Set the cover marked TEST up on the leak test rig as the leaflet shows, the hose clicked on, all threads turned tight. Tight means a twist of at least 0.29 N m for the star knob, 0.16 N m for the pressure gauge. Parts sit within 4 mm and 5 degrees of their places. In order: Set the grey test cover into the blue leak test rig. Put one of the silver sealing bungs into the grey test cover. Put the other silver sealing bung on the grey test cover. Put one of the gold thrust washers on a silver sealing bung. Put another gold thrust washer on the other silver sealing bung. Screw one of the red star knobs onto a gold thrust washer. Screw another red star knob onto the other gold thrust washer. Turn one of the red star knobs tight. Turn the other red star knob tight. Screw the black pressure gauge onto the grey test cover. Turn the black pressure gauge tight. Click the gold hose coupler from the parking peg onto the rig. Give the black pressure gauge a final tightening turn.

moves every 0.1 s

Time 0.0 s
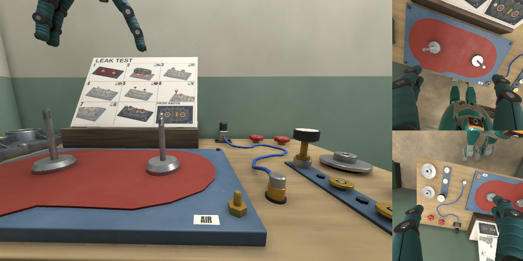C509 R543447306500600501403501476126t500425646i512574647m488574647e602414268 L454469319500600500597500523126t500575645i512426647m488426647e404424265 E487510

hold
R500496499e497489490 L500496499e498506504
R500488498501500500500e490470473 L500487499501500500500e496511509
R500480498e485457465 L500479499e498509510
R500480498e488463476 L499480499e501505509
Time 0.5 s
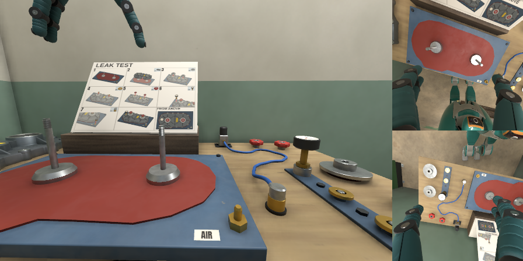C509 R543446305500600502403501476126t500425646i512574647m488574647e599409257 L455468318500600501597499523126t500575645i512426647m488426647e403433268 E487510

R500488501e495478492 L500490501e503508508
R500500504499500500500 L500502503498500500500e502514509
R500503504499500500500 Le502511507
hold
hold
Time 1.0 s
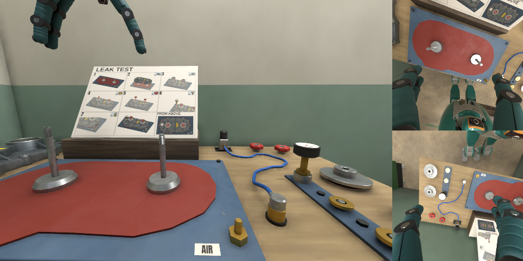C509 R543448305501600501403501476126t500425646i512574647m488574647e597407256 L455471318500600500597500523126t500575645i512426647m488426647e404440270 E487510

hold
E502501
E518509
E545521
E570533
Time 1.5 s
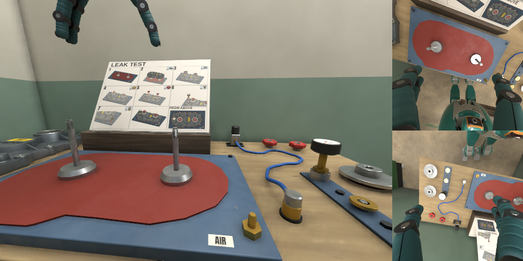C512 R552447300501600501401501487126t500425646i512574647m488574647e599406245 L465469322500600500599500512126t500575645i512426647m488426647e409439281 E493513

E578536
L500500500 E563529
hold
hold
hold
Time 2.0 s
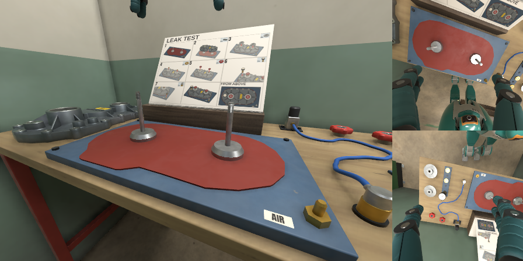C519 R569444284501600501401501513126t500425646i512574647m488574647e601403218 L491467328500600500599500486126t500575645i512426647m488426647e426436302 E508520

hold
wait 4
R502499499
R506499499501500500500
R511498498502501501500e506501492
R516498497502501501500e508501489
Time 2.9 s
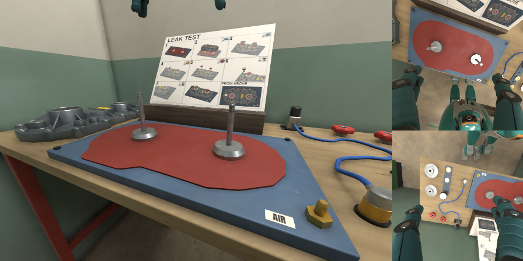C519 R572444283500600502401500514126t500425646i512574647m488574647e602404216 L491467328500600500599500485126t500575645i512426647m488426647e426436302 E508520

R519498495503500500500e510504488
R522500494503500500500e512507487
R525500494503500501500e513510485
R528501493503500502500e515511485
R529504492503499502500e517514485
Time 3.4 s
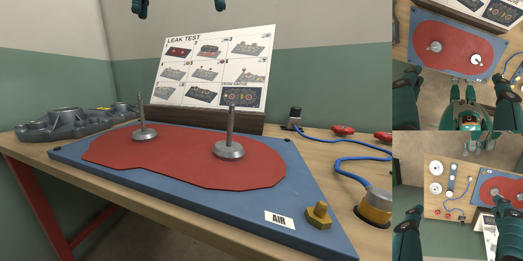C519 R585444280498600508401497514126t500425646i512574647m488574647e610408208 L491467328500600500599500485126t500575645i512426647m488426647e426436302 E508520

R528506492503498502500e518516485
R527510493502497502500e519518487 L500501500
R527513494502496503500e519521489
R524517495502495503500e519523491
R520520497501494503500e519525496
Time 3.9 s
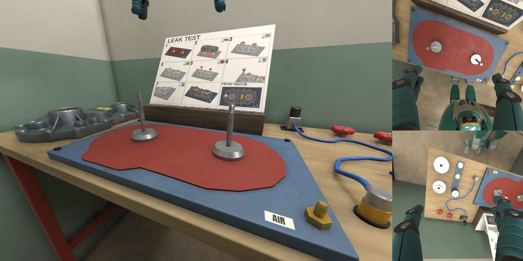C519 R600450277491599512401490507126t500425646i512574647m488574647e621420202 L491468328500600499599500485126t500575645i512426647m488426647e426437302 E508520

R516521500501492503500e519525500
R511525502500490503500e518526504
R506525505500488502500e516525508
R501526508500486501500e515525513
R496525510500485501500e513524517
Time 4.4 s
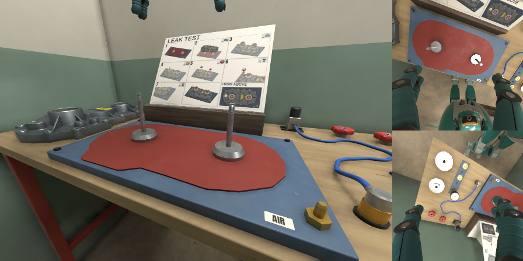C519 R605464279484598511402485487126t500425646i512574647m488574647e630434205 L491467328500600500599500485126t500575645i512426647m488426647e426436302 E508520

R492523511500484500500e510521520
R488522512499484499500e508519523
R485519513499483498500e505514525
R483518513500482497500e503511525
R482514513500483497500e500506525
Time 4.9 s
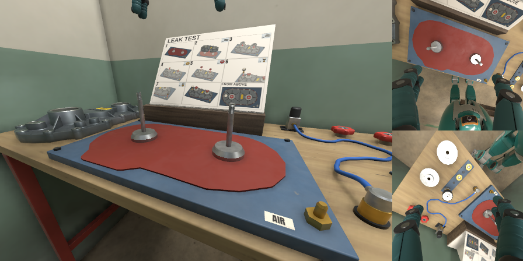C519 R598475285484599504411487456126t500425646i512574647m488574647e634443218 L491467328500600500599500485126t500575645i512426647m488426647e426436302 E508520

R482513511500484496500e499505524
R482509510501484495500e497502523
R483508509500485495500e496500522
R485506508500487495500e495497520
R487505507500488495500e495496517
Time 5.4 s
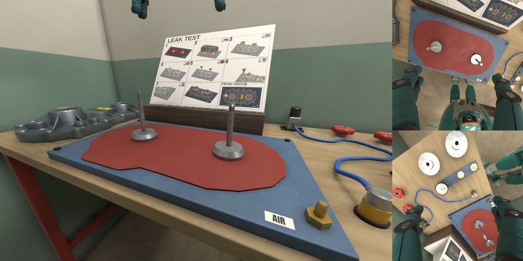C519 R589481291492600500426494432126t500425646i512574647m488574647e632444231 L491467328500600500599500485126t500575645i512426647m488426647e426436302 E508520

R488504505500489496500e495497515
R490503504500491496500e495497513
R493501504501494497500e496497509
R495500503501495497500e497496506
R497501501
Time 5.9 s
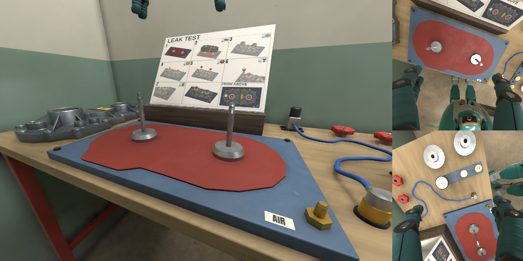C519 R584482293500600500438500422126t500425646i512574647m488574647e630442237 L491467328500600500599500485126t500575645i512426647m488426647e426436302 E508520

hold
hold
hold
R500498500
R500492500
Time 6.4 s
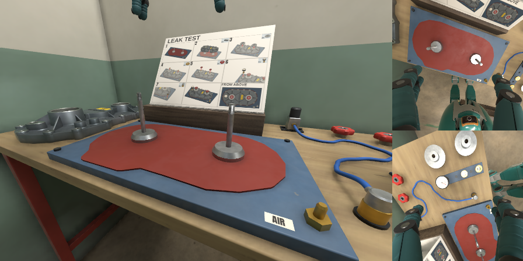C519 R584482293500600500438500421126t500425646i512574647m488574647e629442237 L491468328500600500599500485126t500575645i512426647m488426647e426437302 E508520

R500487500
R500491500
hold
hold
hold
B503502506
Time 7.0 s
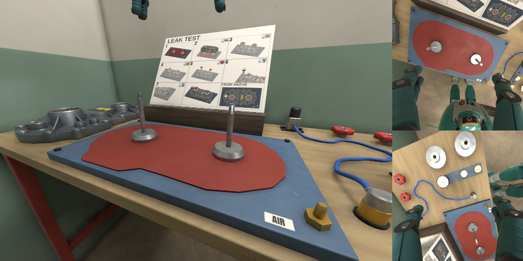C519 R584479293500600500438500421126t500425646i512574647m488574647e629441237 L491468328500600500599500485126t500575645i512426647m488426647e426437302 E508520

B509506516
B516510527
R498500503499499500500 B523514538
B528518548
B532522556
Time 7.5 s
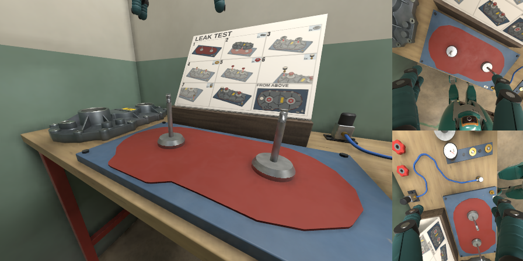C519 R584479293499600500439499421126t500425646i512574647m488574647e630441233 L491468328500600500599500485126t500575645i512426647m488426647e429437302 E508520

B536525563
R498500501 B539527569
B541528573
B543529576
B543530577
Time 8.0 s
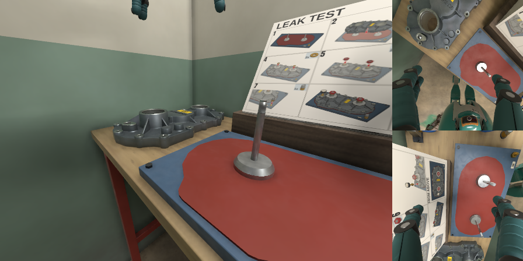C519 R584479293500600500439499421126t500425646i512574647m488574647e631441231 L491468328500600500599500485126t500575645i512426647m488426647e430437301 E508520

B542530576
B541529573
B539527570
B536525564
B532521556
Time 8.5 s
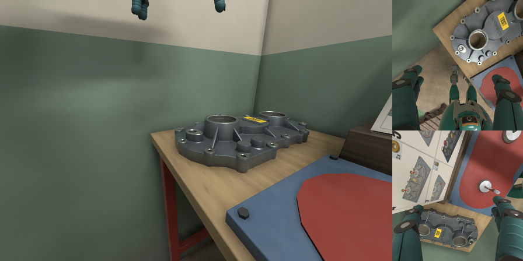C519 R584479293500600499439499421126t500425646i512574647m488574647e630441233 L491468328501600499599499485126t500575645i512426647m488426647e429437301 E508520

B527518547
B521514538
B516510528
B510506517
hold
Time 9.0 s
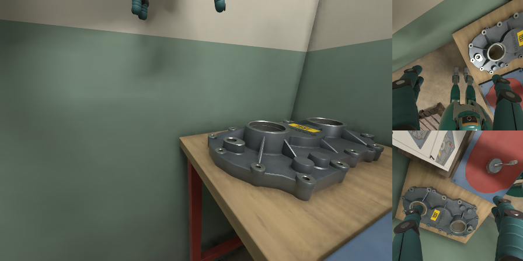C519 R584479293500600499439499421126t500425646i512574647m488574647e629441237 L491468328501600499599499485126t500575645i512426647m488426647e427437302 E508520

hold
hold
hold
hold
hold
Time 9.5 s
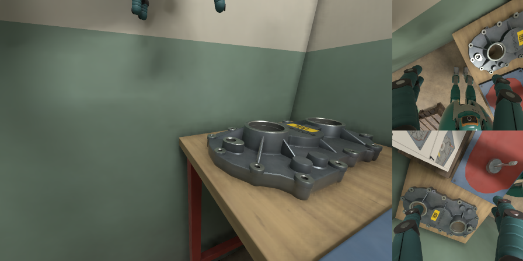C519 R584479293500600500439500421126t500425646i512574647m488574647e629441238 L491468328500600500599500485126t500575645i512426647m488426647e426437302 E508520

hold
R501501501t500501500i500499500m500499500 L502501499t500499500i500501500m500501500
R502506511500499500500t500504501i500498501m500498501 L510507500500498500500t500496501i500503501m500503501e505498500
R503512522500497500500t500515505i500488504m500488504 L519515500500496500500t500484505i500512504m500512504e511494500
R506517533500495500500t500504501i500498501m500498501 L529523500500493500500t500496501i500503501m500503501e518492500
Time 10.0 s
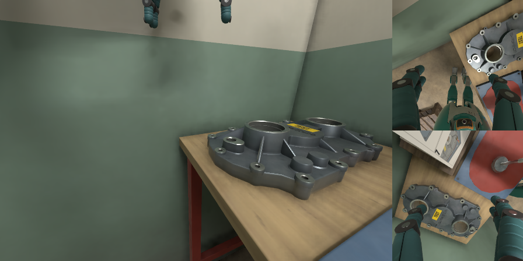C519 R585482300500600499441499419117t500433648i512568649m488568649e628442241 L497472328500600499599500490117t500566648i512432649m488432649e429435302 E508520

R507520541501493500500t500514503i500489503m500489503 L536528499500490500500t500485503i500512503m500512503e526497502
R508524545501491500500t500495497i500503498m500503498e495507515 L539531499500487500500t500506497i500497498m500497498e531507505
R508526547500489500500t500503500i500498500m500498500e486514531 L541533499500485500500t500495501i500504501m500504501e518507505
R508525549501488499500t500518502i500487502m500487502e484518534 L542533499501484499500t500508497i500493497m500493497e535513503
R507529548501488499500t500501499i500501499m500501499 L542535500501484500500t500506498i500495498m500495498
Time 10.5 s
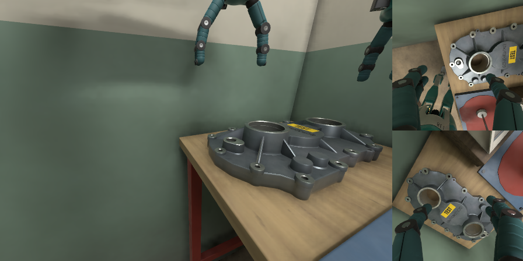C519 R589496325500600499458499409097t500445650i512559650m488559650e621449257 L519490327500600500599500517116t500566647i512433648m488433648e446438304 E508520

R508528547501489500500t500489496i500506497m500506497 L541536499500485500500
R508528544501490500500t500484496 L538535499500486500500i500498499m500498499
R506527539502492499500 L532533499501489500500
R505525532501495499500 L526529499501493500500
R504522522501497499500 L518525499500496499500
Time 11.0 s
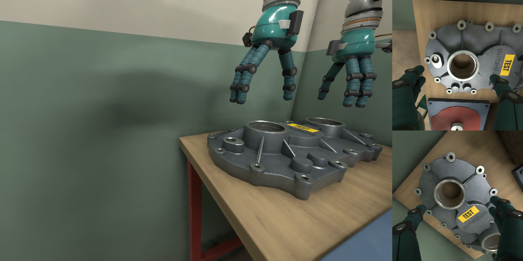C519 R592509345500600499471499404121t500430646i512569647m488568647e608458273 L536507327499600500593501536124t500571646i512430647m488430647e466449303 E508520

R502518513 L510519500
R501510506 L504510500
L501503500501500500500
R500500500
hold
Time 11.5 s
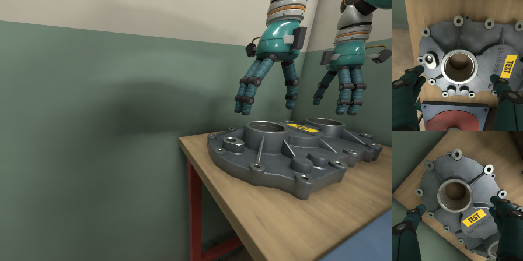C519 R593514348500600500472500404122t500430646i512569647m488569647e606460275 L539512327500600500593500537124t500571646i512430647m488430647e468452302 E508520

R500501500t500505500i500496500m500496500 L500501500t500496500i500504500m500504500
R501505501i500495500m500495500 L501505501t500495500i500505500m500505500
R502511502t500505500i500495500m500495500 L501510502
R503516502i500496500m500496500 L501514502t500497500i500504500m500504500
R503518502t500502500i500496500m500496500 L501516502i500504500m500504500
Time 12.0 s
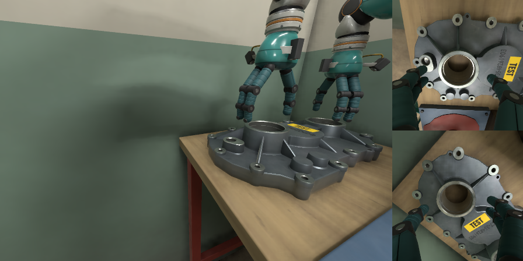C519 R594520349500600500472500404109t500436646i512562647m488562647e606463276 L539517327500600500593500537112t500565646i512436647m488436647e469454302 E508520

R502519501t500502500i500496500m500496500 L501516502t500498500i500504500m500504500
R502519501t500503500i500496500m500496500 L501515501t500497500i500504500m500504500
R501516500t500503500i500495500m500495500 L501513500i500504500m500504500
R500513500500500501500t500503500i500495500m500495500 L500512500t500497500i500504500m500504500
R500510500t500503500i500495500m500495500 L500509500t500497500i500504500m500504500
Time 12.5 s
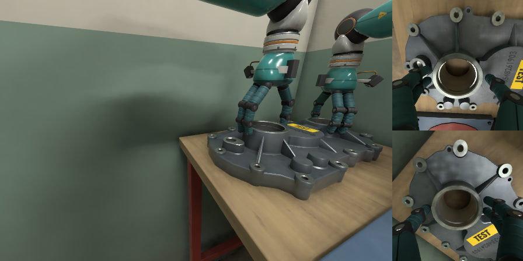C519 R595528349500600500472500404099t500440646i512556647m488556647e606467276 L540524328500600500593500537103t500562646i512442647m488442647e470458303 E508520

R500507500t500503500i500495500m500495500 L500507500t500497500i500504500m500504500
R500504500t500503500i500495500m500495500 Lt500497500i500504500m500504500
R500503500t500504500i500495500m500495500 L500502500t500497499i500504500m500504500
Rt500504500i500495500m500495500 Lt500497499i500505500m500505500
Rt500504500i500495500m500499500 L500501500t500497500i500505500m500505500
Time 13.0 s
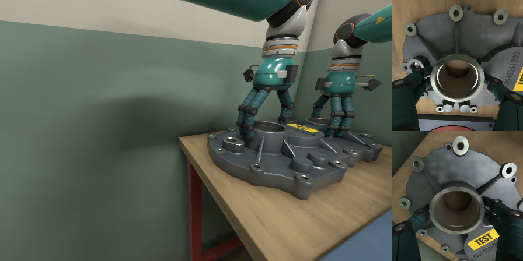C519 R595530349500600500472500404087t500445646i512549647m488550647e606468276 L540526328500600500593500537092t500556645i512448647m488447647e470459303 E508520

R500501500t500504500i500501500 L500501500t500496500i500500499m500499500
Rt500507500i500495500m500494500 Lt500499500i500501500m500501500
Rt500521499i500483499m500482499 Lt500486500i500511500m500511500
Rt500535495i500471497m500471497 Lt500472498i500523499m500524499
Rt500538494i500469496m500469496 Lt500461495i500532497m500532497
Rt500540492i500468495m500467495
R500499500t500540493 Lt500460493i500532496m500533496
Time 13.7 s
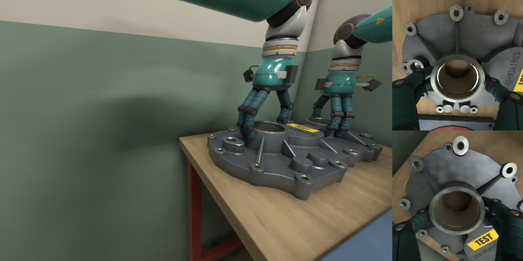C519 R595531349500600500472500404083t500448645i512548646m488548646e606468276 L540526328500600500593500538086t500553646i512450646m488449647e470460303 E508520

R500494500i500468495 L500495500
R500487500 L500488500
R500477500 L500477500
R499465500 L500465500
R498454496501501500500 L497452498500501500500
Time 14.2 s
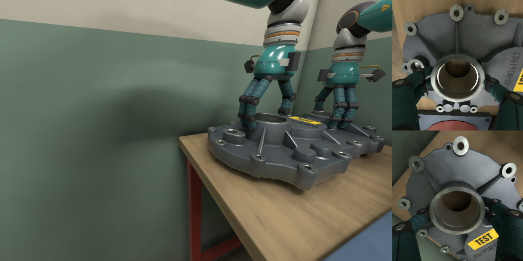C519 R595525349500600500472499404083t500448645i512548646m488548646e606465275 L540521328500600500593500537086t500553645i512450646m488449647e469455302 E508520

R495453492500502500500 L494451497499503500500
R489454487500504500500 L487453496500505500500
R483460479500506500500 L479458492500506500500
R476466472500507500500 L471464488500508501500
R471473467499508500500 L467471486499509501500
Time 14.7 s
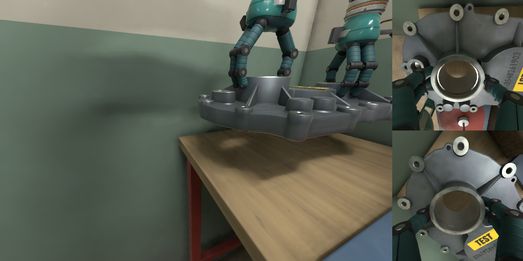C519 R588503341500600501463501407083t500448645i512548646m488548646e611455270 L531498325500600500596500528086t500553645i512450646m488449647e459444303 E508520

R468481465499509500500 L464479485499509500500
R467485465500509500500e510491487 L464484485500509500500
R467487465499509501500e507491490 L464486485500509500500
R468487464499509501500e505491492 L465485486499509500500
R468487464499508500500e502491495 L466485485499509500500
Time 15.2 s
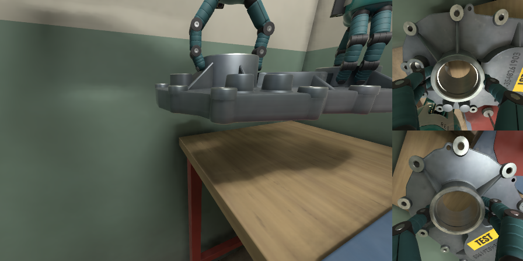C519 R570496322500600501446500416083t500448645i512548646m488548646e616450264 L512491317500600500600500509086t500553645i512450646m488449647e438440304 E508520

R467487465499508500500e500491497 L466485485500509500500
R466487465499508500500e498492500 L465485485500508500500
R466488465499507500500e496491502 L465485485499508500500
R467488466499506500500e494491504 L466485484499507500500
R467486468500505500500e491489506 L467484483500506500500
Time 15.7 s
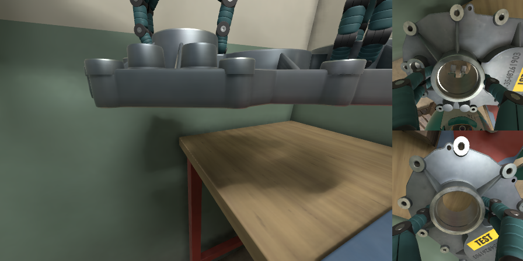C519 R552491304500600501432500426083t500448645i512548646m488548646e614445264 L493486309500600500600500492086t500553645i512450646m488450647e419437300 E508520

R470488471499504500500e490491508 L469486484500504500500
R474490476499502500500e488491508 L473487485500502500500e474497488
R480492482e489492508 L478489487e479497490
R486491487e491493505 L483489490e483493489
R493495492e495498504 L490493494e490497494
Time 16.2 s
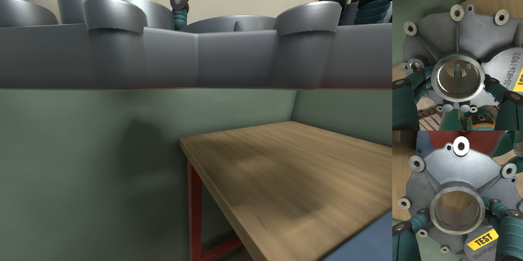C519 R538487293499600501428500431083t500449645i512548646m488548646e608441269 L480483301500600500599500486086t500554645i512451647m488450647e406436295 E508520

Re499498500 L497492499500499500500e496497497
L499495501e498499499
Le500498499
hold
hold
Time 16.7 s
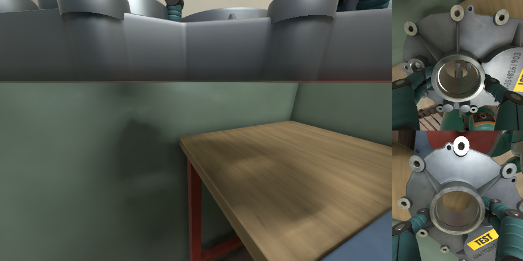C519 R537487292499600501428500431083t500449645i512548646m488548646e608441269 L479482301500600500599500486086t500554645i512451647m488450647e406435294 E508520

B499500495
B498499487
B497498477
B496498468
B496497459
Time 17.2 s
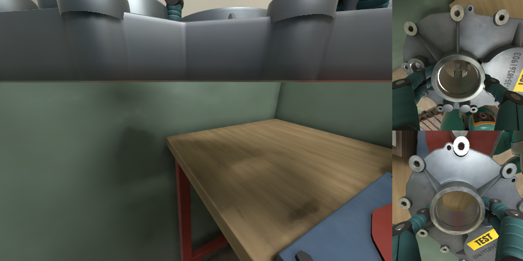C519 R537487292499600501428500431083t500449645i512548646m488548646e606441271 L479482301500600500599500486086t500554645i512451647m488450647e404435293 E508520

B495497451
R502497499 B493496444
B492496438
B492496432
B492495428
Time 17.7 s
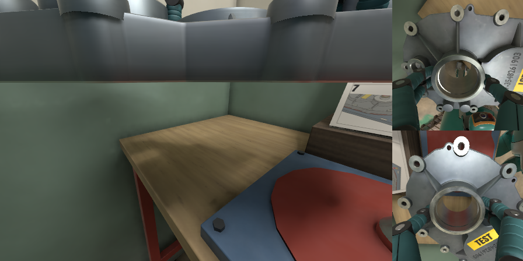C519 R537487292499600501428500431083t500449645i512548646m488548646e605441273 L479482301500600500599500486086t500554645i512451647m488450647e403435292 E508520

B491495424
B491495422
B491495421
B490495421
B490495422
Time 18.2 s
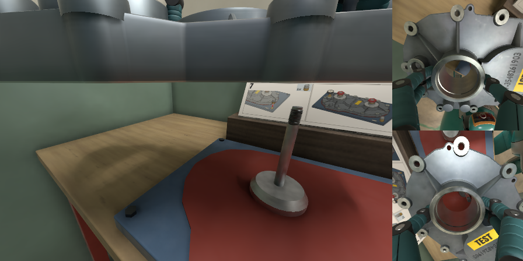C519 R537487292499600501428500431083t500449645i512548646m488548646e605441273 L480482301500600500599500486086t500554645i512451647m488450647e403435292 E508520

B491495424
B492496428
B492496432
B493496437
B493496444
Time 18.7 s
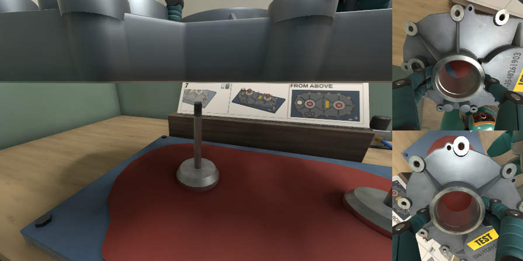C519 R537487292499600501428500431083t500449645i512548646m488548646e606441272 L480482301500600500599500486086t500554645i512451647m488450647e404435293 E508520

B494497452
B495497459
B497498467
B498499476
B498499486
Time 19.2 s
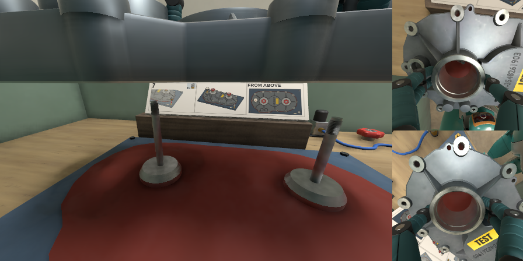C519 R537487292499600501428500431083t500448645i512548646m488548646e607441270 L480482301500600500599500486086t500554645i512451647m488450647e405435294 E508520

hold
hold
hold
hold
hold
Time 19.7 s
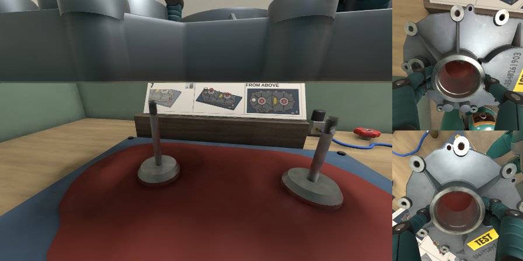C519 R537487292499600501428500431083t500449645i512548646m488548646e608441269 L479482301500600500599500486086t500554645i512451647m488450647e406435294 E508520

hold
R503504498500500500500 L503503498500500500500
R505514497 L505513498
R505522498 L505521499500500500500
R504525499500500500500 L504524501
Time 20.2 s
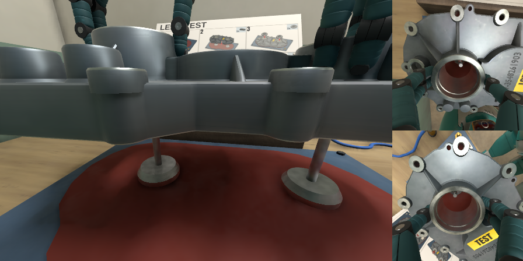C519 R539495292499600501427500432083t500448645i512548646m488548646e610444268 L481491300500600500599500485086t500554645i512451647m488450647e407438296 E508520

R502527498 L502526501500500500500
R501526498 L501525500500501500500
R500522498 L500521499
R500517499 L500515499e499507502
R500508499500499500500 L500506499e501502501
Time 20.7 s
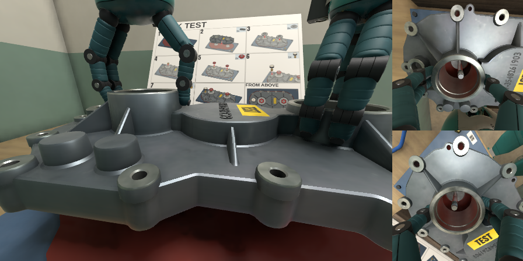C519 R539509291500600501426500432083t500448645i512548646m488548646e611452269 L482505301500600500599500484086t500554645i512451647m488450647e407446299 E508520

Le501498500
hold
hold
R501504499 L501502500
R503512500 L503510501
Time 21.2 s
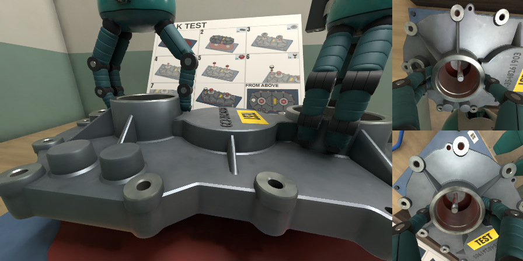C519 R540512292500600501426500433083t500448645i512548646m488548646e611453270 L482508301500600500599500484086t500554645i512451647m488450647e407447299 E508520

R503516500 L503515500
R502516499 L502515500
R500514498 L500513499e502506502
R500512498e501506500 L500511499e501505502
R500510499e501505500 L500508499e502504501
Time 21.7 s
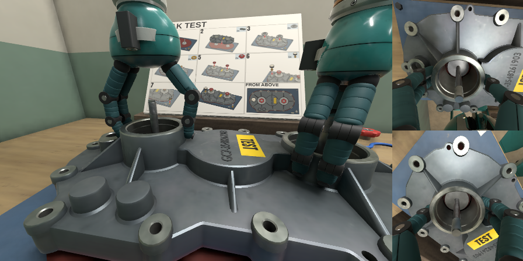C519 R541522292500600501426500433083t500448645i512548646m488548646e612459270 L483518301500600500599500484086t500554645i512451647m488450647e408452301 E508520

R500507499e500504500 L500506499e502503501
R499505499500499501500e500503500 L500503499e501502501
R499502498e501501500 L499501499e501502500
R499500498 Le501500500
hold
hold
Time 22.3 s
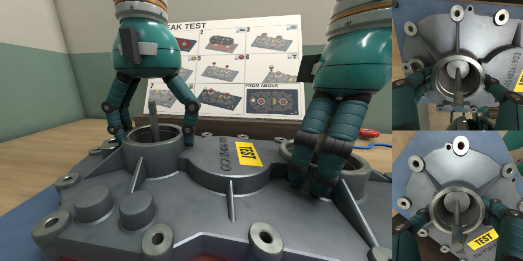C519 R541525292499600501426500433083t500448645i512548646m488548646e612461270 L483520301500600500599500484086t500554645i512451647m488450647e408454301 E508520

R499504499t500531496i500476497m500475497 L499505500t500469497i500524498m500524498
R499503499t500511500i500492500m500492500 L499504500t500489500i500508500m500508500
Rt500499500i500501500m500501500 L499503500t500501500i500499500m500499500
R500500499t500499500i500502500m500502500 L499501500t500502500i500498500m500498500
R500492499t500498500i500504500m500504500 L499490499t500503500i500497500m500497500
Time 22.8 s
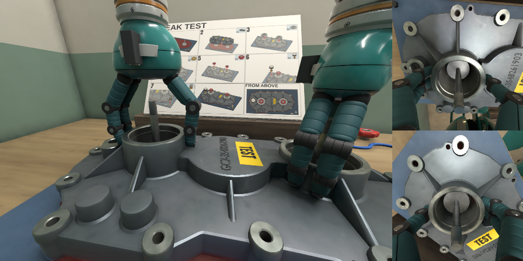C519 R541525292499600501426500432087t500445645i512549646m488550646e612461270 L483521301500600500599500484091t500556645i512449646m488448647e408455301 E508520

R500482499t500497500i500504500m500504500 L500476499t500503500i500496500m500496500e499484497
R500473500500500499500t500490500i500511500m500511500 L500464499t500510500i500489500m500489500e499477495
R500467500t500487500i500515500m500514500 L501457499500499500500t500511500i500487500m500488500
R500461501t500491500i500512500 L508455497500497500500t500507500
R501459501499499500500 L517461492500494500500
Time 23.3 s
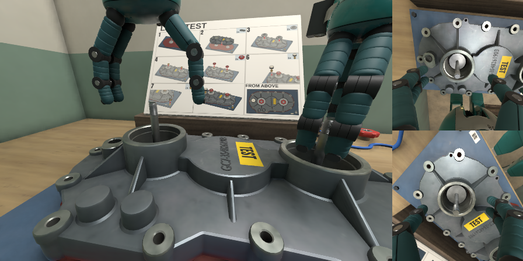C519 R540510292499600501427500432114t500433645i512564647m488564647e612453269 L484502301500600500599500486115t500568645i512436647m488436647e409444299 E508520

R508462501500497500500 L531475485500490500500
R517471502500493499500 L543491479500485500500
R528489504500487499500e516494480 L548501476500481500500e550488509
R536506505500483500500 L547506476500479500500e549490505
R538516504500479500500 L547508477500478500500e551493502
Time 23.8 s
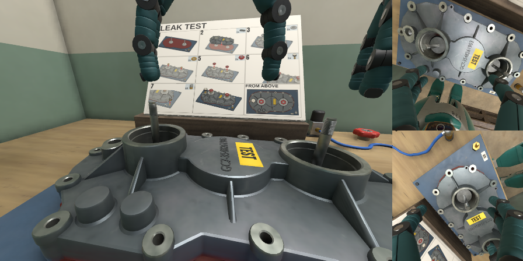C519 R552499293500600500440500420116t500432645i512566647m488565647e619448260 L506497290499600500599500516116t500568645i512435647m488435647e433437303 E508520

R537520504500477500500t500501501 L546509477500477499500e549495499
R536520504500476500500 L546510477500478499500e550496495
R535521504500476500500 L545512478500479499500
R533522504500479500500 L544513478500480499500
R530522504501483500500 L542514479500483499500
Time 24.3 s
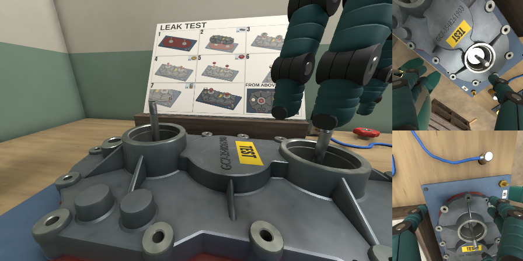C519 R572511296500600499480499402116t500433646i512566647m488565647e628453247 L531503277499600500584501555116t500568645i512435647m488435647e461436300 E508520

R525521503501487500500 L537515482500487499500
R520519502500491500500 L531515485500491499500
R513516502 L521515489
R507513501 L513515493
R503508500501500499500 L506509497500500500500
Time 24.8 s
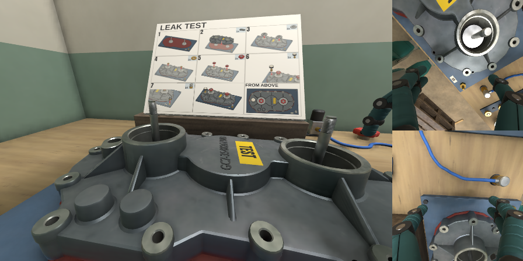C519 R582521297500600499494499400116t500433646i512566647m488565647e631456242 L546511270500600500575500566116t500568645i512435647m488435647e477440295 E508520

hold
hold
hold
hold
hold
R499499501
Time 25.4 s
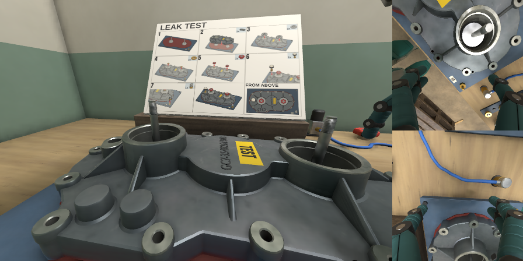C519 R582521297500600500494500400116t500433646i512566647m488565647e631456241 L547512270500600500575500566116t500568645i512435647m488435647e478440295 E508520

hold
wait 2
B500499500
B500496501
B500493501
B499488502
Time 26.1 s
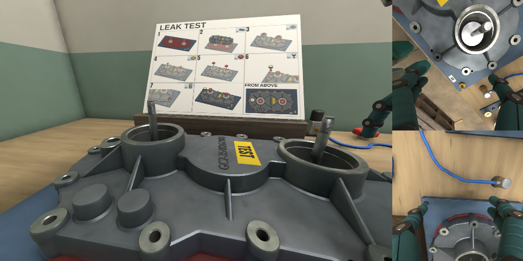C519 R582521297500600500494500400116t500433646i512566647m488565647e631456242 L547512270500600500575500566116t500568645i512435647m488435647e478440295 E508520

B499484502
B499481503
B499477503
B498474503
B498472504
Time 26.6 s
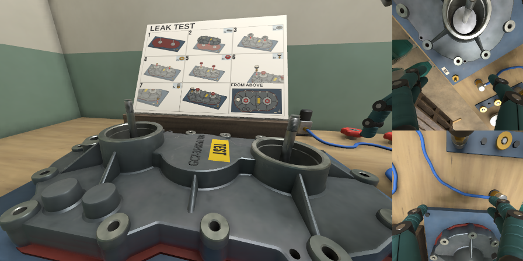C519 R582521297500600500494500400116t500433646i512566647m488565647e631456242 L547512270500600500575500566116t500568645i512435647m488435647e478440295 E508520

B498469504
B498467504
B498465505
B499464505
B498463505
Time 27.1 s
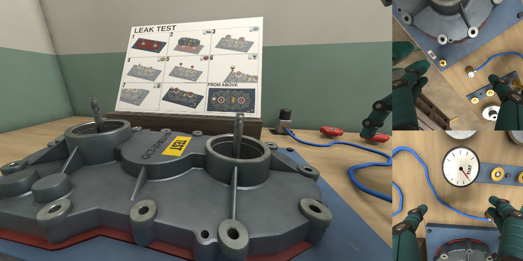C519 R582521297500600500494500400116t500433646i512566647m488565647e631456242 L547512270500600500575500566116t500568645i512435647m488435647e478440295 E508520

B498463505
B498463505
B498463505
B498464505
B498466505
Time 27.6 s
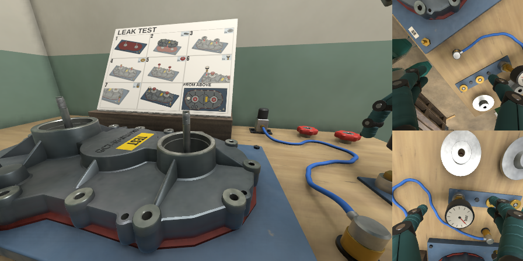C519 R582521297500600500494500400116t500433646i512566647m488565647e631456242 L547512270500600500575500566116t500568645i512435647m488435647e478440295 E508520

R500500500 B498467504
B498469504
B499472504
B499475504
B499478503
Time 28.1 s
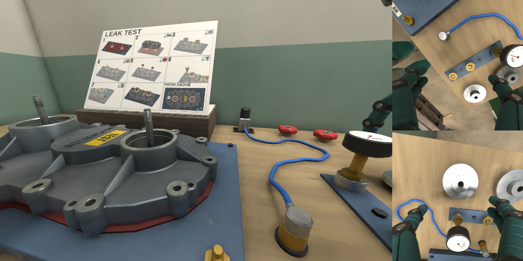C519 R582521297500600500494500400116t500433646i512566647m488565647e631456242 L547512270500600500575500566116t500568645i512435647m488435647e478440295 E508520

B499481502
B499484502
B499488502
B499493501
B500497500
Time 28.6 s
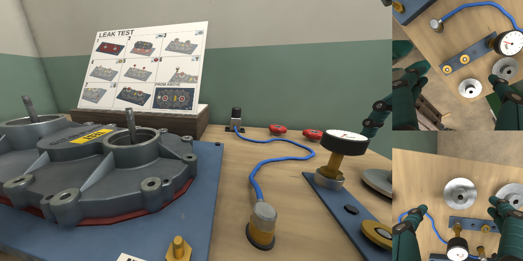C519 R582521297500600500494500400116t500433646i512566647m488565647e631456242 L547512270500600500575500566116t500568645i512435647m488435647e477440295 E508520

hold
hold
hold
hold
R500499499500491500500t500505500i500494500m500494500
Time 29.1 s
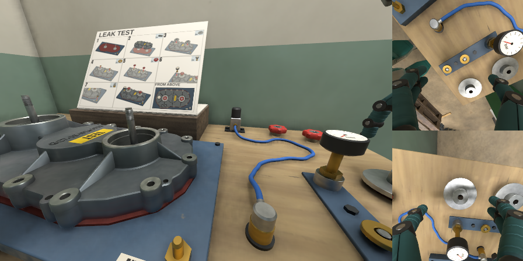C519 R582521297500600500496500400115t500433646i512566647m488565647e631456242 L547512270500600500575500566116t500568645i512435647m488435647e478440295 E508520

R501499499500481500500t500512500i500488500m500488500
R501499499500473500500i500488500m500488500
R501499498500468500500t500508499i500488500m500488500
R501499498500468501500t500505499i500488500m500488500
R501499499500471501500t500504500i500490500m500495500
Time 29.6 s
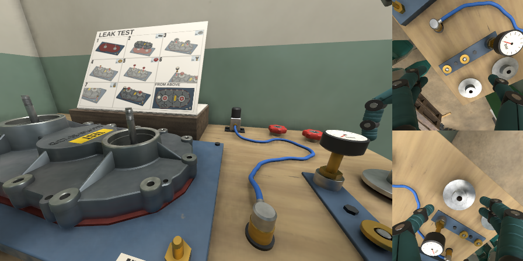C519 R582521296500600500543500410086t500446645i512549647m488549647e631456241 L547512270500600500575500566116t500568645i512435647m488435647e478440295 E508520

R500499499500477500500t500506500i500495500m500495500
R500499499500483500500t500508500i500497500m500496500
R500499499500491500500t500501500i500496500m500496500
Rt500512500i500487499m500487499
R500500500t500503500i500499500m500499500
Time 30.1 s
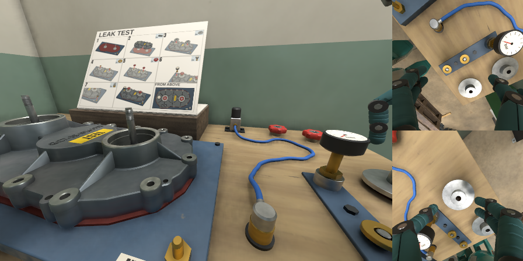C519 R582520296500600500565500424064t500457646i512537646m488538646e632456240 L547512270500600500575500566116t500568645i512435647m488435647e478440295 E508520

Rt500504500i500499500m500498500
R500501500t500503500i500496501m500496501
R500507500t500505500i500495500m500495500
R500514499t500505500i500495500m500495500
R501518499t500505500i500495500m500495500
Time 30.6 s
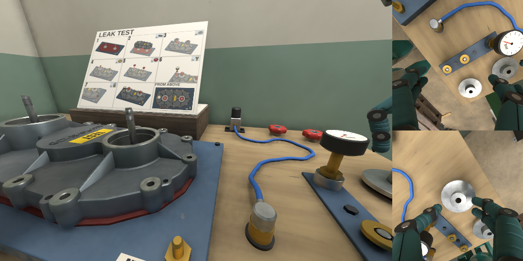C519 R582524296500600500565500424055t500462646i512534647m488534647e632458241 L547512270500600500575500566116t500568645i512435647m488435647e478440295 E508520

R500519499t500505500i500495500m500495500
R500518499t500505500i500495500m500495500e501503500
R500515500t500505500i500495500m500495500
R500511500501500500500t500505500i500495500m500495500
R500509500t500505500i500495500m500495500
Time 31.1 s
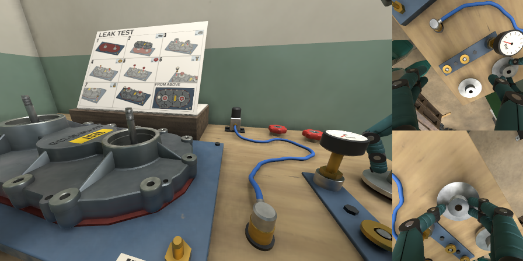C519 R582533295500600500565500424040t500470646i512526647m488527647e632460241 L547512270500600500575500566116t500568645i512435647m488435647e478440295 E508520

Rt500506500i500495500m500495500
R500501500t500506500i500495500m500498500
Rt500506500i500500499m500500499
R500501500t500507498i500494498m500494498
Rt500520493i500483495m500483495
Rt500531485i500474490m500474490
Rt500533483i500472489m500472489
Rt500534483m500472489
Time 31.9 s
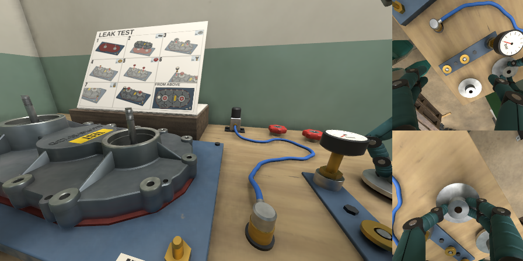C519 R583534296500600500565500424030t500476645i512522646m488524646e632461241 L547512270500600500575500566116t500568645i512435647m488435647e478440295 E508520

Rt500533483
hold
R499498499 L502500499t500494500i500504500m500504500
R500488500500498501500 L509501497t500486500i500512500m500512500
R504476501500495501500 L518503495i500512500m500512500
R517469503501486500500 L527504491t500492500i500512500m500511500
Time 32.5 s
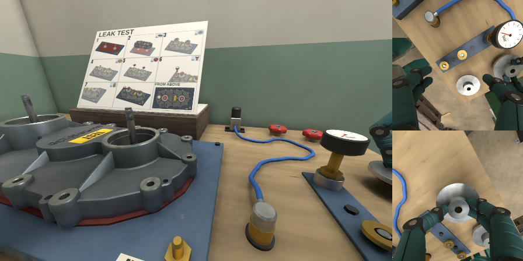C519 R584527296499600500570500429030t500476645i512523646m488524646e632459240 L552513268500600500575501566093t500555645i512446647m488446647e482441293 E508520

R528468505501475500500 L533505489t500496500i500512500m500512500
R535471506500467500500 L536507489t500496500i500510500m500510500
R537475507500464500500 L537508489t500494500i500505500m500505500
R536479507501468500500 L533509490500501499500t500492500i500503500m500503500
R532482506501475500500 L527510492t500499501i500504500m500503500
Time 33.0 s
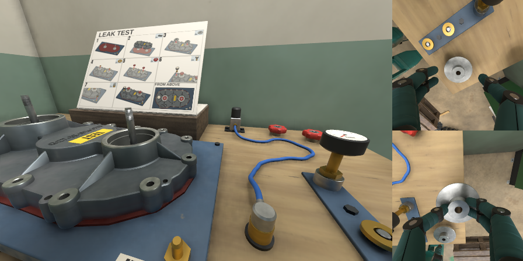C519 R603514299499600500598501479030t500476645i512523646m488524646e634452231 L571517262499600500576501565074t500547645i512456647m488456647e498447281 E508520

R525486505500484500500 L518511494t500489500i500513499m500514499
R519489503500491499500 L511511496t500497500i500501500m500501500
R510494502 L505507499t500496500i500501500m500502500
R503497501 Lt500502500i500494500m500494500
L500500500t500501500i500496500
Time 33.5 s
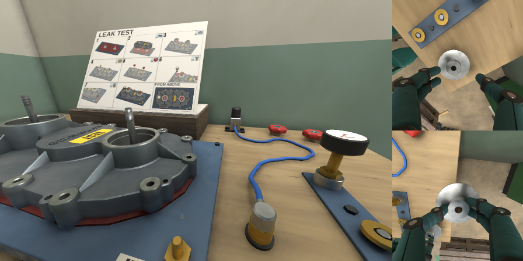C519 R610510300500600500600500491030t500476645i512523646m488524646e634451229 L576520261500600500576500565067t500543646i512460646m488460647e503451277 E508520

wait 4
R500499499
hold
hold
hold
L498506498t500495500i500505500m500505500
L496514495
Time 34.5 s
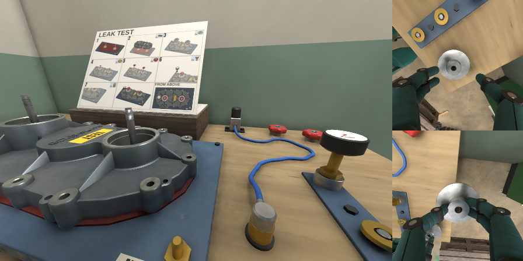C519 R610511300500600500600500491030t500476645i512523646m488524646e634451229 L576521261500600500576500565067t500543646i512458646m488458646e503451277 E508520

L495518495t500495500i500505500m500505500
L496519496t500495500i500505500m500505500
L498518498t500495500i500505500m500505500
L499516499t500495500i500505500m500505500
L500512499t500495500i500505500m500505500
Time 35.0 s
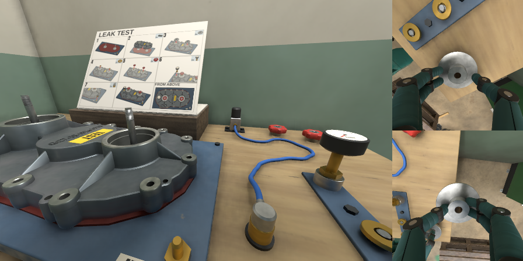C519 R610511300500600500600500491030t500476645i512523646m488524646e634451229 L574531259500600500576500565052t500535646i512466646m488466646e503456278 E508520

L500509499t500495500i500505500m500505500
L499505500t500495500i500505500m500505500
Lt500495500i500505500m500505500
L500500500t500494500i500505500m500505500
Lt500497500i500505500m500505500
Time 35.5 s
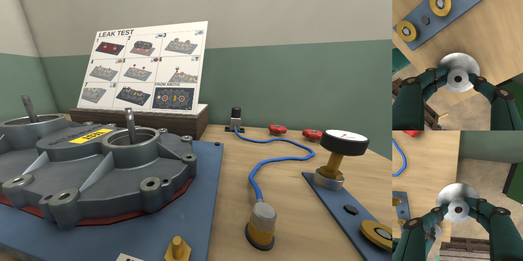C519 R610511300500600500600500491030t500476645i512523646m488524646e634451229 L574534259500600500576500565039t500528646i512472647m488472646e504458278 E508520

Lt500500499i500505500m500505500
Li500505500m500505500
Li500505500m500499500
L500500500i500505500m500499500
Lt500493499i500504499m500505499
Lt500481494i500513495m500516495
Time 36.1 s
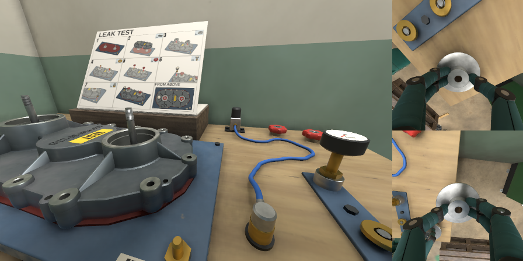C519 R610511300500600500600500491030t500476645i512523646m488524646e634451229 L574534259500600500576500565034t500528645i512479647m488476647e504458278 E508520

Lt500480494i500514495m500516495
Li500514495
L500497500t500478492i500517494m500517494
L498487500t500477491i500518493m500519494
L494476500t500475490i500520492m500520493
L479472502t500472488i500522491m500523492
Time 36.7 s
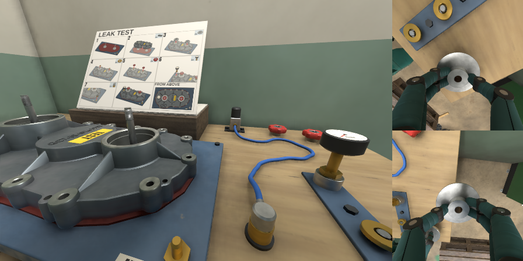C519 R610511300500600500600500491030t500476645i512523646m488524646e634451229 L573529259500600500576500565030t500526645i512480646m488478646e502454279 E508520

L463473504t500469485i500525489m500525489
L453476507t500468485
R497497500 L449481509m500526489
R488493499 L448484509
R477489498 L447485510500500501500
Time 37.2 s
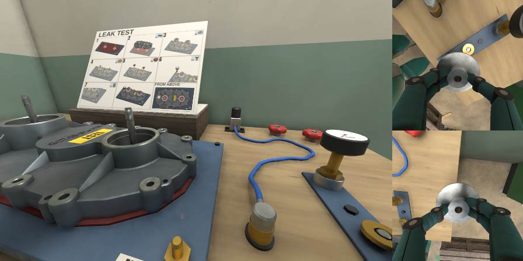C519 R608510300500600500600500491030t500476645i512523646m488524646e634451230 L548518263501600500576499565029t500525645i512480646m488478646e482442294 E508520

R464489497e496497512 L446486511
R455490496 L446486512
R449491496499500500500 L447487513
R447491496 L447488513e447488509
R446492496 L447488514
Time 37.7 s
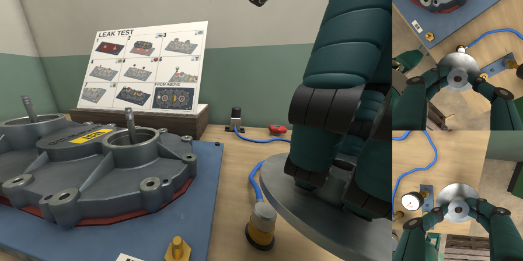C519 R583505298500600500600500491030t500476645i512523646m488524646e631452241 L519511269500600500576500565029t500525645i512480646m488478646e453436302 E508520

R446493495 L448488515
R446494495 L448489516
R446493496e477499538 L447489517
R446493496 L448488517
R446494495 L449488518e438499481
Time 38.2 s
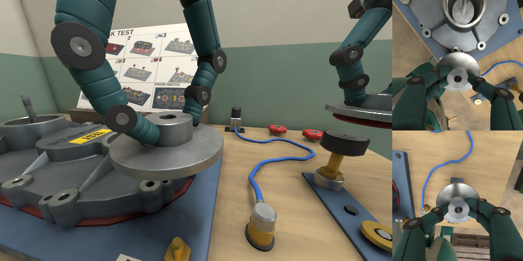C519 R553502296500600500600500491030t500476645i512523646m488524646e619453262 L490506279500600500576500565029t500525645i512480646m488478646e419435300 E508520

R446495495 L449489518e439501475
R446494496 L449490519e443502470
R446494496 L449490519e446505466
R446493496 L449488521e449504461
R446496495 L450490521e457506461
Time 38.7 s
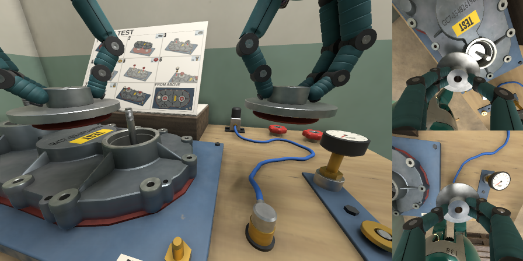C519 R523500294500600500600500491030t500477645i512523646m488524646e596452281 L462501289501600500576500565029t500525645i512480646m488478646e387437282 E508520

R446494496 L451489522e463506461
R446495496 L451489522e471506464
R446495496 L453490523e477506468
R447495496 L459491521e484503474
R449495496500500500500 L465492518
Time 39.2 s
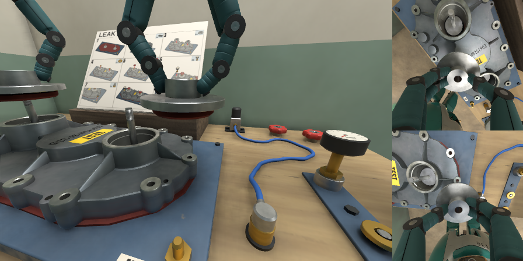C519 R493498291500600499600500491030t500477645i512523646m488524646e567449290 L436496302501600500576500565029t500525645i512480646m488478646e372440263 E508520

R454494496 L473492515501500501500
R461496497 L481494511
R470497498 L491496505
R478497498 L498498501
R489497499
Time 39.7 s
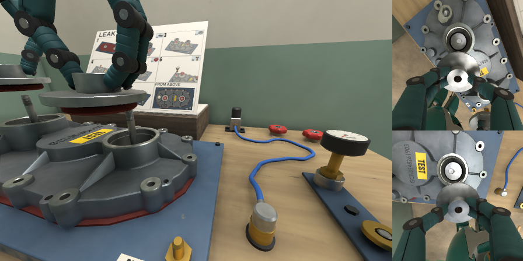C519 R473497290500600499600500491030t500477645i512523646m488524646e547447290 L427494307500600500576500565029t500525645i512480646m488478646e370440259 E508520

hold
R500498500
hold
R500498501 L498498501
R501499513 L491498509
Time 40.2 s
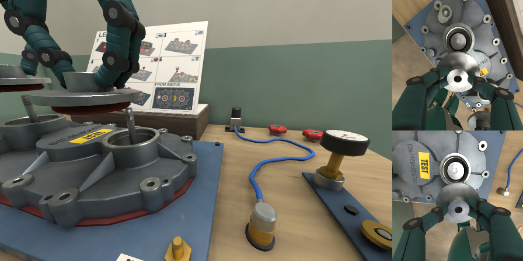C519 R472497290500600500600500491030t500477645i512523646m488524646e546447290 L427494307500600501576500565029t500525645i512480646m488478646e370440259 E508520

R501500525t500532484i500472488m500471488 L484499518
R501501531 L481499522
R500501530 L481499521
R500500523501500500500 L484499516
R500500515 L489499511500500500500
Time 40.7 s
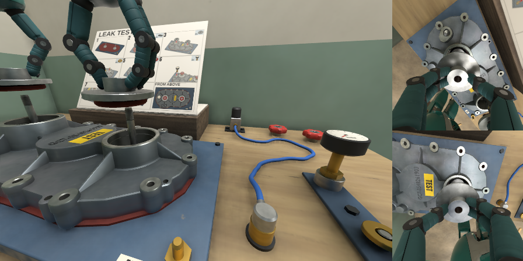C519 R472498305500600499600500491030t500476645i512523646m488524646e545449290 L417495317500600500576500565029t500525645i512480646m488478646e370441259 E508520

R500501508 L495500506
R501503502 L499503502
R501505499 L501505499
R500505499 L501505498
L500502499
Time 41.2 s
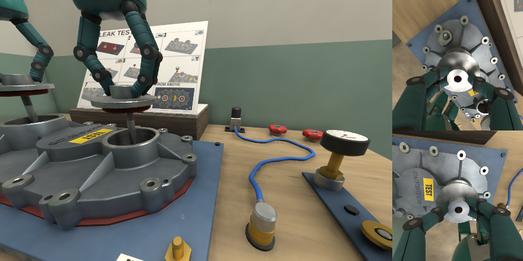C519 R472501307500600500600500491030t500476645i512523646m488524646e544450290 L416497319500600500576500565029t500525645i512480646m488478646e370442260 E508520

hold
hold
hold
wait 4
R501503499 L500503500
R501509499 L500509500
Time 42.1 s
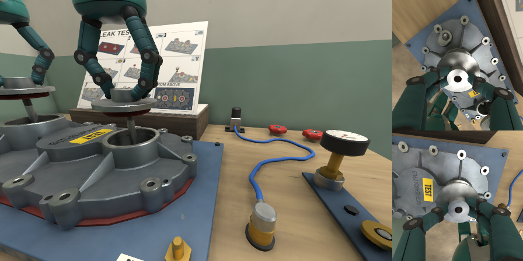C519 R472503307500600500600500491030t500476645i512523646m488524646e544451291 L416499319500600500576500565029t500525645i512480646m488478646e370442260 E508520

R500514500 L500514499
R500515500 L501515499
R500515499 L501515499
R500514499 L500514500
R500512499 L500512500
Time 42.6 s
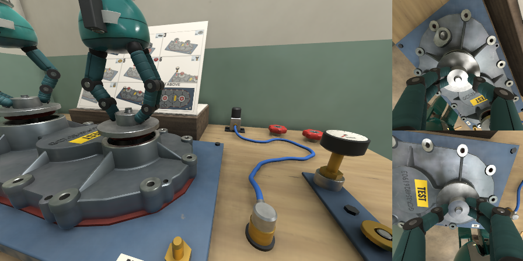C519 R472512307500600500600500491030t500476645i512523646m488524646e545456291 L416508319500600500576500565029t500525645i512480646m488478646e369444260 E508520

R500509499 L500510499
R500507499 L500507499
R500505500 L500504499
L500501500
R501500499
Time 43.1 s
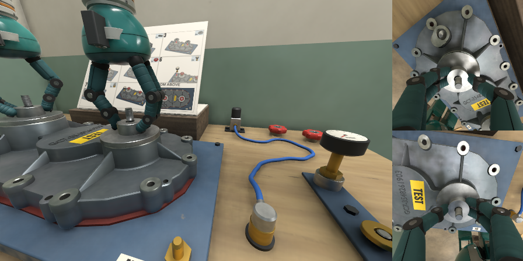C519 R472515307500600500600500491030t500476645i512523646m488524646e545458291 L416512319500600500576500565029t500525645i512480646m488478646e369445261 E508520

hold
hold
L500499499
L500500499
L500500500
L500501500
hold
R500500500
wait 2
R500501500t500517494i500485496m500485496 Lt500484494i500514495m500514495
R500500500t500501500i500499500m500499500 Lt500499500i500501500m500501500
R500499500t500499500i500501500m500501500 L501500500500500500500t500501500i500499500m500499500
R500497500t500498500i500503500m500503500 L501497500t500502500i500497500m500498500
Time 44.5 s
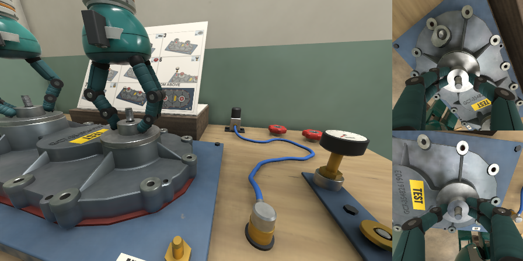C519 R472515307500600500600500491035t500474645i512524647m488526646e545458292 L416512319500600500576500565034t500528645i512478647m488476647e369445261 E508520

R500489500t500497500i500503500m500503500 L500487500t500503500i500497500m500497500
R501479500t500493500i500508500m500508500 L502476499t500508500i500490500m500491500
R507473498500499500500t500487500i500513500m500512500 L511471494500501500500t500513501i500484500m500484500
R515472495500498500500t500489500 L523472488t500509501i500487500m500487500
R528483490500496500500 L536483482500503500500t500505500m500493500e508492510
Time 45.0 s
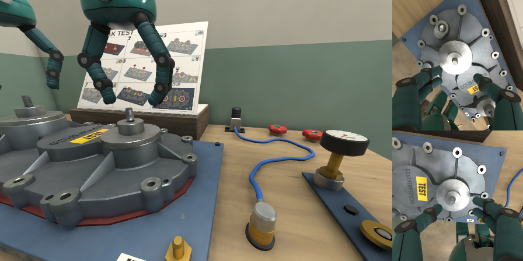C519 R477503305500600500600500493059t500461645i512537647m488537646e548452291 L423499315500600500577500564060t500539646i512463647m488462647e370443261 E508520

R540495485500494500500 L546494478500504500500e511493516
R546503483500493500500 L550500476500505500500e515495522
R546507483499493500500i500501500 L549503476499506500500e517495525
R544508483499492500500 L548505476500506500500
R544510484500491500500 L549507475500506499500
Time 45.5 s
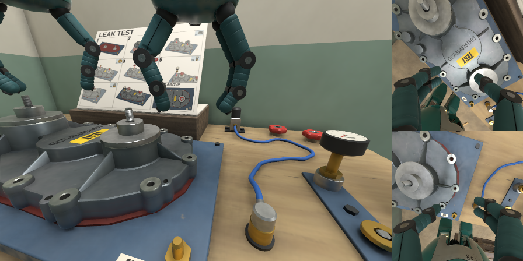C519 R501505296499600501600501508062t500460645i512539647m488539646e573453290 L450500302499600501583500556062t500540645i512462647m488461647e379439274 E508520

R544512484500491499500 L549508475499506499500
R544512484499490499500 L549507476499507500500
R544512483499490500500e543505482 L549508476500507499500e542493534
R543513483499491500500 L549510475500506499500
R543514483499492500500 L548510475500506499500
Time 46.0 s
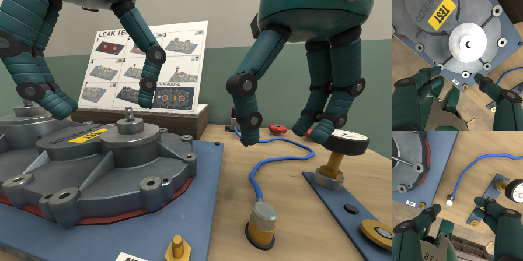C519 R526512287499600500597501525062t500460645i512539647m488539646e598457281 L477505288499600500589501545062t500540645i512462647m488461647e400437292 E508520

R542515485500492500500 L547511476500506499500
R541516485500493500500 L547512477500505500500e557499523
R538516485500494500500 L546513477499504500500e558499517
R533516488500496499500 L540514479499503499500
R526516490499498499500e521501475 L533514483500502499500
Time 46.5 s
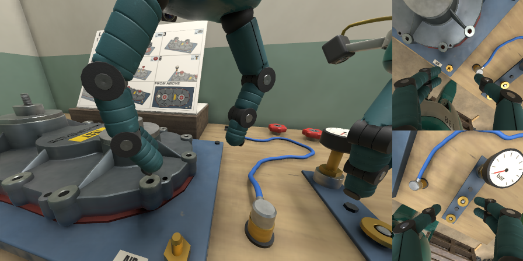C519 R545520280499600501594500535062t500460645i512539647m488539646e618460264 L499511277499600500592501538062t500540645i512462647m488461647e431437304 E508520

R518514493500499500500 L523513488
R511513496500499500500 L515514492
R505509498 L507510496
hold
R500500500
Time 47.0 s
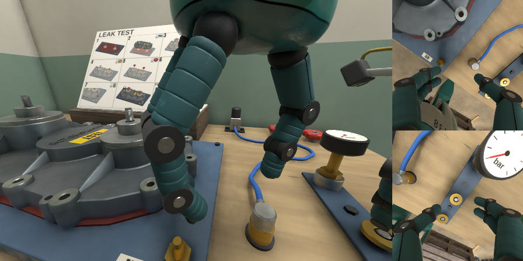C519 R551526278500600500593500537062t500460645i512539646m488539646e623462258 L507517273499600500593501537062t500540645i512462647m488461647e442440305 E508520

hold
R500501500t500504500i500496500m500496500
R498506500t500505500i500495500m500495500
R496511499t500505500i500495500m500495500
R497514499t500505500i500495500m500495500
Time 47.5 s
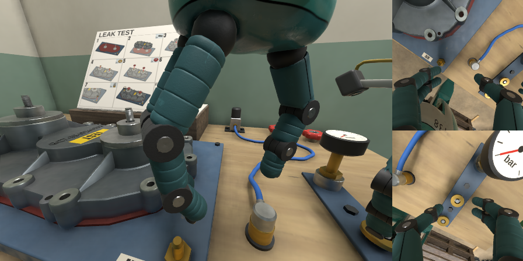C519 R550529277500600500593500537053t500465645i512534647m488534646e622464259 L506517273500600500593500537062t500540645i512462647m488461647e442440305 E508520

R498515500t500505500i500495500m500495500
R499514500t500505500i500495500m500495500
R500512499t500505500i500495500m500495500
R500509500t500505500i500495500m500495500
R500507500t500505500i500495500m500495500
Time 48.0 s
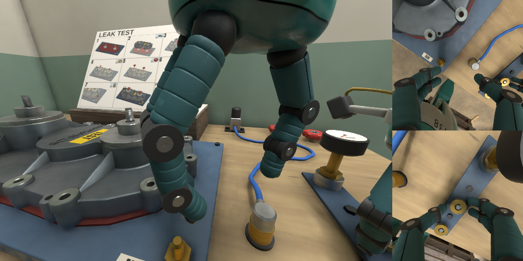C519 R550536277500600500593500537038t500472646i512527647m488527646e622469260 L506517273500600500593500537062t500540645i512462647m488461647e442440305 E508520

R500504500t500505500i500495500m500495500
Rt500505500i500495500m500495500
Rt500505500i500495500m500495500
Rt500505500i500495500m500495500
R500501500t500502500i500495500m500499500
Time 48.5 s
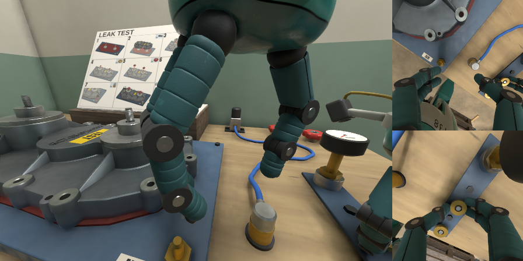C519 R550537277500600500593500537026t500478646i512520647m488521647e622469260 L506517273500600500593500537062t500540645i512462647m488461647e442440305 E508520

Ri500499500
Rt500507498i500496499m500495499
Rt500512496i500493497m500491497
Rt500511496
Ri500492497
Ri500492498
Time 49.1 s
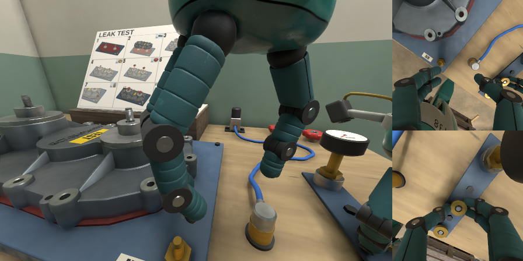C519 R550537277500600500593500537023t500480645i512519646m488520646e622469260 L506517273500600500593500537062t500540645i512462647m488461647e442440305 E508520

Rt500510497m500491498
R500494500t500511497
R500483500t500511496
R501471502i500491497
R502462506t500512496m500490497
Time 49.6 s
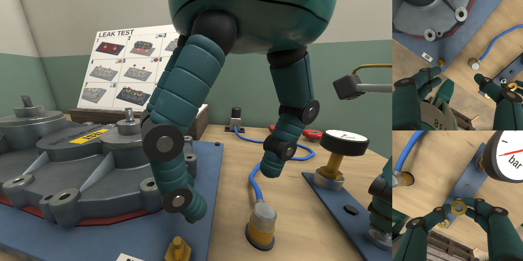C519 R550528278500600500593500537023t500480645i512520647m488520647e622465259 L506517273500600500593500537062t500540645i512462647m488461647e442440305 E508520

R505458513e499474497 L505500499
R508459523t500513495i500490497m500489496e499475497 L515501496
R512465532t500514495i500489497m500488496 L525502492
R515473539 L532503490
R515481540 L538503489
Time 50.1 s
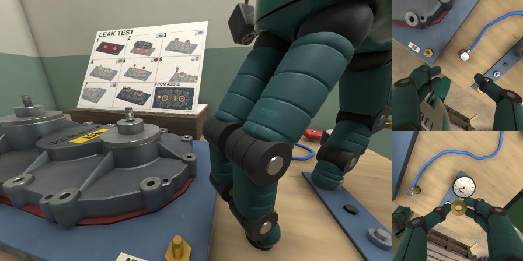C519 R555509291499600500593501537023t500480645i512519647m488520647e622455258 L516517270499600500593501537062t500540645i512462647m488461647e453441304 E508520

R512488536i500489496 L542504488
R510493530 L543505487
R509495523 L541506487500501499500
R506497515 L537508488
L532509490
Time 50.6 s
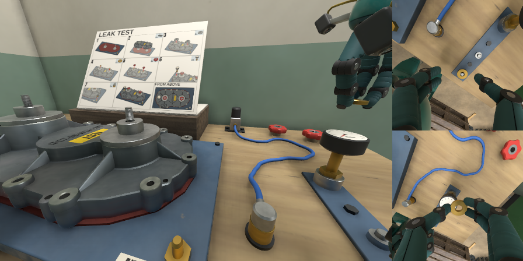C519 R561505306499600500593501537023t500480645i512519646m488520647e620455261 L541521262499600500593501537062t500540645i512462647m488461647e475445298 E508520

R500500501 L524511492
L515512495
L508510498
L503505500
hold
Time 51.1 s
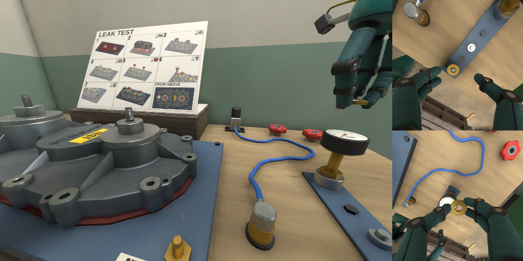C519 R560505306500600500593500537023t500480645i512519646m488520647e619455261 L547526261500600500593500537062t500540645i512462647m488461647e483449295 E508520

hold
L496505497t500496500i500504500m500504500
L494511495t500495500i500505500m500505500
L495515496t500495500i500505500m500505500
L496517497t500495500i500505500m500505500
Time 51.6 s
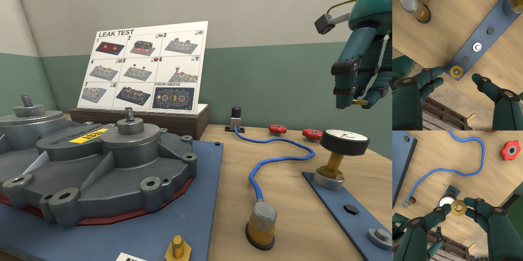C519 R560505306500600500593500537023t500480645i512519646m488520647e620455261 L545530259500600500593500537053t500536645i512465647m488465647e483451295 E508520

L497516498t500495500i500505500m500505500
L499513499t500495500i500505500m500505500
L500511500t500495500i500505500m500505500
L500508500t500495500i500505500m500505500
L500504499t500495500i500505500m500505500
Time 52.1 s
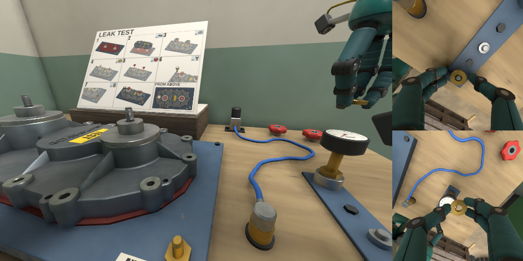C519 R560505306500600500593500537023t500480645i512519646m488520647e620455261 L544537259500600500593500537038t500528645i512473647m488473647e484455295 E508520

L500502500t500495500i500505500m500505500
L500501500t500495500i500505500m500505500
Lt500495500i500505500m500505500
Lt500495500i500505500m500505500
Lt500501500i500505500m500505500
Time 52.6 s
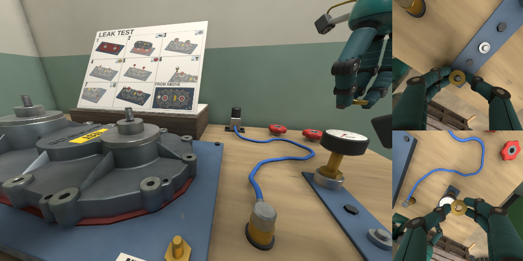C519 R560505306500600500593500537023t500480645i512519646m488520647e619455261 L544537259500600500593500537026t500522646i512480647m488479647e484455295 E508520

Li500505500m500501500
L500501500t500495499i500502499m500503499
Lt500488497i500504498m500506498
Lt500484495i500507497m500509497
L500500500i500508497m500510497
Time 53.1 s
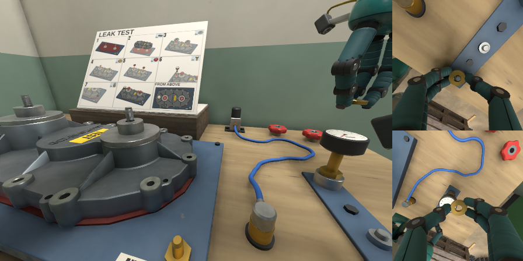C519 R560505306500600500593500537023t500480645i512519646m488520647e619455261 L544537259500600500593500537023t500521645i512482646m488480647e484455295 E508520

Li500509497
L499497500m500511496
L498488500
L495479501t500486495i500510497m500512496
L484475506501499500500t500485495
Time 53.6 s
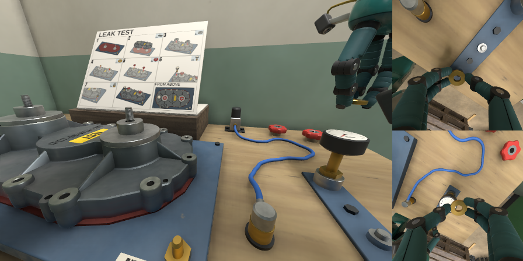C519 R560505306500600500593500537023t500480645i512519646m488520647e619455261 L542531259500600500593500537023t500521645i512482646m488480647e482452296 E508520

L471476513501498500500e470479512
L462480517e460481515
L457483519499498500500e454485515
R500500500500500499500 L455486520500497500500
L454487520
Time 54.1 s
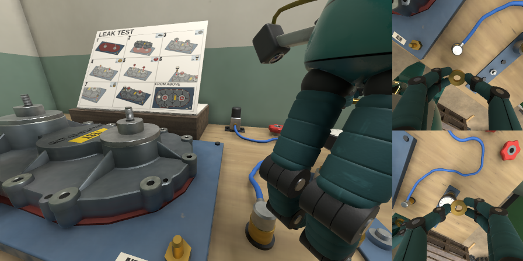C519 R561505306500600500593500537023t500480645i512519646m488520647e619455261 L520521269501600501591499541023t500521645i512482646m488480647e460443303 E508520

L454488519500498501500
R498500500 L454489520499497501500
R489499499 L453490520500496501500
R477498497e488497513 L453490520500496501500e443492494
R466497496e483496519 L453490520500497501500e443494487
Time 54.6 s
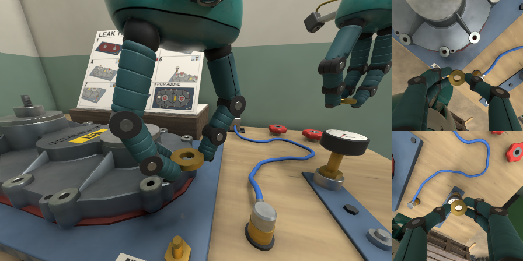C519 R553504306500600500593500537023t500480645i512519646m488520647e617455265 L494515280501600501589499546023t500521645i512482646m488480647e428439303 E508520

R458496495 L453490520500497501500e444495484
R453496494 L453491520500497501500e444498479
R450495494 L453491520500497500500e445500474
R449496494 L453491520500497500500e447501470
R449495494 L453491520500497501500e452502468
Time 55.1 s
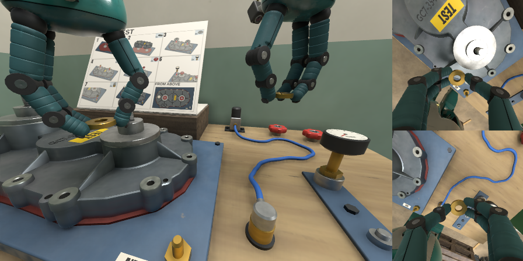C519 R526502303501600500593499537023t500480645i512519646m488520647e599453279 L468510291501600501586499551023t500521645i512482646m488480647e396438290 E508520

R449496494 L454491519500497501500e457502466
R449498494 L454492519500497501500e463502465
R449497495 L453491520500497501500
R449498494 L453491520500497501500
R450499494 L454491520
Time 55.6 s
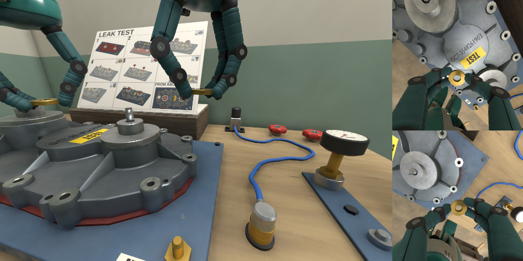C519 R498501299500600500593500537023t500480645i512519646m488520647e574451290 L442505302501600500583500556023t500521645i512482646m488480647e376440271 E508520

R452501495 L456492519500498500500
R458503495 L461493516
R464504495 L467494514
R474507497 L474496511
R483510498 L481497508
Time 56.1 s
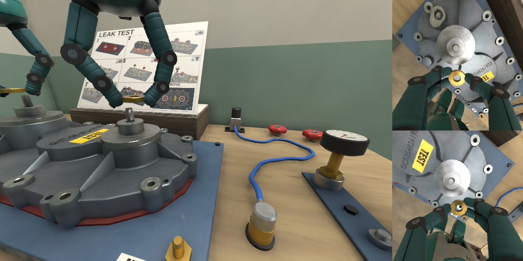C519 R478503297501600500593500537023t500480645i512519646m488520647e553451291 L424502310501600500582499557023t500521645i512482646m488480647e369442259 E508520

R492507499 L490498504
hold
hold
hold
R496500509 L496501508500500501500
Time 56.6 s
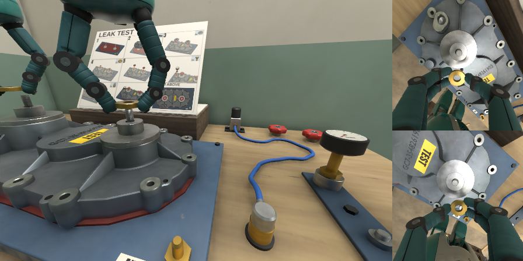C519 R477505297500600500593500537023t500480645i512519646m488520647e551452292 L422502311501600500582499557023t500521645i512482646m488480647e369442257 E508520

R491501517 L490502516
R490502519 L489502518
R491501517 L490501515
R493500513 L492501512
R496500509 L495501508
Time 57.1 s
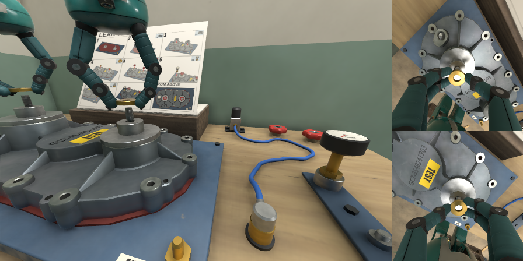C519 R472505306500600500593500537023t500480645i512519646m488520647e545453291 L417503319500600500582500557023t500521645i512482646m488480647e370443260 E508520

R498502505 L498503504
R499503502 L499504501
R500504500 L500504500
R500504500 L500503500
R500504500 L500504500
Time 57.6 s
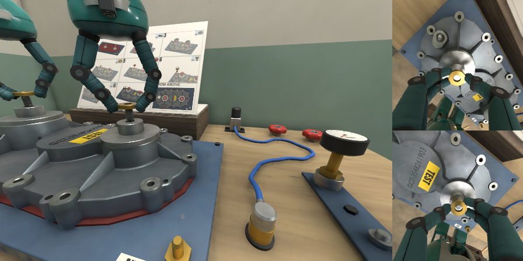C519 R472507307500600500593500537023t500480645i512519646m488520647e544454291 L416504320500600500582500557023t500521645i512482646m488480647e370443261 E508520

R500504500 L500504500500500501500
hold
hold
hold
R500503500 L500503500
R500506500 L500506500
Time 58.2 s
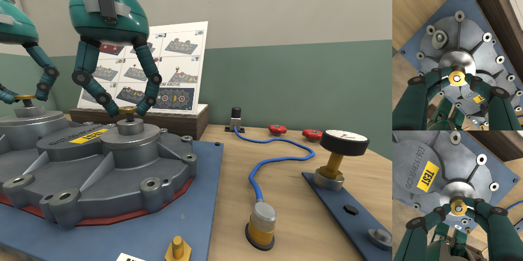C519 R472509307500600500593500537023t500480645i512519646m488520647e544455291 L416506320499600500582501557023t500521645i512482646m488480647e370443261 E508520

R500507500 L500507500
R500505500 L500505500
L500503500
hold
hold
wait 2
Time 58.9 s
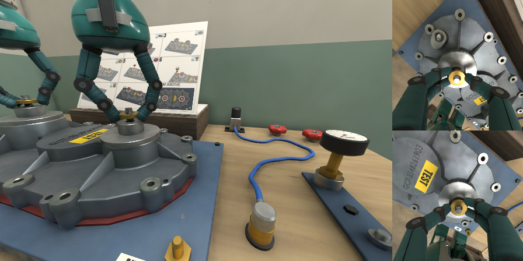C519 R472510307500600500593500537023t500480645i512519646m488520646e544456291 L416508320499600500582501557023t500521645i512482646m488480647e370444262 E508520

R500501500
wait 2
Rt500507498i500495498m500494498 Lt500493498i500505499m500506499
R500500501t500501500i500500501m500500501 L500500500500500499500t500501500i500501500m500501500
Rt500499500i500501500m500502500 Lt500501500i500499500m500498500
R500499500t500498500i500503500m500503500 L499499500t500502500i500497500m500497500
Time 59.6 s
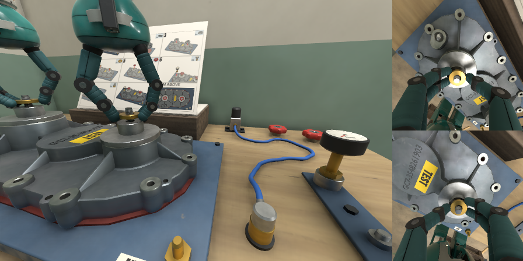C519 R472511307500600500593500537026t500478646i512521647m488522647e544456291 L416508320500600500582500557026t500523646i512481647m488479647e370444261 E508520

Rt500497499i500503499m500503499 Lt500503500i500496500m500496500
Rt500492500i500508500m500507500 Lt500507500i500491500m500492500
Rt500485500i500515500m500515500 Lt500515500i500484500m500485500
Rt500478500i500522500m500522500 Lt500521500i500478500m500479500
Rt500482500i500518500 Li500482500m500483500
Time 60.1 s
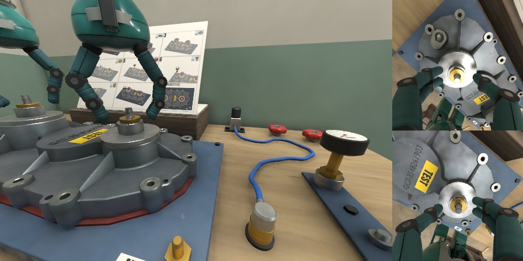C519 R472510307500600500593500537056t500463646i512535647m488536647e545456291 L416508320500600500582500557056t500537646i512465647m488464647e370444261 E508520

hold
hold
R501489501 L500498500t500496500i500504500m500504500
R504479502 L500495500t500493500i500507500m500507500
R518479507 L500493500t500496500i500503500m500503500
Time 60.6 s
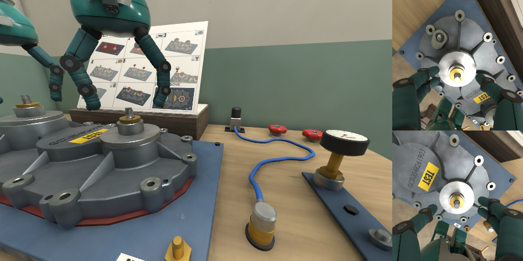C519 R474504308500600500593500537077t500452646i512546647m488546647e545453291 L416506320500600500582500557066t500542646i512459647m488459647e370443261 E508520

R534486512500499500500 L501493500t500498500i500502500m500502500
R543493516500498500500 L501494500t500496500i500505500m500505500
R547499517499497500500 L501495500
R548503517499497500500 L500495500t500495500i500505500m500505500
R548504518500497500500 L500496500t500496499i500503499m500503499
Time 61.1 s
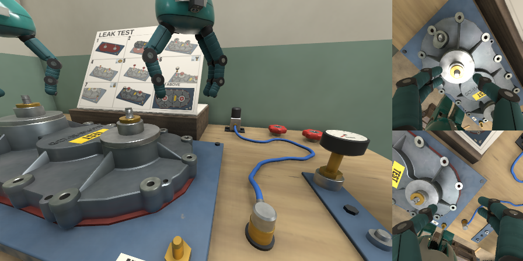C519 R498502317500600500591500541077t500452646i512546647m488546647e566453291 L416503320500600500582500557056t500537646i512464647m488464647e370443261 E508520

R549505518500497500500 L500498500t500490498i500508499m500508499
R549506518500497500500 Lt500496499i500503499m500503499
R548507518500497499500 Lt500501500i500499500m500499500
R547507517500496499500 Lt500504501
R547507517500496500500
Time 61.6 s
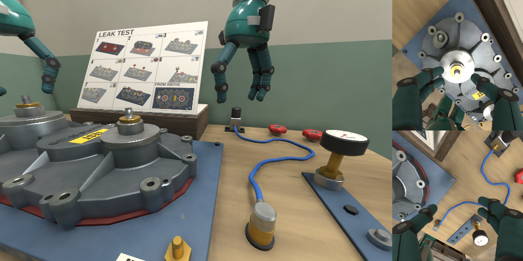C519 R525506326500600500588500547077t500452646i512546647m488546647e586456287 L416503320500600500582500557051t500534645i512466646m488466646e370443261 E508520

R548508518500497500500 Li500499500
R548509518500497500500
R548509518500496500500e522501488
R548509518500496500500
R547509518501497500500
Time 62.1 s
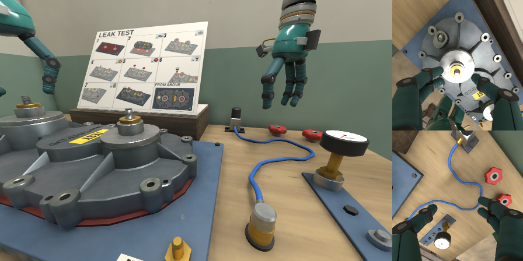C519 R552511336499600499585501553077t500452646i512546647m488546647e599458280 L416503320500600500582500557052t500535646i512466646m488466646e370443261 E508520

R547511517501497499500
R547512517500497499500
R547512518500498500500
R545513517501498500500
R539513514
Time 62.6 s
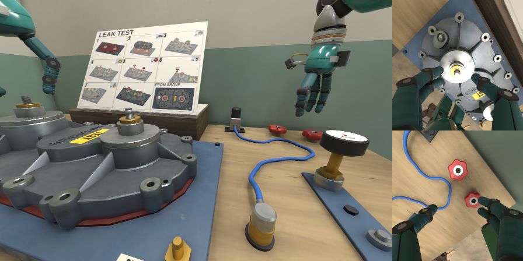C519 R578518346499600500582501557077t500452646i512546647m488546647e605462276 L416503320500600500582500557052t500535646i512466646m488466646e370443261 E508520

R532513511
R523513509
R515512506
R507507503
R502502501
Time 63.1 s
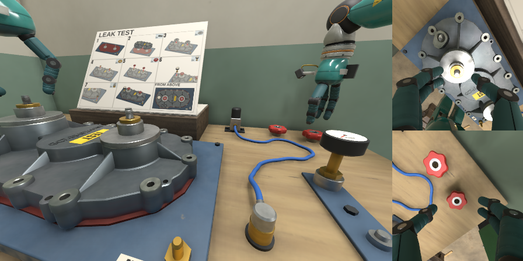C519 R587523349499600500582500557077t500452646i512546647m488546647e605465276 L416503320500600500582500557052t500535646i512466646m488466646e370443261 E508520

hold
hold
R500507498t500505500i500495500m500495500
R500514496
R500517496i500495500m500495500
R500518497t500504500i500495500m500495500
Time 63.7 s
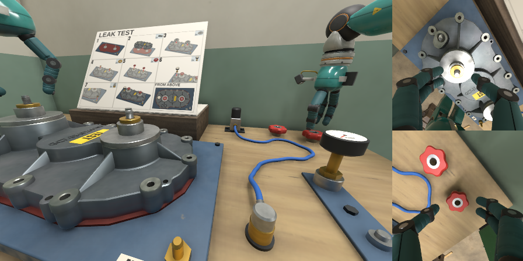C519 R587528348500600500582500557068t500457646i512542647m488542647e606467276 L416503320500600500582500557052t500535646i512466646m488466646e370443261 E508520

R500517498t500504500i500495500m500495500
R499515499t500505500i500495500m500495500
R500512500t500505500i500495500m500495500
R500508500t500505500i500495500m500495500
R500505500t500505500i500495500m500495500
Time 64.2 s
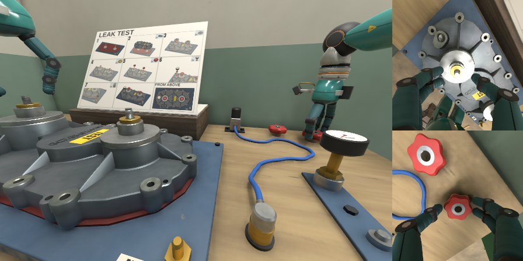C519 R587535347500600500582500557055t500463646i512535647m488535647e606471275 L416503320500600500582500557052t500535646i512466646m488466646e370443261 E508520

Rt500505500i500495500m500495500
Rt500505500i500495500m500495500
Rt500506500i500494500m500495500
Rt500506500i500494500m500495500
Rt500500499i500494500m500501500
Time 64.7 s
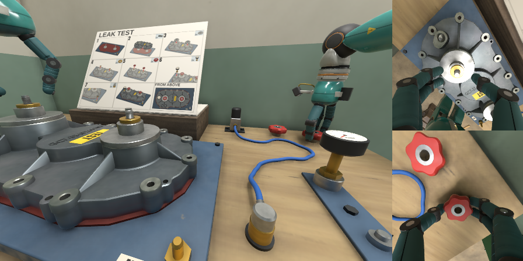C519 R587536347500600500582500557043t500470646i512528647m488530647e606471275 L416503320500600500582500557052t500535646i512466646m488466646e370443261 E508520

R500501500t500513496i500490497m500490498
Rt500527490i500481493m500480494
Rt500537484i500474490m500472491
Rt500535484i500474490m500474491
R500498500t500532486i500474491m500475492 Lt500505500i500496500m500496500
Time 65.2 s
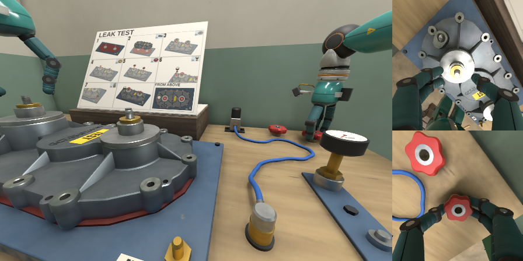C519 R587536347500600500582500557038t500472645i512527646m488528646e606471275 L416503320500600500582500557052t500535646i512466646m488466646e370443261 E508520

R499488499499499499500t500529488i500476492m500477493 L505498500500498500500t500513500i500488500m500488500
R495477498500498499500 L511496499500496499500
R483473493500495500500 L516495498500494499500e506494507
R470473485500492500500t500531487i500474491m500476492 L519495497500492500500e507494509
R460476481500489500500t500534485i500472490m500473491 L522493498500489500500
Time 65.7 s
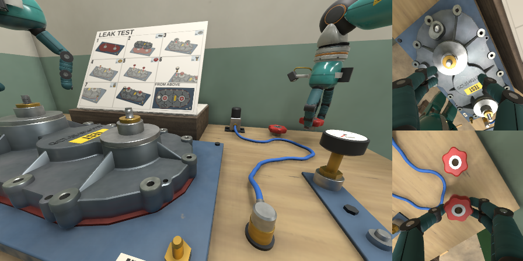C519 R577524343501600500577499564038t500472645i512527646m488528646e607466275 L424500319500600500575500566076t500547646i512454646m488454646e372441264 E508520

R456480479499486501500 L523493497500486500500
R454483479499484501500 L526493497500484500500
R453484478500482500500e491490507 L528493497500482500500
R453485478499481500500e488490508 L528492497500481500500
R453486478499481501500 L527492497500481500500
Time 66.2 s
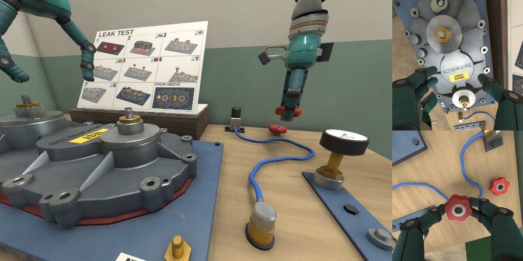C519 R552515331501600500551500586038t500472645i512527646m488528646e604461277 L439496317500600500550500587076t500547646i512454646m488454646e378439272 E508520

R453487478500480501500 L527493497500481499500
R453488477499479500500 L528495497499481499500
R453487478499479500500 L527495497500483500500
R453488478500480501500 L525495497500485500500
R453488478500480501500 L523497497500487499500
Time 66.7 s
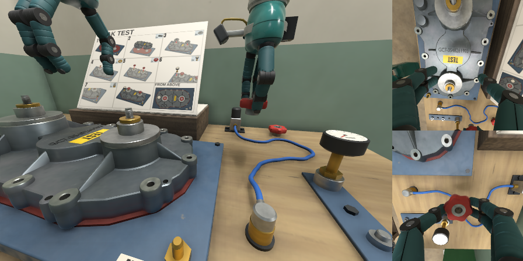C519 R525508318500600500514500599038t500472645i512527646m488528646e592458284 L453493315500600500519500598076t500547646i512454646m488454646e386436280 E508520

R453488478499481500500 L522499498500490499500
R453488478499482500500 L518501498500493500500
R453489478500483501500 L515503498500495500500
R453489478500485501500 L510505499
R455489479500488500500e461489507 L506507499e504498502
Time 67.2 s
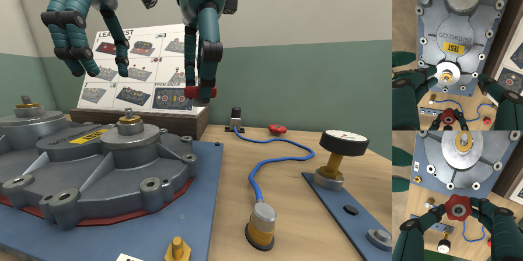C519 R499502306500600500482501598038t500472645i512527646m488528646e573455290 L461495314500600500509500600076t500547646i512454646m488454646e392435286 E508520

R459490481500491500500
R465492484500494500500
R473493487 L500500500
R481495491
R490497495
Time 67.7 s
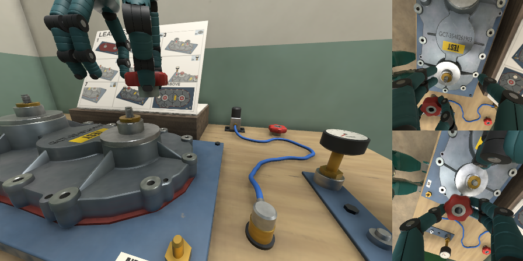C519 R483498299501600500475501597038t500472645i512527646m488528646e557450291 L462495314500600500509500600076t500547646i512454646m488454646e393434286 E508520

hold
hold
hold
B500501497
B501501488
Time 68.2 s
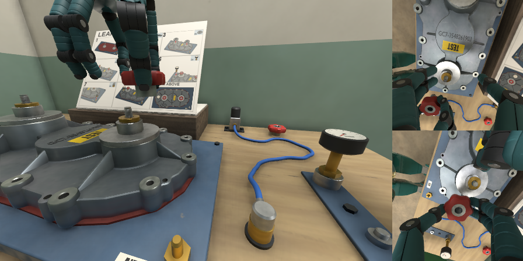C519 R483498299501600500475500597038t500472645i512527646m488528646e556450292 L462495314500600500509500600076t500547646i512454646m488454646e392434285 E508520

B502502474
B503503461
B503504450
B504504441
B504505434
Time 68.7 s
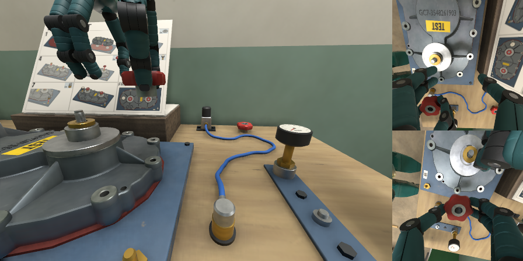C519 R483498299501600500475500597038t500472645i512527646m488528646e554450293 L462495314500600500509500600076t500547646i512454646m488454646e391434283 E508520

B505505429
B505506427
B505506427
R499500500 B504505431
B504504437
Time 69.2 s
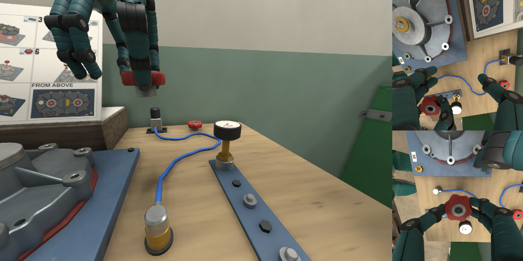C519 R483498299500600500475501597038t500472645i512527646m488528646e554450293 L462495314500600500509500600076t500547646i512454646m488454646e391434283 E508520

B504504445
B503504454
B502503466
B501502479
B501500491
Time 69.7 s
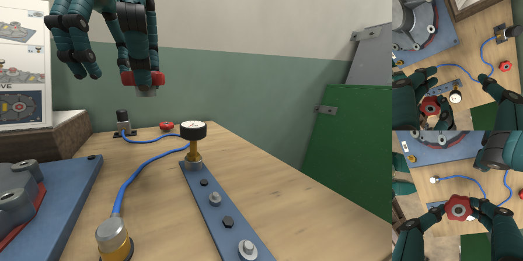C519 R483498299500600500475501597038t500472645i512527646m488528646e556450292 L462495314500600500509500600076t500547646i512454646m488454646e392434285 E508520

hold
hold
hold
hold
L502504511500497500500
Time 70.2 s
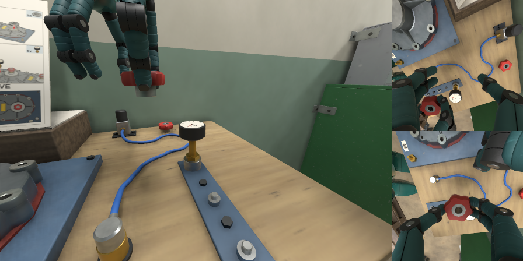C519 R483498299501600500475500597038t500472645i512527646m488528646e556450292 L462495315500600500509500600076t500547646i512454646m488454646e393434286 E508520

L504509523500492500500
L506513533500487500500
L507515540500482500500
L508517544500476500500
L508519546501472500500
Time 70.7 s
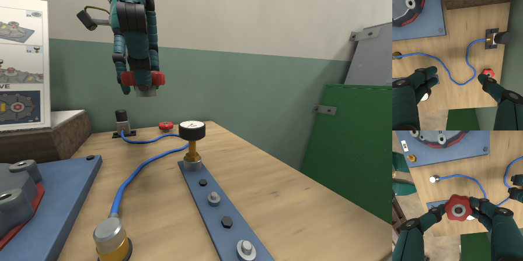C519 R483498299501600500475500597038t500472645i512527646m488528646e556450291 L466503336500600499475501597076t500547646i512454646m488454646e402439294 E508520

L508520546501471500500e527509517
L508520545501471500500
Rt500533486i500471489m500473490 L508520545501472501500
L508522544501475501500
L507522538501480500500
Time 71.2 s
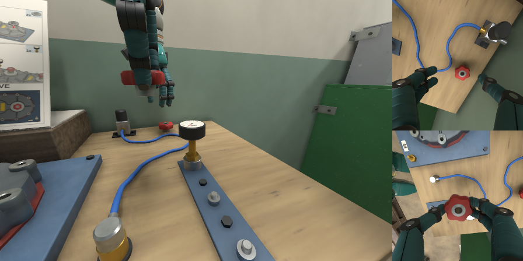C519 R483497299501600500475501597038t500472645i512527646m488528646e556450292 L470515360500600499430501572076t500547646i512454646m488454646e420446304 E508520

L506521531501486500500
L504519521501492500500
L502517512
L501509506501499500500
L500503502
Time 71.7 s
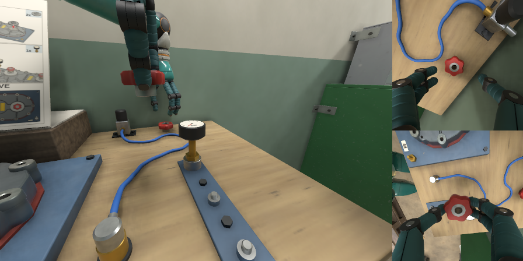C519 R483497299501600500475501597038t500472645i512527646m488528646e556450292 L472523369500600499423500564076t500547646i512454646m488454646e430454308 E508520

hold
hold
L502506498t500495500i500505500m500505500
L503513496
L503519495t500495500i500505500m500505500
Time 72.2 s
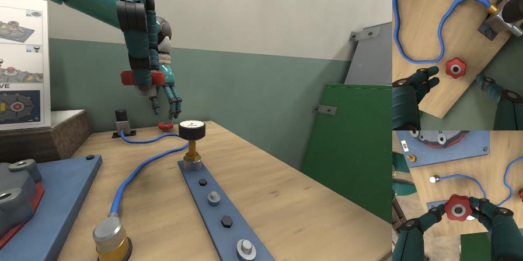C519 R483497299501600500475501597038t500472645i512527646m488528646e556450292 L472527368500600500423500564069t500544646i512458646m488458646e430456308 E508520

L502520496t500495500i500505500m500505500
L501518498t500495500i500505500m500505500
L501514500t500495500i500505500m500505500
L500512500t500495500i500505500m500505500
L500509500501500500500t500495500i500505500m500505500
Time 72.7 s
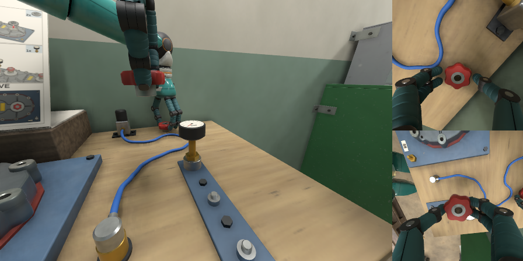C519 R483497299501600500475501597038t500472645i512527646m488528646e556450292 L473535367500600500423500564055t500536646i512465646m488465646e430460308 E508520

L500505500t500495500i500505500m500505500
Lt500495500i500505500m500505500
Lt500495500i500505500m500505500
Lt500495500i500505500m500505500
Lt500498500i500505500m500505500
Li500501500m500501500
L500501500t500485496i500509498m500510498
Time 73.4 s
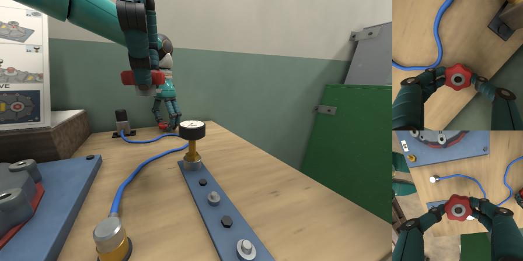C519 R483497299501600500475501597038t500472645i512527646m488528646e556450292 L473536367500600500423500564043t500531646i512471647m488471647e430460308 E508520

Lt500472489i500519494m500519494
Lt500464484i500527491m500527491
Lt500466485
L500498500i500528490m500528490
R501500504500496500500 L500489499
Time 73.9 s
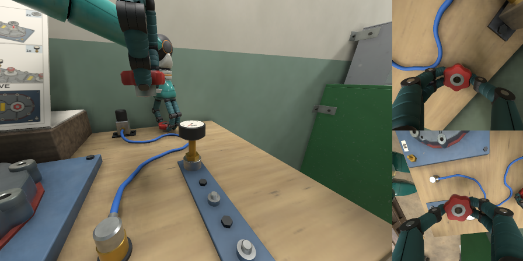C519 R483497299501600500475501597038t500472645i512527646m488528646e556450292 L473536367500600500423500564039t500527645i512472646m488471646e430461308 E508520

R503499507500492500500 L498477499500499500500
R504499508500489500500 L493468494500495500500
R503500509500486500500 L486464488500492500500
R503500510500483501500 L479462484500488500500
R503499510500481501500 L474462481500485500500e469471486
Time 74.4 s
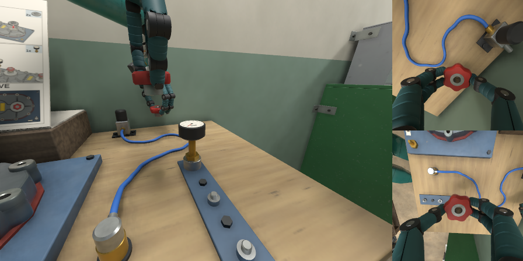C519 R485497303500600499453501588038t500472645i512527646m488528646e557451292 L467519362500600501416499554039t500528645i512472646m488471646e420450305 E508520

R504499510501480500500 L472463478499483500500e468473483
R504500510501479500500 L472464477499481500500e468477481
R504501510500479500500 L472466477499480500500e469480480
R503500510500480500500 L471466478500480500500e470481477
R503500509500483500500 L471466477500480500500e472482476
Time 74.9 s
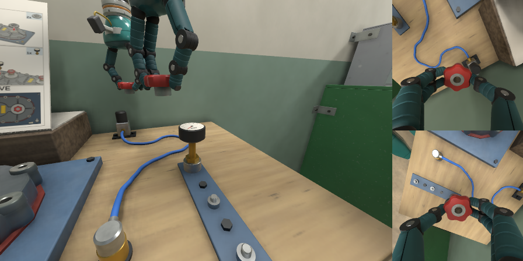C519 R487498309500600500423500563038t500472645i512527646m488528646e558453291 L451500350500600501402500521039t500528645i512472646m488471646e402437293 E508520

R503502508500485500500 L470468476499480500500
R503500508501487500500 L471465477499481500500
R503501507501489500500 L471466477499482500500
R502504506500492500500 L471468477499484500500
R502504505500495500500 L471469477500486500500
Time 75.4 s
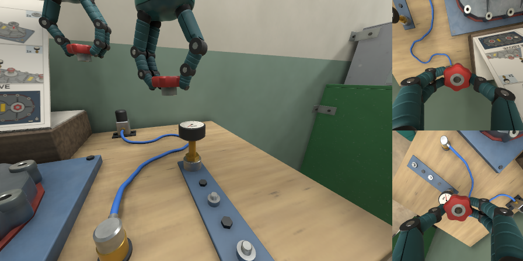C519 R488499313500600500410500544038t500472645i512527646m488528646e559454292 L435482336500600500401500485039t500528645i512472646m488471646e387431279 E508520

R501503503 L475473480500490500500
L479477483499493500500
L483482487
L488487491
L494493495
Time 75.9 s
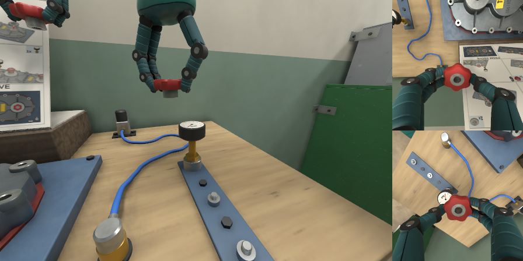C519 R489500314500600500409500542038t500472645i512527646m488528646e559455292 L424470328500600500403500474039t500528645i512472646m488471646e380430270 E508520

hold
hold
hold
B500500503
B499500513
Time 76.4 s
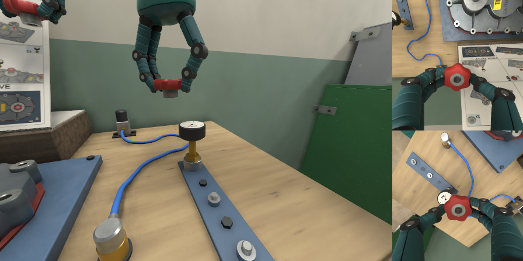C519 R489500314500600500409500542038t500472645i512527646m488528646e559455292 L424469327500600500403500474039t500528645i512472646m488471646e380430270 E508520

B498501526
B497502539
B496503550
B495503560
B494503566
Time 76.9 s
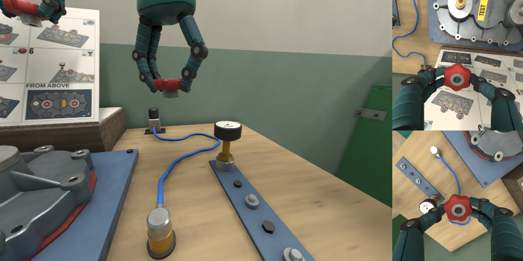C519 R489500314500600500409500542038t500472645i512527646m488528646e556454293 L424469327500600500403500474039t500528645i512472646m488471646e378430266 E508520

B494503571
B494503573
B494503572
R500500500500500501500 L500500500 B495503569
B495503563
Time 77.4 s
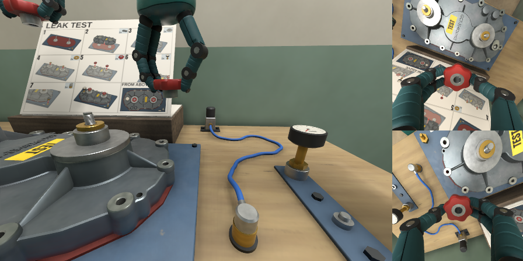C519 R489500314500600500409500542038t500472645i512527646m488528646e559455292 L424469327500600500403500474039t500528645i512472646m488471646e380430270 E508520

B496503554
B497502544
B497501532
B498501519
hold
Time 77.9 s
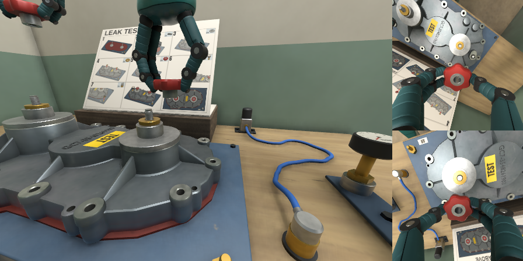C519 R489500314500600500409500542038t500472645i512527646m488528646e559455292 L424469327500600500403500474039t500528645i512472646m488471646e380430270 E508520

hold
hold
Rt500532487i500471488
hold
hold
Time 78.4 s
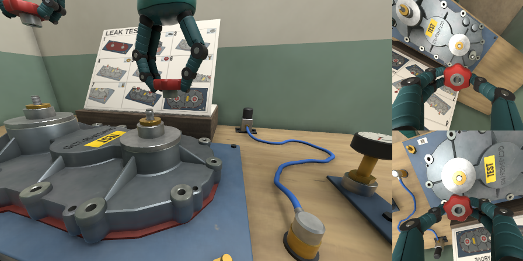C519 R489500314500600500409500542038t500472645i512527646m488528646e559455292 L424469327500600500403500474039t500528645i512472646m488471646e380430270 E508520

hold
L500511500
L499523499
L498534499
L499539500500499500500
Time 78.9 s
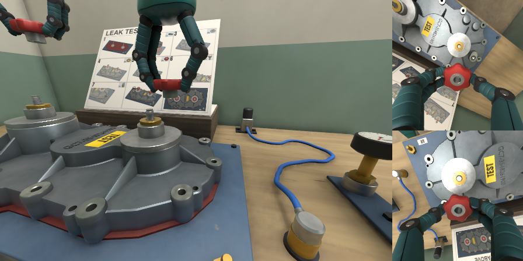C519 R489500314500600500409500542038t500472645i512527646m488528646e559455292 L423479327500600500403500474039t500528645i512472646m488471646e378433269 E508520

L499539500
L499534499
L499527499
L499520499
L500511499
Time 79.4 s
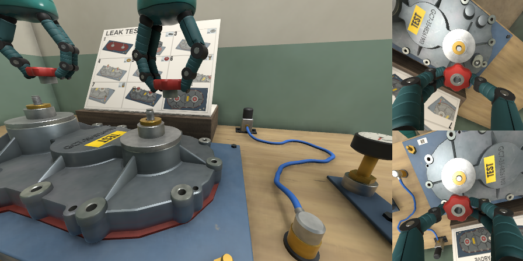C519 R489500314500600500409500542038t500472645i512527646m488528646e559455292 L423496327500600500404500473039t500528645i512472646m488471646e376437269 E508520

L500503500
L500500500
hold
R499500498 L500500498
R495501491 L502501490
R490502483 L505502482
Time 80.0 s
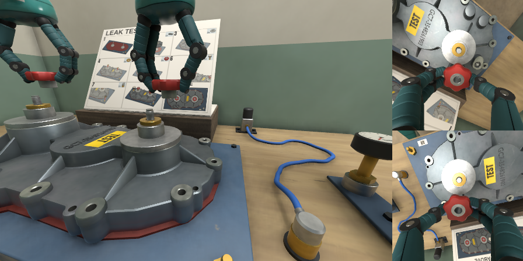C519 R488500312500600500409500542038t500472645i512527646m488528646e559455292 L423497325500600500404500473039t500528645i512472646m488471646e375438267 E508520

R488502480 L505502479
R489501481 L505502480
R491501485 L504502484500500500500
R494502489 L503502489
R497504494 L502503494t500467486m500529489
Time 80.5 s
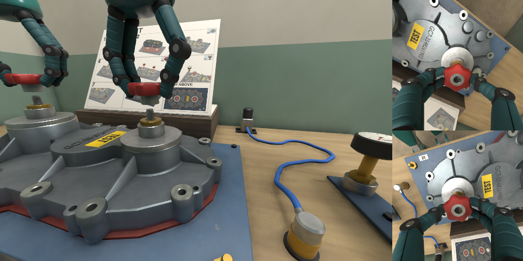C519 R482501303500600500409499542038t500472645i512527646m488528646e555455292 L426499316500600500404500473039t500528645i512472646m488471646e372439263 E508520

R499505498 L501505498
R500507500 L500507500
R500508500 L500508500
R500507500 L500508500
R499506500 L500506500
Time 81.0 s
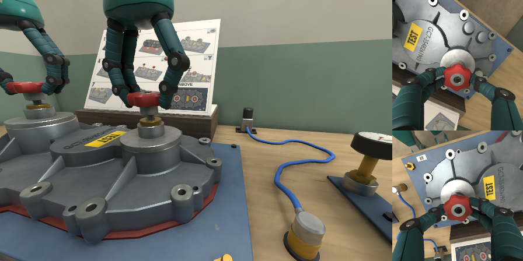C519 R482505303500600500409500542038t500472645i512527646m488527646e555457292 L426502315500600500404500473039t500528645i512472646m488472646e372439263 E508520

L500503499
R499502499
L500502499500500500500
hold
R499502499499502500500 L500502499500502500500
R499502499499511500500 L500502499500512500500
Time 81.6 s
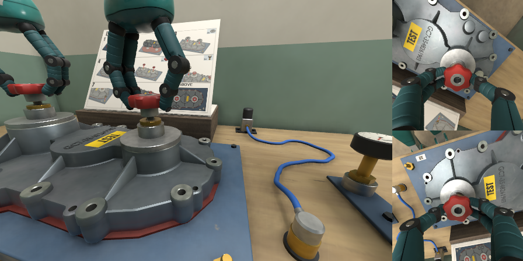C519 R482505303500600500410500543038t500472645i512526646m488527646e555457292 L426503315500600501403501474039t500528645i512472646m488472646e372440263 E508520

R499502498500524500500 L500502499499524501500e501497500
R499502498500538500500 L500502500499538501500
R499501498500549499500 L499502500500550500500
R499501498499554499500 L499502500500554500500
R499501498499556500500 L499502500500555501500
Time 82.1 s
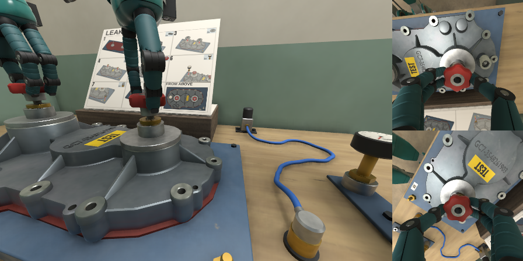C519 R482505303500600500463500593038t500472645i512527646m488527646e555456292 L426502315501600500412500547039t500528645i512472646m488472646e372439263 E508520

R499501498500556500500 L499502501500555501500
R499501498500555500500 L499502501500556501500e501498501
R498501498499555500500 L499501501500556501500
R498501498499556499500 L499501502500555501500
R498501498499555499500 L499501502500555500500
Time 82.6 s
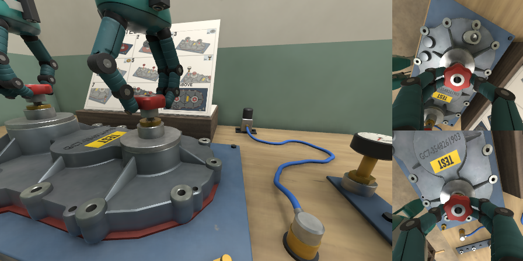C519 R482505303500600500563500578038t500472645i512527646m488527646e555454292 L426503315500600500496500600039t500528645i512472646m488472646e372440263 E508520

R498501499499555500500 L499501502500556500500
R499501499499556500500 L499501502501556500500
R499501499500556500500 L500501502501555500500e501498500
R498501499500555500500 L500501503500555500500
R499501499499555500500 L500501503500555500500
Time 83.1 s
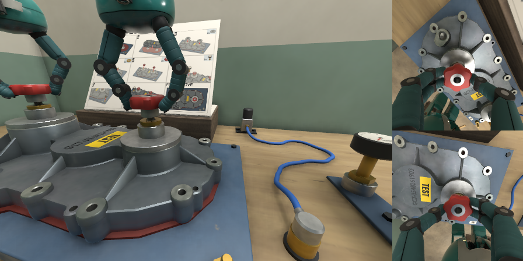C519 R482505303500600501599500485038t500472645i512527646m488527646e555451292 L426503315500600499585500553039t500528645i512472646m488472646e372440264 E508520

R499500499499556500500 L501501502501556500500
R499500499499556500500e500489498 L501501502501556500500
R499500499499555500500 L501500502500555500500
R499500500499555500500 L501500502500555500500
R499500500499555500500 L502500502500556500500e501498501
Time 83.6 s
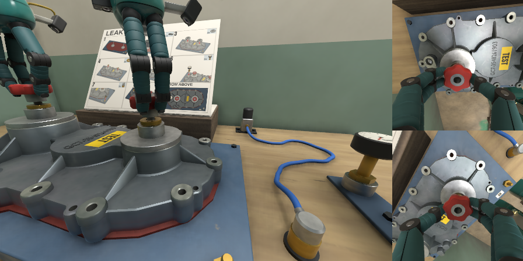C519 R482505303500600500536500407038t500472645i512527646m488527646e555447291 L426503315500600500589500454039t500528645i512472646m488472646e372441264 E508520

R500500499500556499500 L502500501500556500500
R500499499500556499500 L502499501500556500500
R500499499499556500500 L502499501500556500500
R500499499499555501500 L502499501500555500500
R500498499500555500500 L502498500500555499500
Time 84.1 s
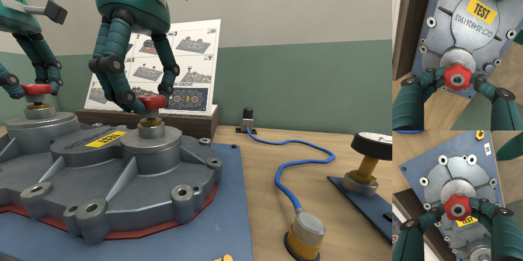C519 R482505303500600500437500422038t500471645i512526646m488527646e555442289 L426503315499600500504500400039t500528645i512472646m488472646e372441264 E508520

R501498499499556500500 L501498500500556499500e500498498
R501498499499552500500 L501498500500552500500
R501498499500532500500 L502498500500532501500
R500498499 L501498499500512500500
hold
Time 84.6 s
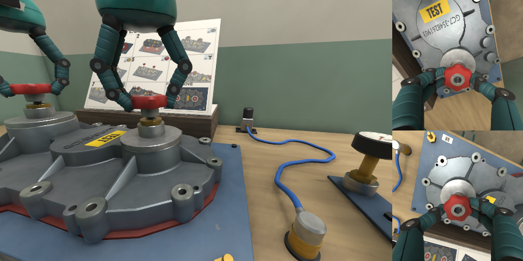C519 R482505303500600500402500481038t500472645i512526646m488527646e555438288 L426503315500600500438500421039t500528645i512472646m488472646e372441263 E508520

hold
R500499499 L500499499
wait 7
Rt500532488i500473490m500475491 Lt500469487i500527490m500527490
R500499499500498500500t500516496i500486496m500487497 L501499499500498500500t500484496i500513497m500513497
R500498499500497500500t500499500i500500501m500500501 L501498499500496500500t500501500i500500501m500500501
R500498499500496500500t500499500i500502500m500502500 L501498499500496500500t500501500i500498500m500499500
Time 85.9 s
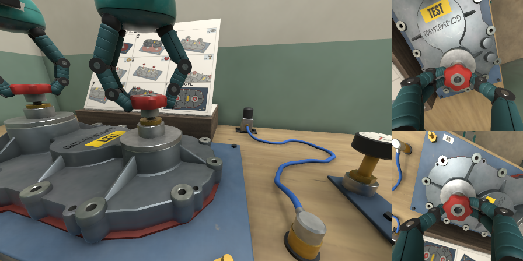C519 R482505303500600500402500479040t500470646i512527646m488528646e554438288 L426502315500600500441500420041t500529645i512472647m488471647e372441263 E508520

R500499499500492501500t500498500i500503500m500503500 L501499499500492500500t500502500i500497500m500498500
R500499499500473501500t500497499i500503499m500503499 L501499500500472500500t500503499i500497499m500497499
R500500499500453500500t500493500i500507500m500507500 L500500500501452500500t500507500i500494500m500494500
R501501500500445500500t500494500i500507500m500507500 L500500500501444500500t500508500i500494500m500493500
R500501500500443500500m500505500 L500500501500443500500t500507500m500496500
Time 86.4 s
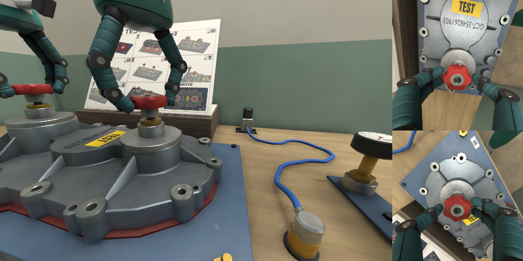C519 R482505303500600500433500426054t500463645i512534646m488535646e555442290 L426502315500600501499501400055t500537645i512465646m488464647e372441263 E508520

R500501501500443500500m500502500 L500501501500442500500t500502500e501497500
R500500500500443501500 L500501500500442499500
R500500500500443501500 L500500500501443499500
R500500500501443500500 L499500501501443500500t500499500
R500500500501443500500 L499500501500442500500
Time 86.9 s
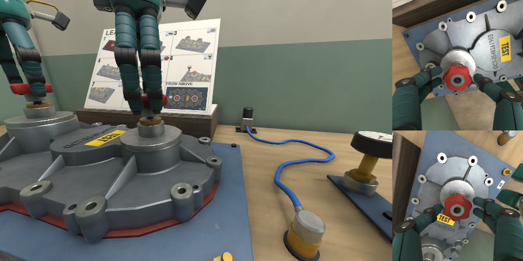C519 R482505303500600500535500406058t500462645i512536646m488537646e555447291 L426502315500600501589500454059t500539645i512463646m488463646e372440263 E508520

R500500500500443500500 L500500500500442500500
R500500500500443500500 L500500500500442500500e501497500
R499501500500443501500 L500500500501442499500
R499500499500442501500 L500500501501442499500
R500500500500442500500 L500501500500442500500
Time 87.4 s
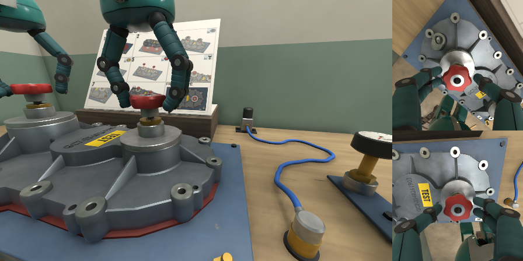C519 R482505303500600500599500488058t500462645i512536646m488537646e555452292 L426502316500600501581499559058t500539645i512463646m488463646e372440263 E508520

R500500500500443500500e499502500 L500500500500442500500
R500500500500443501500 L500500500500443500500
R500500500501443501500 L500500500500442500500
R500501500501443500500 L500500500500442500500
R500500500500442500500 L500500500501442499500e501497499
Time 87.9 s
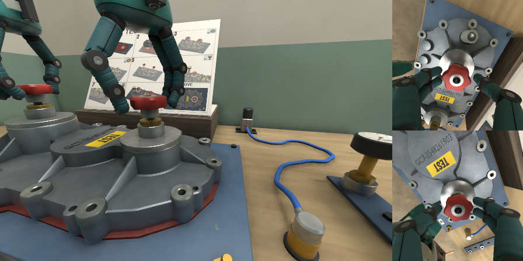C519 R482505303500600500556500583058t500462645i512536646m488537646e555454292 L426503316500600500483500599058t500539645i512463646m488463646e372440264 E508520

R500500500500443500500 L500500500501442499500
R500499500500443501500 L500499500500442500500
R500500500500443500500 L500500500500442500500
R500500500500443500500 L500500500500443500500
R500500500500443501500 L500501500500443499500e501497499
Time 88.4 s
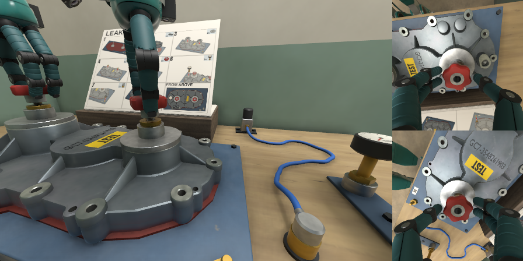C519 R482505303500600500452500588058t500462645i512536646m488537646e555457292 L426503315500600500404500529058t500539645i512463646m488463646e372440263 E508520

R500500500500443501500 L500500500501442499500
R500500500501446500500 L500499500501446500500
R499500500501466500500 L500500500500467500500
R500500500 L500500500500488500500
L500500500
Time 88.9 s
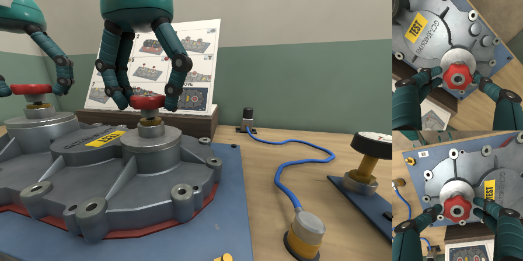C519 R482505303500600500406500533058t500462645i512536646m488537646e555458293 L426503316500600501410500457058t500539645i512463646m488463646e372439263 E508520

hold
Rt500504500i500496500m500496500 Lt500496500i500504500m500504500
R500500500500501500500t500505500i500495500m500495500 L500500500500501500500t500495500i500505500m500505500
R500500500500502500500t500505500m500495500 L500500500500502500500t500495500i500505500m500505500
R500500500500503500500t500505500i500495500m500495500 L500500500500504500500t500495500i500505500m500505500
R500500500500505500500t500505500i500495500m500495500 L500500500500506500500t500501500i500505500m500505500
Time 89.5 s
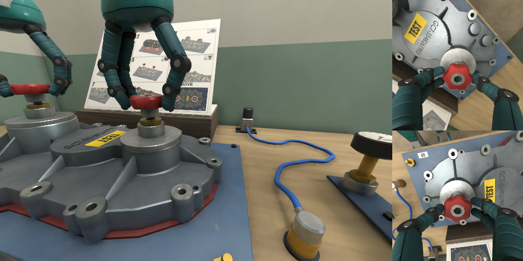C519 R482505303500600500407500536047t500467645i512531646m488532646e555458293 L426503316500600501408500460049t500534645i512469646m488468646e372439263 E508520

R500500500500510500500t500505500m500495500 L500500500500510500500t500501500i500505500m500505500
R500500500500518500500t500500499i500501500m500495500 L500500500499518500500i500505500m500505500
R500500500499534500500t500499500m500499500 L500500500499534500500i500501500m500505500
R500501500499549499500t500506499i500496499m500497499 L500500500500549500500i500499500m500501500
R500501500500555499500t500511498i500492499m500493498 L500501500500555501500t500495499i500504499m500503499
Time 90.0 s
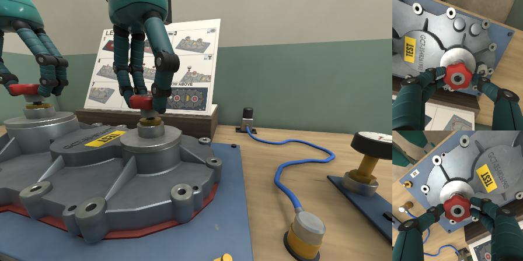C519 R482505303500600500437500577044t500469645i512530646m488530647e555457292 L426503316500600500401500511045t500535645i512471647m488473647e372440263 E508520

R500500500500556500500t500515496i500489498m500489497 L499501499500557501500t500490498i500508498m500506498e501498500
R500500500500556500500m500488497 L499500499499557501500t500487497i500512497m500510497
R500500500500556499500 L498500500500557501500
R500500500500556499500i500490498 L498500500500556500500t500490498i500513498m500511498
R500500500500556500500e502492499 L498500500500557500500i500513497
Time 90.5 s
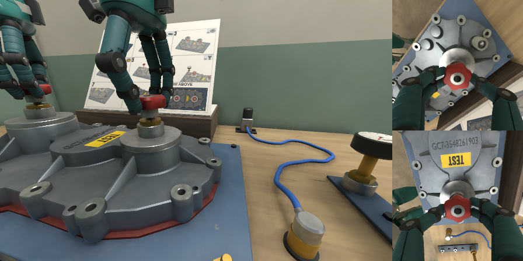C519 R482505303500600500537500593041t500471645i512528646m488529646e555455292 L426503315501600500463500593039t500529644i512472646m488474646e372440263 E508520

R501500499500556500500 L497500501500557501500
R500500499499556500500 L497500501500557501500
R500500499499556500500 L497500502500556501500e500498499
R500500499499556499500 L497500502501556501500
R500500499499556499500 L497500503501557500500
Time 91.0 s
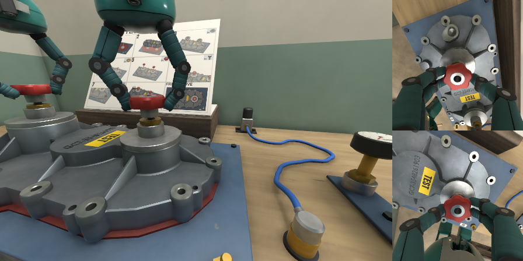C519 R482505304500600500599500512040t500471645i512528646m488529646e555452292 L426503315500600500565500576039t500529645i512473647m488474647e372440264 E508520

R500500499500556500500 L497500503500557500500
R500500498500556500500 L498500504501556501500
R499500498499556500500 L499500504501556500500
R499500499499556500500 L499500504500557500500e500499500
R499500499499556500500 L500500504501557500500e502497501
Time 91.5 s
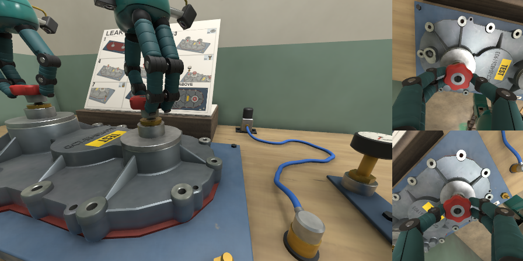C519 R482505303500600500558500418040t500471645i512528646m488529646e556449291 L426503315500600499598500478039t500530645i512474647m488475647e372441263 E508520

R499500499500556500500 L501500504501557500500
R499500499500555500500 L501500504501556500500
R499500499499556500500 L501500503500557500500
R499500500499556500500 L502500503500557500500
R499500500500556500500 L502500502500557500500t500488497i500510497
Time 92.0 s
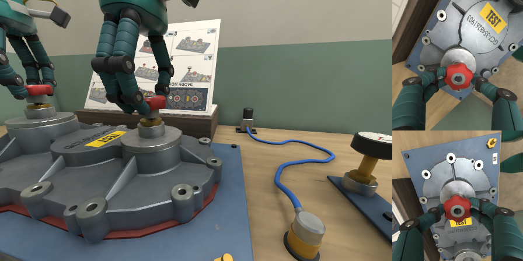C519 R482506303500600500456500410040t500471645i512528646m488529646e555445290 L425503315500600500527500404039t500531645i512474646m488475647e372441263 E508520

R499500500500556500500 L502500501500557500500
R499500500499556500500e498488496 L502500501500557500500e501498500
R500500500499553500500 L502500500500553500500
R500500500500532500500 L502500500500533500500
R500500500500511500500
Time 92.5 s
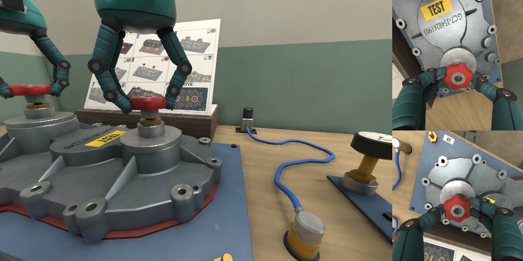C519 R482505303500600500402500480040t500471645i512528646m488529646e555439289 L425503316500600500439500421039t500530645i512474646m488475647e372441264 E508520

hold
hold
R500500500500498500500t500510498i500493499m500492499 L501500499500498499500t500491498i500508498m500507498
R500500500500496500500t500503500i500498500m500497500 L501500499500496499500t500497499i500503499m500502499
R500500500500495500500t500499500i500501500m500501500 L501500499500495500500t500501500i500499500m500499500
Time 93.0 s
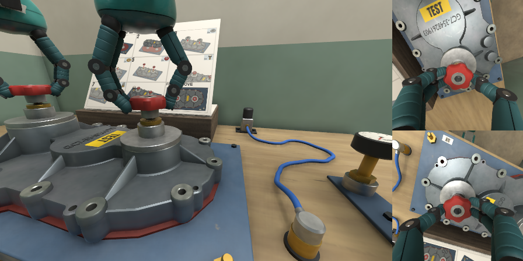C519 R482505303500600500402500479041t500470645i512528647m488529647e555439289 L425503316500600500440500420039t500531645i512474646m488475647e372441264 E508520

R500500500500491500500t500498500i500502500m500502500 L501500499500491500500t500502500i500498500m500498500
R500501500500473500500t500497500i500503500m500503500 L501500500500472500500t500503500i500497500m500497500
R500500500500453501500t500496500i500504500m500504500 L501500500501452500500t500504500i500496500m500496500
R500500500500445501500t500493500i500507500m500506500 L501500500501444499500t500507500i500492500m500490500
R500500500501443501500t500494500i500505500 L501500500500443499500t500507500i500493500e500498499
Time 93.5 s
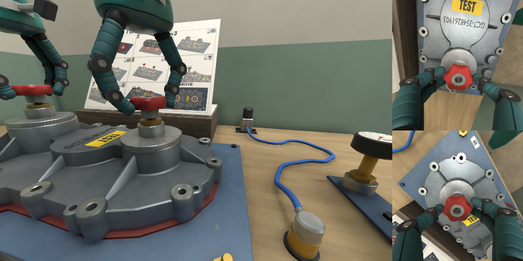C519 R482505303500600500433499426052t500464646i512533647m488533647e555443290 L426503316500600501498501400051t500537645i512468647m488469647e372441264 E508520

R500500500501442500500 L500500500500442500500t500504501
R500500500500443500500t500499500 L500500500501442500500t500499501
R500500500500443500500t500501500i500501500 L499500500501442500500t500497500
R500500501500443500500 L499500500500442499500i500499500e501497499
R500500500500443500500 L500500500500442499500
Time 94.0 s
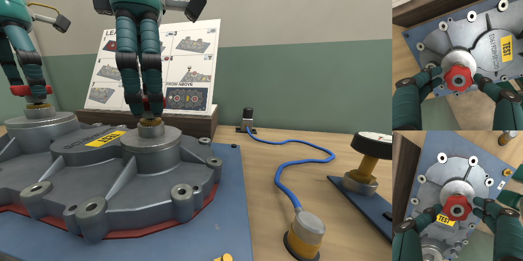C519 R482505303500600500536500407058t500462646i512537647m488536647e555448291 L425503316500600500589500454058t500538645i512464646m488463647e372440263 E508520

R500500500500443501500 L500500500501442500500
R500500500500443501500 L500500500500442500500
R500500500501442501500 L500500500500442499500
R499500500501442500500 L500500500500442500500
R500500500500443500500 L500500500500442500500e501497500
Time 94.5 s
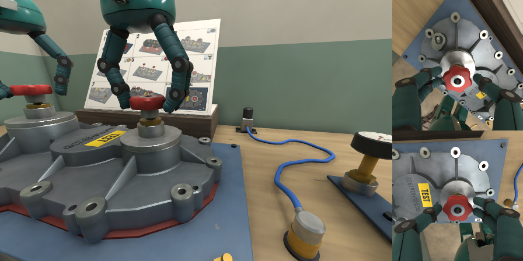C519 R482505303500600500599500489058t500462646i512537647m488536647e555452292 L425503315500600500581500559058t500538645i512463646m488463647e372441263 E508520

R500500500500443500500 L500500501501442500500
R500500500500443501500 L500500501501442500500
R500501500500442500500 L500501500500442500500
R500500500500442500500 L500500500500442499500
R500499500500443501500 L500500500500442499500e501497499
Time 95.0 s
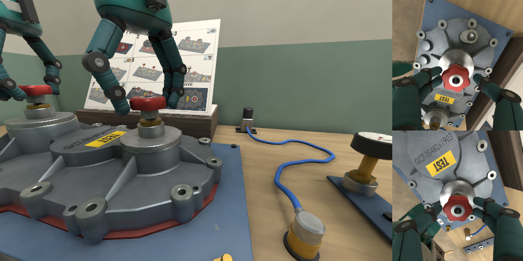C519 R482506303500600500555500583058t500462646i512537647m488536647e555455292 L426503316500600500483500599058t500538645i512463646m488463647e372440263 E508520

R500500500500443501500e501500500 L500500499500442500500
R500501500500443500500 L500499500500443500500
R500500500501443500500 L500500500500443500500
R500500500500442500500 L500501500500442500500
R500500500500443500500 L500500500501442500500
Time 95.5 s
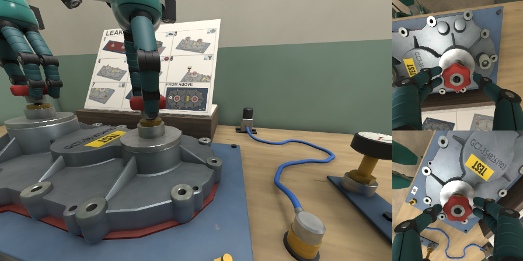C519 R482506303500600500451500587058t500462646i512537647m488536647e555456292 L426503316500600500404500529058t500538645i512463646m488463647e372439263 E508520

R499500500500443501500 L500500500501442500500
R500500500500447501500 L500500500500446499500
R500500500500467500500 L500500500500467499500
R500500500 L500500500500489500500
hold
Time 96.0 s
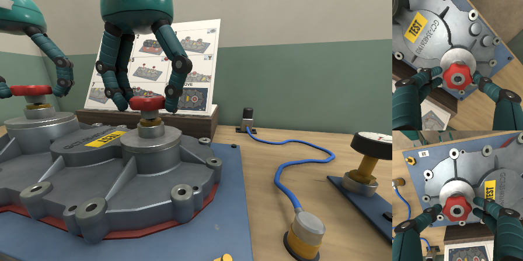C519 R482506303500600500405500532058t500462646i512537647m488536647e555458292 L426503316500600500410500457058t500538645i512463646m488463647e372440263 E508520

R500500500500500500500
hold
Rt500504500i500496500m500496500 Lt500496500i500504500m500504500
R500500500500501500500t500505500i500495500m500495500 L500500500500501500500t500495500i500505500m500505500
R500500500500502500500t500505500i500495500m500495500 L500500500500502500500t500495500i500505500m500505500
R500500500500503500500t500505500i500495500m500495500 L500500500500503500500t500495500i500505500m500505500
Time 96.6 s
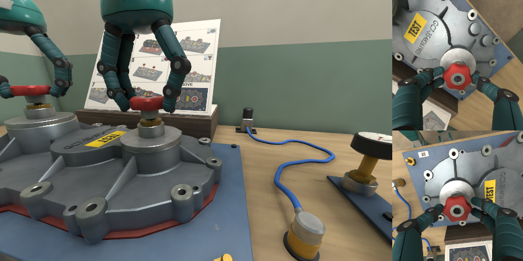C519 R482506303500600500406500534049t500466646i512532647m488532647e555458293 L426503316500600500409500459049t500534645i512468647m488468647e372440263 E508520

R500500500500505500500t500499500i500495500m500495500 L500500500500505500500t500501500i500505500m500505500
R500500500500511500500t500499500i500495500m500495500 L500500500500510500500t500501500i500505500m500505500
R500500500500518500500i500495500m500495500 L500500500500518500500i500501500m500505500
R500500500500534500500i500495500m500495500 L500500500500534500500i500499500m500505500e501497499
R500500501500549499500t500501500i500499500m500499500 L500500500500549500500m500505500
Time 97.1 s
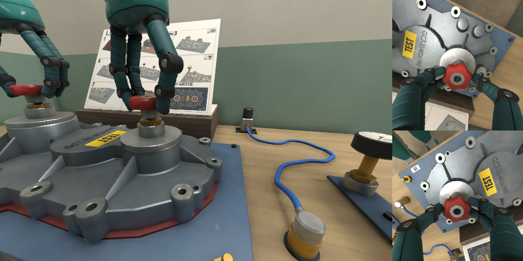C519 R481505303500600500428500570044t500465646i512526647m488527647e555457292 L426503316500600501400500500046t500535645i512470647m488473647e372439263 E508520

R501500501500555499500t500505499i500497499m500497499 L500500500500555501500t500497499i500503499m500502499
R501500500500556500500t500510498i500494498m500494498 L499500499499557501500t500492499i500507499m500506498
R502500499500557500500t500513497i500490497m500490497 L499500499499557501500t500487498i500511498m500510497
R501500499500556500500m500490497 L499500499500556501500t500489498i500511498
R501500499499556499500t500512497i500488497m500488497 L498500499500557501500t500490498i500513498m500513497e500499499
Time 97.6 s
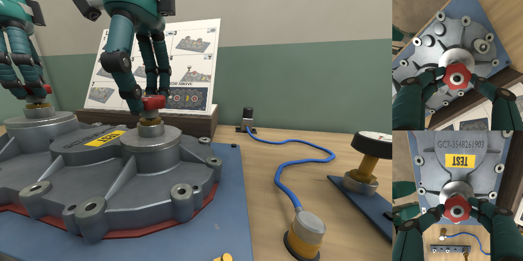C519 R481505303500600501526500597040t500470645i512526646m488526646e555456292 L426503316500600501453500588039t500529645i512472647m488474647e372440263 E508520

R501500499499557499500 L498500500500557501500
R501500498500556499500 L497500500500556501500i500512497
R500500498500556500500 L497500501500557500500
R500500498499557500500 L497500501500557501500t500490497
R500500498499556500500 L497500502500556501500e500499500
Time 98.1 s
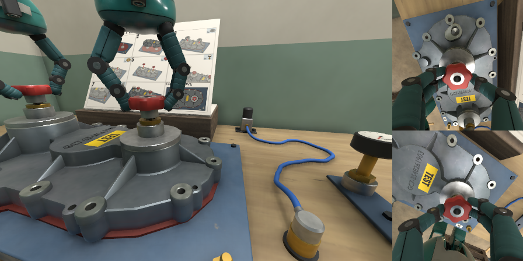C519 R482506304500600500597500523039t500469645i512526646m488526646e555453292 L426503315500600500556500583039t500529645i512472647m488474647e372440263 E508520

R499500498499556500500 L497500503500556501500
R499500498499556500500 L497500503500556500500
R498500498499556500500 L497500504500557500500
R498500498499556499500 L498500504501557500500
R498500499500556499500e498490498 L499500504501556500500e501498500
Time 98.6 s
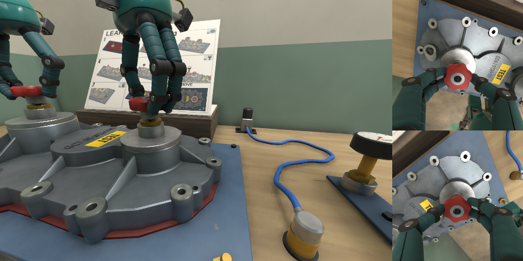C519 R482506304500600500567500426039t500469645i512526646m488526646e556451292 L426503315500600500599500490039t500530645i512473646m488475647e372441263 E508520

R497500499500556500500 L499500504501556500500
R498500499500557500500 L500500504501557500500
R498500500500556500500 L500500504500557500500
R498500500500556500500 L501500504500557500500
R498500501500557501500 L502500503501557500500t500488497i500509498m500509497
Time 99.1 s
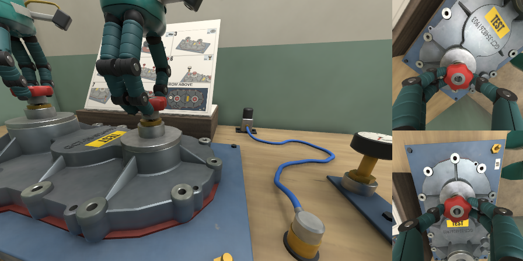C519 R482506303501600500466501406039t500469645i512526646m488526646e555446291 L425503315500600500537500407039t500531645i512474646m488476647e372441263 E508520

R498500501500556501500 L502500503501556500500e502497501
R499500501500556500500 L502500502500557500500
R499500502500557500500 L502500502500557500500
R499500502500553500500 L502500501500553500500
R500500502500533500500 L502500500500533500500
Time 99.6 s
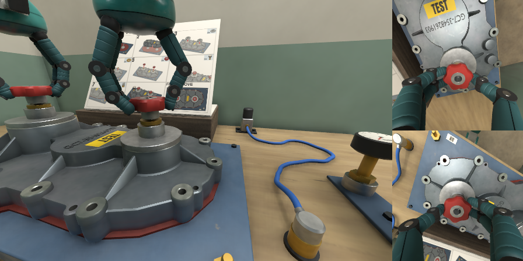C519 R482506303500600500403500477039t500469645i512526646m488526646e555441289 L425503316500600500442500419039t500530645i512473646m488476647e372441264 E508520

R500500502500511500500 L501500500500511500500
L501500500500502500500
hold
R500500500500500500500
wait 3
R501500501500498500500t500510498i500491498m500491498 L501500500500498500500t500490498i500508498m500508498
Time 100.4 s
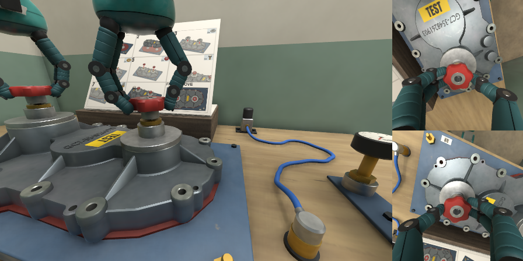C519 R482506303500600500402500481039t500469645i512525646m488526646e554441289 L425503316500600500438500421039t500530645i512473646m488476647e372441264 E508520

R501500502500496500500t500504499i500496499m500496499 L501500500500496500500t500496499i500503499m500503499
R501500502500496500500t500499500i500501500m500501500 L501500500500495500500t500501500i500499500m500499500
R501500502500492501500t500498500i500502500m500502500 L501500500500492500500t500502500i500498500m500498500
R500500501500473501500t500497500i500503500m500503500 L501500500501473499500t500503500i500497500m500497500
R500501501500453500500t500496500i500503500m500504500 L501500500501452499500t500503500i500496500m500496500
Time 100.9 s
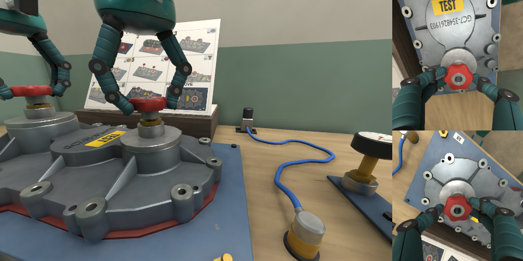C519 R482506303500600500413500451046t500465645i512529647m488529647e555442290 L425503316500600501467501406046t500535645i512471647m488473647e372441264 E508520

R500501500501444500500t500493500i500509500m500509500 L500500500500444500500t500507500i500492500m500490500
R500500500500443501500i500508500 L500500500500442500500t500507500
R500500500500443501500t500498500m500506500 L500500500501441500500e501496499
R500500500500442500500t500501500i500502500 L500500500501442500500t500499501
R500500500501442500500m500501500 L500499500501443499500
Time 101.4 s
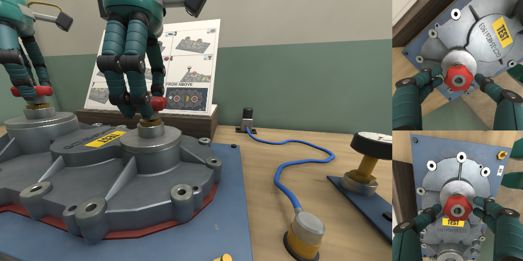C519 R482506303500600500493500400059t500461645i512537647m488537647e555447291 L426503316500600501561501421060t500541645i512464646m488464647e372441264 E508520

R499500500500443500500 L500501500500442499500i500499500
R500500500500443500500 L500500500500442499500
R500500500500443501500 L500500500500442500500
R500500500500442501500 L500500500500442500500
R500500500500442500500 L500500500500442500500e501497500
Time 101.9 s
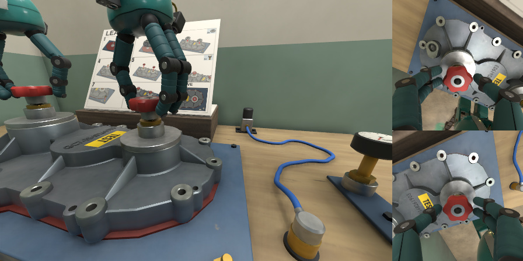C519 R482506303500600500591500458058t500462645i512537647m488537647e555452292 L426504316500600500595500530058t500538646i512463646m488464647e372441264 E508520

R500500500501443500500 L500500500501442500500
R500500500500443501500 L500500501501443500500
R500500500500443501500 L500501500500443499500
R500500500500443500500 L500500500500442499500
R500500500500442500500 L500500500500442500500e501497500
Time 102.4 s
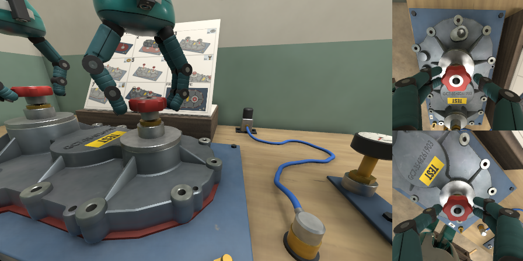C519 R482506303500600500579500561058t500462645i512537647m488537647e555455292 L426504316500600500516500599058t500538646i512463646m488464647e372441263 E508520

R499500500500442501500 L500500500500442500500
R500500500500443501500 L500499500500442500500
R500500500501443500500 L500500500500442500500
R500500500501443500500 L500500500501442500500
R500500499500442500500 L500500500501442500500
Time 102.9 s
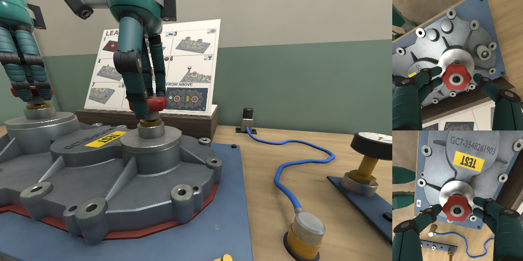C519 R482506303500600500482500598058t500462645i512537647m488537647e555457292 L426504316500600501419499559058t500538646i512463646m488464647e372440264 E508520

R500500499500442501500 L500500500500442499500e501497499
R500500500500443501500 L500500500500442499500
R500500501500443500500 L500500500500442500500
R500500500500447500500 L499500500500447500500
R500500500500466500500 L499500500500467500500
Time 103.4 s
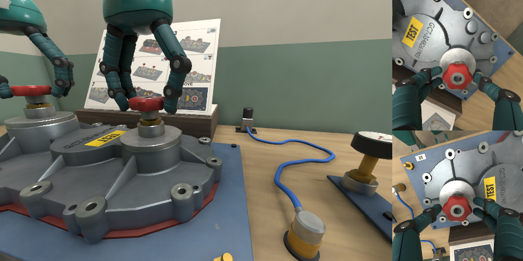C519 R482506303500600500407500535058t500462645i512537647m488537647e555459293 L425503316500600500408500461058t500538646i512463646m488464647e372439263 E508520

L500500500500488500500
hold
hold
R500500500500501500500t500504500i500496500m500496500 L500500500500501500500t500496500i500504500m500504500
R500500500500502500500t500505500i500495500m500495500 L500500500500502500500t500495500i500505500m500505500
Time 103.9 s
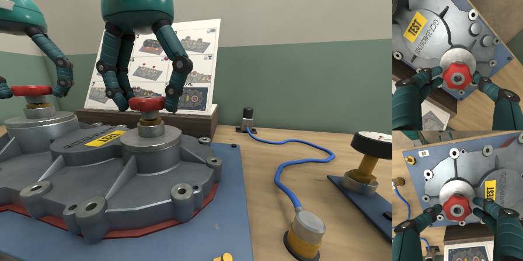C519 R482506303500600500405500532055t500463645i512535647m488535647e555459293 L425503316500600500410500457055t500537646i512465647m488465647e372440264 E508520

R500500500500503500500t500505500i500495500m500495500 L500500500500504500500t500495500i500505500m500505500
R500500500500505500500t500505500i500495500m500495500 L500500500500506500500t500494500i500505500m500505500
R500500500500511500500t500505500i500495500m500495500 L500500500500510500500t500499500i500505500m500505500
R500500500500518500500t500499500i500495500m500495500 L500500500500518500500i500505500m500505500
R499500500500534500500t500499500i500494500m500495500 L500500500500534500500i500505500m500505500
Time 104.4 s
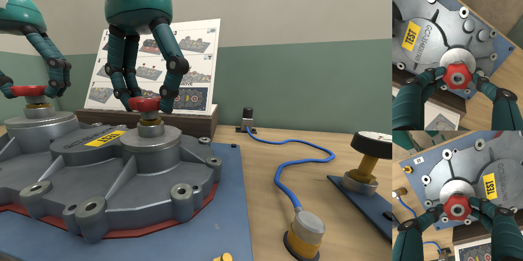C519 R482506303500600500416500554045t500467645i512528647m488529647e555459293 L425503316500600500402500481045t500533646i512471647m488473647e372440263 E508520

R499500500500549500500i500494500m500495500e500494499 L500500500500549500500i500499500m500505500e500498499
R499500500500555500500i500499500m500495500 L500500499500555500500t500498500i500501500m500501500
R500501499500556499500t500506499i500497499m500497499 L499501499500557501500t500493499i500505499m500504499
R500501499499556499500t500512498i500494498m500495498 L499501499499557501500t500488497i500510498m500508498
R500500499500556500500t500515497i500490497m500491497 L498500499499556501500t500487496i500512497m500511497
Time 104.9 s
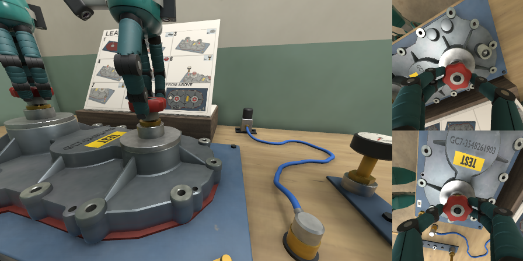C519 R482506303500600500505500600042t500467645i512526647m488527647e555457292 L426504316500600500435500576039t500529645i512471647m488473647e372440264 E508520

R500500500500556500500m500490497 L498501500500556501500
R499500500500557500500t500514497i500488497m500489497 L497500500500557501500m500511497e500498498
R499500500500557499500 L497500500500557501500
R499500500500556500500 L497500501500557501500
R499500500500556500500 L496500501500557500500
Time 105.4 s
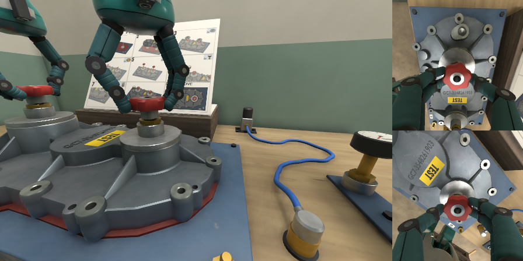C519 R482506303500600501590500544041t500468645i512526647m488527646e555455292 L426503315500600500537500593039t500528645i512472647m488473647e372440264 E508520

R500500500499556500500 L496500502500556500500
R499500500499557499500e499493499 L496500503500556501500
R499500500500557499500 L496500503501557501500
R499500500500556500500 L497500504501557500500e500498499
R499500500500556500500 L497500504501556500500e501498500
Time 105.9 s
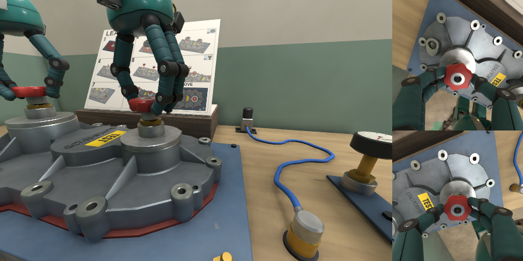C519 R482506303500600500587500451041t500468645i512526647m488526646e555452292 L426504315500600500598500522039t500529645i512473646m488474646e372441264 E508520

R499500500499556499500 L498500505501556500500e500500500
R499500500499556500500 L499500505501556500500e501500501
R499500500500557500500 L500500505501557500500
R500500500500556500500 L500500504501557500500
R500500500499556500500 L501500504500557500500
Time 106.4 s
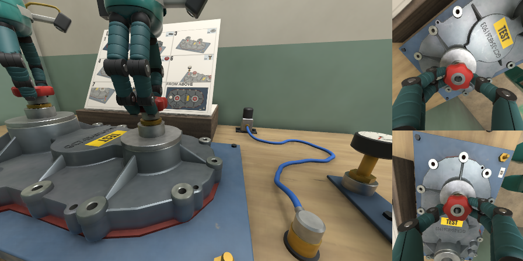C519 R482506303500600501487501401041t500468645i512526647m488526646e556448291 L425504315500600500556500417039t500530645i512473646m488475646e372441263 E508520

R500500500499556500500 L501500504500556501500i500508498m500508498
R500500500499556499500 L502500503501556500500
R500501500499556499500 L502500502501557500500
R500501500500556500500 L502500502500557500500e501498501
R500500500500553500500 L502500501500553500500
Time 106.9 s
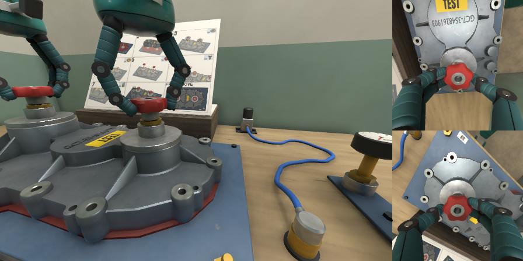C519 R482506303500600500407500463041t500468645i512526647m488526646e555444290 L425504316500600500455500411039t500530645i512474646m488475646e372442264 E508520

R500500500500533500500 L502500500500533500500
L501500500
L501500500500502500500
hold
hold
R500500500500499500500t500510498i500492498m500493499 L501500500500498500500t500491498i500506498m500506498
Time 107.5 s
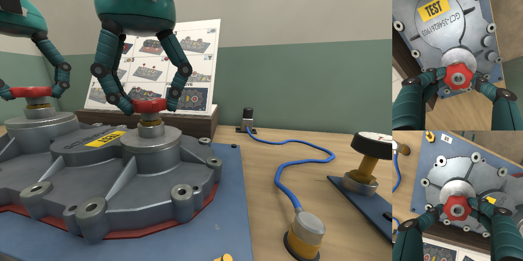C519 R482506303500600500402500481041t500468645i512526647m488526646e555442290 L425504316500600500438500422039t500530645i512474646m488475646e372442264 E508520

R500500500500497500500t500504499i500497499m500497499 L501500500500496500500t500497500i500502500m500502500
R500500500500495501500t500499500i500501500m500501500 L501500500500495499500t500501500i500499500m500499500
R500501500500491501500t500498500i500502500m500502500 L501500500500491499500t500502500i500498500m500498500
R500500500500473500500t500497500i500503500m500503500 L501500500501472500500t500503500i500497500m500497500
R500500499500454500500t500496500i500504500m500504500 L500500500501453500500t500504500i500495500m500496500
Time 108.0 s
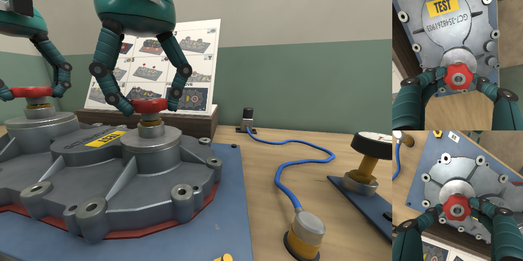C519 R482506303500600500408500460046t500465645i512528647m488529646e555444290 L425504316500600500458500409045t500534645i512471646m488473647e372442264 E508520

R501500500500446500500t500496500i500509500m500510500 L500500500500444500500t500507500i500492500m500490500
R501500500500444500500t500498500 L501500500500442499500t500506500e501498500
R500500500500443501500m500505500 L500500500501442500500t500504500
R499500500500443501500 L499499500501442500500t500499500
R500500500500443500500e499504501 L500500500500442499500
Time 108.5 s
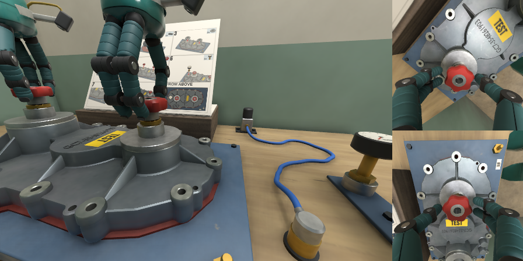C519 R482506303500600500491500400058t500462645i512536647m488537646e555449291 L425504316500600501561501421060t500540645i512464646m488464646e372441264 E508520

R500500500501443500500 L500500500500442499500e501498500
R500500500501443501500 L500500500500442500500
R500500500500443501500 L500500500501442500500
R500501500500443500500 L500501500500442500500
R499500500500443500500 L500500500500442500500e500497499
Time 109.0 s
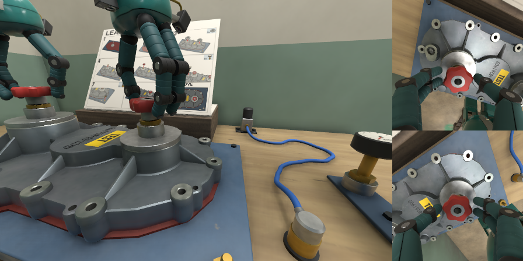C519 R482506303500600500584500445058t500462645i512537647m488537646e555452292 L425504316500600500598500519058t500539645i512464646m488463646e372441264 E508520

R500500500500444500500 L500500500501442500500
R500500500501444500500 L500499500501442500500
R500500500500443501500 L500500500500442499500
R500500500500443501500 L500500500500442499500
R500500501500443500500 L500500500500442500500
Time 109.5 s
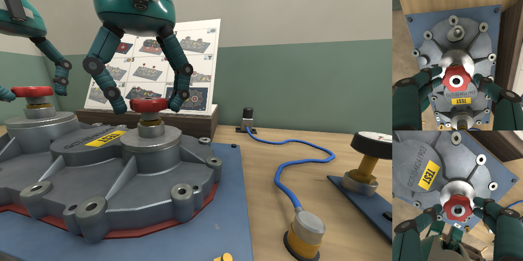C519 R482506303500600500588500548058t500462645i512537647m488537646e555455292 L425504316500600500527500596058t500539645i512464646m488463646e372441263 E508520

R500500500500443500500 L500500500500442500500e501495499
R500500500500443501500 L500500500501442500500
R500500500500443501500 L500500500501442500500
R500500500501444500500 L500501499500442499500
R500500500501444500500 L500500500500442499500
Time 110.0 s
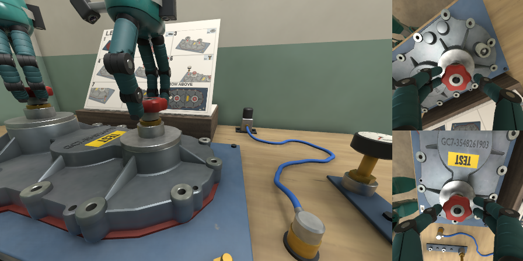C519 R482506303500600500498500600058t500462645i512537647m488537646e555457292 L425504316500600501426500567058t500539645i512464646m488463646e372440263 E508520

R500500500500443500500 L500500500500442500500
R500500500500443500500 L500500500500442500500
R500500500500443501500 L500500500500442499500
R500500500500448500500 L500500500500447499500e501497499
R500500500500468500500 L500500500500467500500
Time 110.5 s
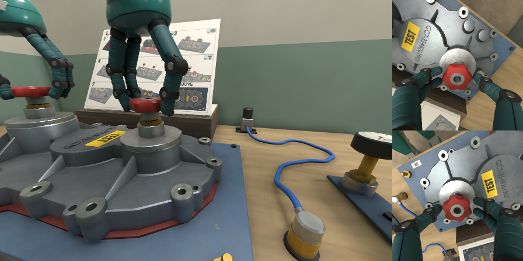C519 R482506303500600500412500547058t500462645i512537647m488537646e555459293 L425504316500600500406500466058t500539645i512464646m488463646e372439263 E508520

R500500500500489500500
R500500500500498500500 L500500500500498500500
hold
hold
R500500500500501500500t500504500i500496500m500496500 L500500500500501500500t500496500i500504500m500504500
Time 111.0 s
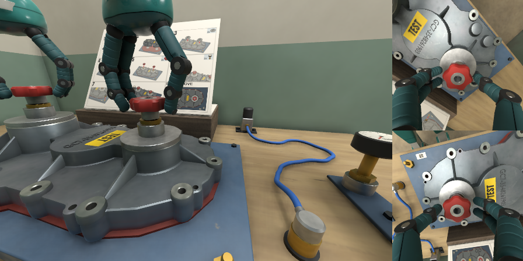C519 R482506303500600500408500538058t500462645i512537647m488537646e555459293 L426503316500600500410500457058t500539645i512464646m488463646e372439263 E508520

R500500500500502500500t500505500i500495500m500495500 L500500500500502500500t500495500i500505500m500505500
R500500500500503500500t500505500i500495500m500495500 L500500500500504500500t500495500m500505500
R500500500500505500500t500505500i500495500m500495500 L500500500500506500500t500495500i500505500m500505500
R500500500500511500500t500505500i500495500m500495500 L500500500500510500500t500499500i500505500m500505500
R500500500500518500500t500505500i500495500m500495500 L500500500500518500500t500501500m500505500
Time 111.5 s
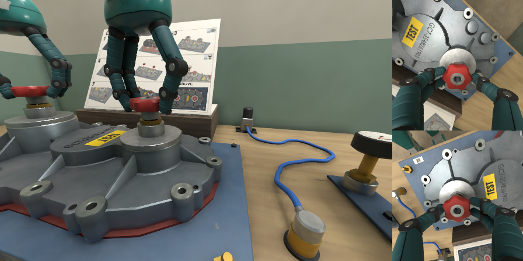C519 R482506303500600500414500551044t500469646i512529647m488530647e555459293 L425503316500600500405500470046t500534645i512470646m488471647e372439263 E508520

R500500500500529500500t500499500i500495500m500499500 L500500500500534500500i500499500m500505500
R500500500500539500500t500499500i500495500 L500500500500548501500i500499500m500505500
R500500500500543500500t500508498i500495499m500495499 L499501500500554501500t500499500i500501500m500501500
R500500500500544500500t500523493i500487496m500484496 L499501499499555500500t500486497i500511498m500510497
R500500500500545500500t500534486i500478492m500476492e500494499 L499500499499555500500t500473491i500521494m500520493e500498499
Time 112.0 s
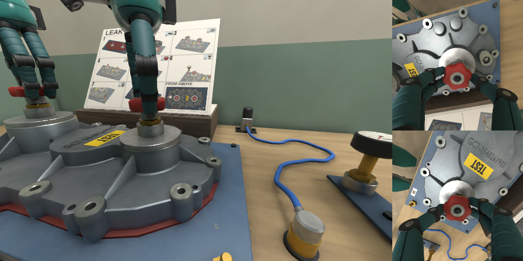C519 R482506303500600500472500596040t500470645i512526647m488528646e555458293 L426504316501600500419500559039t500529644i512472646m488474646e372440264 E508520

R499500500499545499500t500536484i500474490m500474491 L498501499500555501500t500467487i500528491m500527490
R499499500499544500500t500536484i500473490m500474491 L498500500500555501500m500527490
R499499500500544500500 L497500500500556501500t500469487i500529490m500529490
R499499500500544499500 L497500500500556501500t500470487
R499499501500545499500 L496500500500555501500
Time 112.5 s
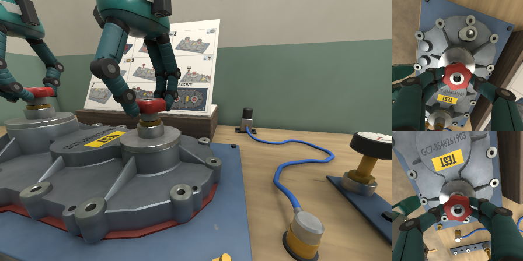C519 R482507303500600500554499584039t500471645i512526646m488527646e555456292 L426504315500600500512500599037t500527644i512472646m488474646e372441264 E508520

R499499501500545500500 L496500501500555501500e500497498
R499499501500544500500 L496500502500555501500
R499499501499544500500 L496500503501555500500
R499500501499545500500 L496500503501556500500
R500500500500545500500 L496500504501555501500
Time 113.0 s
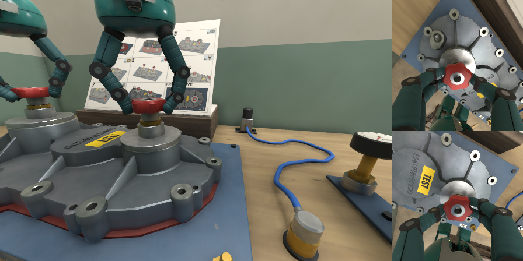C519 R482507303500600500599500515039t500471645i512526646m488528646e555454292 L426504315500600500592500539037t500527644i512473646m488475646e372441264 E508520

R500499500500544500500 L496500505501554501500
R500500501499541500500t500530488i500477492m500478493 L497500505501548500500
R500500500499538500500t500529489i500478492m500479494 L498500505501540500500
R500499500500537500500t500532487i500476491m500477493 L499500505501536500500
R500500500500536500500t500535485i500473490m500474492 L499500505500536500500e502496501
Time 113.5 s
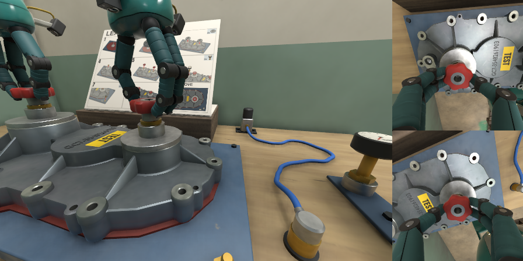C519 R482507303500600500582500443039t500471645i512526646m488528646e555453292 L425504315500600500591500458037t500528644i512474646m488476646e371442263 E508520

R500500500500536500500 L500500505500537500500e502497502
R500500500499536500500 L500500505501536500500e501499501
R500500500499536500500m500474491 L501500505501536500500
R500500500500537500500 L501500504501537500500
R500500500500537500500 L502500504501537500500
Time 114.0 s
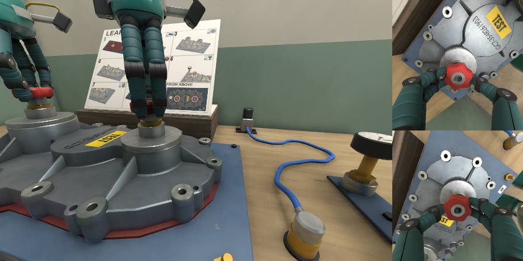C519 R482507303500600500527500404039t500471645i512526646m488527646e556451292 L425504315500600500542500409037t500529644i512474646m488476646e372441263 E508520

R500500500500535500500 L502500503501535500500
R500500500500529500500 L502500503500529499500
R500500500500523500500 L502500503500522499500
R500500500499520500500e499494499 L502500502501519500500t500467486i500526490m500525490
R500500499499519500500 L502500502501518500500
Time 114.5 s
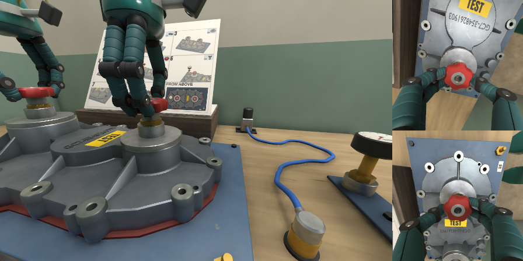C519 R482507304500600500482500402038t500471645i512526646m488527646e555448291 L425504315500600500497500400036t500529644i512474646m488476646e371441263 E508520

R500500499500514500500 L502500502500513500500
R500500499500508500500 L502500502500507500500
R500500499500506500500 L502500501501504500500
R500500499500506500500 L502500501501504499500
R500500499500506500500 L502500501500504499500
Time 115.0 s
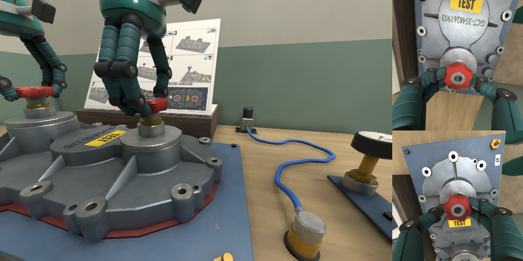C519 R482507303500600500471500404038t500471645i512526646m488527646e555447291 L425504315500600500485500401036t500529644i512474646m488476646e371442263 E508520

R500500499500506500500 L502500501500504500500
R500500499500506500500 L502500501500504500500
R500500499499506500500 L502500501500504500500
R500500499499506500500 L502500501501504500500
R500500499500505500500 L502500501501504500500
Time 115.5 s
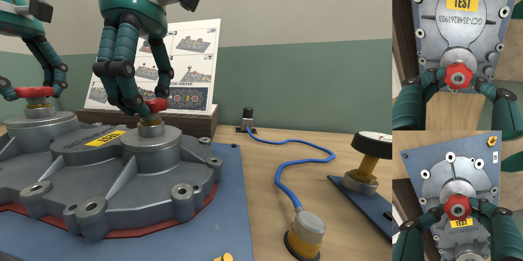C519 R482507303500600500464500407038t500471645i512526646m488527646e555447291 L425504315499600500480500402036t500529644i512474646m488476646e372442263 E508520

R500500499500505500500 L502500501500505499500
R500500499500507500500 L502500501500505499500
R500500499500509500500 L502500501500507500500
R500500499500511500500 L502500501500510500500
R500500499500513500500 L502500501500512500500
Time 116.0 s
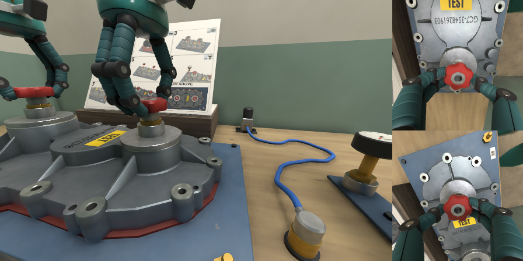C519 R482507303500600500454500411038t500471645i512526646m488526646e555446291 L425504316500600500469500405036t500529644i512474646m488477646e372442264 E508520

R500500499500513500500 L502500500501512500500
R500500499500511500500 L502500500501510500500
R500500499500509500500 L502500500500507499500
R501500499500508500500 L503500500500506499500
R501500499499507500500i500472489m500477492 L503500500500506500500
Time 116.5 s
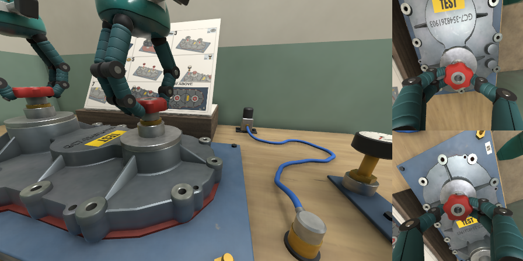C519 R482506304500600500445500417038t500471645i512526646m488526646e555446291 L425504316500600500458500409036t500529644i512474646m488477646e371442263 E508520

R501500499499507500500 L503500500500506500500
R500500499500508500500 L502500500500506500500
R500500499500508500500 L502500500500506500500
R501500499500508500500 L502500500500506500500
R500500500500499500500 L500500500500499500500
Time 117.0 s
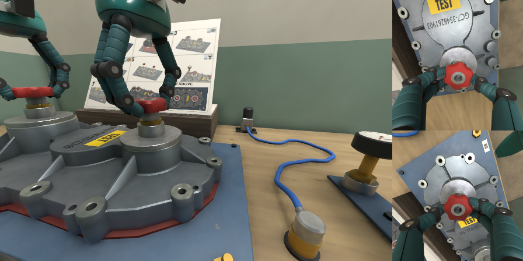C519 R482507304500600500441500419038t500471645i512526646m488526646e555446291 L425504316500600500453500411036t500529644i512474646m488477646e372442264 E508520

hold
R500500500500502500500
hold
hold
hold
hold
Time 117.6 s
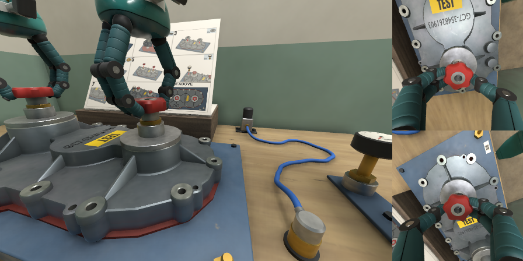C519 R482507304500600500443500418038t500471645i512526646m488526646e555446291 L425504316500600500456500410036t500529644i512474646m488477646e371442264 E508520

L500500500500505500500
L500499500500508500500
L500499500500509500500
L500499500500509500500
L501499499500510500500
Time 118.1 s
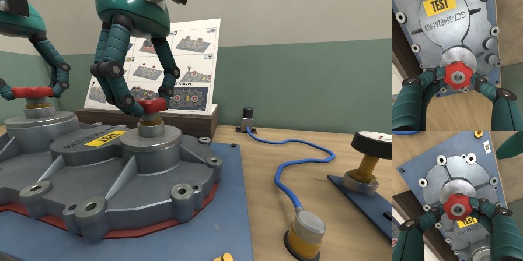C519 R482507304500600500443500418038t500471645i512526646m488526646e555446291 L425504316500600500446500416036t500528644i512473646m488477646e371442263 E508520

L501499499500510500500
hold
Lt500468487i500528490
hold
hold
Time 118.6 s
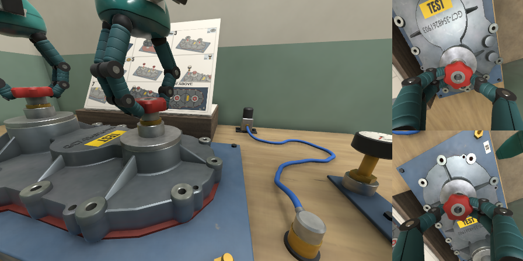C519 R482507304500600500443500418038t500471645i512526646m488526646e555446291 L425504316500600501441500419036t500528644i512473646m488478646e371442263 E508520

L501499499500501500500t500483495i500515496m500512496
L501499499500499500500t500501500i500501500m500501500
L501499499500498500500t500501500i500499500m500499500
L502499499499494500500t500502500i500497500m500498500
L502500498500477500500t500503500i500497500m500497500
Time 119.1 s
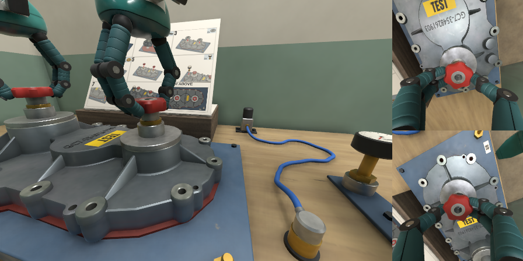C519 R482507304500600500443500418038t500471645i512526646m488526646e555446291 L425504316500600500446500416041t500531645i512471647m488475647e371442264 E508520

L503500499500460500500t500508500i500492500m500488500
L502500499500453500500t500509501m500486500
L501500500501455500500t500508501m500491500
L500500500501472500500t500503501
L499500500500490499500t500498500
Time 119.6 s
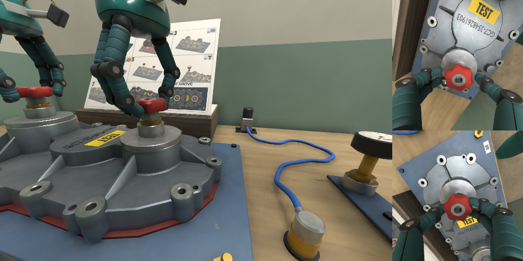C519 R482507304500600500443500418038t500471645i512526646m488526646e555446291 L426504316499600500516501401061t500541646i512464646m488463647e372442264 E508520

hold
L500500500500500500500
hold
hold
L500500500500501500500t500496500i500504500m500504500
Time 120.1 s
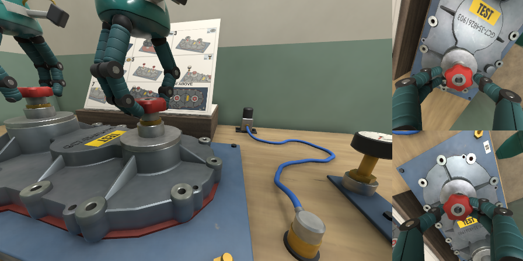C519 R482507304500600500443500418038t500471645i512526646m488526646e555446291 L426504316500600500517500401058t500538645i512464646m488463647e371442264 E508520

L500500500500502500500t500495500i500505500m500505500
L500500500500503500500t500495500i500505500m500505500
L500500500500503500500t500495500i500505500m500505500
L500500500500503500500t500495500i500505500m500505500
L500500500500504500500t500501500i500505500m500505500
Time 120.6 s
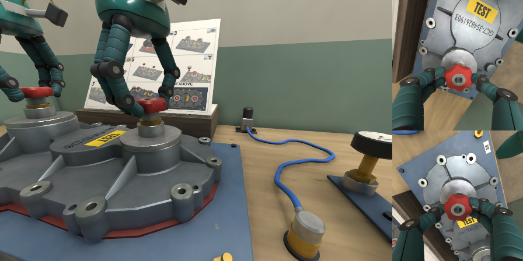C519 R482507304500600500443500418038t500471645i512526646m488526646e555446291 L426504316500600500511500401045t500533646i512470647m488470647e371443264 E508520

L499500500500506500500t500501500i500505500m500505500
L499500500500507500500i500499500m500505500
L500500500500508500500i500499500m500505500e502495500
L500500500500508500500m500505500
L500500500500508500500t500494499i500505499m500504499
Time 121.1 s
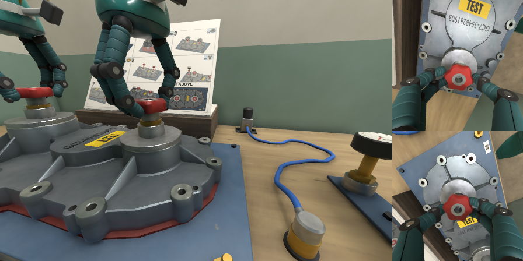C519 R482507304500600500443500418038t500471645i512526646m488526646e555446291 L426504316500600500497500400045t500535646i512470647m488476647e372441264 E508520

L500500500500508500500t500479494i500516496m500514495
L500500500500508500500t500467488i500524492m500523491
L500500500500508500500t500464485i500525491m500526489
L499499500500508500500
L499499501500509500500t500465486i500523492m500526489
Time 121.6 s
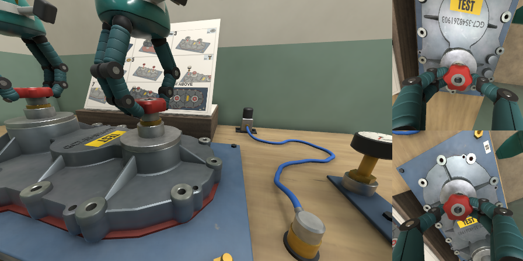C519 R482507304500600500443500418038t500471645i512526646m488526646e555446291 L426504315500600500484500401040t500532645i512475646m488476646e372442264 E508520

L499499501500508500500
L499499501500506500500
L499499501500506500500
L499499501500506501500
L500499501500506501500
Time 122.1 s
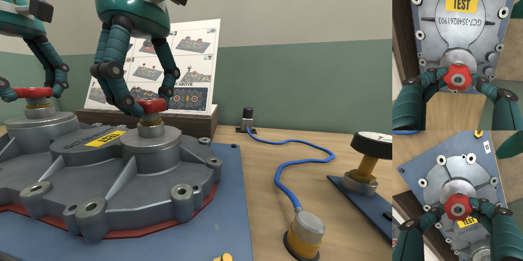C519 R482507304500600500443500418038t500471645i512526646m488526646e555446291 L426504315499600500478500402040t500532645i512475646m488476646e372442264 E508520

L500499501500506500500
L499499501500506500500
L499499501500506500500
L499499501500506500500
L499499501500506500500
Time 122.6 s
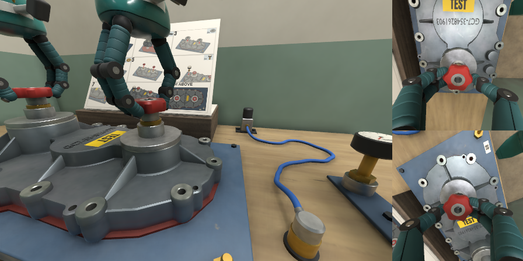C519 R482507304500600500443500418038t500471645i512526646m488526646e555446291 L426504315500600500474500404040t500532645i512474646m488476646e371442264 E508520

L500499501500506500500
L500499501500506500500
L500499501500507500500
L499499501500507500500
L500499501500506500500
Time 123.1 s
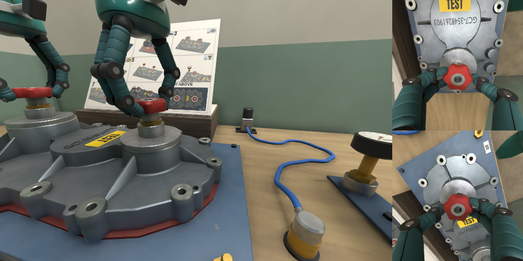C519 R482507304500600500443500418038t500471645i512526646m488526646e555446291 L425504315500600500468500405040t500532645i512474646m488477646e371442264 E508520

L500499501500506500500
L500499501500506500500
L501499500500505500500
L501499500500506500500
L502499500500508500500
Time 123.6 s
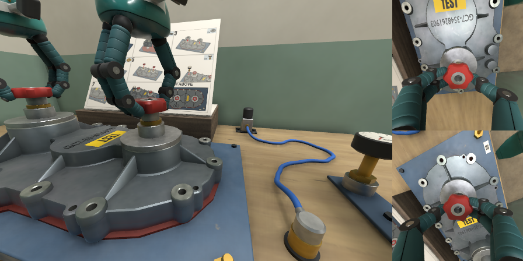C519 R482507304500600500443500418038t500471645i512526646m488526646e555446291 L425504316500600500461500408038t500531645i512474646m488478646e371442264 E508520

L502499500500509500500t500467487i500525491m500524490
L502499499500509500500
L503499499500509500500
L503499499499509500500
L503499498499509500500
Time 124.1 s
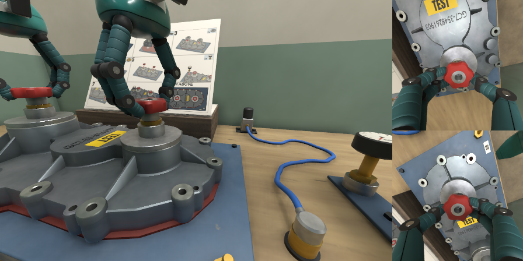C519 R482507304501600500443500418038t500471645i512526646m488526646e555446291 L425504316499600500447500415035t500529644i512474646m488480646e372442264 E508520

L503499498500510500500
L504499497500510500500
L504499497499509500500i500527490m500520491
hold
hold
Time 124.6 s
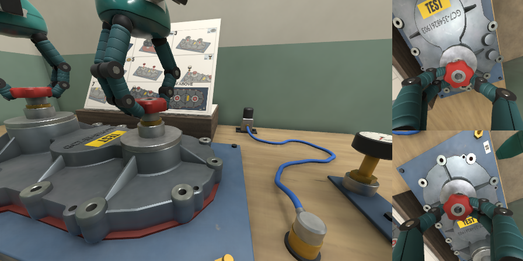C519 R482507303501600500443500418038t500471645i512526646m488526646e555446290 L425504316499600500439500421034t500528644i512473646m488481645e372442264 E508520

Ri500471488 L504499497500501500500t500477492i500521494m500515494
L504499497500499500500t500492498i500507498m500505498
L504499497500498500500t500501500i500499500m500499500
L504499497499495500500t500502500i500498500m500498500
L504499497499481499500t500503500i500497500m500497500
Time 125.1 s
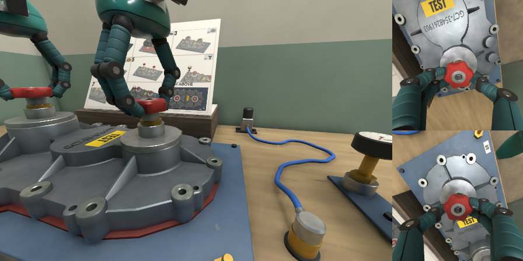C519 R482507304500600500443500418038t500471645i512526646m488526646e555446291 L425504316499600500447500415040t500532645i512471646m488478646e372442264 E508520

L503500498500467499500t500503500i500496500m500497500
L502500498501461500500t500508500i500493500m500485500
L502500499501461500500t500508500i500494500m500483500
L501500500500475500500m500487500
Lt500500501m500496500
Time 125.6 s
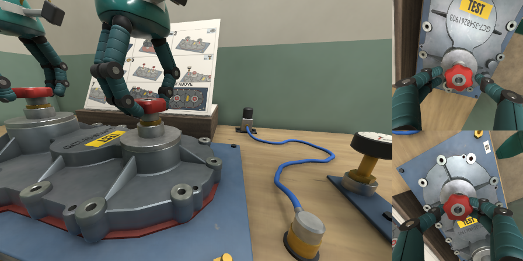C519 R482507304500600500443500418038t500471645i512526646m488526646e555446291 L426504316499600500501500400061t500541645i512464646m488461646e372443264 E508520

Lt500497501i500498501
Lm500502500
Lt500496500i500504500m500504500
L499500500500501500500t500495500m500505500
L499500500500502500500t500495500i500505500m500505501
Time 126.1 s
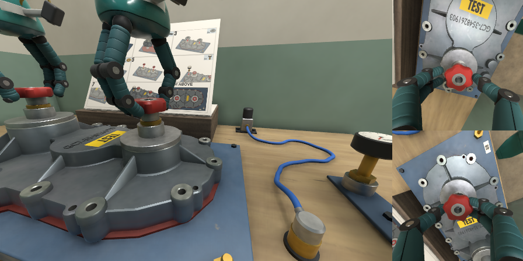C519 R482507304500600500443500418038t500471645i512526646m488526646e555446291 L425504316499600500500500400052t500535646i512467646m488465646e371443264 E508520

L500500500500502500500t500495500i500505500m500505500
L500500500500502500500t500495500i500505500m500505500
L500500500500503500500t500500499i500505500m500505500
L500500500500505500500t500501500i500505500m500505500
L500500500500506500500i500500499m500505500
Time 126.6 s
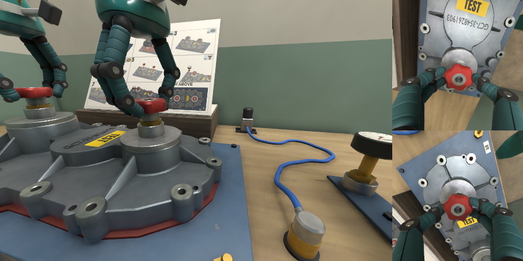C519 R482507304500600500443500418038t500471645i512526646m488526646e555446291 L425504316499600500494500400045t500534646i512471647m488473647e371443264 E508520

L500500500500507500500i500499500m500505500
L500500500500508500500m500505500
L500500500500508500500m500501500
L500500500500508500500t500486497i500510498m500509498
L500499500500508500500t500472491i500520494m500518493
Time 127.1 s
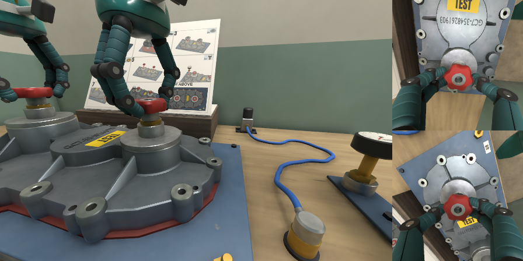C519 R482507304500600500443500418038t500471645i512526646m488526646e555446291 L426504316499600500479500402042t500533646i512473646m488476647e371443264 E508520

L500499500500508500500t500463485i500526491m500526489
L500499501500508500500m500526489e501496499
L499499501500509500500t500464485i500525492m500528489
L499499501500509500500
L500499501500508500500
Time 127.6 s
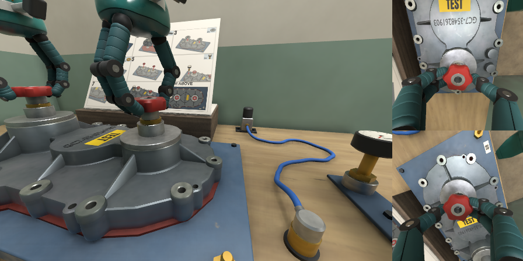C519 R482506304500600500443500418038t500471645i512526646m488526646e555446291 L425504315500600500468500405040t500532645i512474646m488476646e372442264 E508520

L500499501500507500500
L500499501500506500500
L500499501500506500500
L501499501500506500500
L501499500500505500500
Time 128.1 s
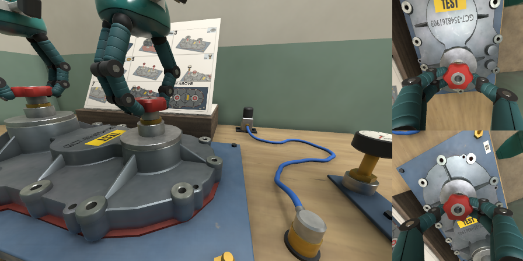C519 R482506304500600500443500418038t500471645i512526646m488526646e555446291 L425504316499600500461500408039t500531645i512474646m488478646e372442264 E508520

L502499500500506500500
L502499500500508500500
L502499500500509500500
L502499499500509500500
L503499499499509500500i500526491m500524490
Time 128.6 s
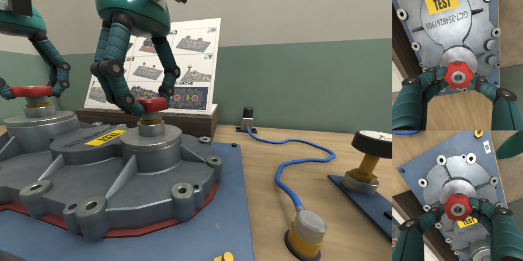C519 R482506304500600500443500418038t500471645i512526646m488526646e555446291 L425504316499600501449500414036t500529644i512473646m488480646e372442264 E508520

L503499499499509500500
L503499498500510500500
L504499498500509499500t500468487i500527490
L504499497499506499500
L504499497499504500500
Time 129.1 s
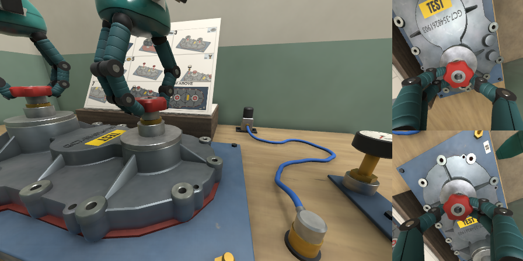C519 R482506304501600500443500418038t500471645i512526646m488526646e555446291 L425504316500600501440500420034t500528644i512473646m488481646e371442263 E508520

hold
hold
L501500499500500500500
hold
L501499499
hold
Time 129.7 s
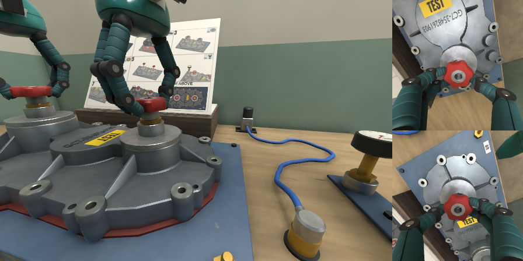C519 R482506304500600500443500418038t500471645i512526646m488526646e555446291 L424504316499600501441500419034t500528644i512473646m488481646e371442264 E508520

L500500500500500500500
hold
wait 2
L502499498t500478493i500520494m500516494
L504499497t500493499i500506499m500505499
L504499497499499500500t500501500i500499500m500499500
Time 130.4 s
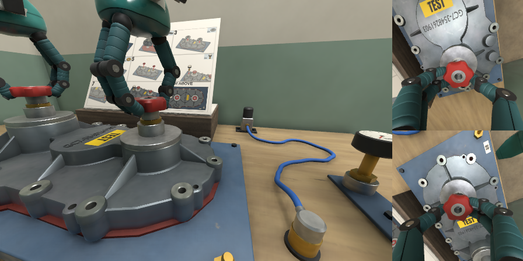C519 R482506304501600500443500418038t500471645i512526646m488526646e555446291 L425504316499600501442500419035t500529645i512473646m488480646e371442263 E508520

L504499497499495499500t500502500i500498500m500498500
L504499498500481499500t500503500i500497500m500497500
Rt500534486i500470487 L503500498500467500500t500503500i500496500m500496500
L502500499500460500500t500508500i500493500m500485499
L501500500500461500500t500508500i500494500m500483499
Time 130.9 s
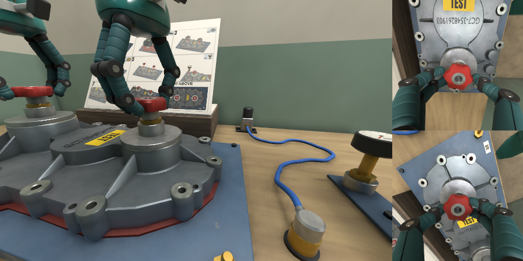C519 R482506304500600500443500418038t500471645i512526646m488526646e555446291 L425503316499600500482500402049t500536645i512468646m488472647e372442264 E508520

L500500500500476500500m500489499
Lt500500501m500497500
Lt500497500
hold
Lt500496500i500504500m500504500
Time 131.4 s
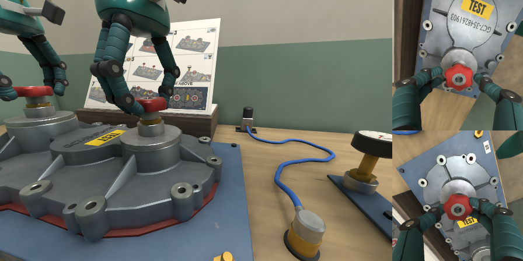C519 R482506304500600500443500418038t500471645i512526646m488526646e555446291 L425503316499600500503500400059t500539645i512464646m488462646e372442264 E508520

Lt500495500i500505500m500505500
L500500500500502500500t500495500
Lt500495500i500505500m500505500
L500500500500502500500t500495500i500505500m500505500
L500500500500504500500t500499500i500505500
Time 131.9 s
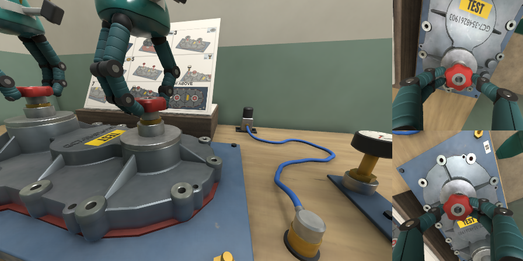C519 R482506304500600500443500418038t500471645i512526646m488526646e555446291 L425503316499600500500500400046t500533645i512471646m488470646e372442264 E508520

L500500500500505500500t500501500i500505500m500504500
L500500500500506500500i500499500m500504500
L500500500500507500500i500499500m500504500
L500500500500508500500m500504500
L500500500500508500500m500504500
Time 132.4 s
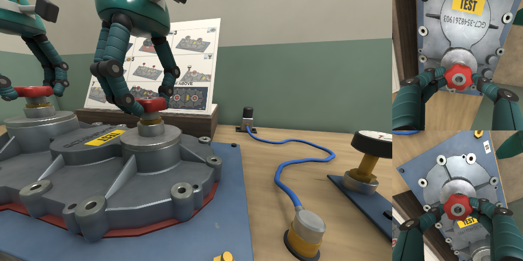C519 R482506304500600500443500418038t500471645i512526646m488526646e555446291 L426503316499600500487500401045t500534645i512470647m488475646e372442264 E508520

L500500500500508500500m500504500
L500500500500508500500t500493499i500506499m500504499
L500500500500508500500t500479495i500516496m500513496
L500500500500508500500t500467488i500524492m500522492
L499500500500508500500t500464485i500525491m500525490
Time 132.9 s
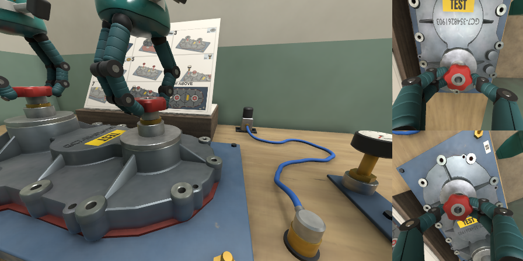C519 R482506304500600500443500418038t500471645i512526646m488526646e555446291 L426503315499600500473500404040t500532645i512474646m488476646e371443264 E508520

L499500501500508500500t500464485i500525491m500527489
L499500501500509500500m500528489
L499500501500510500500
L499500501500509500500
L499500501500507500500
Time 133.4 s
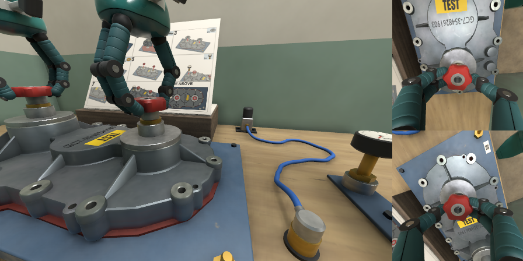C519 R482506304500600500443500418038t500471645i512526646m488526646e555446291 L426504315500600500463500407040t500532645i512474646m488476646e371443264 E508520

L499500502500507500500
L499500502500507500500
L500500501500507500500
L500500501500507500500
L500500501500507500500
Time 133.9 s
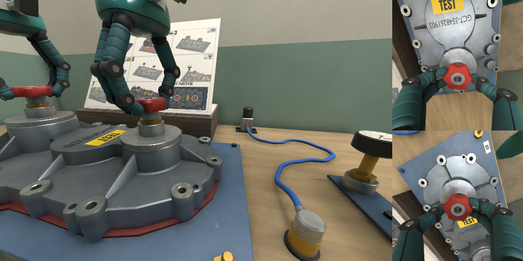C519 R482506304500600500443500418038t500471645i512526646m488526646e555446291 L425504316500600500457500410039t500532645i512473646m488477646e371443264 E508520

L501500501500506500500
L501500500500505500500e502497501
L501500500500504500500
L502500500500504500500
L502500500500504500500
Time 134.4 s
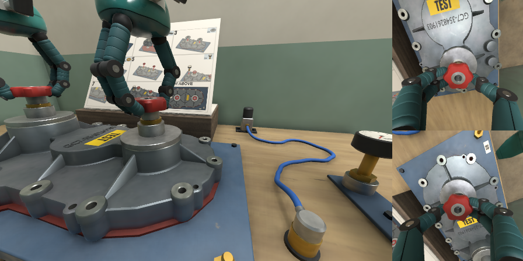C519 R482506304500600500443500418038t500471645i512526646m488525646e555446291 L425504316500600501451500413038t500531645i512474646m488479646e371442264 E508520

L502499499499506500500
L502499499499508500500
L502500499500509500500i500527491m500524490
L503500498500509500500
L503499498499507500500
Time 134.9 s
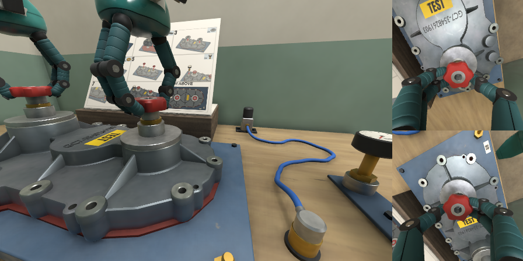C519 R482506304501600500443500418038t500471645i512526646m488525646e555446291 L425504316499600501441500419035t500529644i512473646m488480646e371442264 E508520

L503499498499506500500
hold
hold
L501500499500500500500
hold
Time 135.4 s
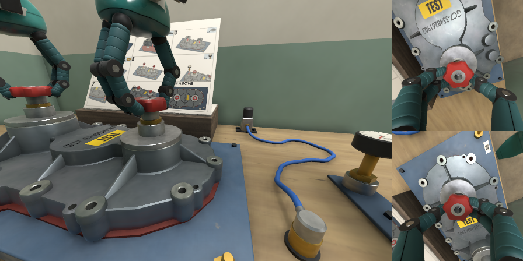C519 R482506304500600500443500418038t500471645i512526646m488526646e555446291 L425504316500600501440501420035t500528644i512473646m488480646e371442264 E508520

Lt500469487i500528490
hold
L500500500500500500500
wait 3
Lt500470488i500527491m500521491
L502500499t500485496i500513497m500511497
L504499497499500500500t500501500i500500501m500500501
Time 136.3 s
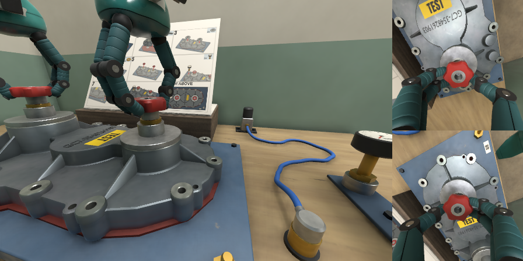C519 R482506304500600500443500418038t500471645i512526646m488526646e555446291 L425504316500600501440501420035t500529644i512473646m488480646e371442263 E508520

L504499497499498500500t500501500i500499500m500499500
L503500498499495500500t500502500i500498500m500498500
L503500498500481500500t500503499i500497499m500497499
L502500498500466500500t500508500i500492500m500487500
L501500499500460499500t500509500m500484499
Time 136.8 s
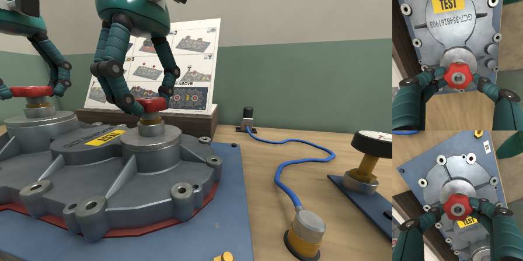C519 R482506304500600500442500418038t500471645i512526646m488526646e555446291 L425503316499600500466500406048t500536644i512469646m488473646e371442264 E508520

L501500500501462499500t500507501m500487500
L500500500500476500500t500501501m500495500
Lt500497501
Lm500501500
Lt500498500
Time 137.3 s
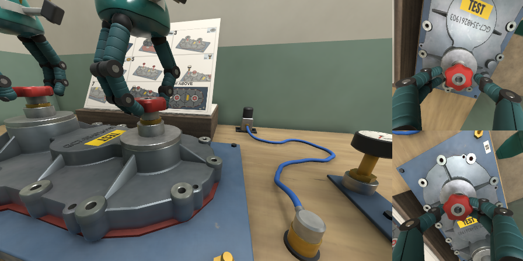C519 R482506304500600500443500418038t500471645i512526646m488526646e555446291 L425503316500600500502500400058t500538646i512464647m488462646e371443264 E508520

Lt500496500i500504500m500504500
L500500500500501500500t500495500i500505500m500505500
L500500500500502500500t500495500i500505500m500505500
L500500500500502500500t500495500i500505500m500505500
L500500500500503500500t500495500i500505500m500505500
L500500500500504500500t500499500i500505500m500505500
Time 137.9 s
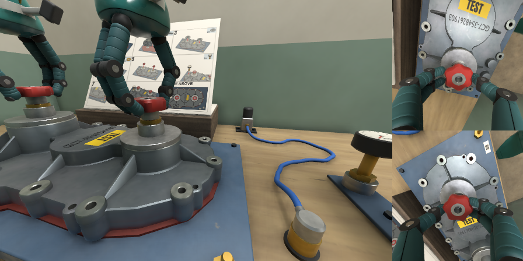C519 R482506304500600500443500418038t500471645i512526646m488526646e555446291 L425503316500600500498500400046t500532646i512470647m488469646e371443264 E508520

L500500500500504500500i500505500m500505500
L500500500500506500500i500500499m500505500
L500500500500507500500m500505500
L500500500500508500500m500505500
L500500500500508500500t500486497i500511498m500508498
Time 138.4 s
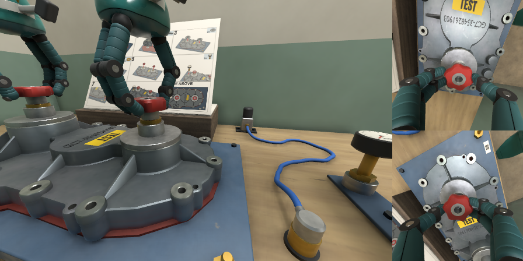C519 R482506304500600500443500418038t500471645i512526646m488526646e555446291 L425503316500600500487500401044t500533646i512470646m488475647e371443264 E508520

L500500500500508500500t500473491i500521495m500517494
L500500500500508500500t500463484i500529491m500525490
L500500500500508500500
L499500501500509500500m500525490
L499500501500510500500
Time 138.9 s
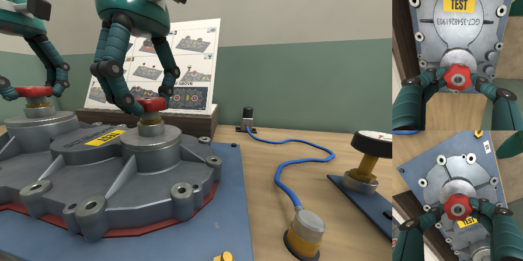C519 R482506304500600500442500418038t500471645i512526646m488526646e555446291 L426504315500600500473500404039t500531645i512473646m488476646e371443264 E508520

L499499501500510500500
L499499501500508501500
L499500501500507501500
L498499502500507500500
hold
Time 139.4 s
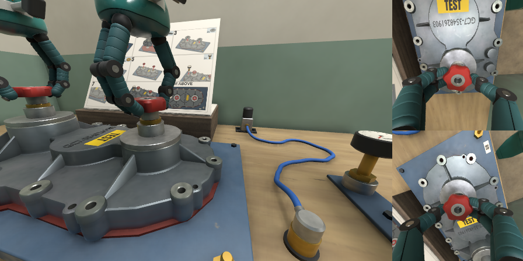C519 R481506304500600500443500418038t500471645i512526646m488526646e555446291 L426504315500600500466500406038t500531645i512474646m488476646e371443264 E508520

L498500502500506500500
L498500502500507500500
L498499502500507501500
L498499502500507501500
R500500500500500500500 L500500500500499499500
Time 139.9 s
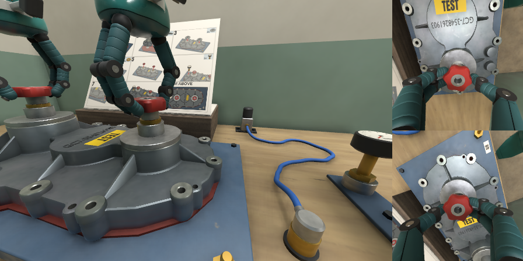C519 R481506304500600500443500418038t500471645i512526646m488526646e555446291 L426504315500600500462500407038t500531645i512475646m488476646e371443264 E508520

hold
Li500524491m500527489
L499500501
hold
R500500500500502500500
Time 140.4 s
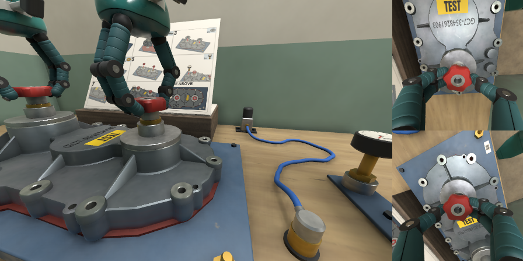C519 R482506304500600500443500418038t500471645i512526646m488526646e555446291 L426504315501600500465500406038t500530645i512475646m488475646e371443264 E508520

R500500500500506500500
R500500500500508500500
R500500500500509500500
R500500500500510500500
R499500500500511500500
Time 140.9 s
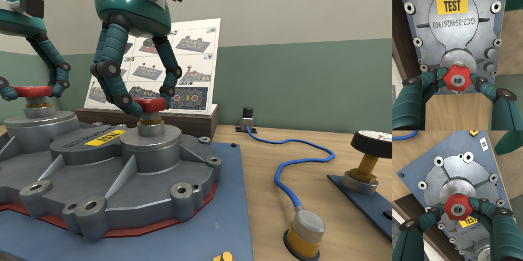C519 R482506304500600501436501424038t500471645i512526646m488526646e555445291 L426504315501600500465500406038t500530645i512475646m488475646e371443264 E508520

R499500500500511500500
R500500500500498500500 L500500500500500500500
hold
hold
hold
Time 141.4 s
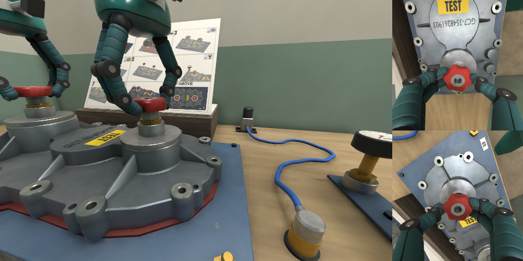C519 R482506304500600501436501423038t500471645i512527646m488525646e555445291 L426504315501600500466500406038t500530645i512475646m488475646e371443264 E508520

hold
Rt500521493i500481493m500487496 Lt500478493i500515496m500517495
R500499500t500504499i500496499m500498499 L500499500t500496499i500503499m500503499
R500498500t500499500i500501500m500501500 L500498500t500501500i500499500m500499500
R500496500t500498500i500502500m500502500 L500496500t500502500i500498500m500498500
R500487500t500497500i500503500m500503500 L500486500t500503500i500497500m500497500
R503478500500500500500t500494500i500506500m500507500 L504477499500499500500t500505500i500492500m500492500
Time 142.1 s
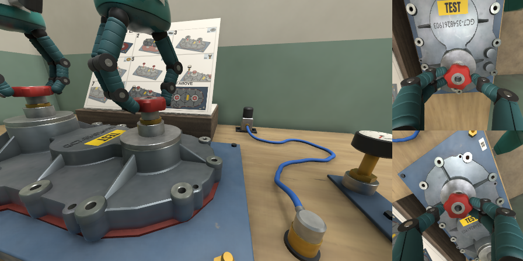C519 R482504304500600501435501424044t500468645i512530646m488528646e555444290 L426501315501600500465500406045t500534645i512472646m488472646e371443264 E508520

R516477500500495500500t500485500i500515500m500516500 L520477497500494500500t500515500i500484500m500484500
R531482501500489500500t500488500i500513500 L537482495500489500500t500513500i500484500m500484500
R542488502500485500500t500493500i500508500 L549489494500484500500t500508500
R548493502499481500500 L553495493500480500500e527493533
R549497502499478500500i500501500 L554498493500478500500e533490534
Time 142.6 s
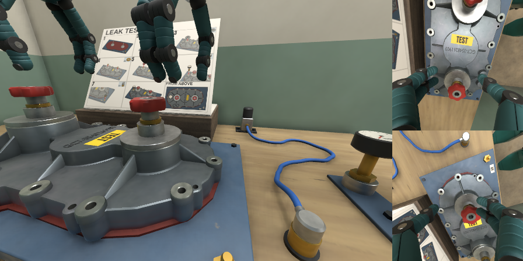C519 R499495304500600500454500411071t500455645i512543647m488544646e572441288 L446493312500600500489500401075t500547645i512455646m488455646e380440276 E508520

R549499502500476500500 L554499493500476500500
R549500502500475500500 L554501493500474499500
R548501502500473500500 L553502493500472499500
R547501502500472500500 L553502493500471499500e544491525
R547502502500471500500 L552502492500470499500e547489521
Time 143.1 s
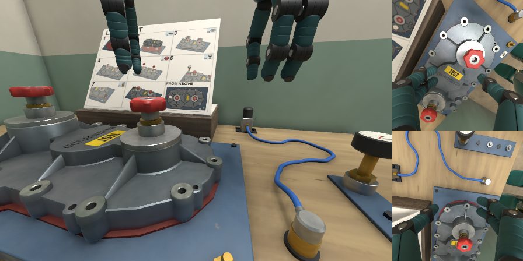C519 R526495305499600501502501400072t500455645i512544647m488544646e596445280 L476493309500600500538500408075t500547645i512454646m488455646e403435293 E508520

R547502502500470500500 L552502492500469499500e547491518
R547502502500470499500 L552503493500469499500e549492515
R547504502500470499500 L552504493500469500500e551491511
R547504502500470500500 L551504493500470500500
R547503502500471500500 L552504493500470499500
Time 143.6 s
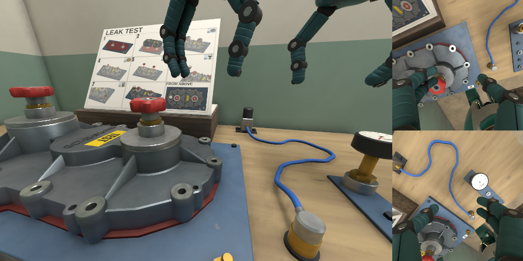C519 R553497306499600500555501417072t500455645i512544647m488544646e615450266 L505495304499600500583501444075t500547645i512454646m488455646e430431301 E508520

R547504502500471500500 L552505492500471499500
R548505502500472500500 L552505492501472499500
R548505502500474500500 L552506493501473500500e553496492
R549506502500475500500e516499473 L553507493500475500500
R549507502501477499500 L553506492500477499500
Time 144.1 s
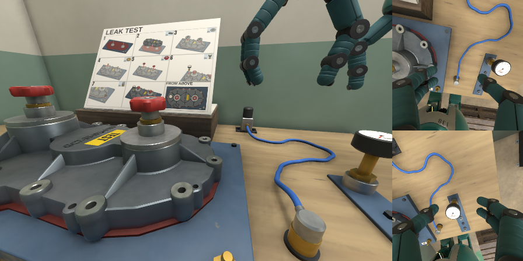C519 R580499308499600499589500455072t500455645i512544647m488544646e626451250 L534498301499600500600501494075t500547645i512454646m488455646e460430299 E508520

R547507503501479499500 L552507492500479499500
R545508503500482500500 L551509493500482499500
R540509502500488500500 L545510494501488499500
R534510501501493500500 L538511494501492500500
R524511501 L528511496
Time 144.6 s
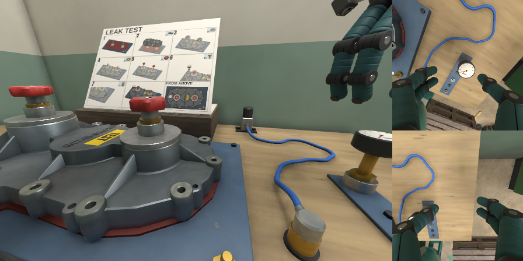C519 R603504309499600500598501481072t500455645i512544647m488544646e631452240 L560503297499600500597501523075t500547645i512454646m488455646e486437289 E508520

R516511501500499499500 L519511498
R508506501 L509507499
R502502500 L502503500500500499500
hold
hold
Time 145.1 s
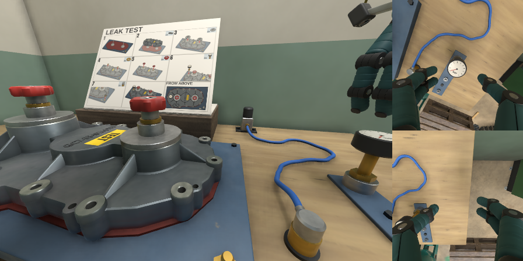C519 R607507309500600500598500482072t500455645i512544647m488544646e632453238 L565506296500600500597500524075t500547645i512454646m488455646e492441286 E508520

L499506500t500495500i500505500m500505500
L499514499
L499518499t500495500i500505500m500505500
L499518499t500495500i500505500m500505500
L499517500t500495500i500505500m500505500
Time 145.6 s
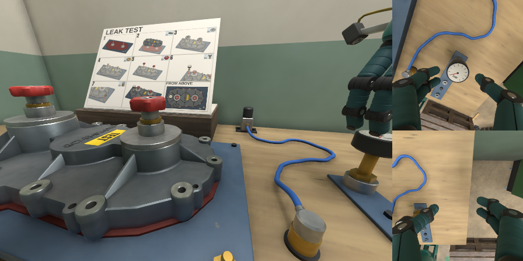C519 R607507309500600500598500482072t500455645i512544647m488544646e632453238 L565513296500600500597500524064t500541645i512460646m488460646e491444288 E508520

L499515500t500495500i500505500m500505500
L500512500t500495500i500505500m500505500
L501508500t500495500i500505500m500505500
L500504500t500495500i500505500m500505500
Lt500495500i500505500m500505500
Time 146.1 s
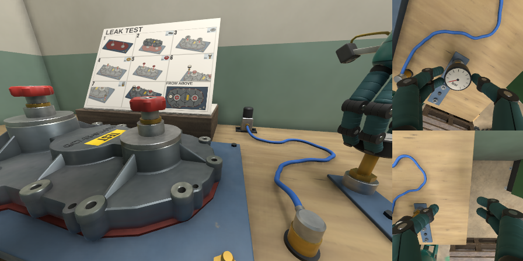C519 R607507309500600500598500482072t500455645i512544647m488544646e632453238 L565519296500600500597500524049t500534645i512467646m488467646e491446288 E508520

L500501500t500499500i500505500m500505500
Lt500501500i500505500m500505500
Li500505500m500499500
Li500501500
Lt500486497i500508498m500510498
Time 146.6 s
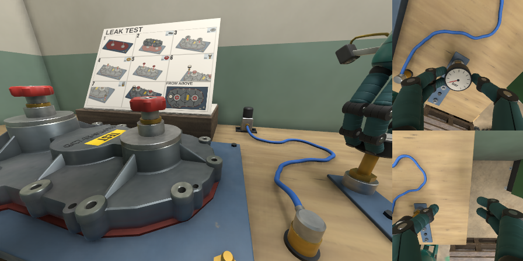C519 R607507309500600500598500482072t500455645i512544647m488544646e632453238 L565519296500600500597500524046t500534645i512472647m488470647e491447288 E508520

Lt500473491i500518494m500521494
Lt500464486i500527491m500528491
Lt500466486
R499500499 L500498500t500466486i500528490m500528490
R494500497 L500488499
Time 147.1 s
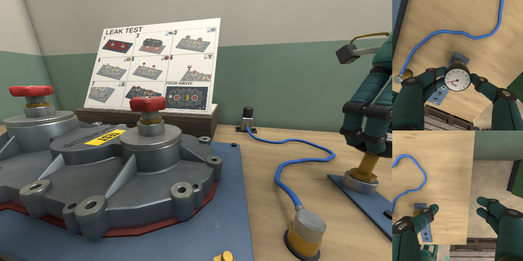C519 R607507308500600500598500482072t500455645i512544647m488544646e632453238 L565518296500600500597500524040t500530645i512473646m488472646e491447288 E508520

R488500495 L498477501501499500500
R483501493 L487474508501495500500
R479501491 L475475516500489499500
R475501490 L465481523499483499500
R472501489 L458488525500479500500e462480516
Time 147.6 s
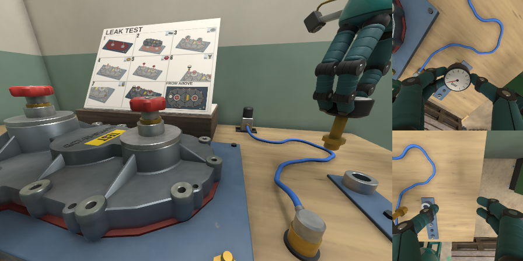C519 R596508304501600500598500482072t500455645i512544647m488544646e632453238 L552506303501600500590499543040t500530645i512473646m488472646e481438293 E508520

R470502488 L455493524500476501500
R469502487 L455494523500474500500
R469503487499499501500 L455496522499471500500
R469502487 L455495521499469500500
R469502487e496500511 L455496519500469500500
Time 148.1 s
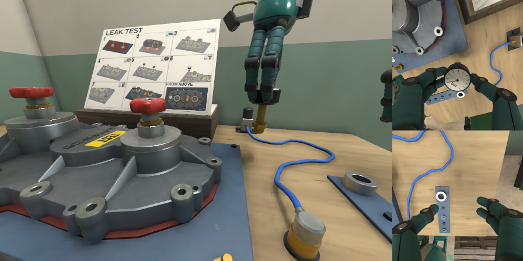C519 R578509297500600500599500483072t500455645i512544647m488544646e630454242 L527504315501600500555499584040t500530645i512473646m488472646e458430299 E508520

R469502487e494499513 L455497518500468500500e463487500
R469502487 L454497517500466500500e465486497
R469502487 L455497516500466500500
R470503487 L455498514499465500500
R470503487500499500500 L455498514500465500500
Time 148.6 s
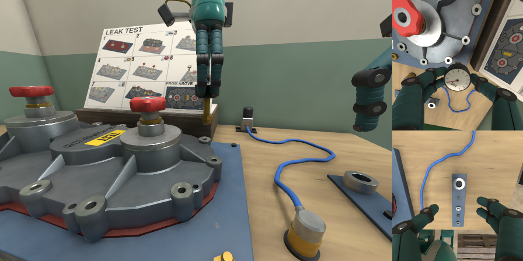C519 R561510290500600500599500483072t500455645i512544647m488544646e626454251 L502502324501600500492500600040t500530645i512473646m488472646e437423298 E508520

R469503487 L455498513500465501500
R469504487 L455498512499464500500
R469504487 L455498511500464500500
R469504487 L454499510500464500500e471493487
R471505487e480501523 L454499509500465500500e472493486
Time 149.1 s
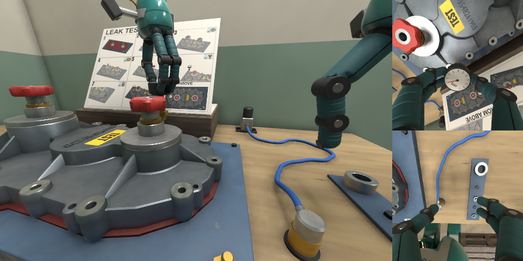C519 R544513282500600500599500484072t500455645i512544647m488544646e618457264 L476502331501600501430500572040t500530645i512473646m488472646e418420292 E508520

R472505488 L453499508500465500500e471497486
R475506490 L453498507500465500500e466506488
R478507490 L452500506499466500500e465511488
R481506492 L451499506499467500500e465512486
R485508494 L451499505500468501500e468511485
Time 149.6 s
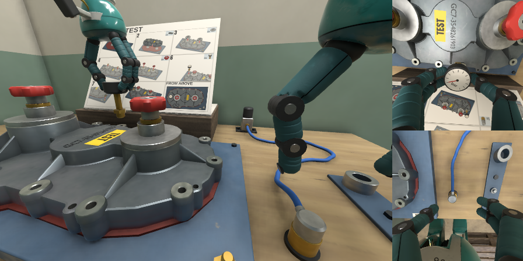C519 R531516277500600500599500484072t500455645i512544647m488544646e607459275 L450501334501600500401501514040t500530645i512473646m488472646e399423284 E508520

R489508496 L451498504500469501500e470509482
R494508497 L450500502500471500500e470512481
R497505498 L449500501500473500500e471514480
L448499500500475501500
R500500500 L449499498500478501500
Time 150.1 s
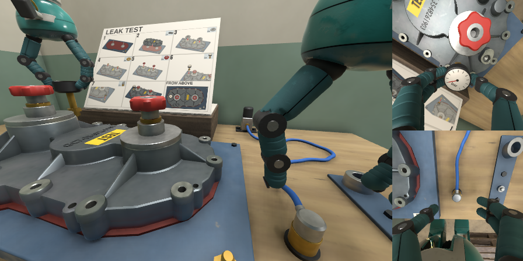C519 R529519276500600500599500484072t500455645i512544647m488544646e603461278 L422501335500600501407501462040t500530645i512473646m488472646e383429273 E508520

L451499497500481500500
L456500497500487500500
L462500496500493500500
L471500496
L479500497499499501500
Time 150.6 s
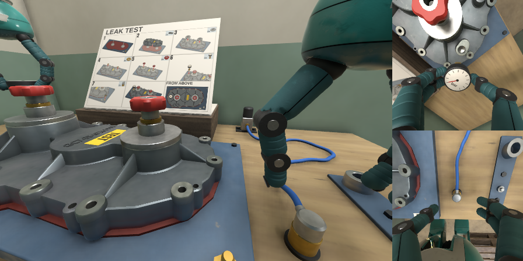C519 R529519276500600500599500484072t500455645i512544647m488544646e603461278 L401501333501600501415501447040t500530645i512473646m488472646e374435263 E508520

L489499498
hold
L500500500
hold
L501500499
L506501492
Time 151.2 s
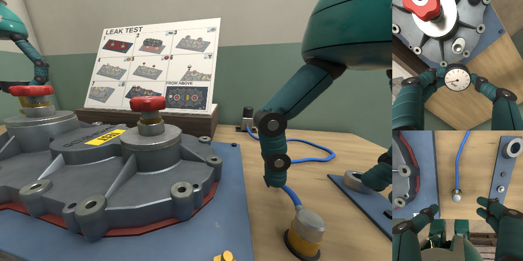C519 R529519276500600500599500484072t500455645i512544647m488544646e603461278 L399501333500600500415500447040t500530645i512473646m488472646e373436262 E508520

L511502485
L513502483
L512502484
L510502487
L507502491
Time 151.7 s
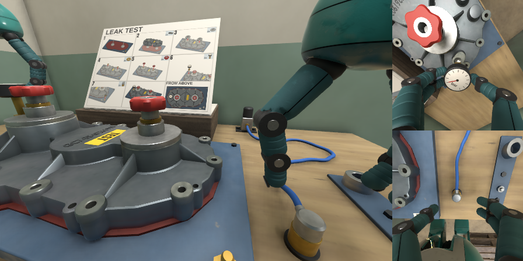C519 R529519276500600500599500484072t500455645i512544647m488544646e603461278 L405503324500600500415500447040t500530645i512473646m488472646e370438258 E508520

L504503495
L502505498
L500507500
L500507500
L500506500
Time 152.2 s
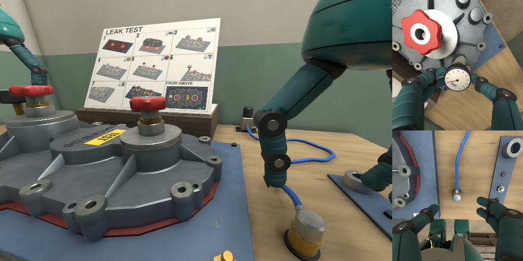C519 R529519276500600500599500484072t500455645i512544647m488544646e603461278 L406505323500600500415500447040t500530645i512473646m488472646e370438258 E508520

L500505500
hold
hold
hold
L501503500500512500500
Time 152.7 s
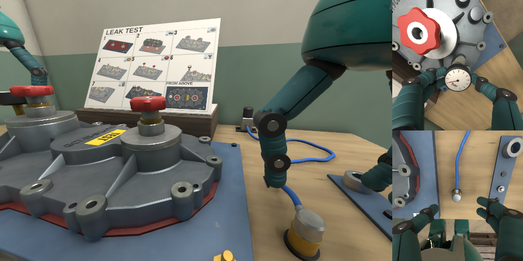C519 R529519276500600500599500484072t500455645i512544647m488544646e603461278 L406506323500600500414500449040t500530645i512474646m488473646e370439258 E508520

L501503500500526500500
L500503500500539500500
L500503501499549501500
L499503501499555501500
L499503502500556500500
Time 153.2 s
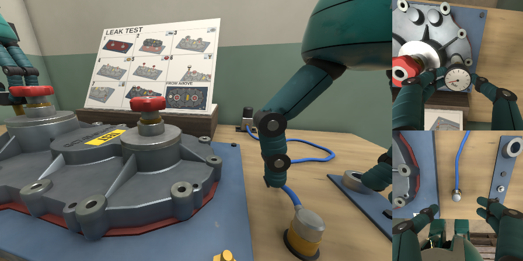C519 R529519276500600500599500484072t500455645i512544647m488544646e603461278 L405506323500600500402500520040t500530645i512473646m488473646e369439258 E508520

L499503502500555500500e501498501
L499503503500555501500
L499503503500555501500
L499502503500556500500
L499502504500555500500
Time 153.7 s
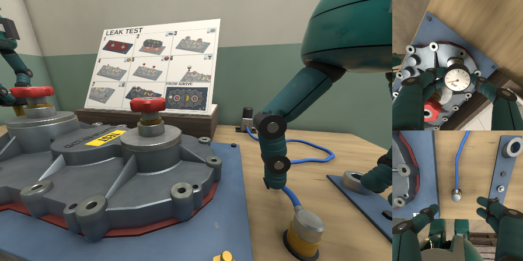C519 R529519276500600500599500484072t500455645i512544647m488544646e603461278 L405507323501600500478501598040t500530645i512473646m488472646e370440258 E508520

L500502504501555501500
L500502504501555501500e502497502
L500502505500556500500
L501502505500556500500
L501502504501555500500
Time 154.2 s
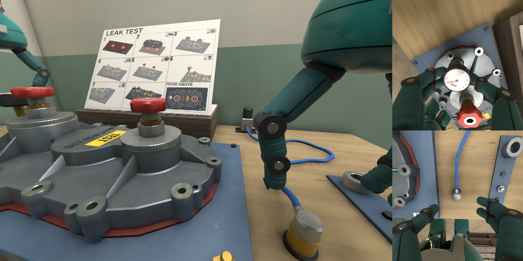C519 R529519276500600500599500484072t500455645i512544647m488544646e603461278 L405507324500600499574501568040t500529644i512472646m488471646e370439259 E508520

L502502504501555500500t500468487m500529490
L502502504501555500500
L502501504500556499500
L503501504500556499500e502498502
L503501504500555500500e502496501
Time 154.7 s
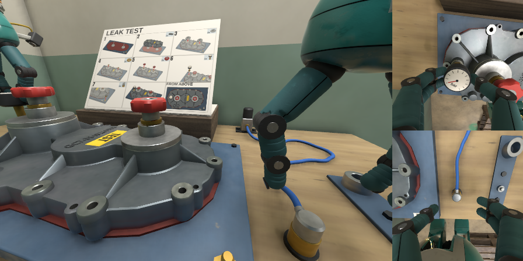C519 R529519276500600500599500484072t500455645i512544647m488544646e603461278 L406507324500600499596500471040t500529645i512472646m488471646e370440259 E508520

L503501503501556500500
L503500503500556499500
L503500502500555499500
L503499502500556500500
L503499501500556500500
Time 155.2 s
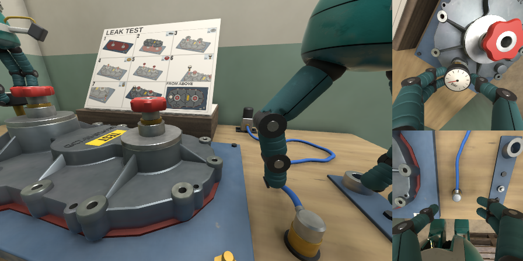C519 R529519276500600500599500484072t500455645i512544647m488544646e604461278 L406507323499600500522500403040t500530645i512473646m488472646e370440259 E508520

L503498501500556499500
L503498501500552499500
L503498501500532500500
L503498501500512500500
hold
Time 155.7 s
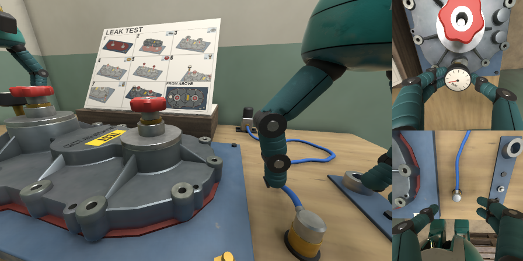C519 R529519276500600500599500484072t500455645i512544647m488544646e604461278 L406506323500600500464500407040t500530645i512473646m488472646e369441258 E508520

hold
L501499500500500500500
hold
hold
hold
L500500500
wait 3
Lt500468487i500526491m500526491
L502499500500498500500t500484496i500513497m500513497
L503499501500496500500t500501500i500500501m500500501
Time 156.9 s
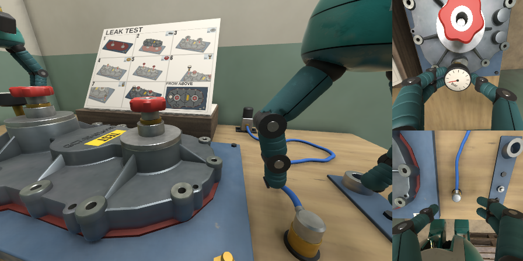C519 R529519276500600500599500484072t500455645i512544647m488544646e603461278 L406506323500600500465500406041t500530645i512473646m488472646e369441258 E508520

L503499501500496500500t500502500i500498500m500499500
L502499500500492500500t500502500i500497500m500497500
L501500500500473500500t500502500i500496500m500496500
L500500500500453500500t500504500i500493500m500493500
L499501500500444500500t500505500i500493500
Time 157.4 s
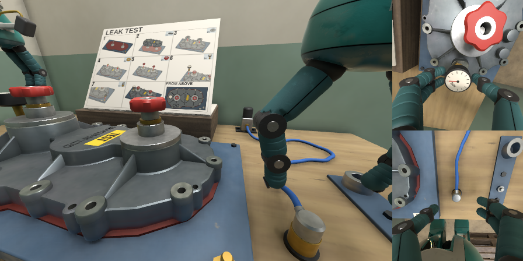C519 R529519276500600500599500484072t500455645i512544647m488544646e603461278 L406506323500600500506500400050t500535645i512469647m488467647e369441259 E508520

L499501501501442500500t500502500i500495500m500496500
L499500501501442500500
L499500500501442499500
L499500500500442499500e501497499
L499501500500443500500
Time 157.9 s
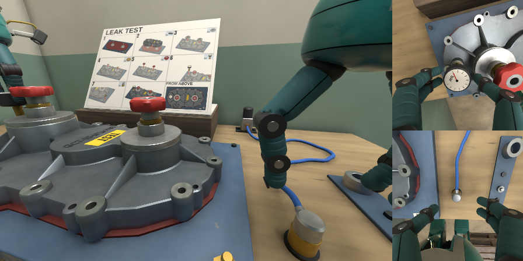C519 R529519276500600500599500484072t500455645i512544647m488544646e603461278 L406507323500600500592500461057t500538645i512464646m488464647e369441258 E508520

L499500501501443500500
L499501500500442500500
L499501500500442500500
L499500500500442500500
L499500500501442500500
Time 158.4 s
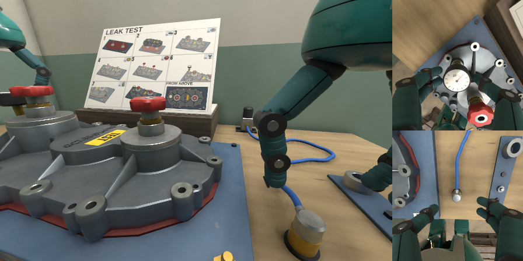C519 R529519276500600500599500484072t500455645i512544647m488544646e603461278 L405507324500600500576500564057t500538645i512464646m488464647e369441258 E508520

L500501500501442500500e501497499
L500500500500442499500
L500499501500443499500
L500501500500443500500
L500500500500442500500
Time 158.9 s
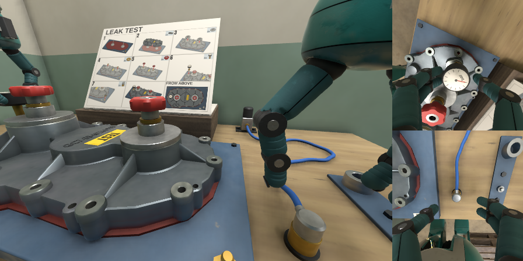C519 R529519276500600500599500484072t500455645i512544647m488544646e603461278 L405507324500600500477500597057t500538645i512464646m488464647e369440258 E508520

L500500500500442500500
L500500500500442500500
L500500500501443500500
L500500500501443500500e501497499
L500500500500442500500
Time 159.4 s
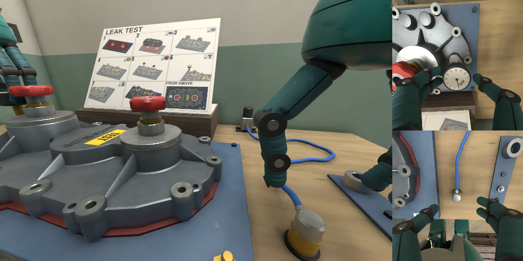C519 R529519276500600500599500484072t500455645i512544647m488544646e603461278 L405507324500600501403500523057t500538645i512464646m488464647e369440258 E508520

L500499500500442499500
L500500500500442499500
L500500500500446500500
L500500500500467500500
L500500500500488500500
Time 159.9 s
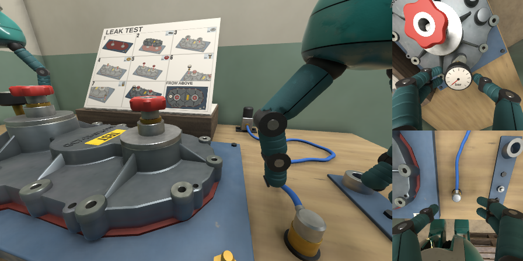C519 R529518276500600500599500484072t500455645i512544647m488544646e603461278 L405506324500600500424500434057t500538645i512464646m488464647e369440258 E508520

hold
hold
L500500500500502500500t500496500i500504500m500504500
L500500500500503500500t500495500i500505500m500505500
L500500500500503500500t500495500i500505500m500505500
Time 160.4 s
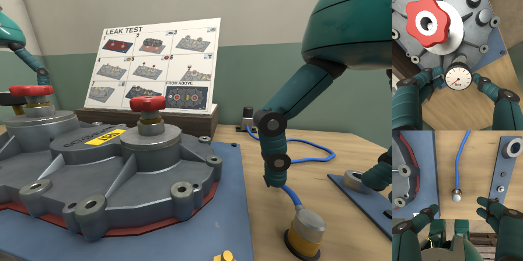C519 R529518276500600500599500484072t500455645i512544647m488544646e603461278 L405506324500600500424500435051t500535645i512466647m488466647e369440258 E508520

L500500500500505500500t500495500i500505500m500505500
L500500500500511500500t500501500i500505500m500505500
L500500500500518500500t500501500i500505500m500505500
L500500500500534500500i500500499m500505500
L500501500500549500500i500499500m500505500e501497500
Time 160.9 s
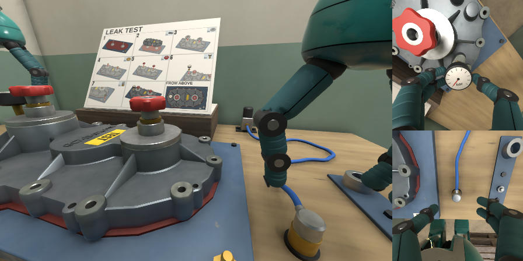C519 R529519276500600500599500484072t500455645i512544647m488544646e603461278 L405506324500600500407500463046t500534646i512471647m488473647e369440258 E508520

L499501500500555500500t500497500i500502500m500502500
L499500499500557501500t500492499i500507499m500505499
L499501499499557501500t500488497i500511498m500509497
L499501499499556501500t500488497i500512497m500511497
L498500499500556500500i500512497
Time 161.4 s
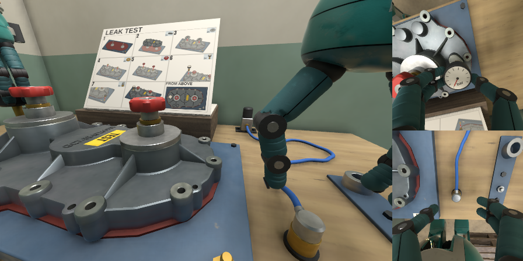C519 R529519276500600500599500484072t500455645i512544647m488544646e603461278 L406507324500600500422500563042t500531645i512470647m488473647e369440259 E508520

L498500500500557500500
L497500500500557501500
L497500501500556501500
L497500501500556501500e501497499
L496500502500557501500
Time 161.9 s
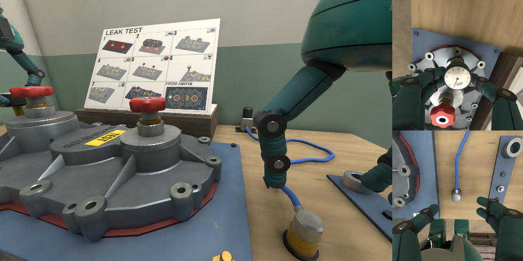C519 R529519276500600500599500484072t500455645i512544647m488544646e603461278 L406507323500600500519500598042t500531645i512470647m488473647e369441259 E508520

L496500503500557500500
L496500503500556500500
L497500504501556500500
L497500504501556500500
L498500504501556500500
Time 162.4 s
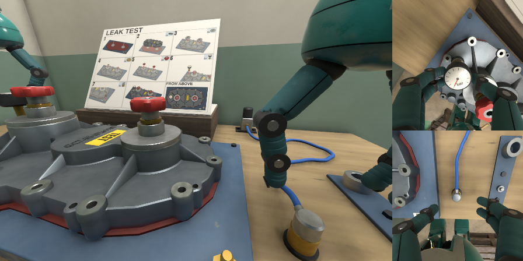C519 R529519276500600501599500484072t500455645i512544647m488544646e603461278 L406507323501600499596500529042t500531645i512471646m488473647e369441258 E508520

L499500505501557501500
L499500505501557501500e502497502
L500500505501557500500
L501500505500557500500
L502500504500557500500
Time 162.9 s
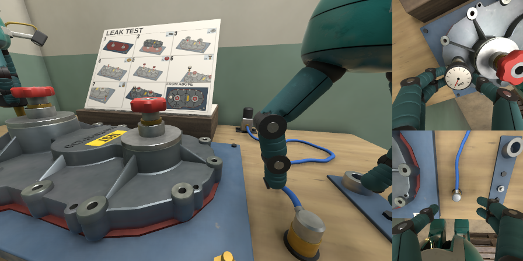C519 R529519276500600500599500484072t500455645i512544647m488544646e603461278 L405507323500600500571500429042t500532645i512472646m488474647e369441258 E508520

L502500504500557500500
L502500503501557500500
L503500502501557500500
L503500502500553500500
L502500501500533500500
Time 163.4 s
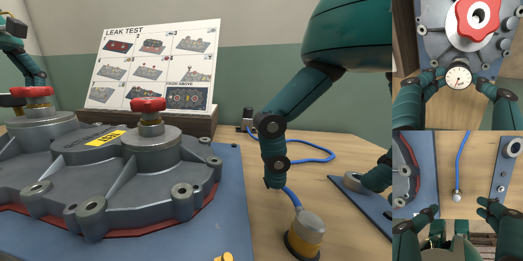C519 R529519276500600500599500484072t500455645i512544647m488544646e603461278 L405507324499600500473500404042t500532645i512472646m488475647e369442258 E508520

hold
L502500500500502499500
hold
hold
R499508501t500504500i500496500m500495500 L502500500500498500500t500491498i500507499m500506498
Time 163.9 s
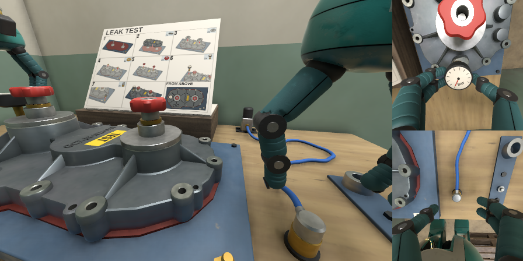C519 R529519276500600500599500484072t500455645i512544647m488544646e603461278 L405507324500600500463500407042t500532645i512472646m488475647e369442258 E508520

R498516501t500505500i500495500 L502500500500496500500t500497500i500502500m500502500
R498519501t500505500i500495500m500495500 L502500500500495500500t500501500i500499500m500499500
R499520501t500505500i500495500m500495500 L502500500500491500500t500502500i500498500m500498500
R500519500t500505500i500495500m500495500 L502500500501472500500t500503500i500497500m500497500
R500516500t500505500i500495500m500495500 L501500500501452499500t500504500i500496500m500496500
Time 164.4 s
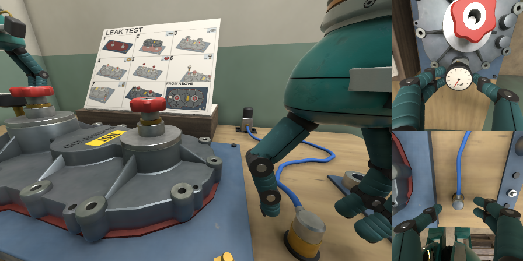C519 R528529277500600500599500484058t500462645i512537647m488537646e602468279 L405507324500600500485500401047t500535645i512470646m488472647e369442258 E508520

R500512500t500505500i500495500m500495500 L500500500500443499500t500505500i500494500m500491500
R500509500t500505500i500495500m500495500 L500500500500442500500
R500505500t500505500i500495500m500495500 L500500500500442500500t500500501
Rt500505500i500495500m500496500 L500500500501442500500t500498500
Rt500505500i500495500m500496500 L499500500501442500500t500498500
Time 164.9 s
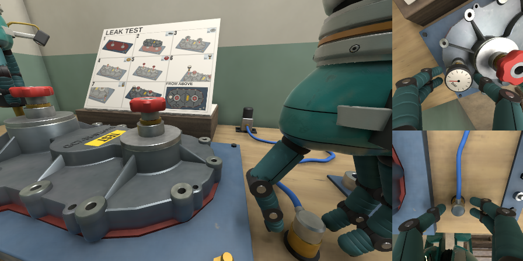C519 R528533277500600500599500484045t500469645i512531647m488531646e602471279 L405507324500600500574500433058t500539646i512464646m488464647e369442258 E508520

Rt500505500i500495500m500496500 L500500500500442499500e501497499
Rt500505500i500495500m500496500 L500500500500442499500
R500500500t500505500i500495500m500496500 L500499501501442500500
Rt500505500i500495500m500496500 L499501500500442500500
Rt500505500i500495500m500496500 L500500499500443500500
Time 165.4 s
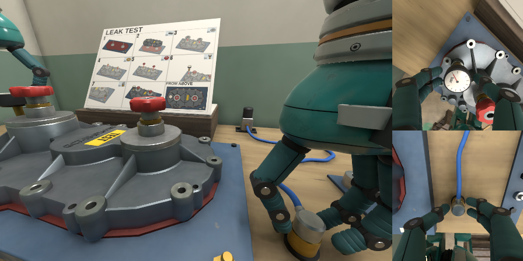C519 R528533277500600500599500484029t500477645i512523647m488524646e602471279 L405507324500600501588499547057t500538646i512464646m488464647e369442258 E508520

R500501500499500500500t500505500i500495500m500496500 L500500500500442500500
Rt500505500i500495500m500496500 L500500500500442500500
Rt500505500i500495500m500496500 L500500500500442500500
Rt500499500i500495500m500496500 L500500500501442500500e501497500
Ri500499500m500496501 L500500500501442500500
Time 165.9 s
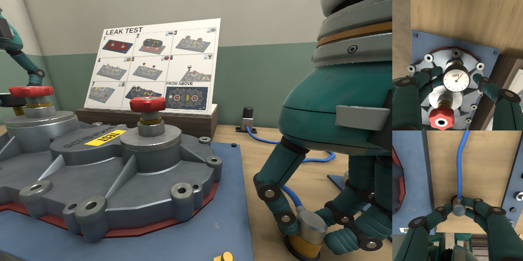C519 R528533277500600500599500484018t500482646i512517647m488519646e602471279 L405507324500600500497500600057t500538646i512464646m488464647e369442258 E508520

Rm500496501 L501500500500442499500
Ri500501499m500495500 L500501500500442499500
Rm500497500 L500500500500442500500
Rt500512496i500490497m500491497 L500500500500442500500
Rt500521491i500483494m500485493 L500500500500443500500
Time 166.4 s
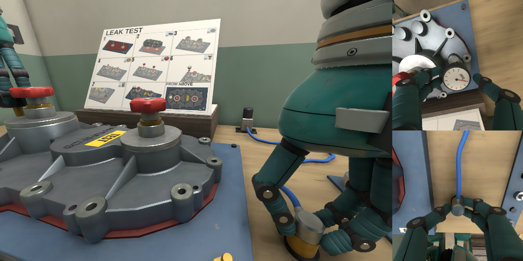C519 R528534277500600500599500484017t500482645i512516646m488515647e602471279 L405508324500600500409500542057t500538646i512464646m488464647e369442258 E508520

Rt500516494i500487496m500488495 L500500500500442500500
Rt500518492i500486495m500486494 L500500500501442500500e501497499
Rt500521490i500483493m500484493 L500500500501442500500
Rt500523489i500482492m500483492 L500499500501446499500
Ri500481492 L499500500500466499500
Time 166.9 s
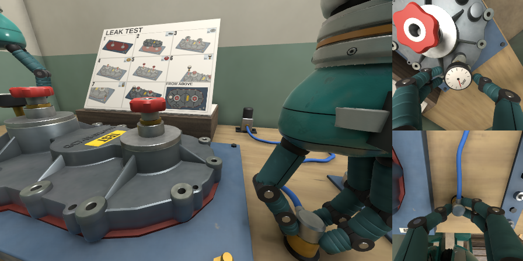C519 R528533277500600500599500484014t500483645i512514646m488513646e602471279 L405507324500600501420500440057t500538646i512464646m488464647e369441258 E508520

L500500500
hold
hold
Lt500496500i500504500m500504500
L500500500500502500500t500495500i500505500m500505500
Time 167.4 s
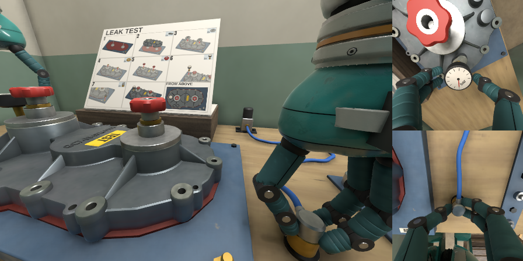C519 R528533277500600500599500484013t500483645i512514646m488513646e602471279 L405507324500600501426501432054t500536646i512466647m488465647e369442258 E508520

L500500500500504500500t500495500i500505500m500505500
L500500500500505500500t500495500i500505500m500505500
L500500500500510500500t500499500i500505500m500505500
L500500500500518500500i500505500m500505500
L500500500500534501500t500501500i500499500m500505500
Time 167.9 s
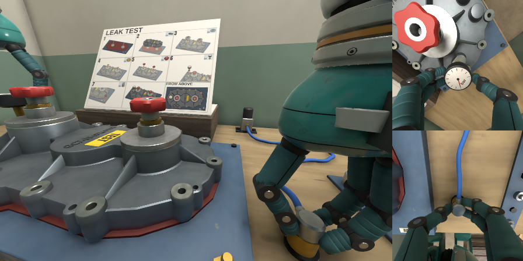C519 R528533277500600500599500484013t500483645i512514646m488513646e602471279 L405507324500600501412501452045t500534646i512471647m488472647e369442258 E508520

L500500500500549501500i500499500m500505500
L500501500499556500500t500496499i500504499m500502499
L499501499499557500500t500490498i500508498m500506498
L499501499499556501500t500486496i500512497m500509497e501497500
L498500499500556501500t500487497i500512497m500511497
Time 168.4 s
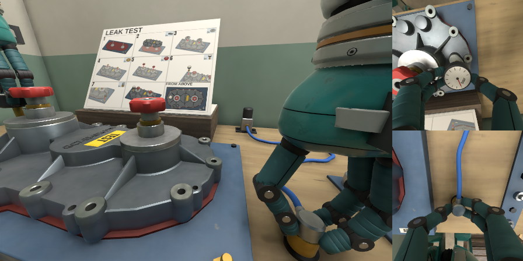C519 R528534277500600500599500484013t500483645i512514646m488513646e602471279 L406508324500600500415500553042t500530645i512470646m488473646e369442259 E508520

L498500499500557500500t500489497
L497500499500557501500
L497500500500557501500
L497500500500557501500
L496500501500556501500
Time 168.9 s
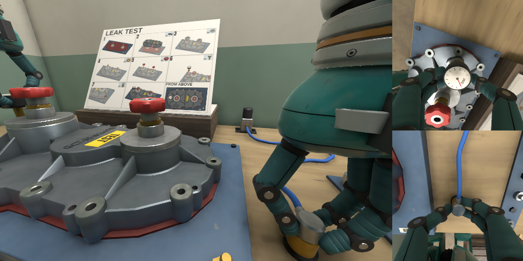C519 R528534277500600500599500484013t500483645i512514646m488513646e602471279 L406508323500600500508500600042t500530645i512470646m488473646e369442259 E508520

L496500502500556501500
L496500502500557500500
L496500503500557500500e501497499
L496500504501556500500
L497500504501556500500
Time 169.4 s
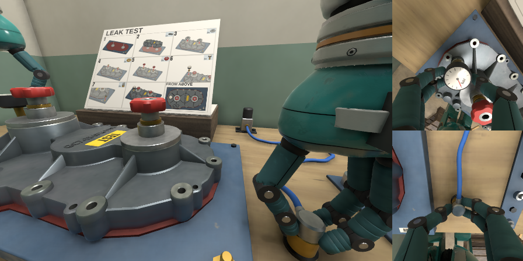C519 R528534277500600500599500484013t500483645i512514646m488513646e602471279 L406508323501600499587500549042t500531645i512470646m488473646e369442259 E508520

L497500504501557501500
L498500505501557500500
L499500505501557500500
L500499505501557500500
L501500505501557500500
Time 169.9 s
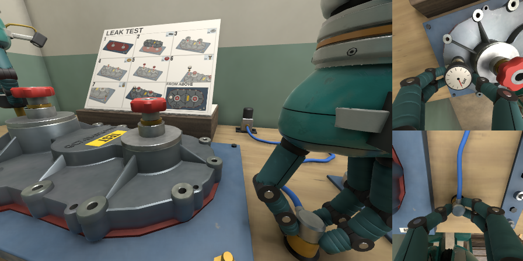C519 R528533277500600500599500484013t500483645i512514646m488513646e602471279 L405508323500600500578500437042t500532645i512472646m488474646e369443258 E508520

L501500504500557500500
L502499504500557500500t500487497i500510498m500508498e502497501
L502500503500557500500e502497502
Ri500480491m500484493 L502499502501557500500
L502500502500553500500
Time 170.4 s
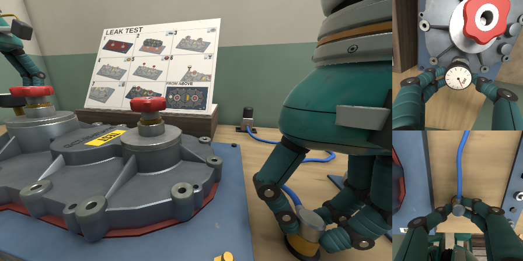C519 R528533277500600500599500484013t500483645i512514646m488513646e602471279 L405508323500600500482500402042t500532645i512472646m488475646e369442258 E508520

L502500501500533500500
hold
hold
L502499500500500499500
hold
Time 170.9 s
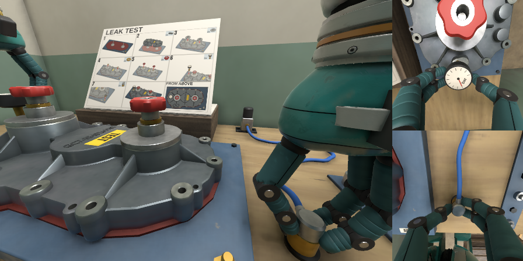C519 R528533277500600500599500484013t500483645i512514646m488513646e602471279 L405508324500600500463500407042t500532645i512472646m488474646e369442258 E508520

hold
R500488500 L502500500500498500500t500490498i500508498m500506498
R498476498 L502500500500496500500t500497500i500503500m500502500
R489472489 L502499500500495500500t500501500i500499500m500499500
R478475480e474482516 L502500500501491500500t500502500i500498500m500498500
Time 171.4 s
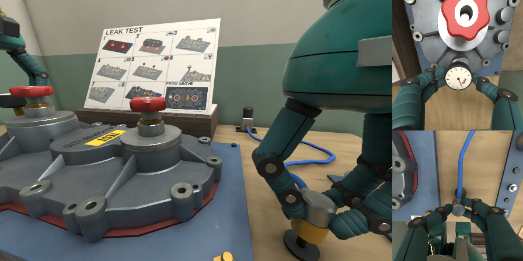C519 R524524273500600500599500484013t500483645i512514646m488513646e600466280 L405508324500600500469500405045t500534645i512471647m488473646e369442259 E508520

R473482476t500525487i500477489m500481492 L501500500501474499500t500503500i500497500m500497500
R474489475t500528485i500475488m500479491 L500499500501456499500t500504500i500495500m500496500
R478493479500500500500t500531483i500473486m500477489 L500500501500448500500t500505500i500494500m500492500
R484496485 L500501500500447500500e501497501
R491498492 L501500500500447500500t500500501
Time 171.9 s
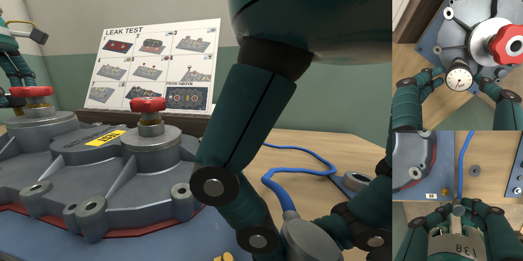C519 R512519263500600500599500484013t500484645i512514646m488513646e583462288 L405508324500600500551500414057t500539645i512465646m488465646e369443258 E508520

L501499500501447500500t500499500
L500500500500447500500
L499500500500447499500
L500500500501446499500
L500500500501446500500
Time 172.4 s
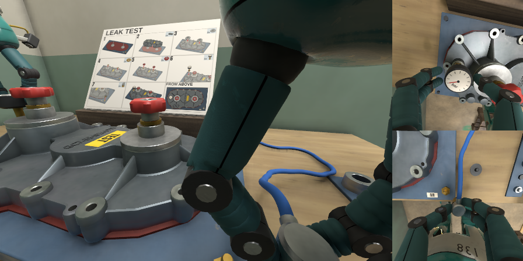C519 R512519262500600500599500484013t500484645i512514646m488513646e582461289 L405508324500600501600500499057t500538645i512464646m488464646e369443258 E508520

L500500500500447500500
L500500500500447500500
L500500500500447500500e501497499
L500500500500447500500
L500499500501447500500
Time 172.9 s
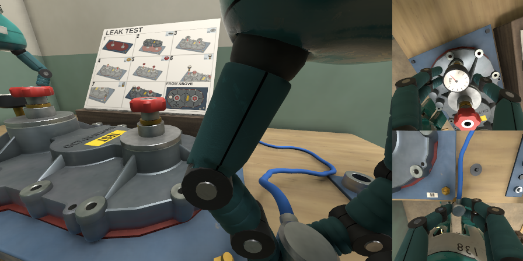C519 R512519262500600500599500484013t500484645i512514646m488513646e582461289 L405507324500600500554500584057t500538645i512464646m488464646e369442258 E508520

L499501499500450500500
L500500500500469500500
hold
L500500500500499500500
hold
Lt500496500i500504500m500504500
L500500500500501500500t500495500i500505500m500505500
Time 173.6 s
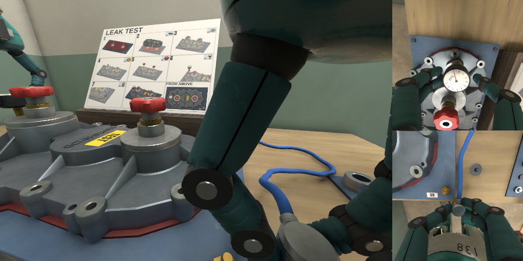C519 R512519262500600500599500484013t500484645i512514646m488513646e582461289 L405508324500600500519500598057t500538645i512464646m488464646e369442258 E508520

L500500500500502500500t500495500
Rt500530483i500472485 L500500500500503500500t500495500i500505500m500505500
L500500500500505500500t500495500i500505500m500499500
L500500500500510500500t500495500i500505500m500499500
L500500501500518500500t500495499i500504499m500505499
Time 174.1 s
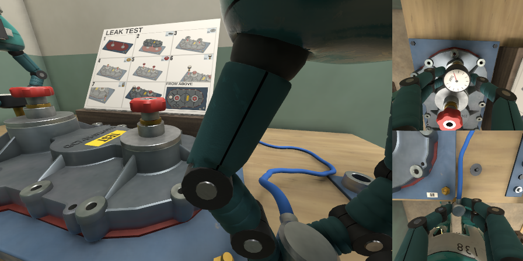C519 R512519262500600500599500484013t500484645i512514646m488513646e582461289 L405508324500600500528500596045t500531646i512470647m488467646e369442258 E508520

L500500500500532500500t500482494i500514496m500516496
L501500500500544500500t500470488i500524492m500525493
L500500500500550500500t500466485i500526491m500527492
L500500499500551500500t500466485i500526491m500528492e501497499
L500499499500551500500
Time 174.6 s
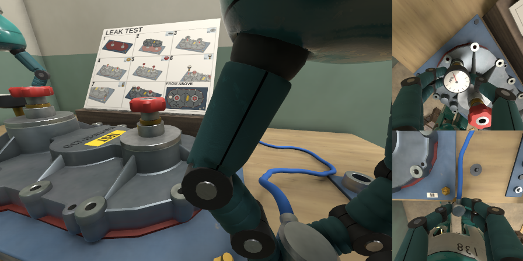C519 R512519262500600500599500484013t500484645i512514646m488513646e582461289 L405508324500600501584499554040t500529645i512473646m488470646e369442258 E508520

L499499499499551501500
L499500499499551501500
L498500499500550500500
L497500499500544500500
L497500500500536501500
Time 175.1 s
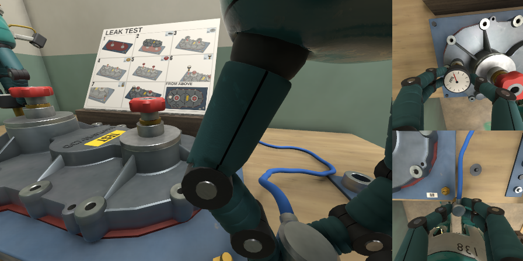C519 R512519262500600500599500484013t500484645i512514646m488513646e582461289 L406508324501600500590500456040t500529645i512473646m488471646e369442259 E508520

L497500500500528501500
L496500500500521500500
L496500500500518500500
L496499501500517501500
L496499501500515501500
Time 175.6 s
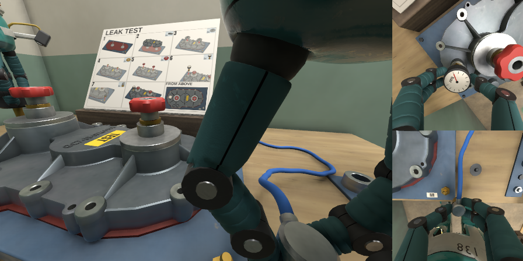C519 R512519262500600500599500484013t500484645i512514646m488513646e582461289 L406508323500600500563500423040t500529645i512473646m488471646e369442259 E508520

L496500501500511500500
L496500501501508500500
L496500501501505501500
L496500501500503501500
L496500501500503500500
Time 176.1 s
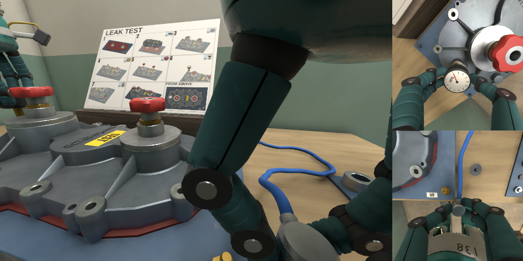C519 R512519262500600500599500484013t500484645i512514646m488513646e582461289 L406508323500600500552500415040t500529645i512474646m488471646e369443259 E508520

L496500501500504500500
L496500501500504501500
L496500501500504501500
L496500501501504500500
L495499501501504500500
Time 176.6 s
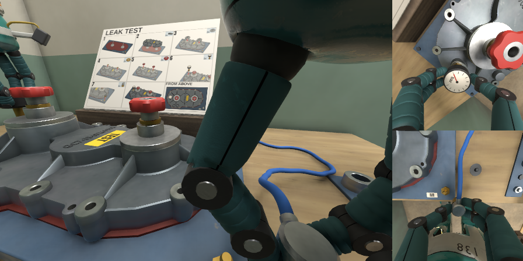C519 R512519262500600500599500484013t500484645i512514646m488513646e582461289 L406508323500600500546500411040t500529645i512474646m488471646e369443258 E508520

L496499502500503501500
L496500502500503501500
L496500502501504500500
L495499501501507500500
L499501500500500500500
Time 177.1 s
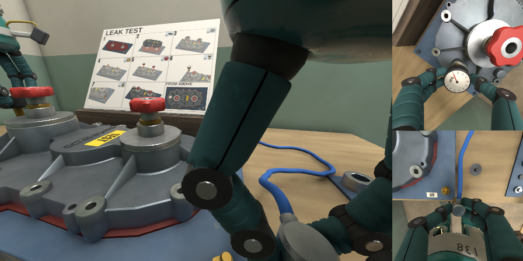C519 R512519262500600500599500484013t500484645i512514646m488513646e582461289 L406508323501600500539500408040t500529645i512474646m488471646e368443258 E508520

hold
Ri500471484
hold
hold
R498500501 Lt500467486i500523493m500526492
R491501507500497500500 L499500501t500483495i500511497m500513497
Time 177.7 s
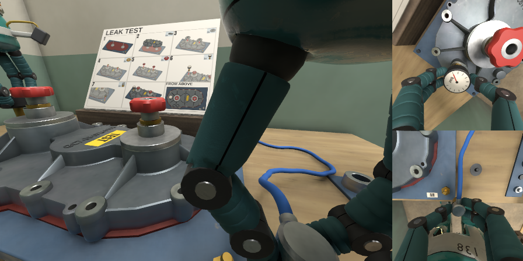C519 R512519263500600500599500484013t500484645i512514646m488513646e582461289 L406508323501600500542500409040t500529645i512474646m488471646e369443259 E508520

R484502513500495500500 L499499501t500501500i500500501m500500501
R483502514500495500500 L499498501t500502500i500499500m500499500
R487502511500496500500 L499497500t500502500i500497500m500497500
R493504505 L499489500t500502500i500496500m500496500
R498507501 L499480499t500506500i500491500m500493500
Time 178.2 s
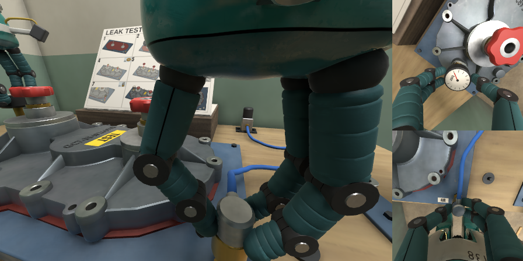C519 R505520268500600499600500491013t500484645i512514646m488513646e576463290 L406506323500600500542500409047t500533645i512470646m488468647e369442258 E508520

R500510500 L497473496t500507500i500492500
R500512500501500500500 L494470492t500505500
R500512499 L488470486t500502500
R500512500 L484472480
R500510500 L484477480
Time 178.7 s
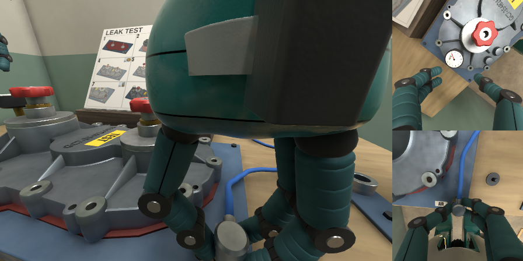C519 R505527268500600500600500491013t500484645i512514646m488513646e576467291 L401490317500600501542501409060t500539645i512463646m488462647e366441251 E508520

R500507500 L485482482
R500508500 L488487486
Rt500531482i500475488m500475487 L491491490
L495495495
hold
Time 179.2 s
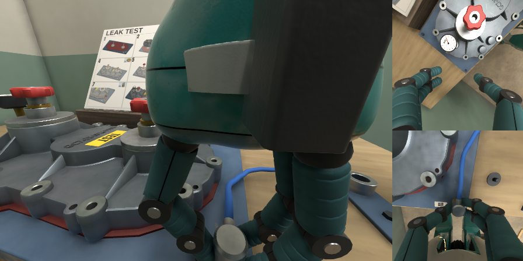C519 R505527268500600501600500491013t500484644i512514646m488514646e576468291 L395483310500600501542500409060t500539645i512463646m488462647e364442244 E508520

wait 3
R500503501
R500500501
R500499501
R500497501
hold
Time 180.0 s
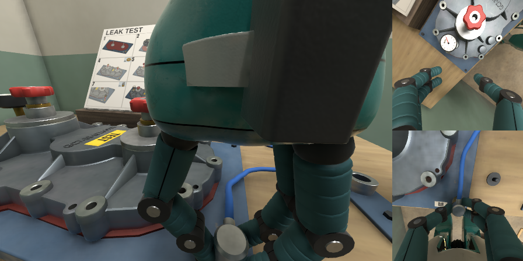C519 R505527268501600500600499491013t500484644i512514646m488514646e576467291 L395483310500600500542500409060t500539645i512463646m488462647e364442244 E508520

hold
Rt500516493i500487495m500487495
R500497501t500499500i500499500m500499500
R500496501t500499500i500501500m500501500
R500495501t500498500i500503500m500503500
R500488501t500498499i500503499m500504499
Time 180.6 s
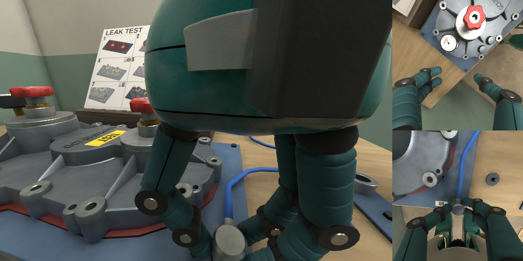C519 R505525268500600500600500491019t500481645i512517646m488517647e576467291 L395483310500600500542500409060t500539645i512463646m488462647e364442244 E508520

R500480501t500493500i500509500m500509500
R502473502t500488500i500511500m500514499
R505468505t500492501i500510501m500511500
R508465510m500505500
R511465513t500499500
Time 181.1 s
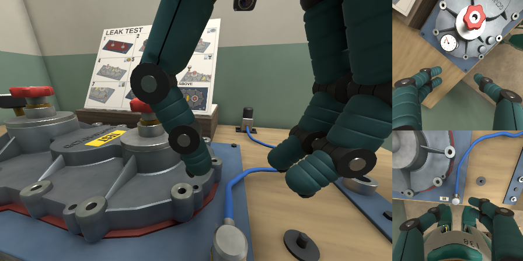C519 R507510271500600501600500491041t500471645i512528647m488529646e579457289 L395483310500600500542500409060t500539645i512463646m488462647e364442244 E508520

R511470513e515479492
R510475513e513484493
R508481510e510490495
R506486508
R503492504500500500500
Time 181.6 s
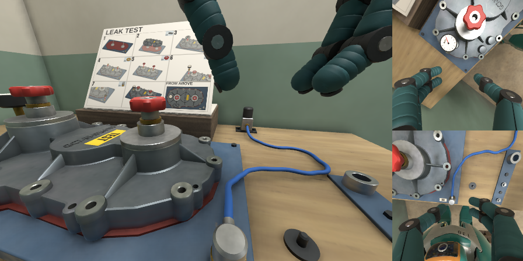C519 R512496277500600500600500491042t500470645i512529647m488529646e585449286 L395483310500600500542500409060t500539645i512463646m488462647e364442244 E508520

hold
hold
hold
hold
hold
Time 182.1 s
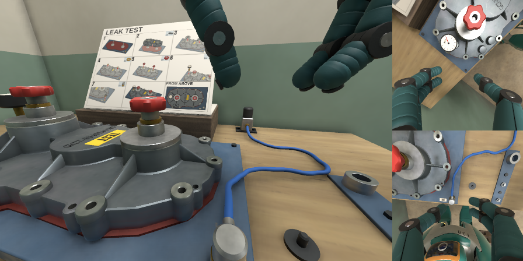C519 R512496277499600500600501491042t500470645i512529647m488529646e586449286 L395483310500600500542500409060t500539645i512463646m488462647e364442244 E508520

hold
hold
hold
hold
hold
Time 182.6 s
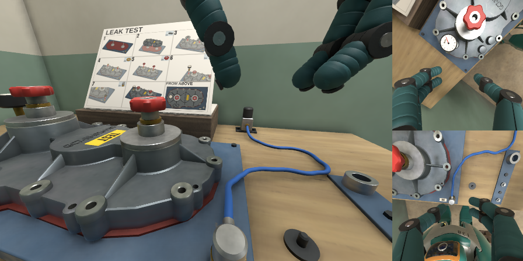C519 R512496277500600500600500491042t500470645i512529647m488529646e586449286 L395483310500600500542500409060t500539645i512463646m488462647e364442244 E508520

done
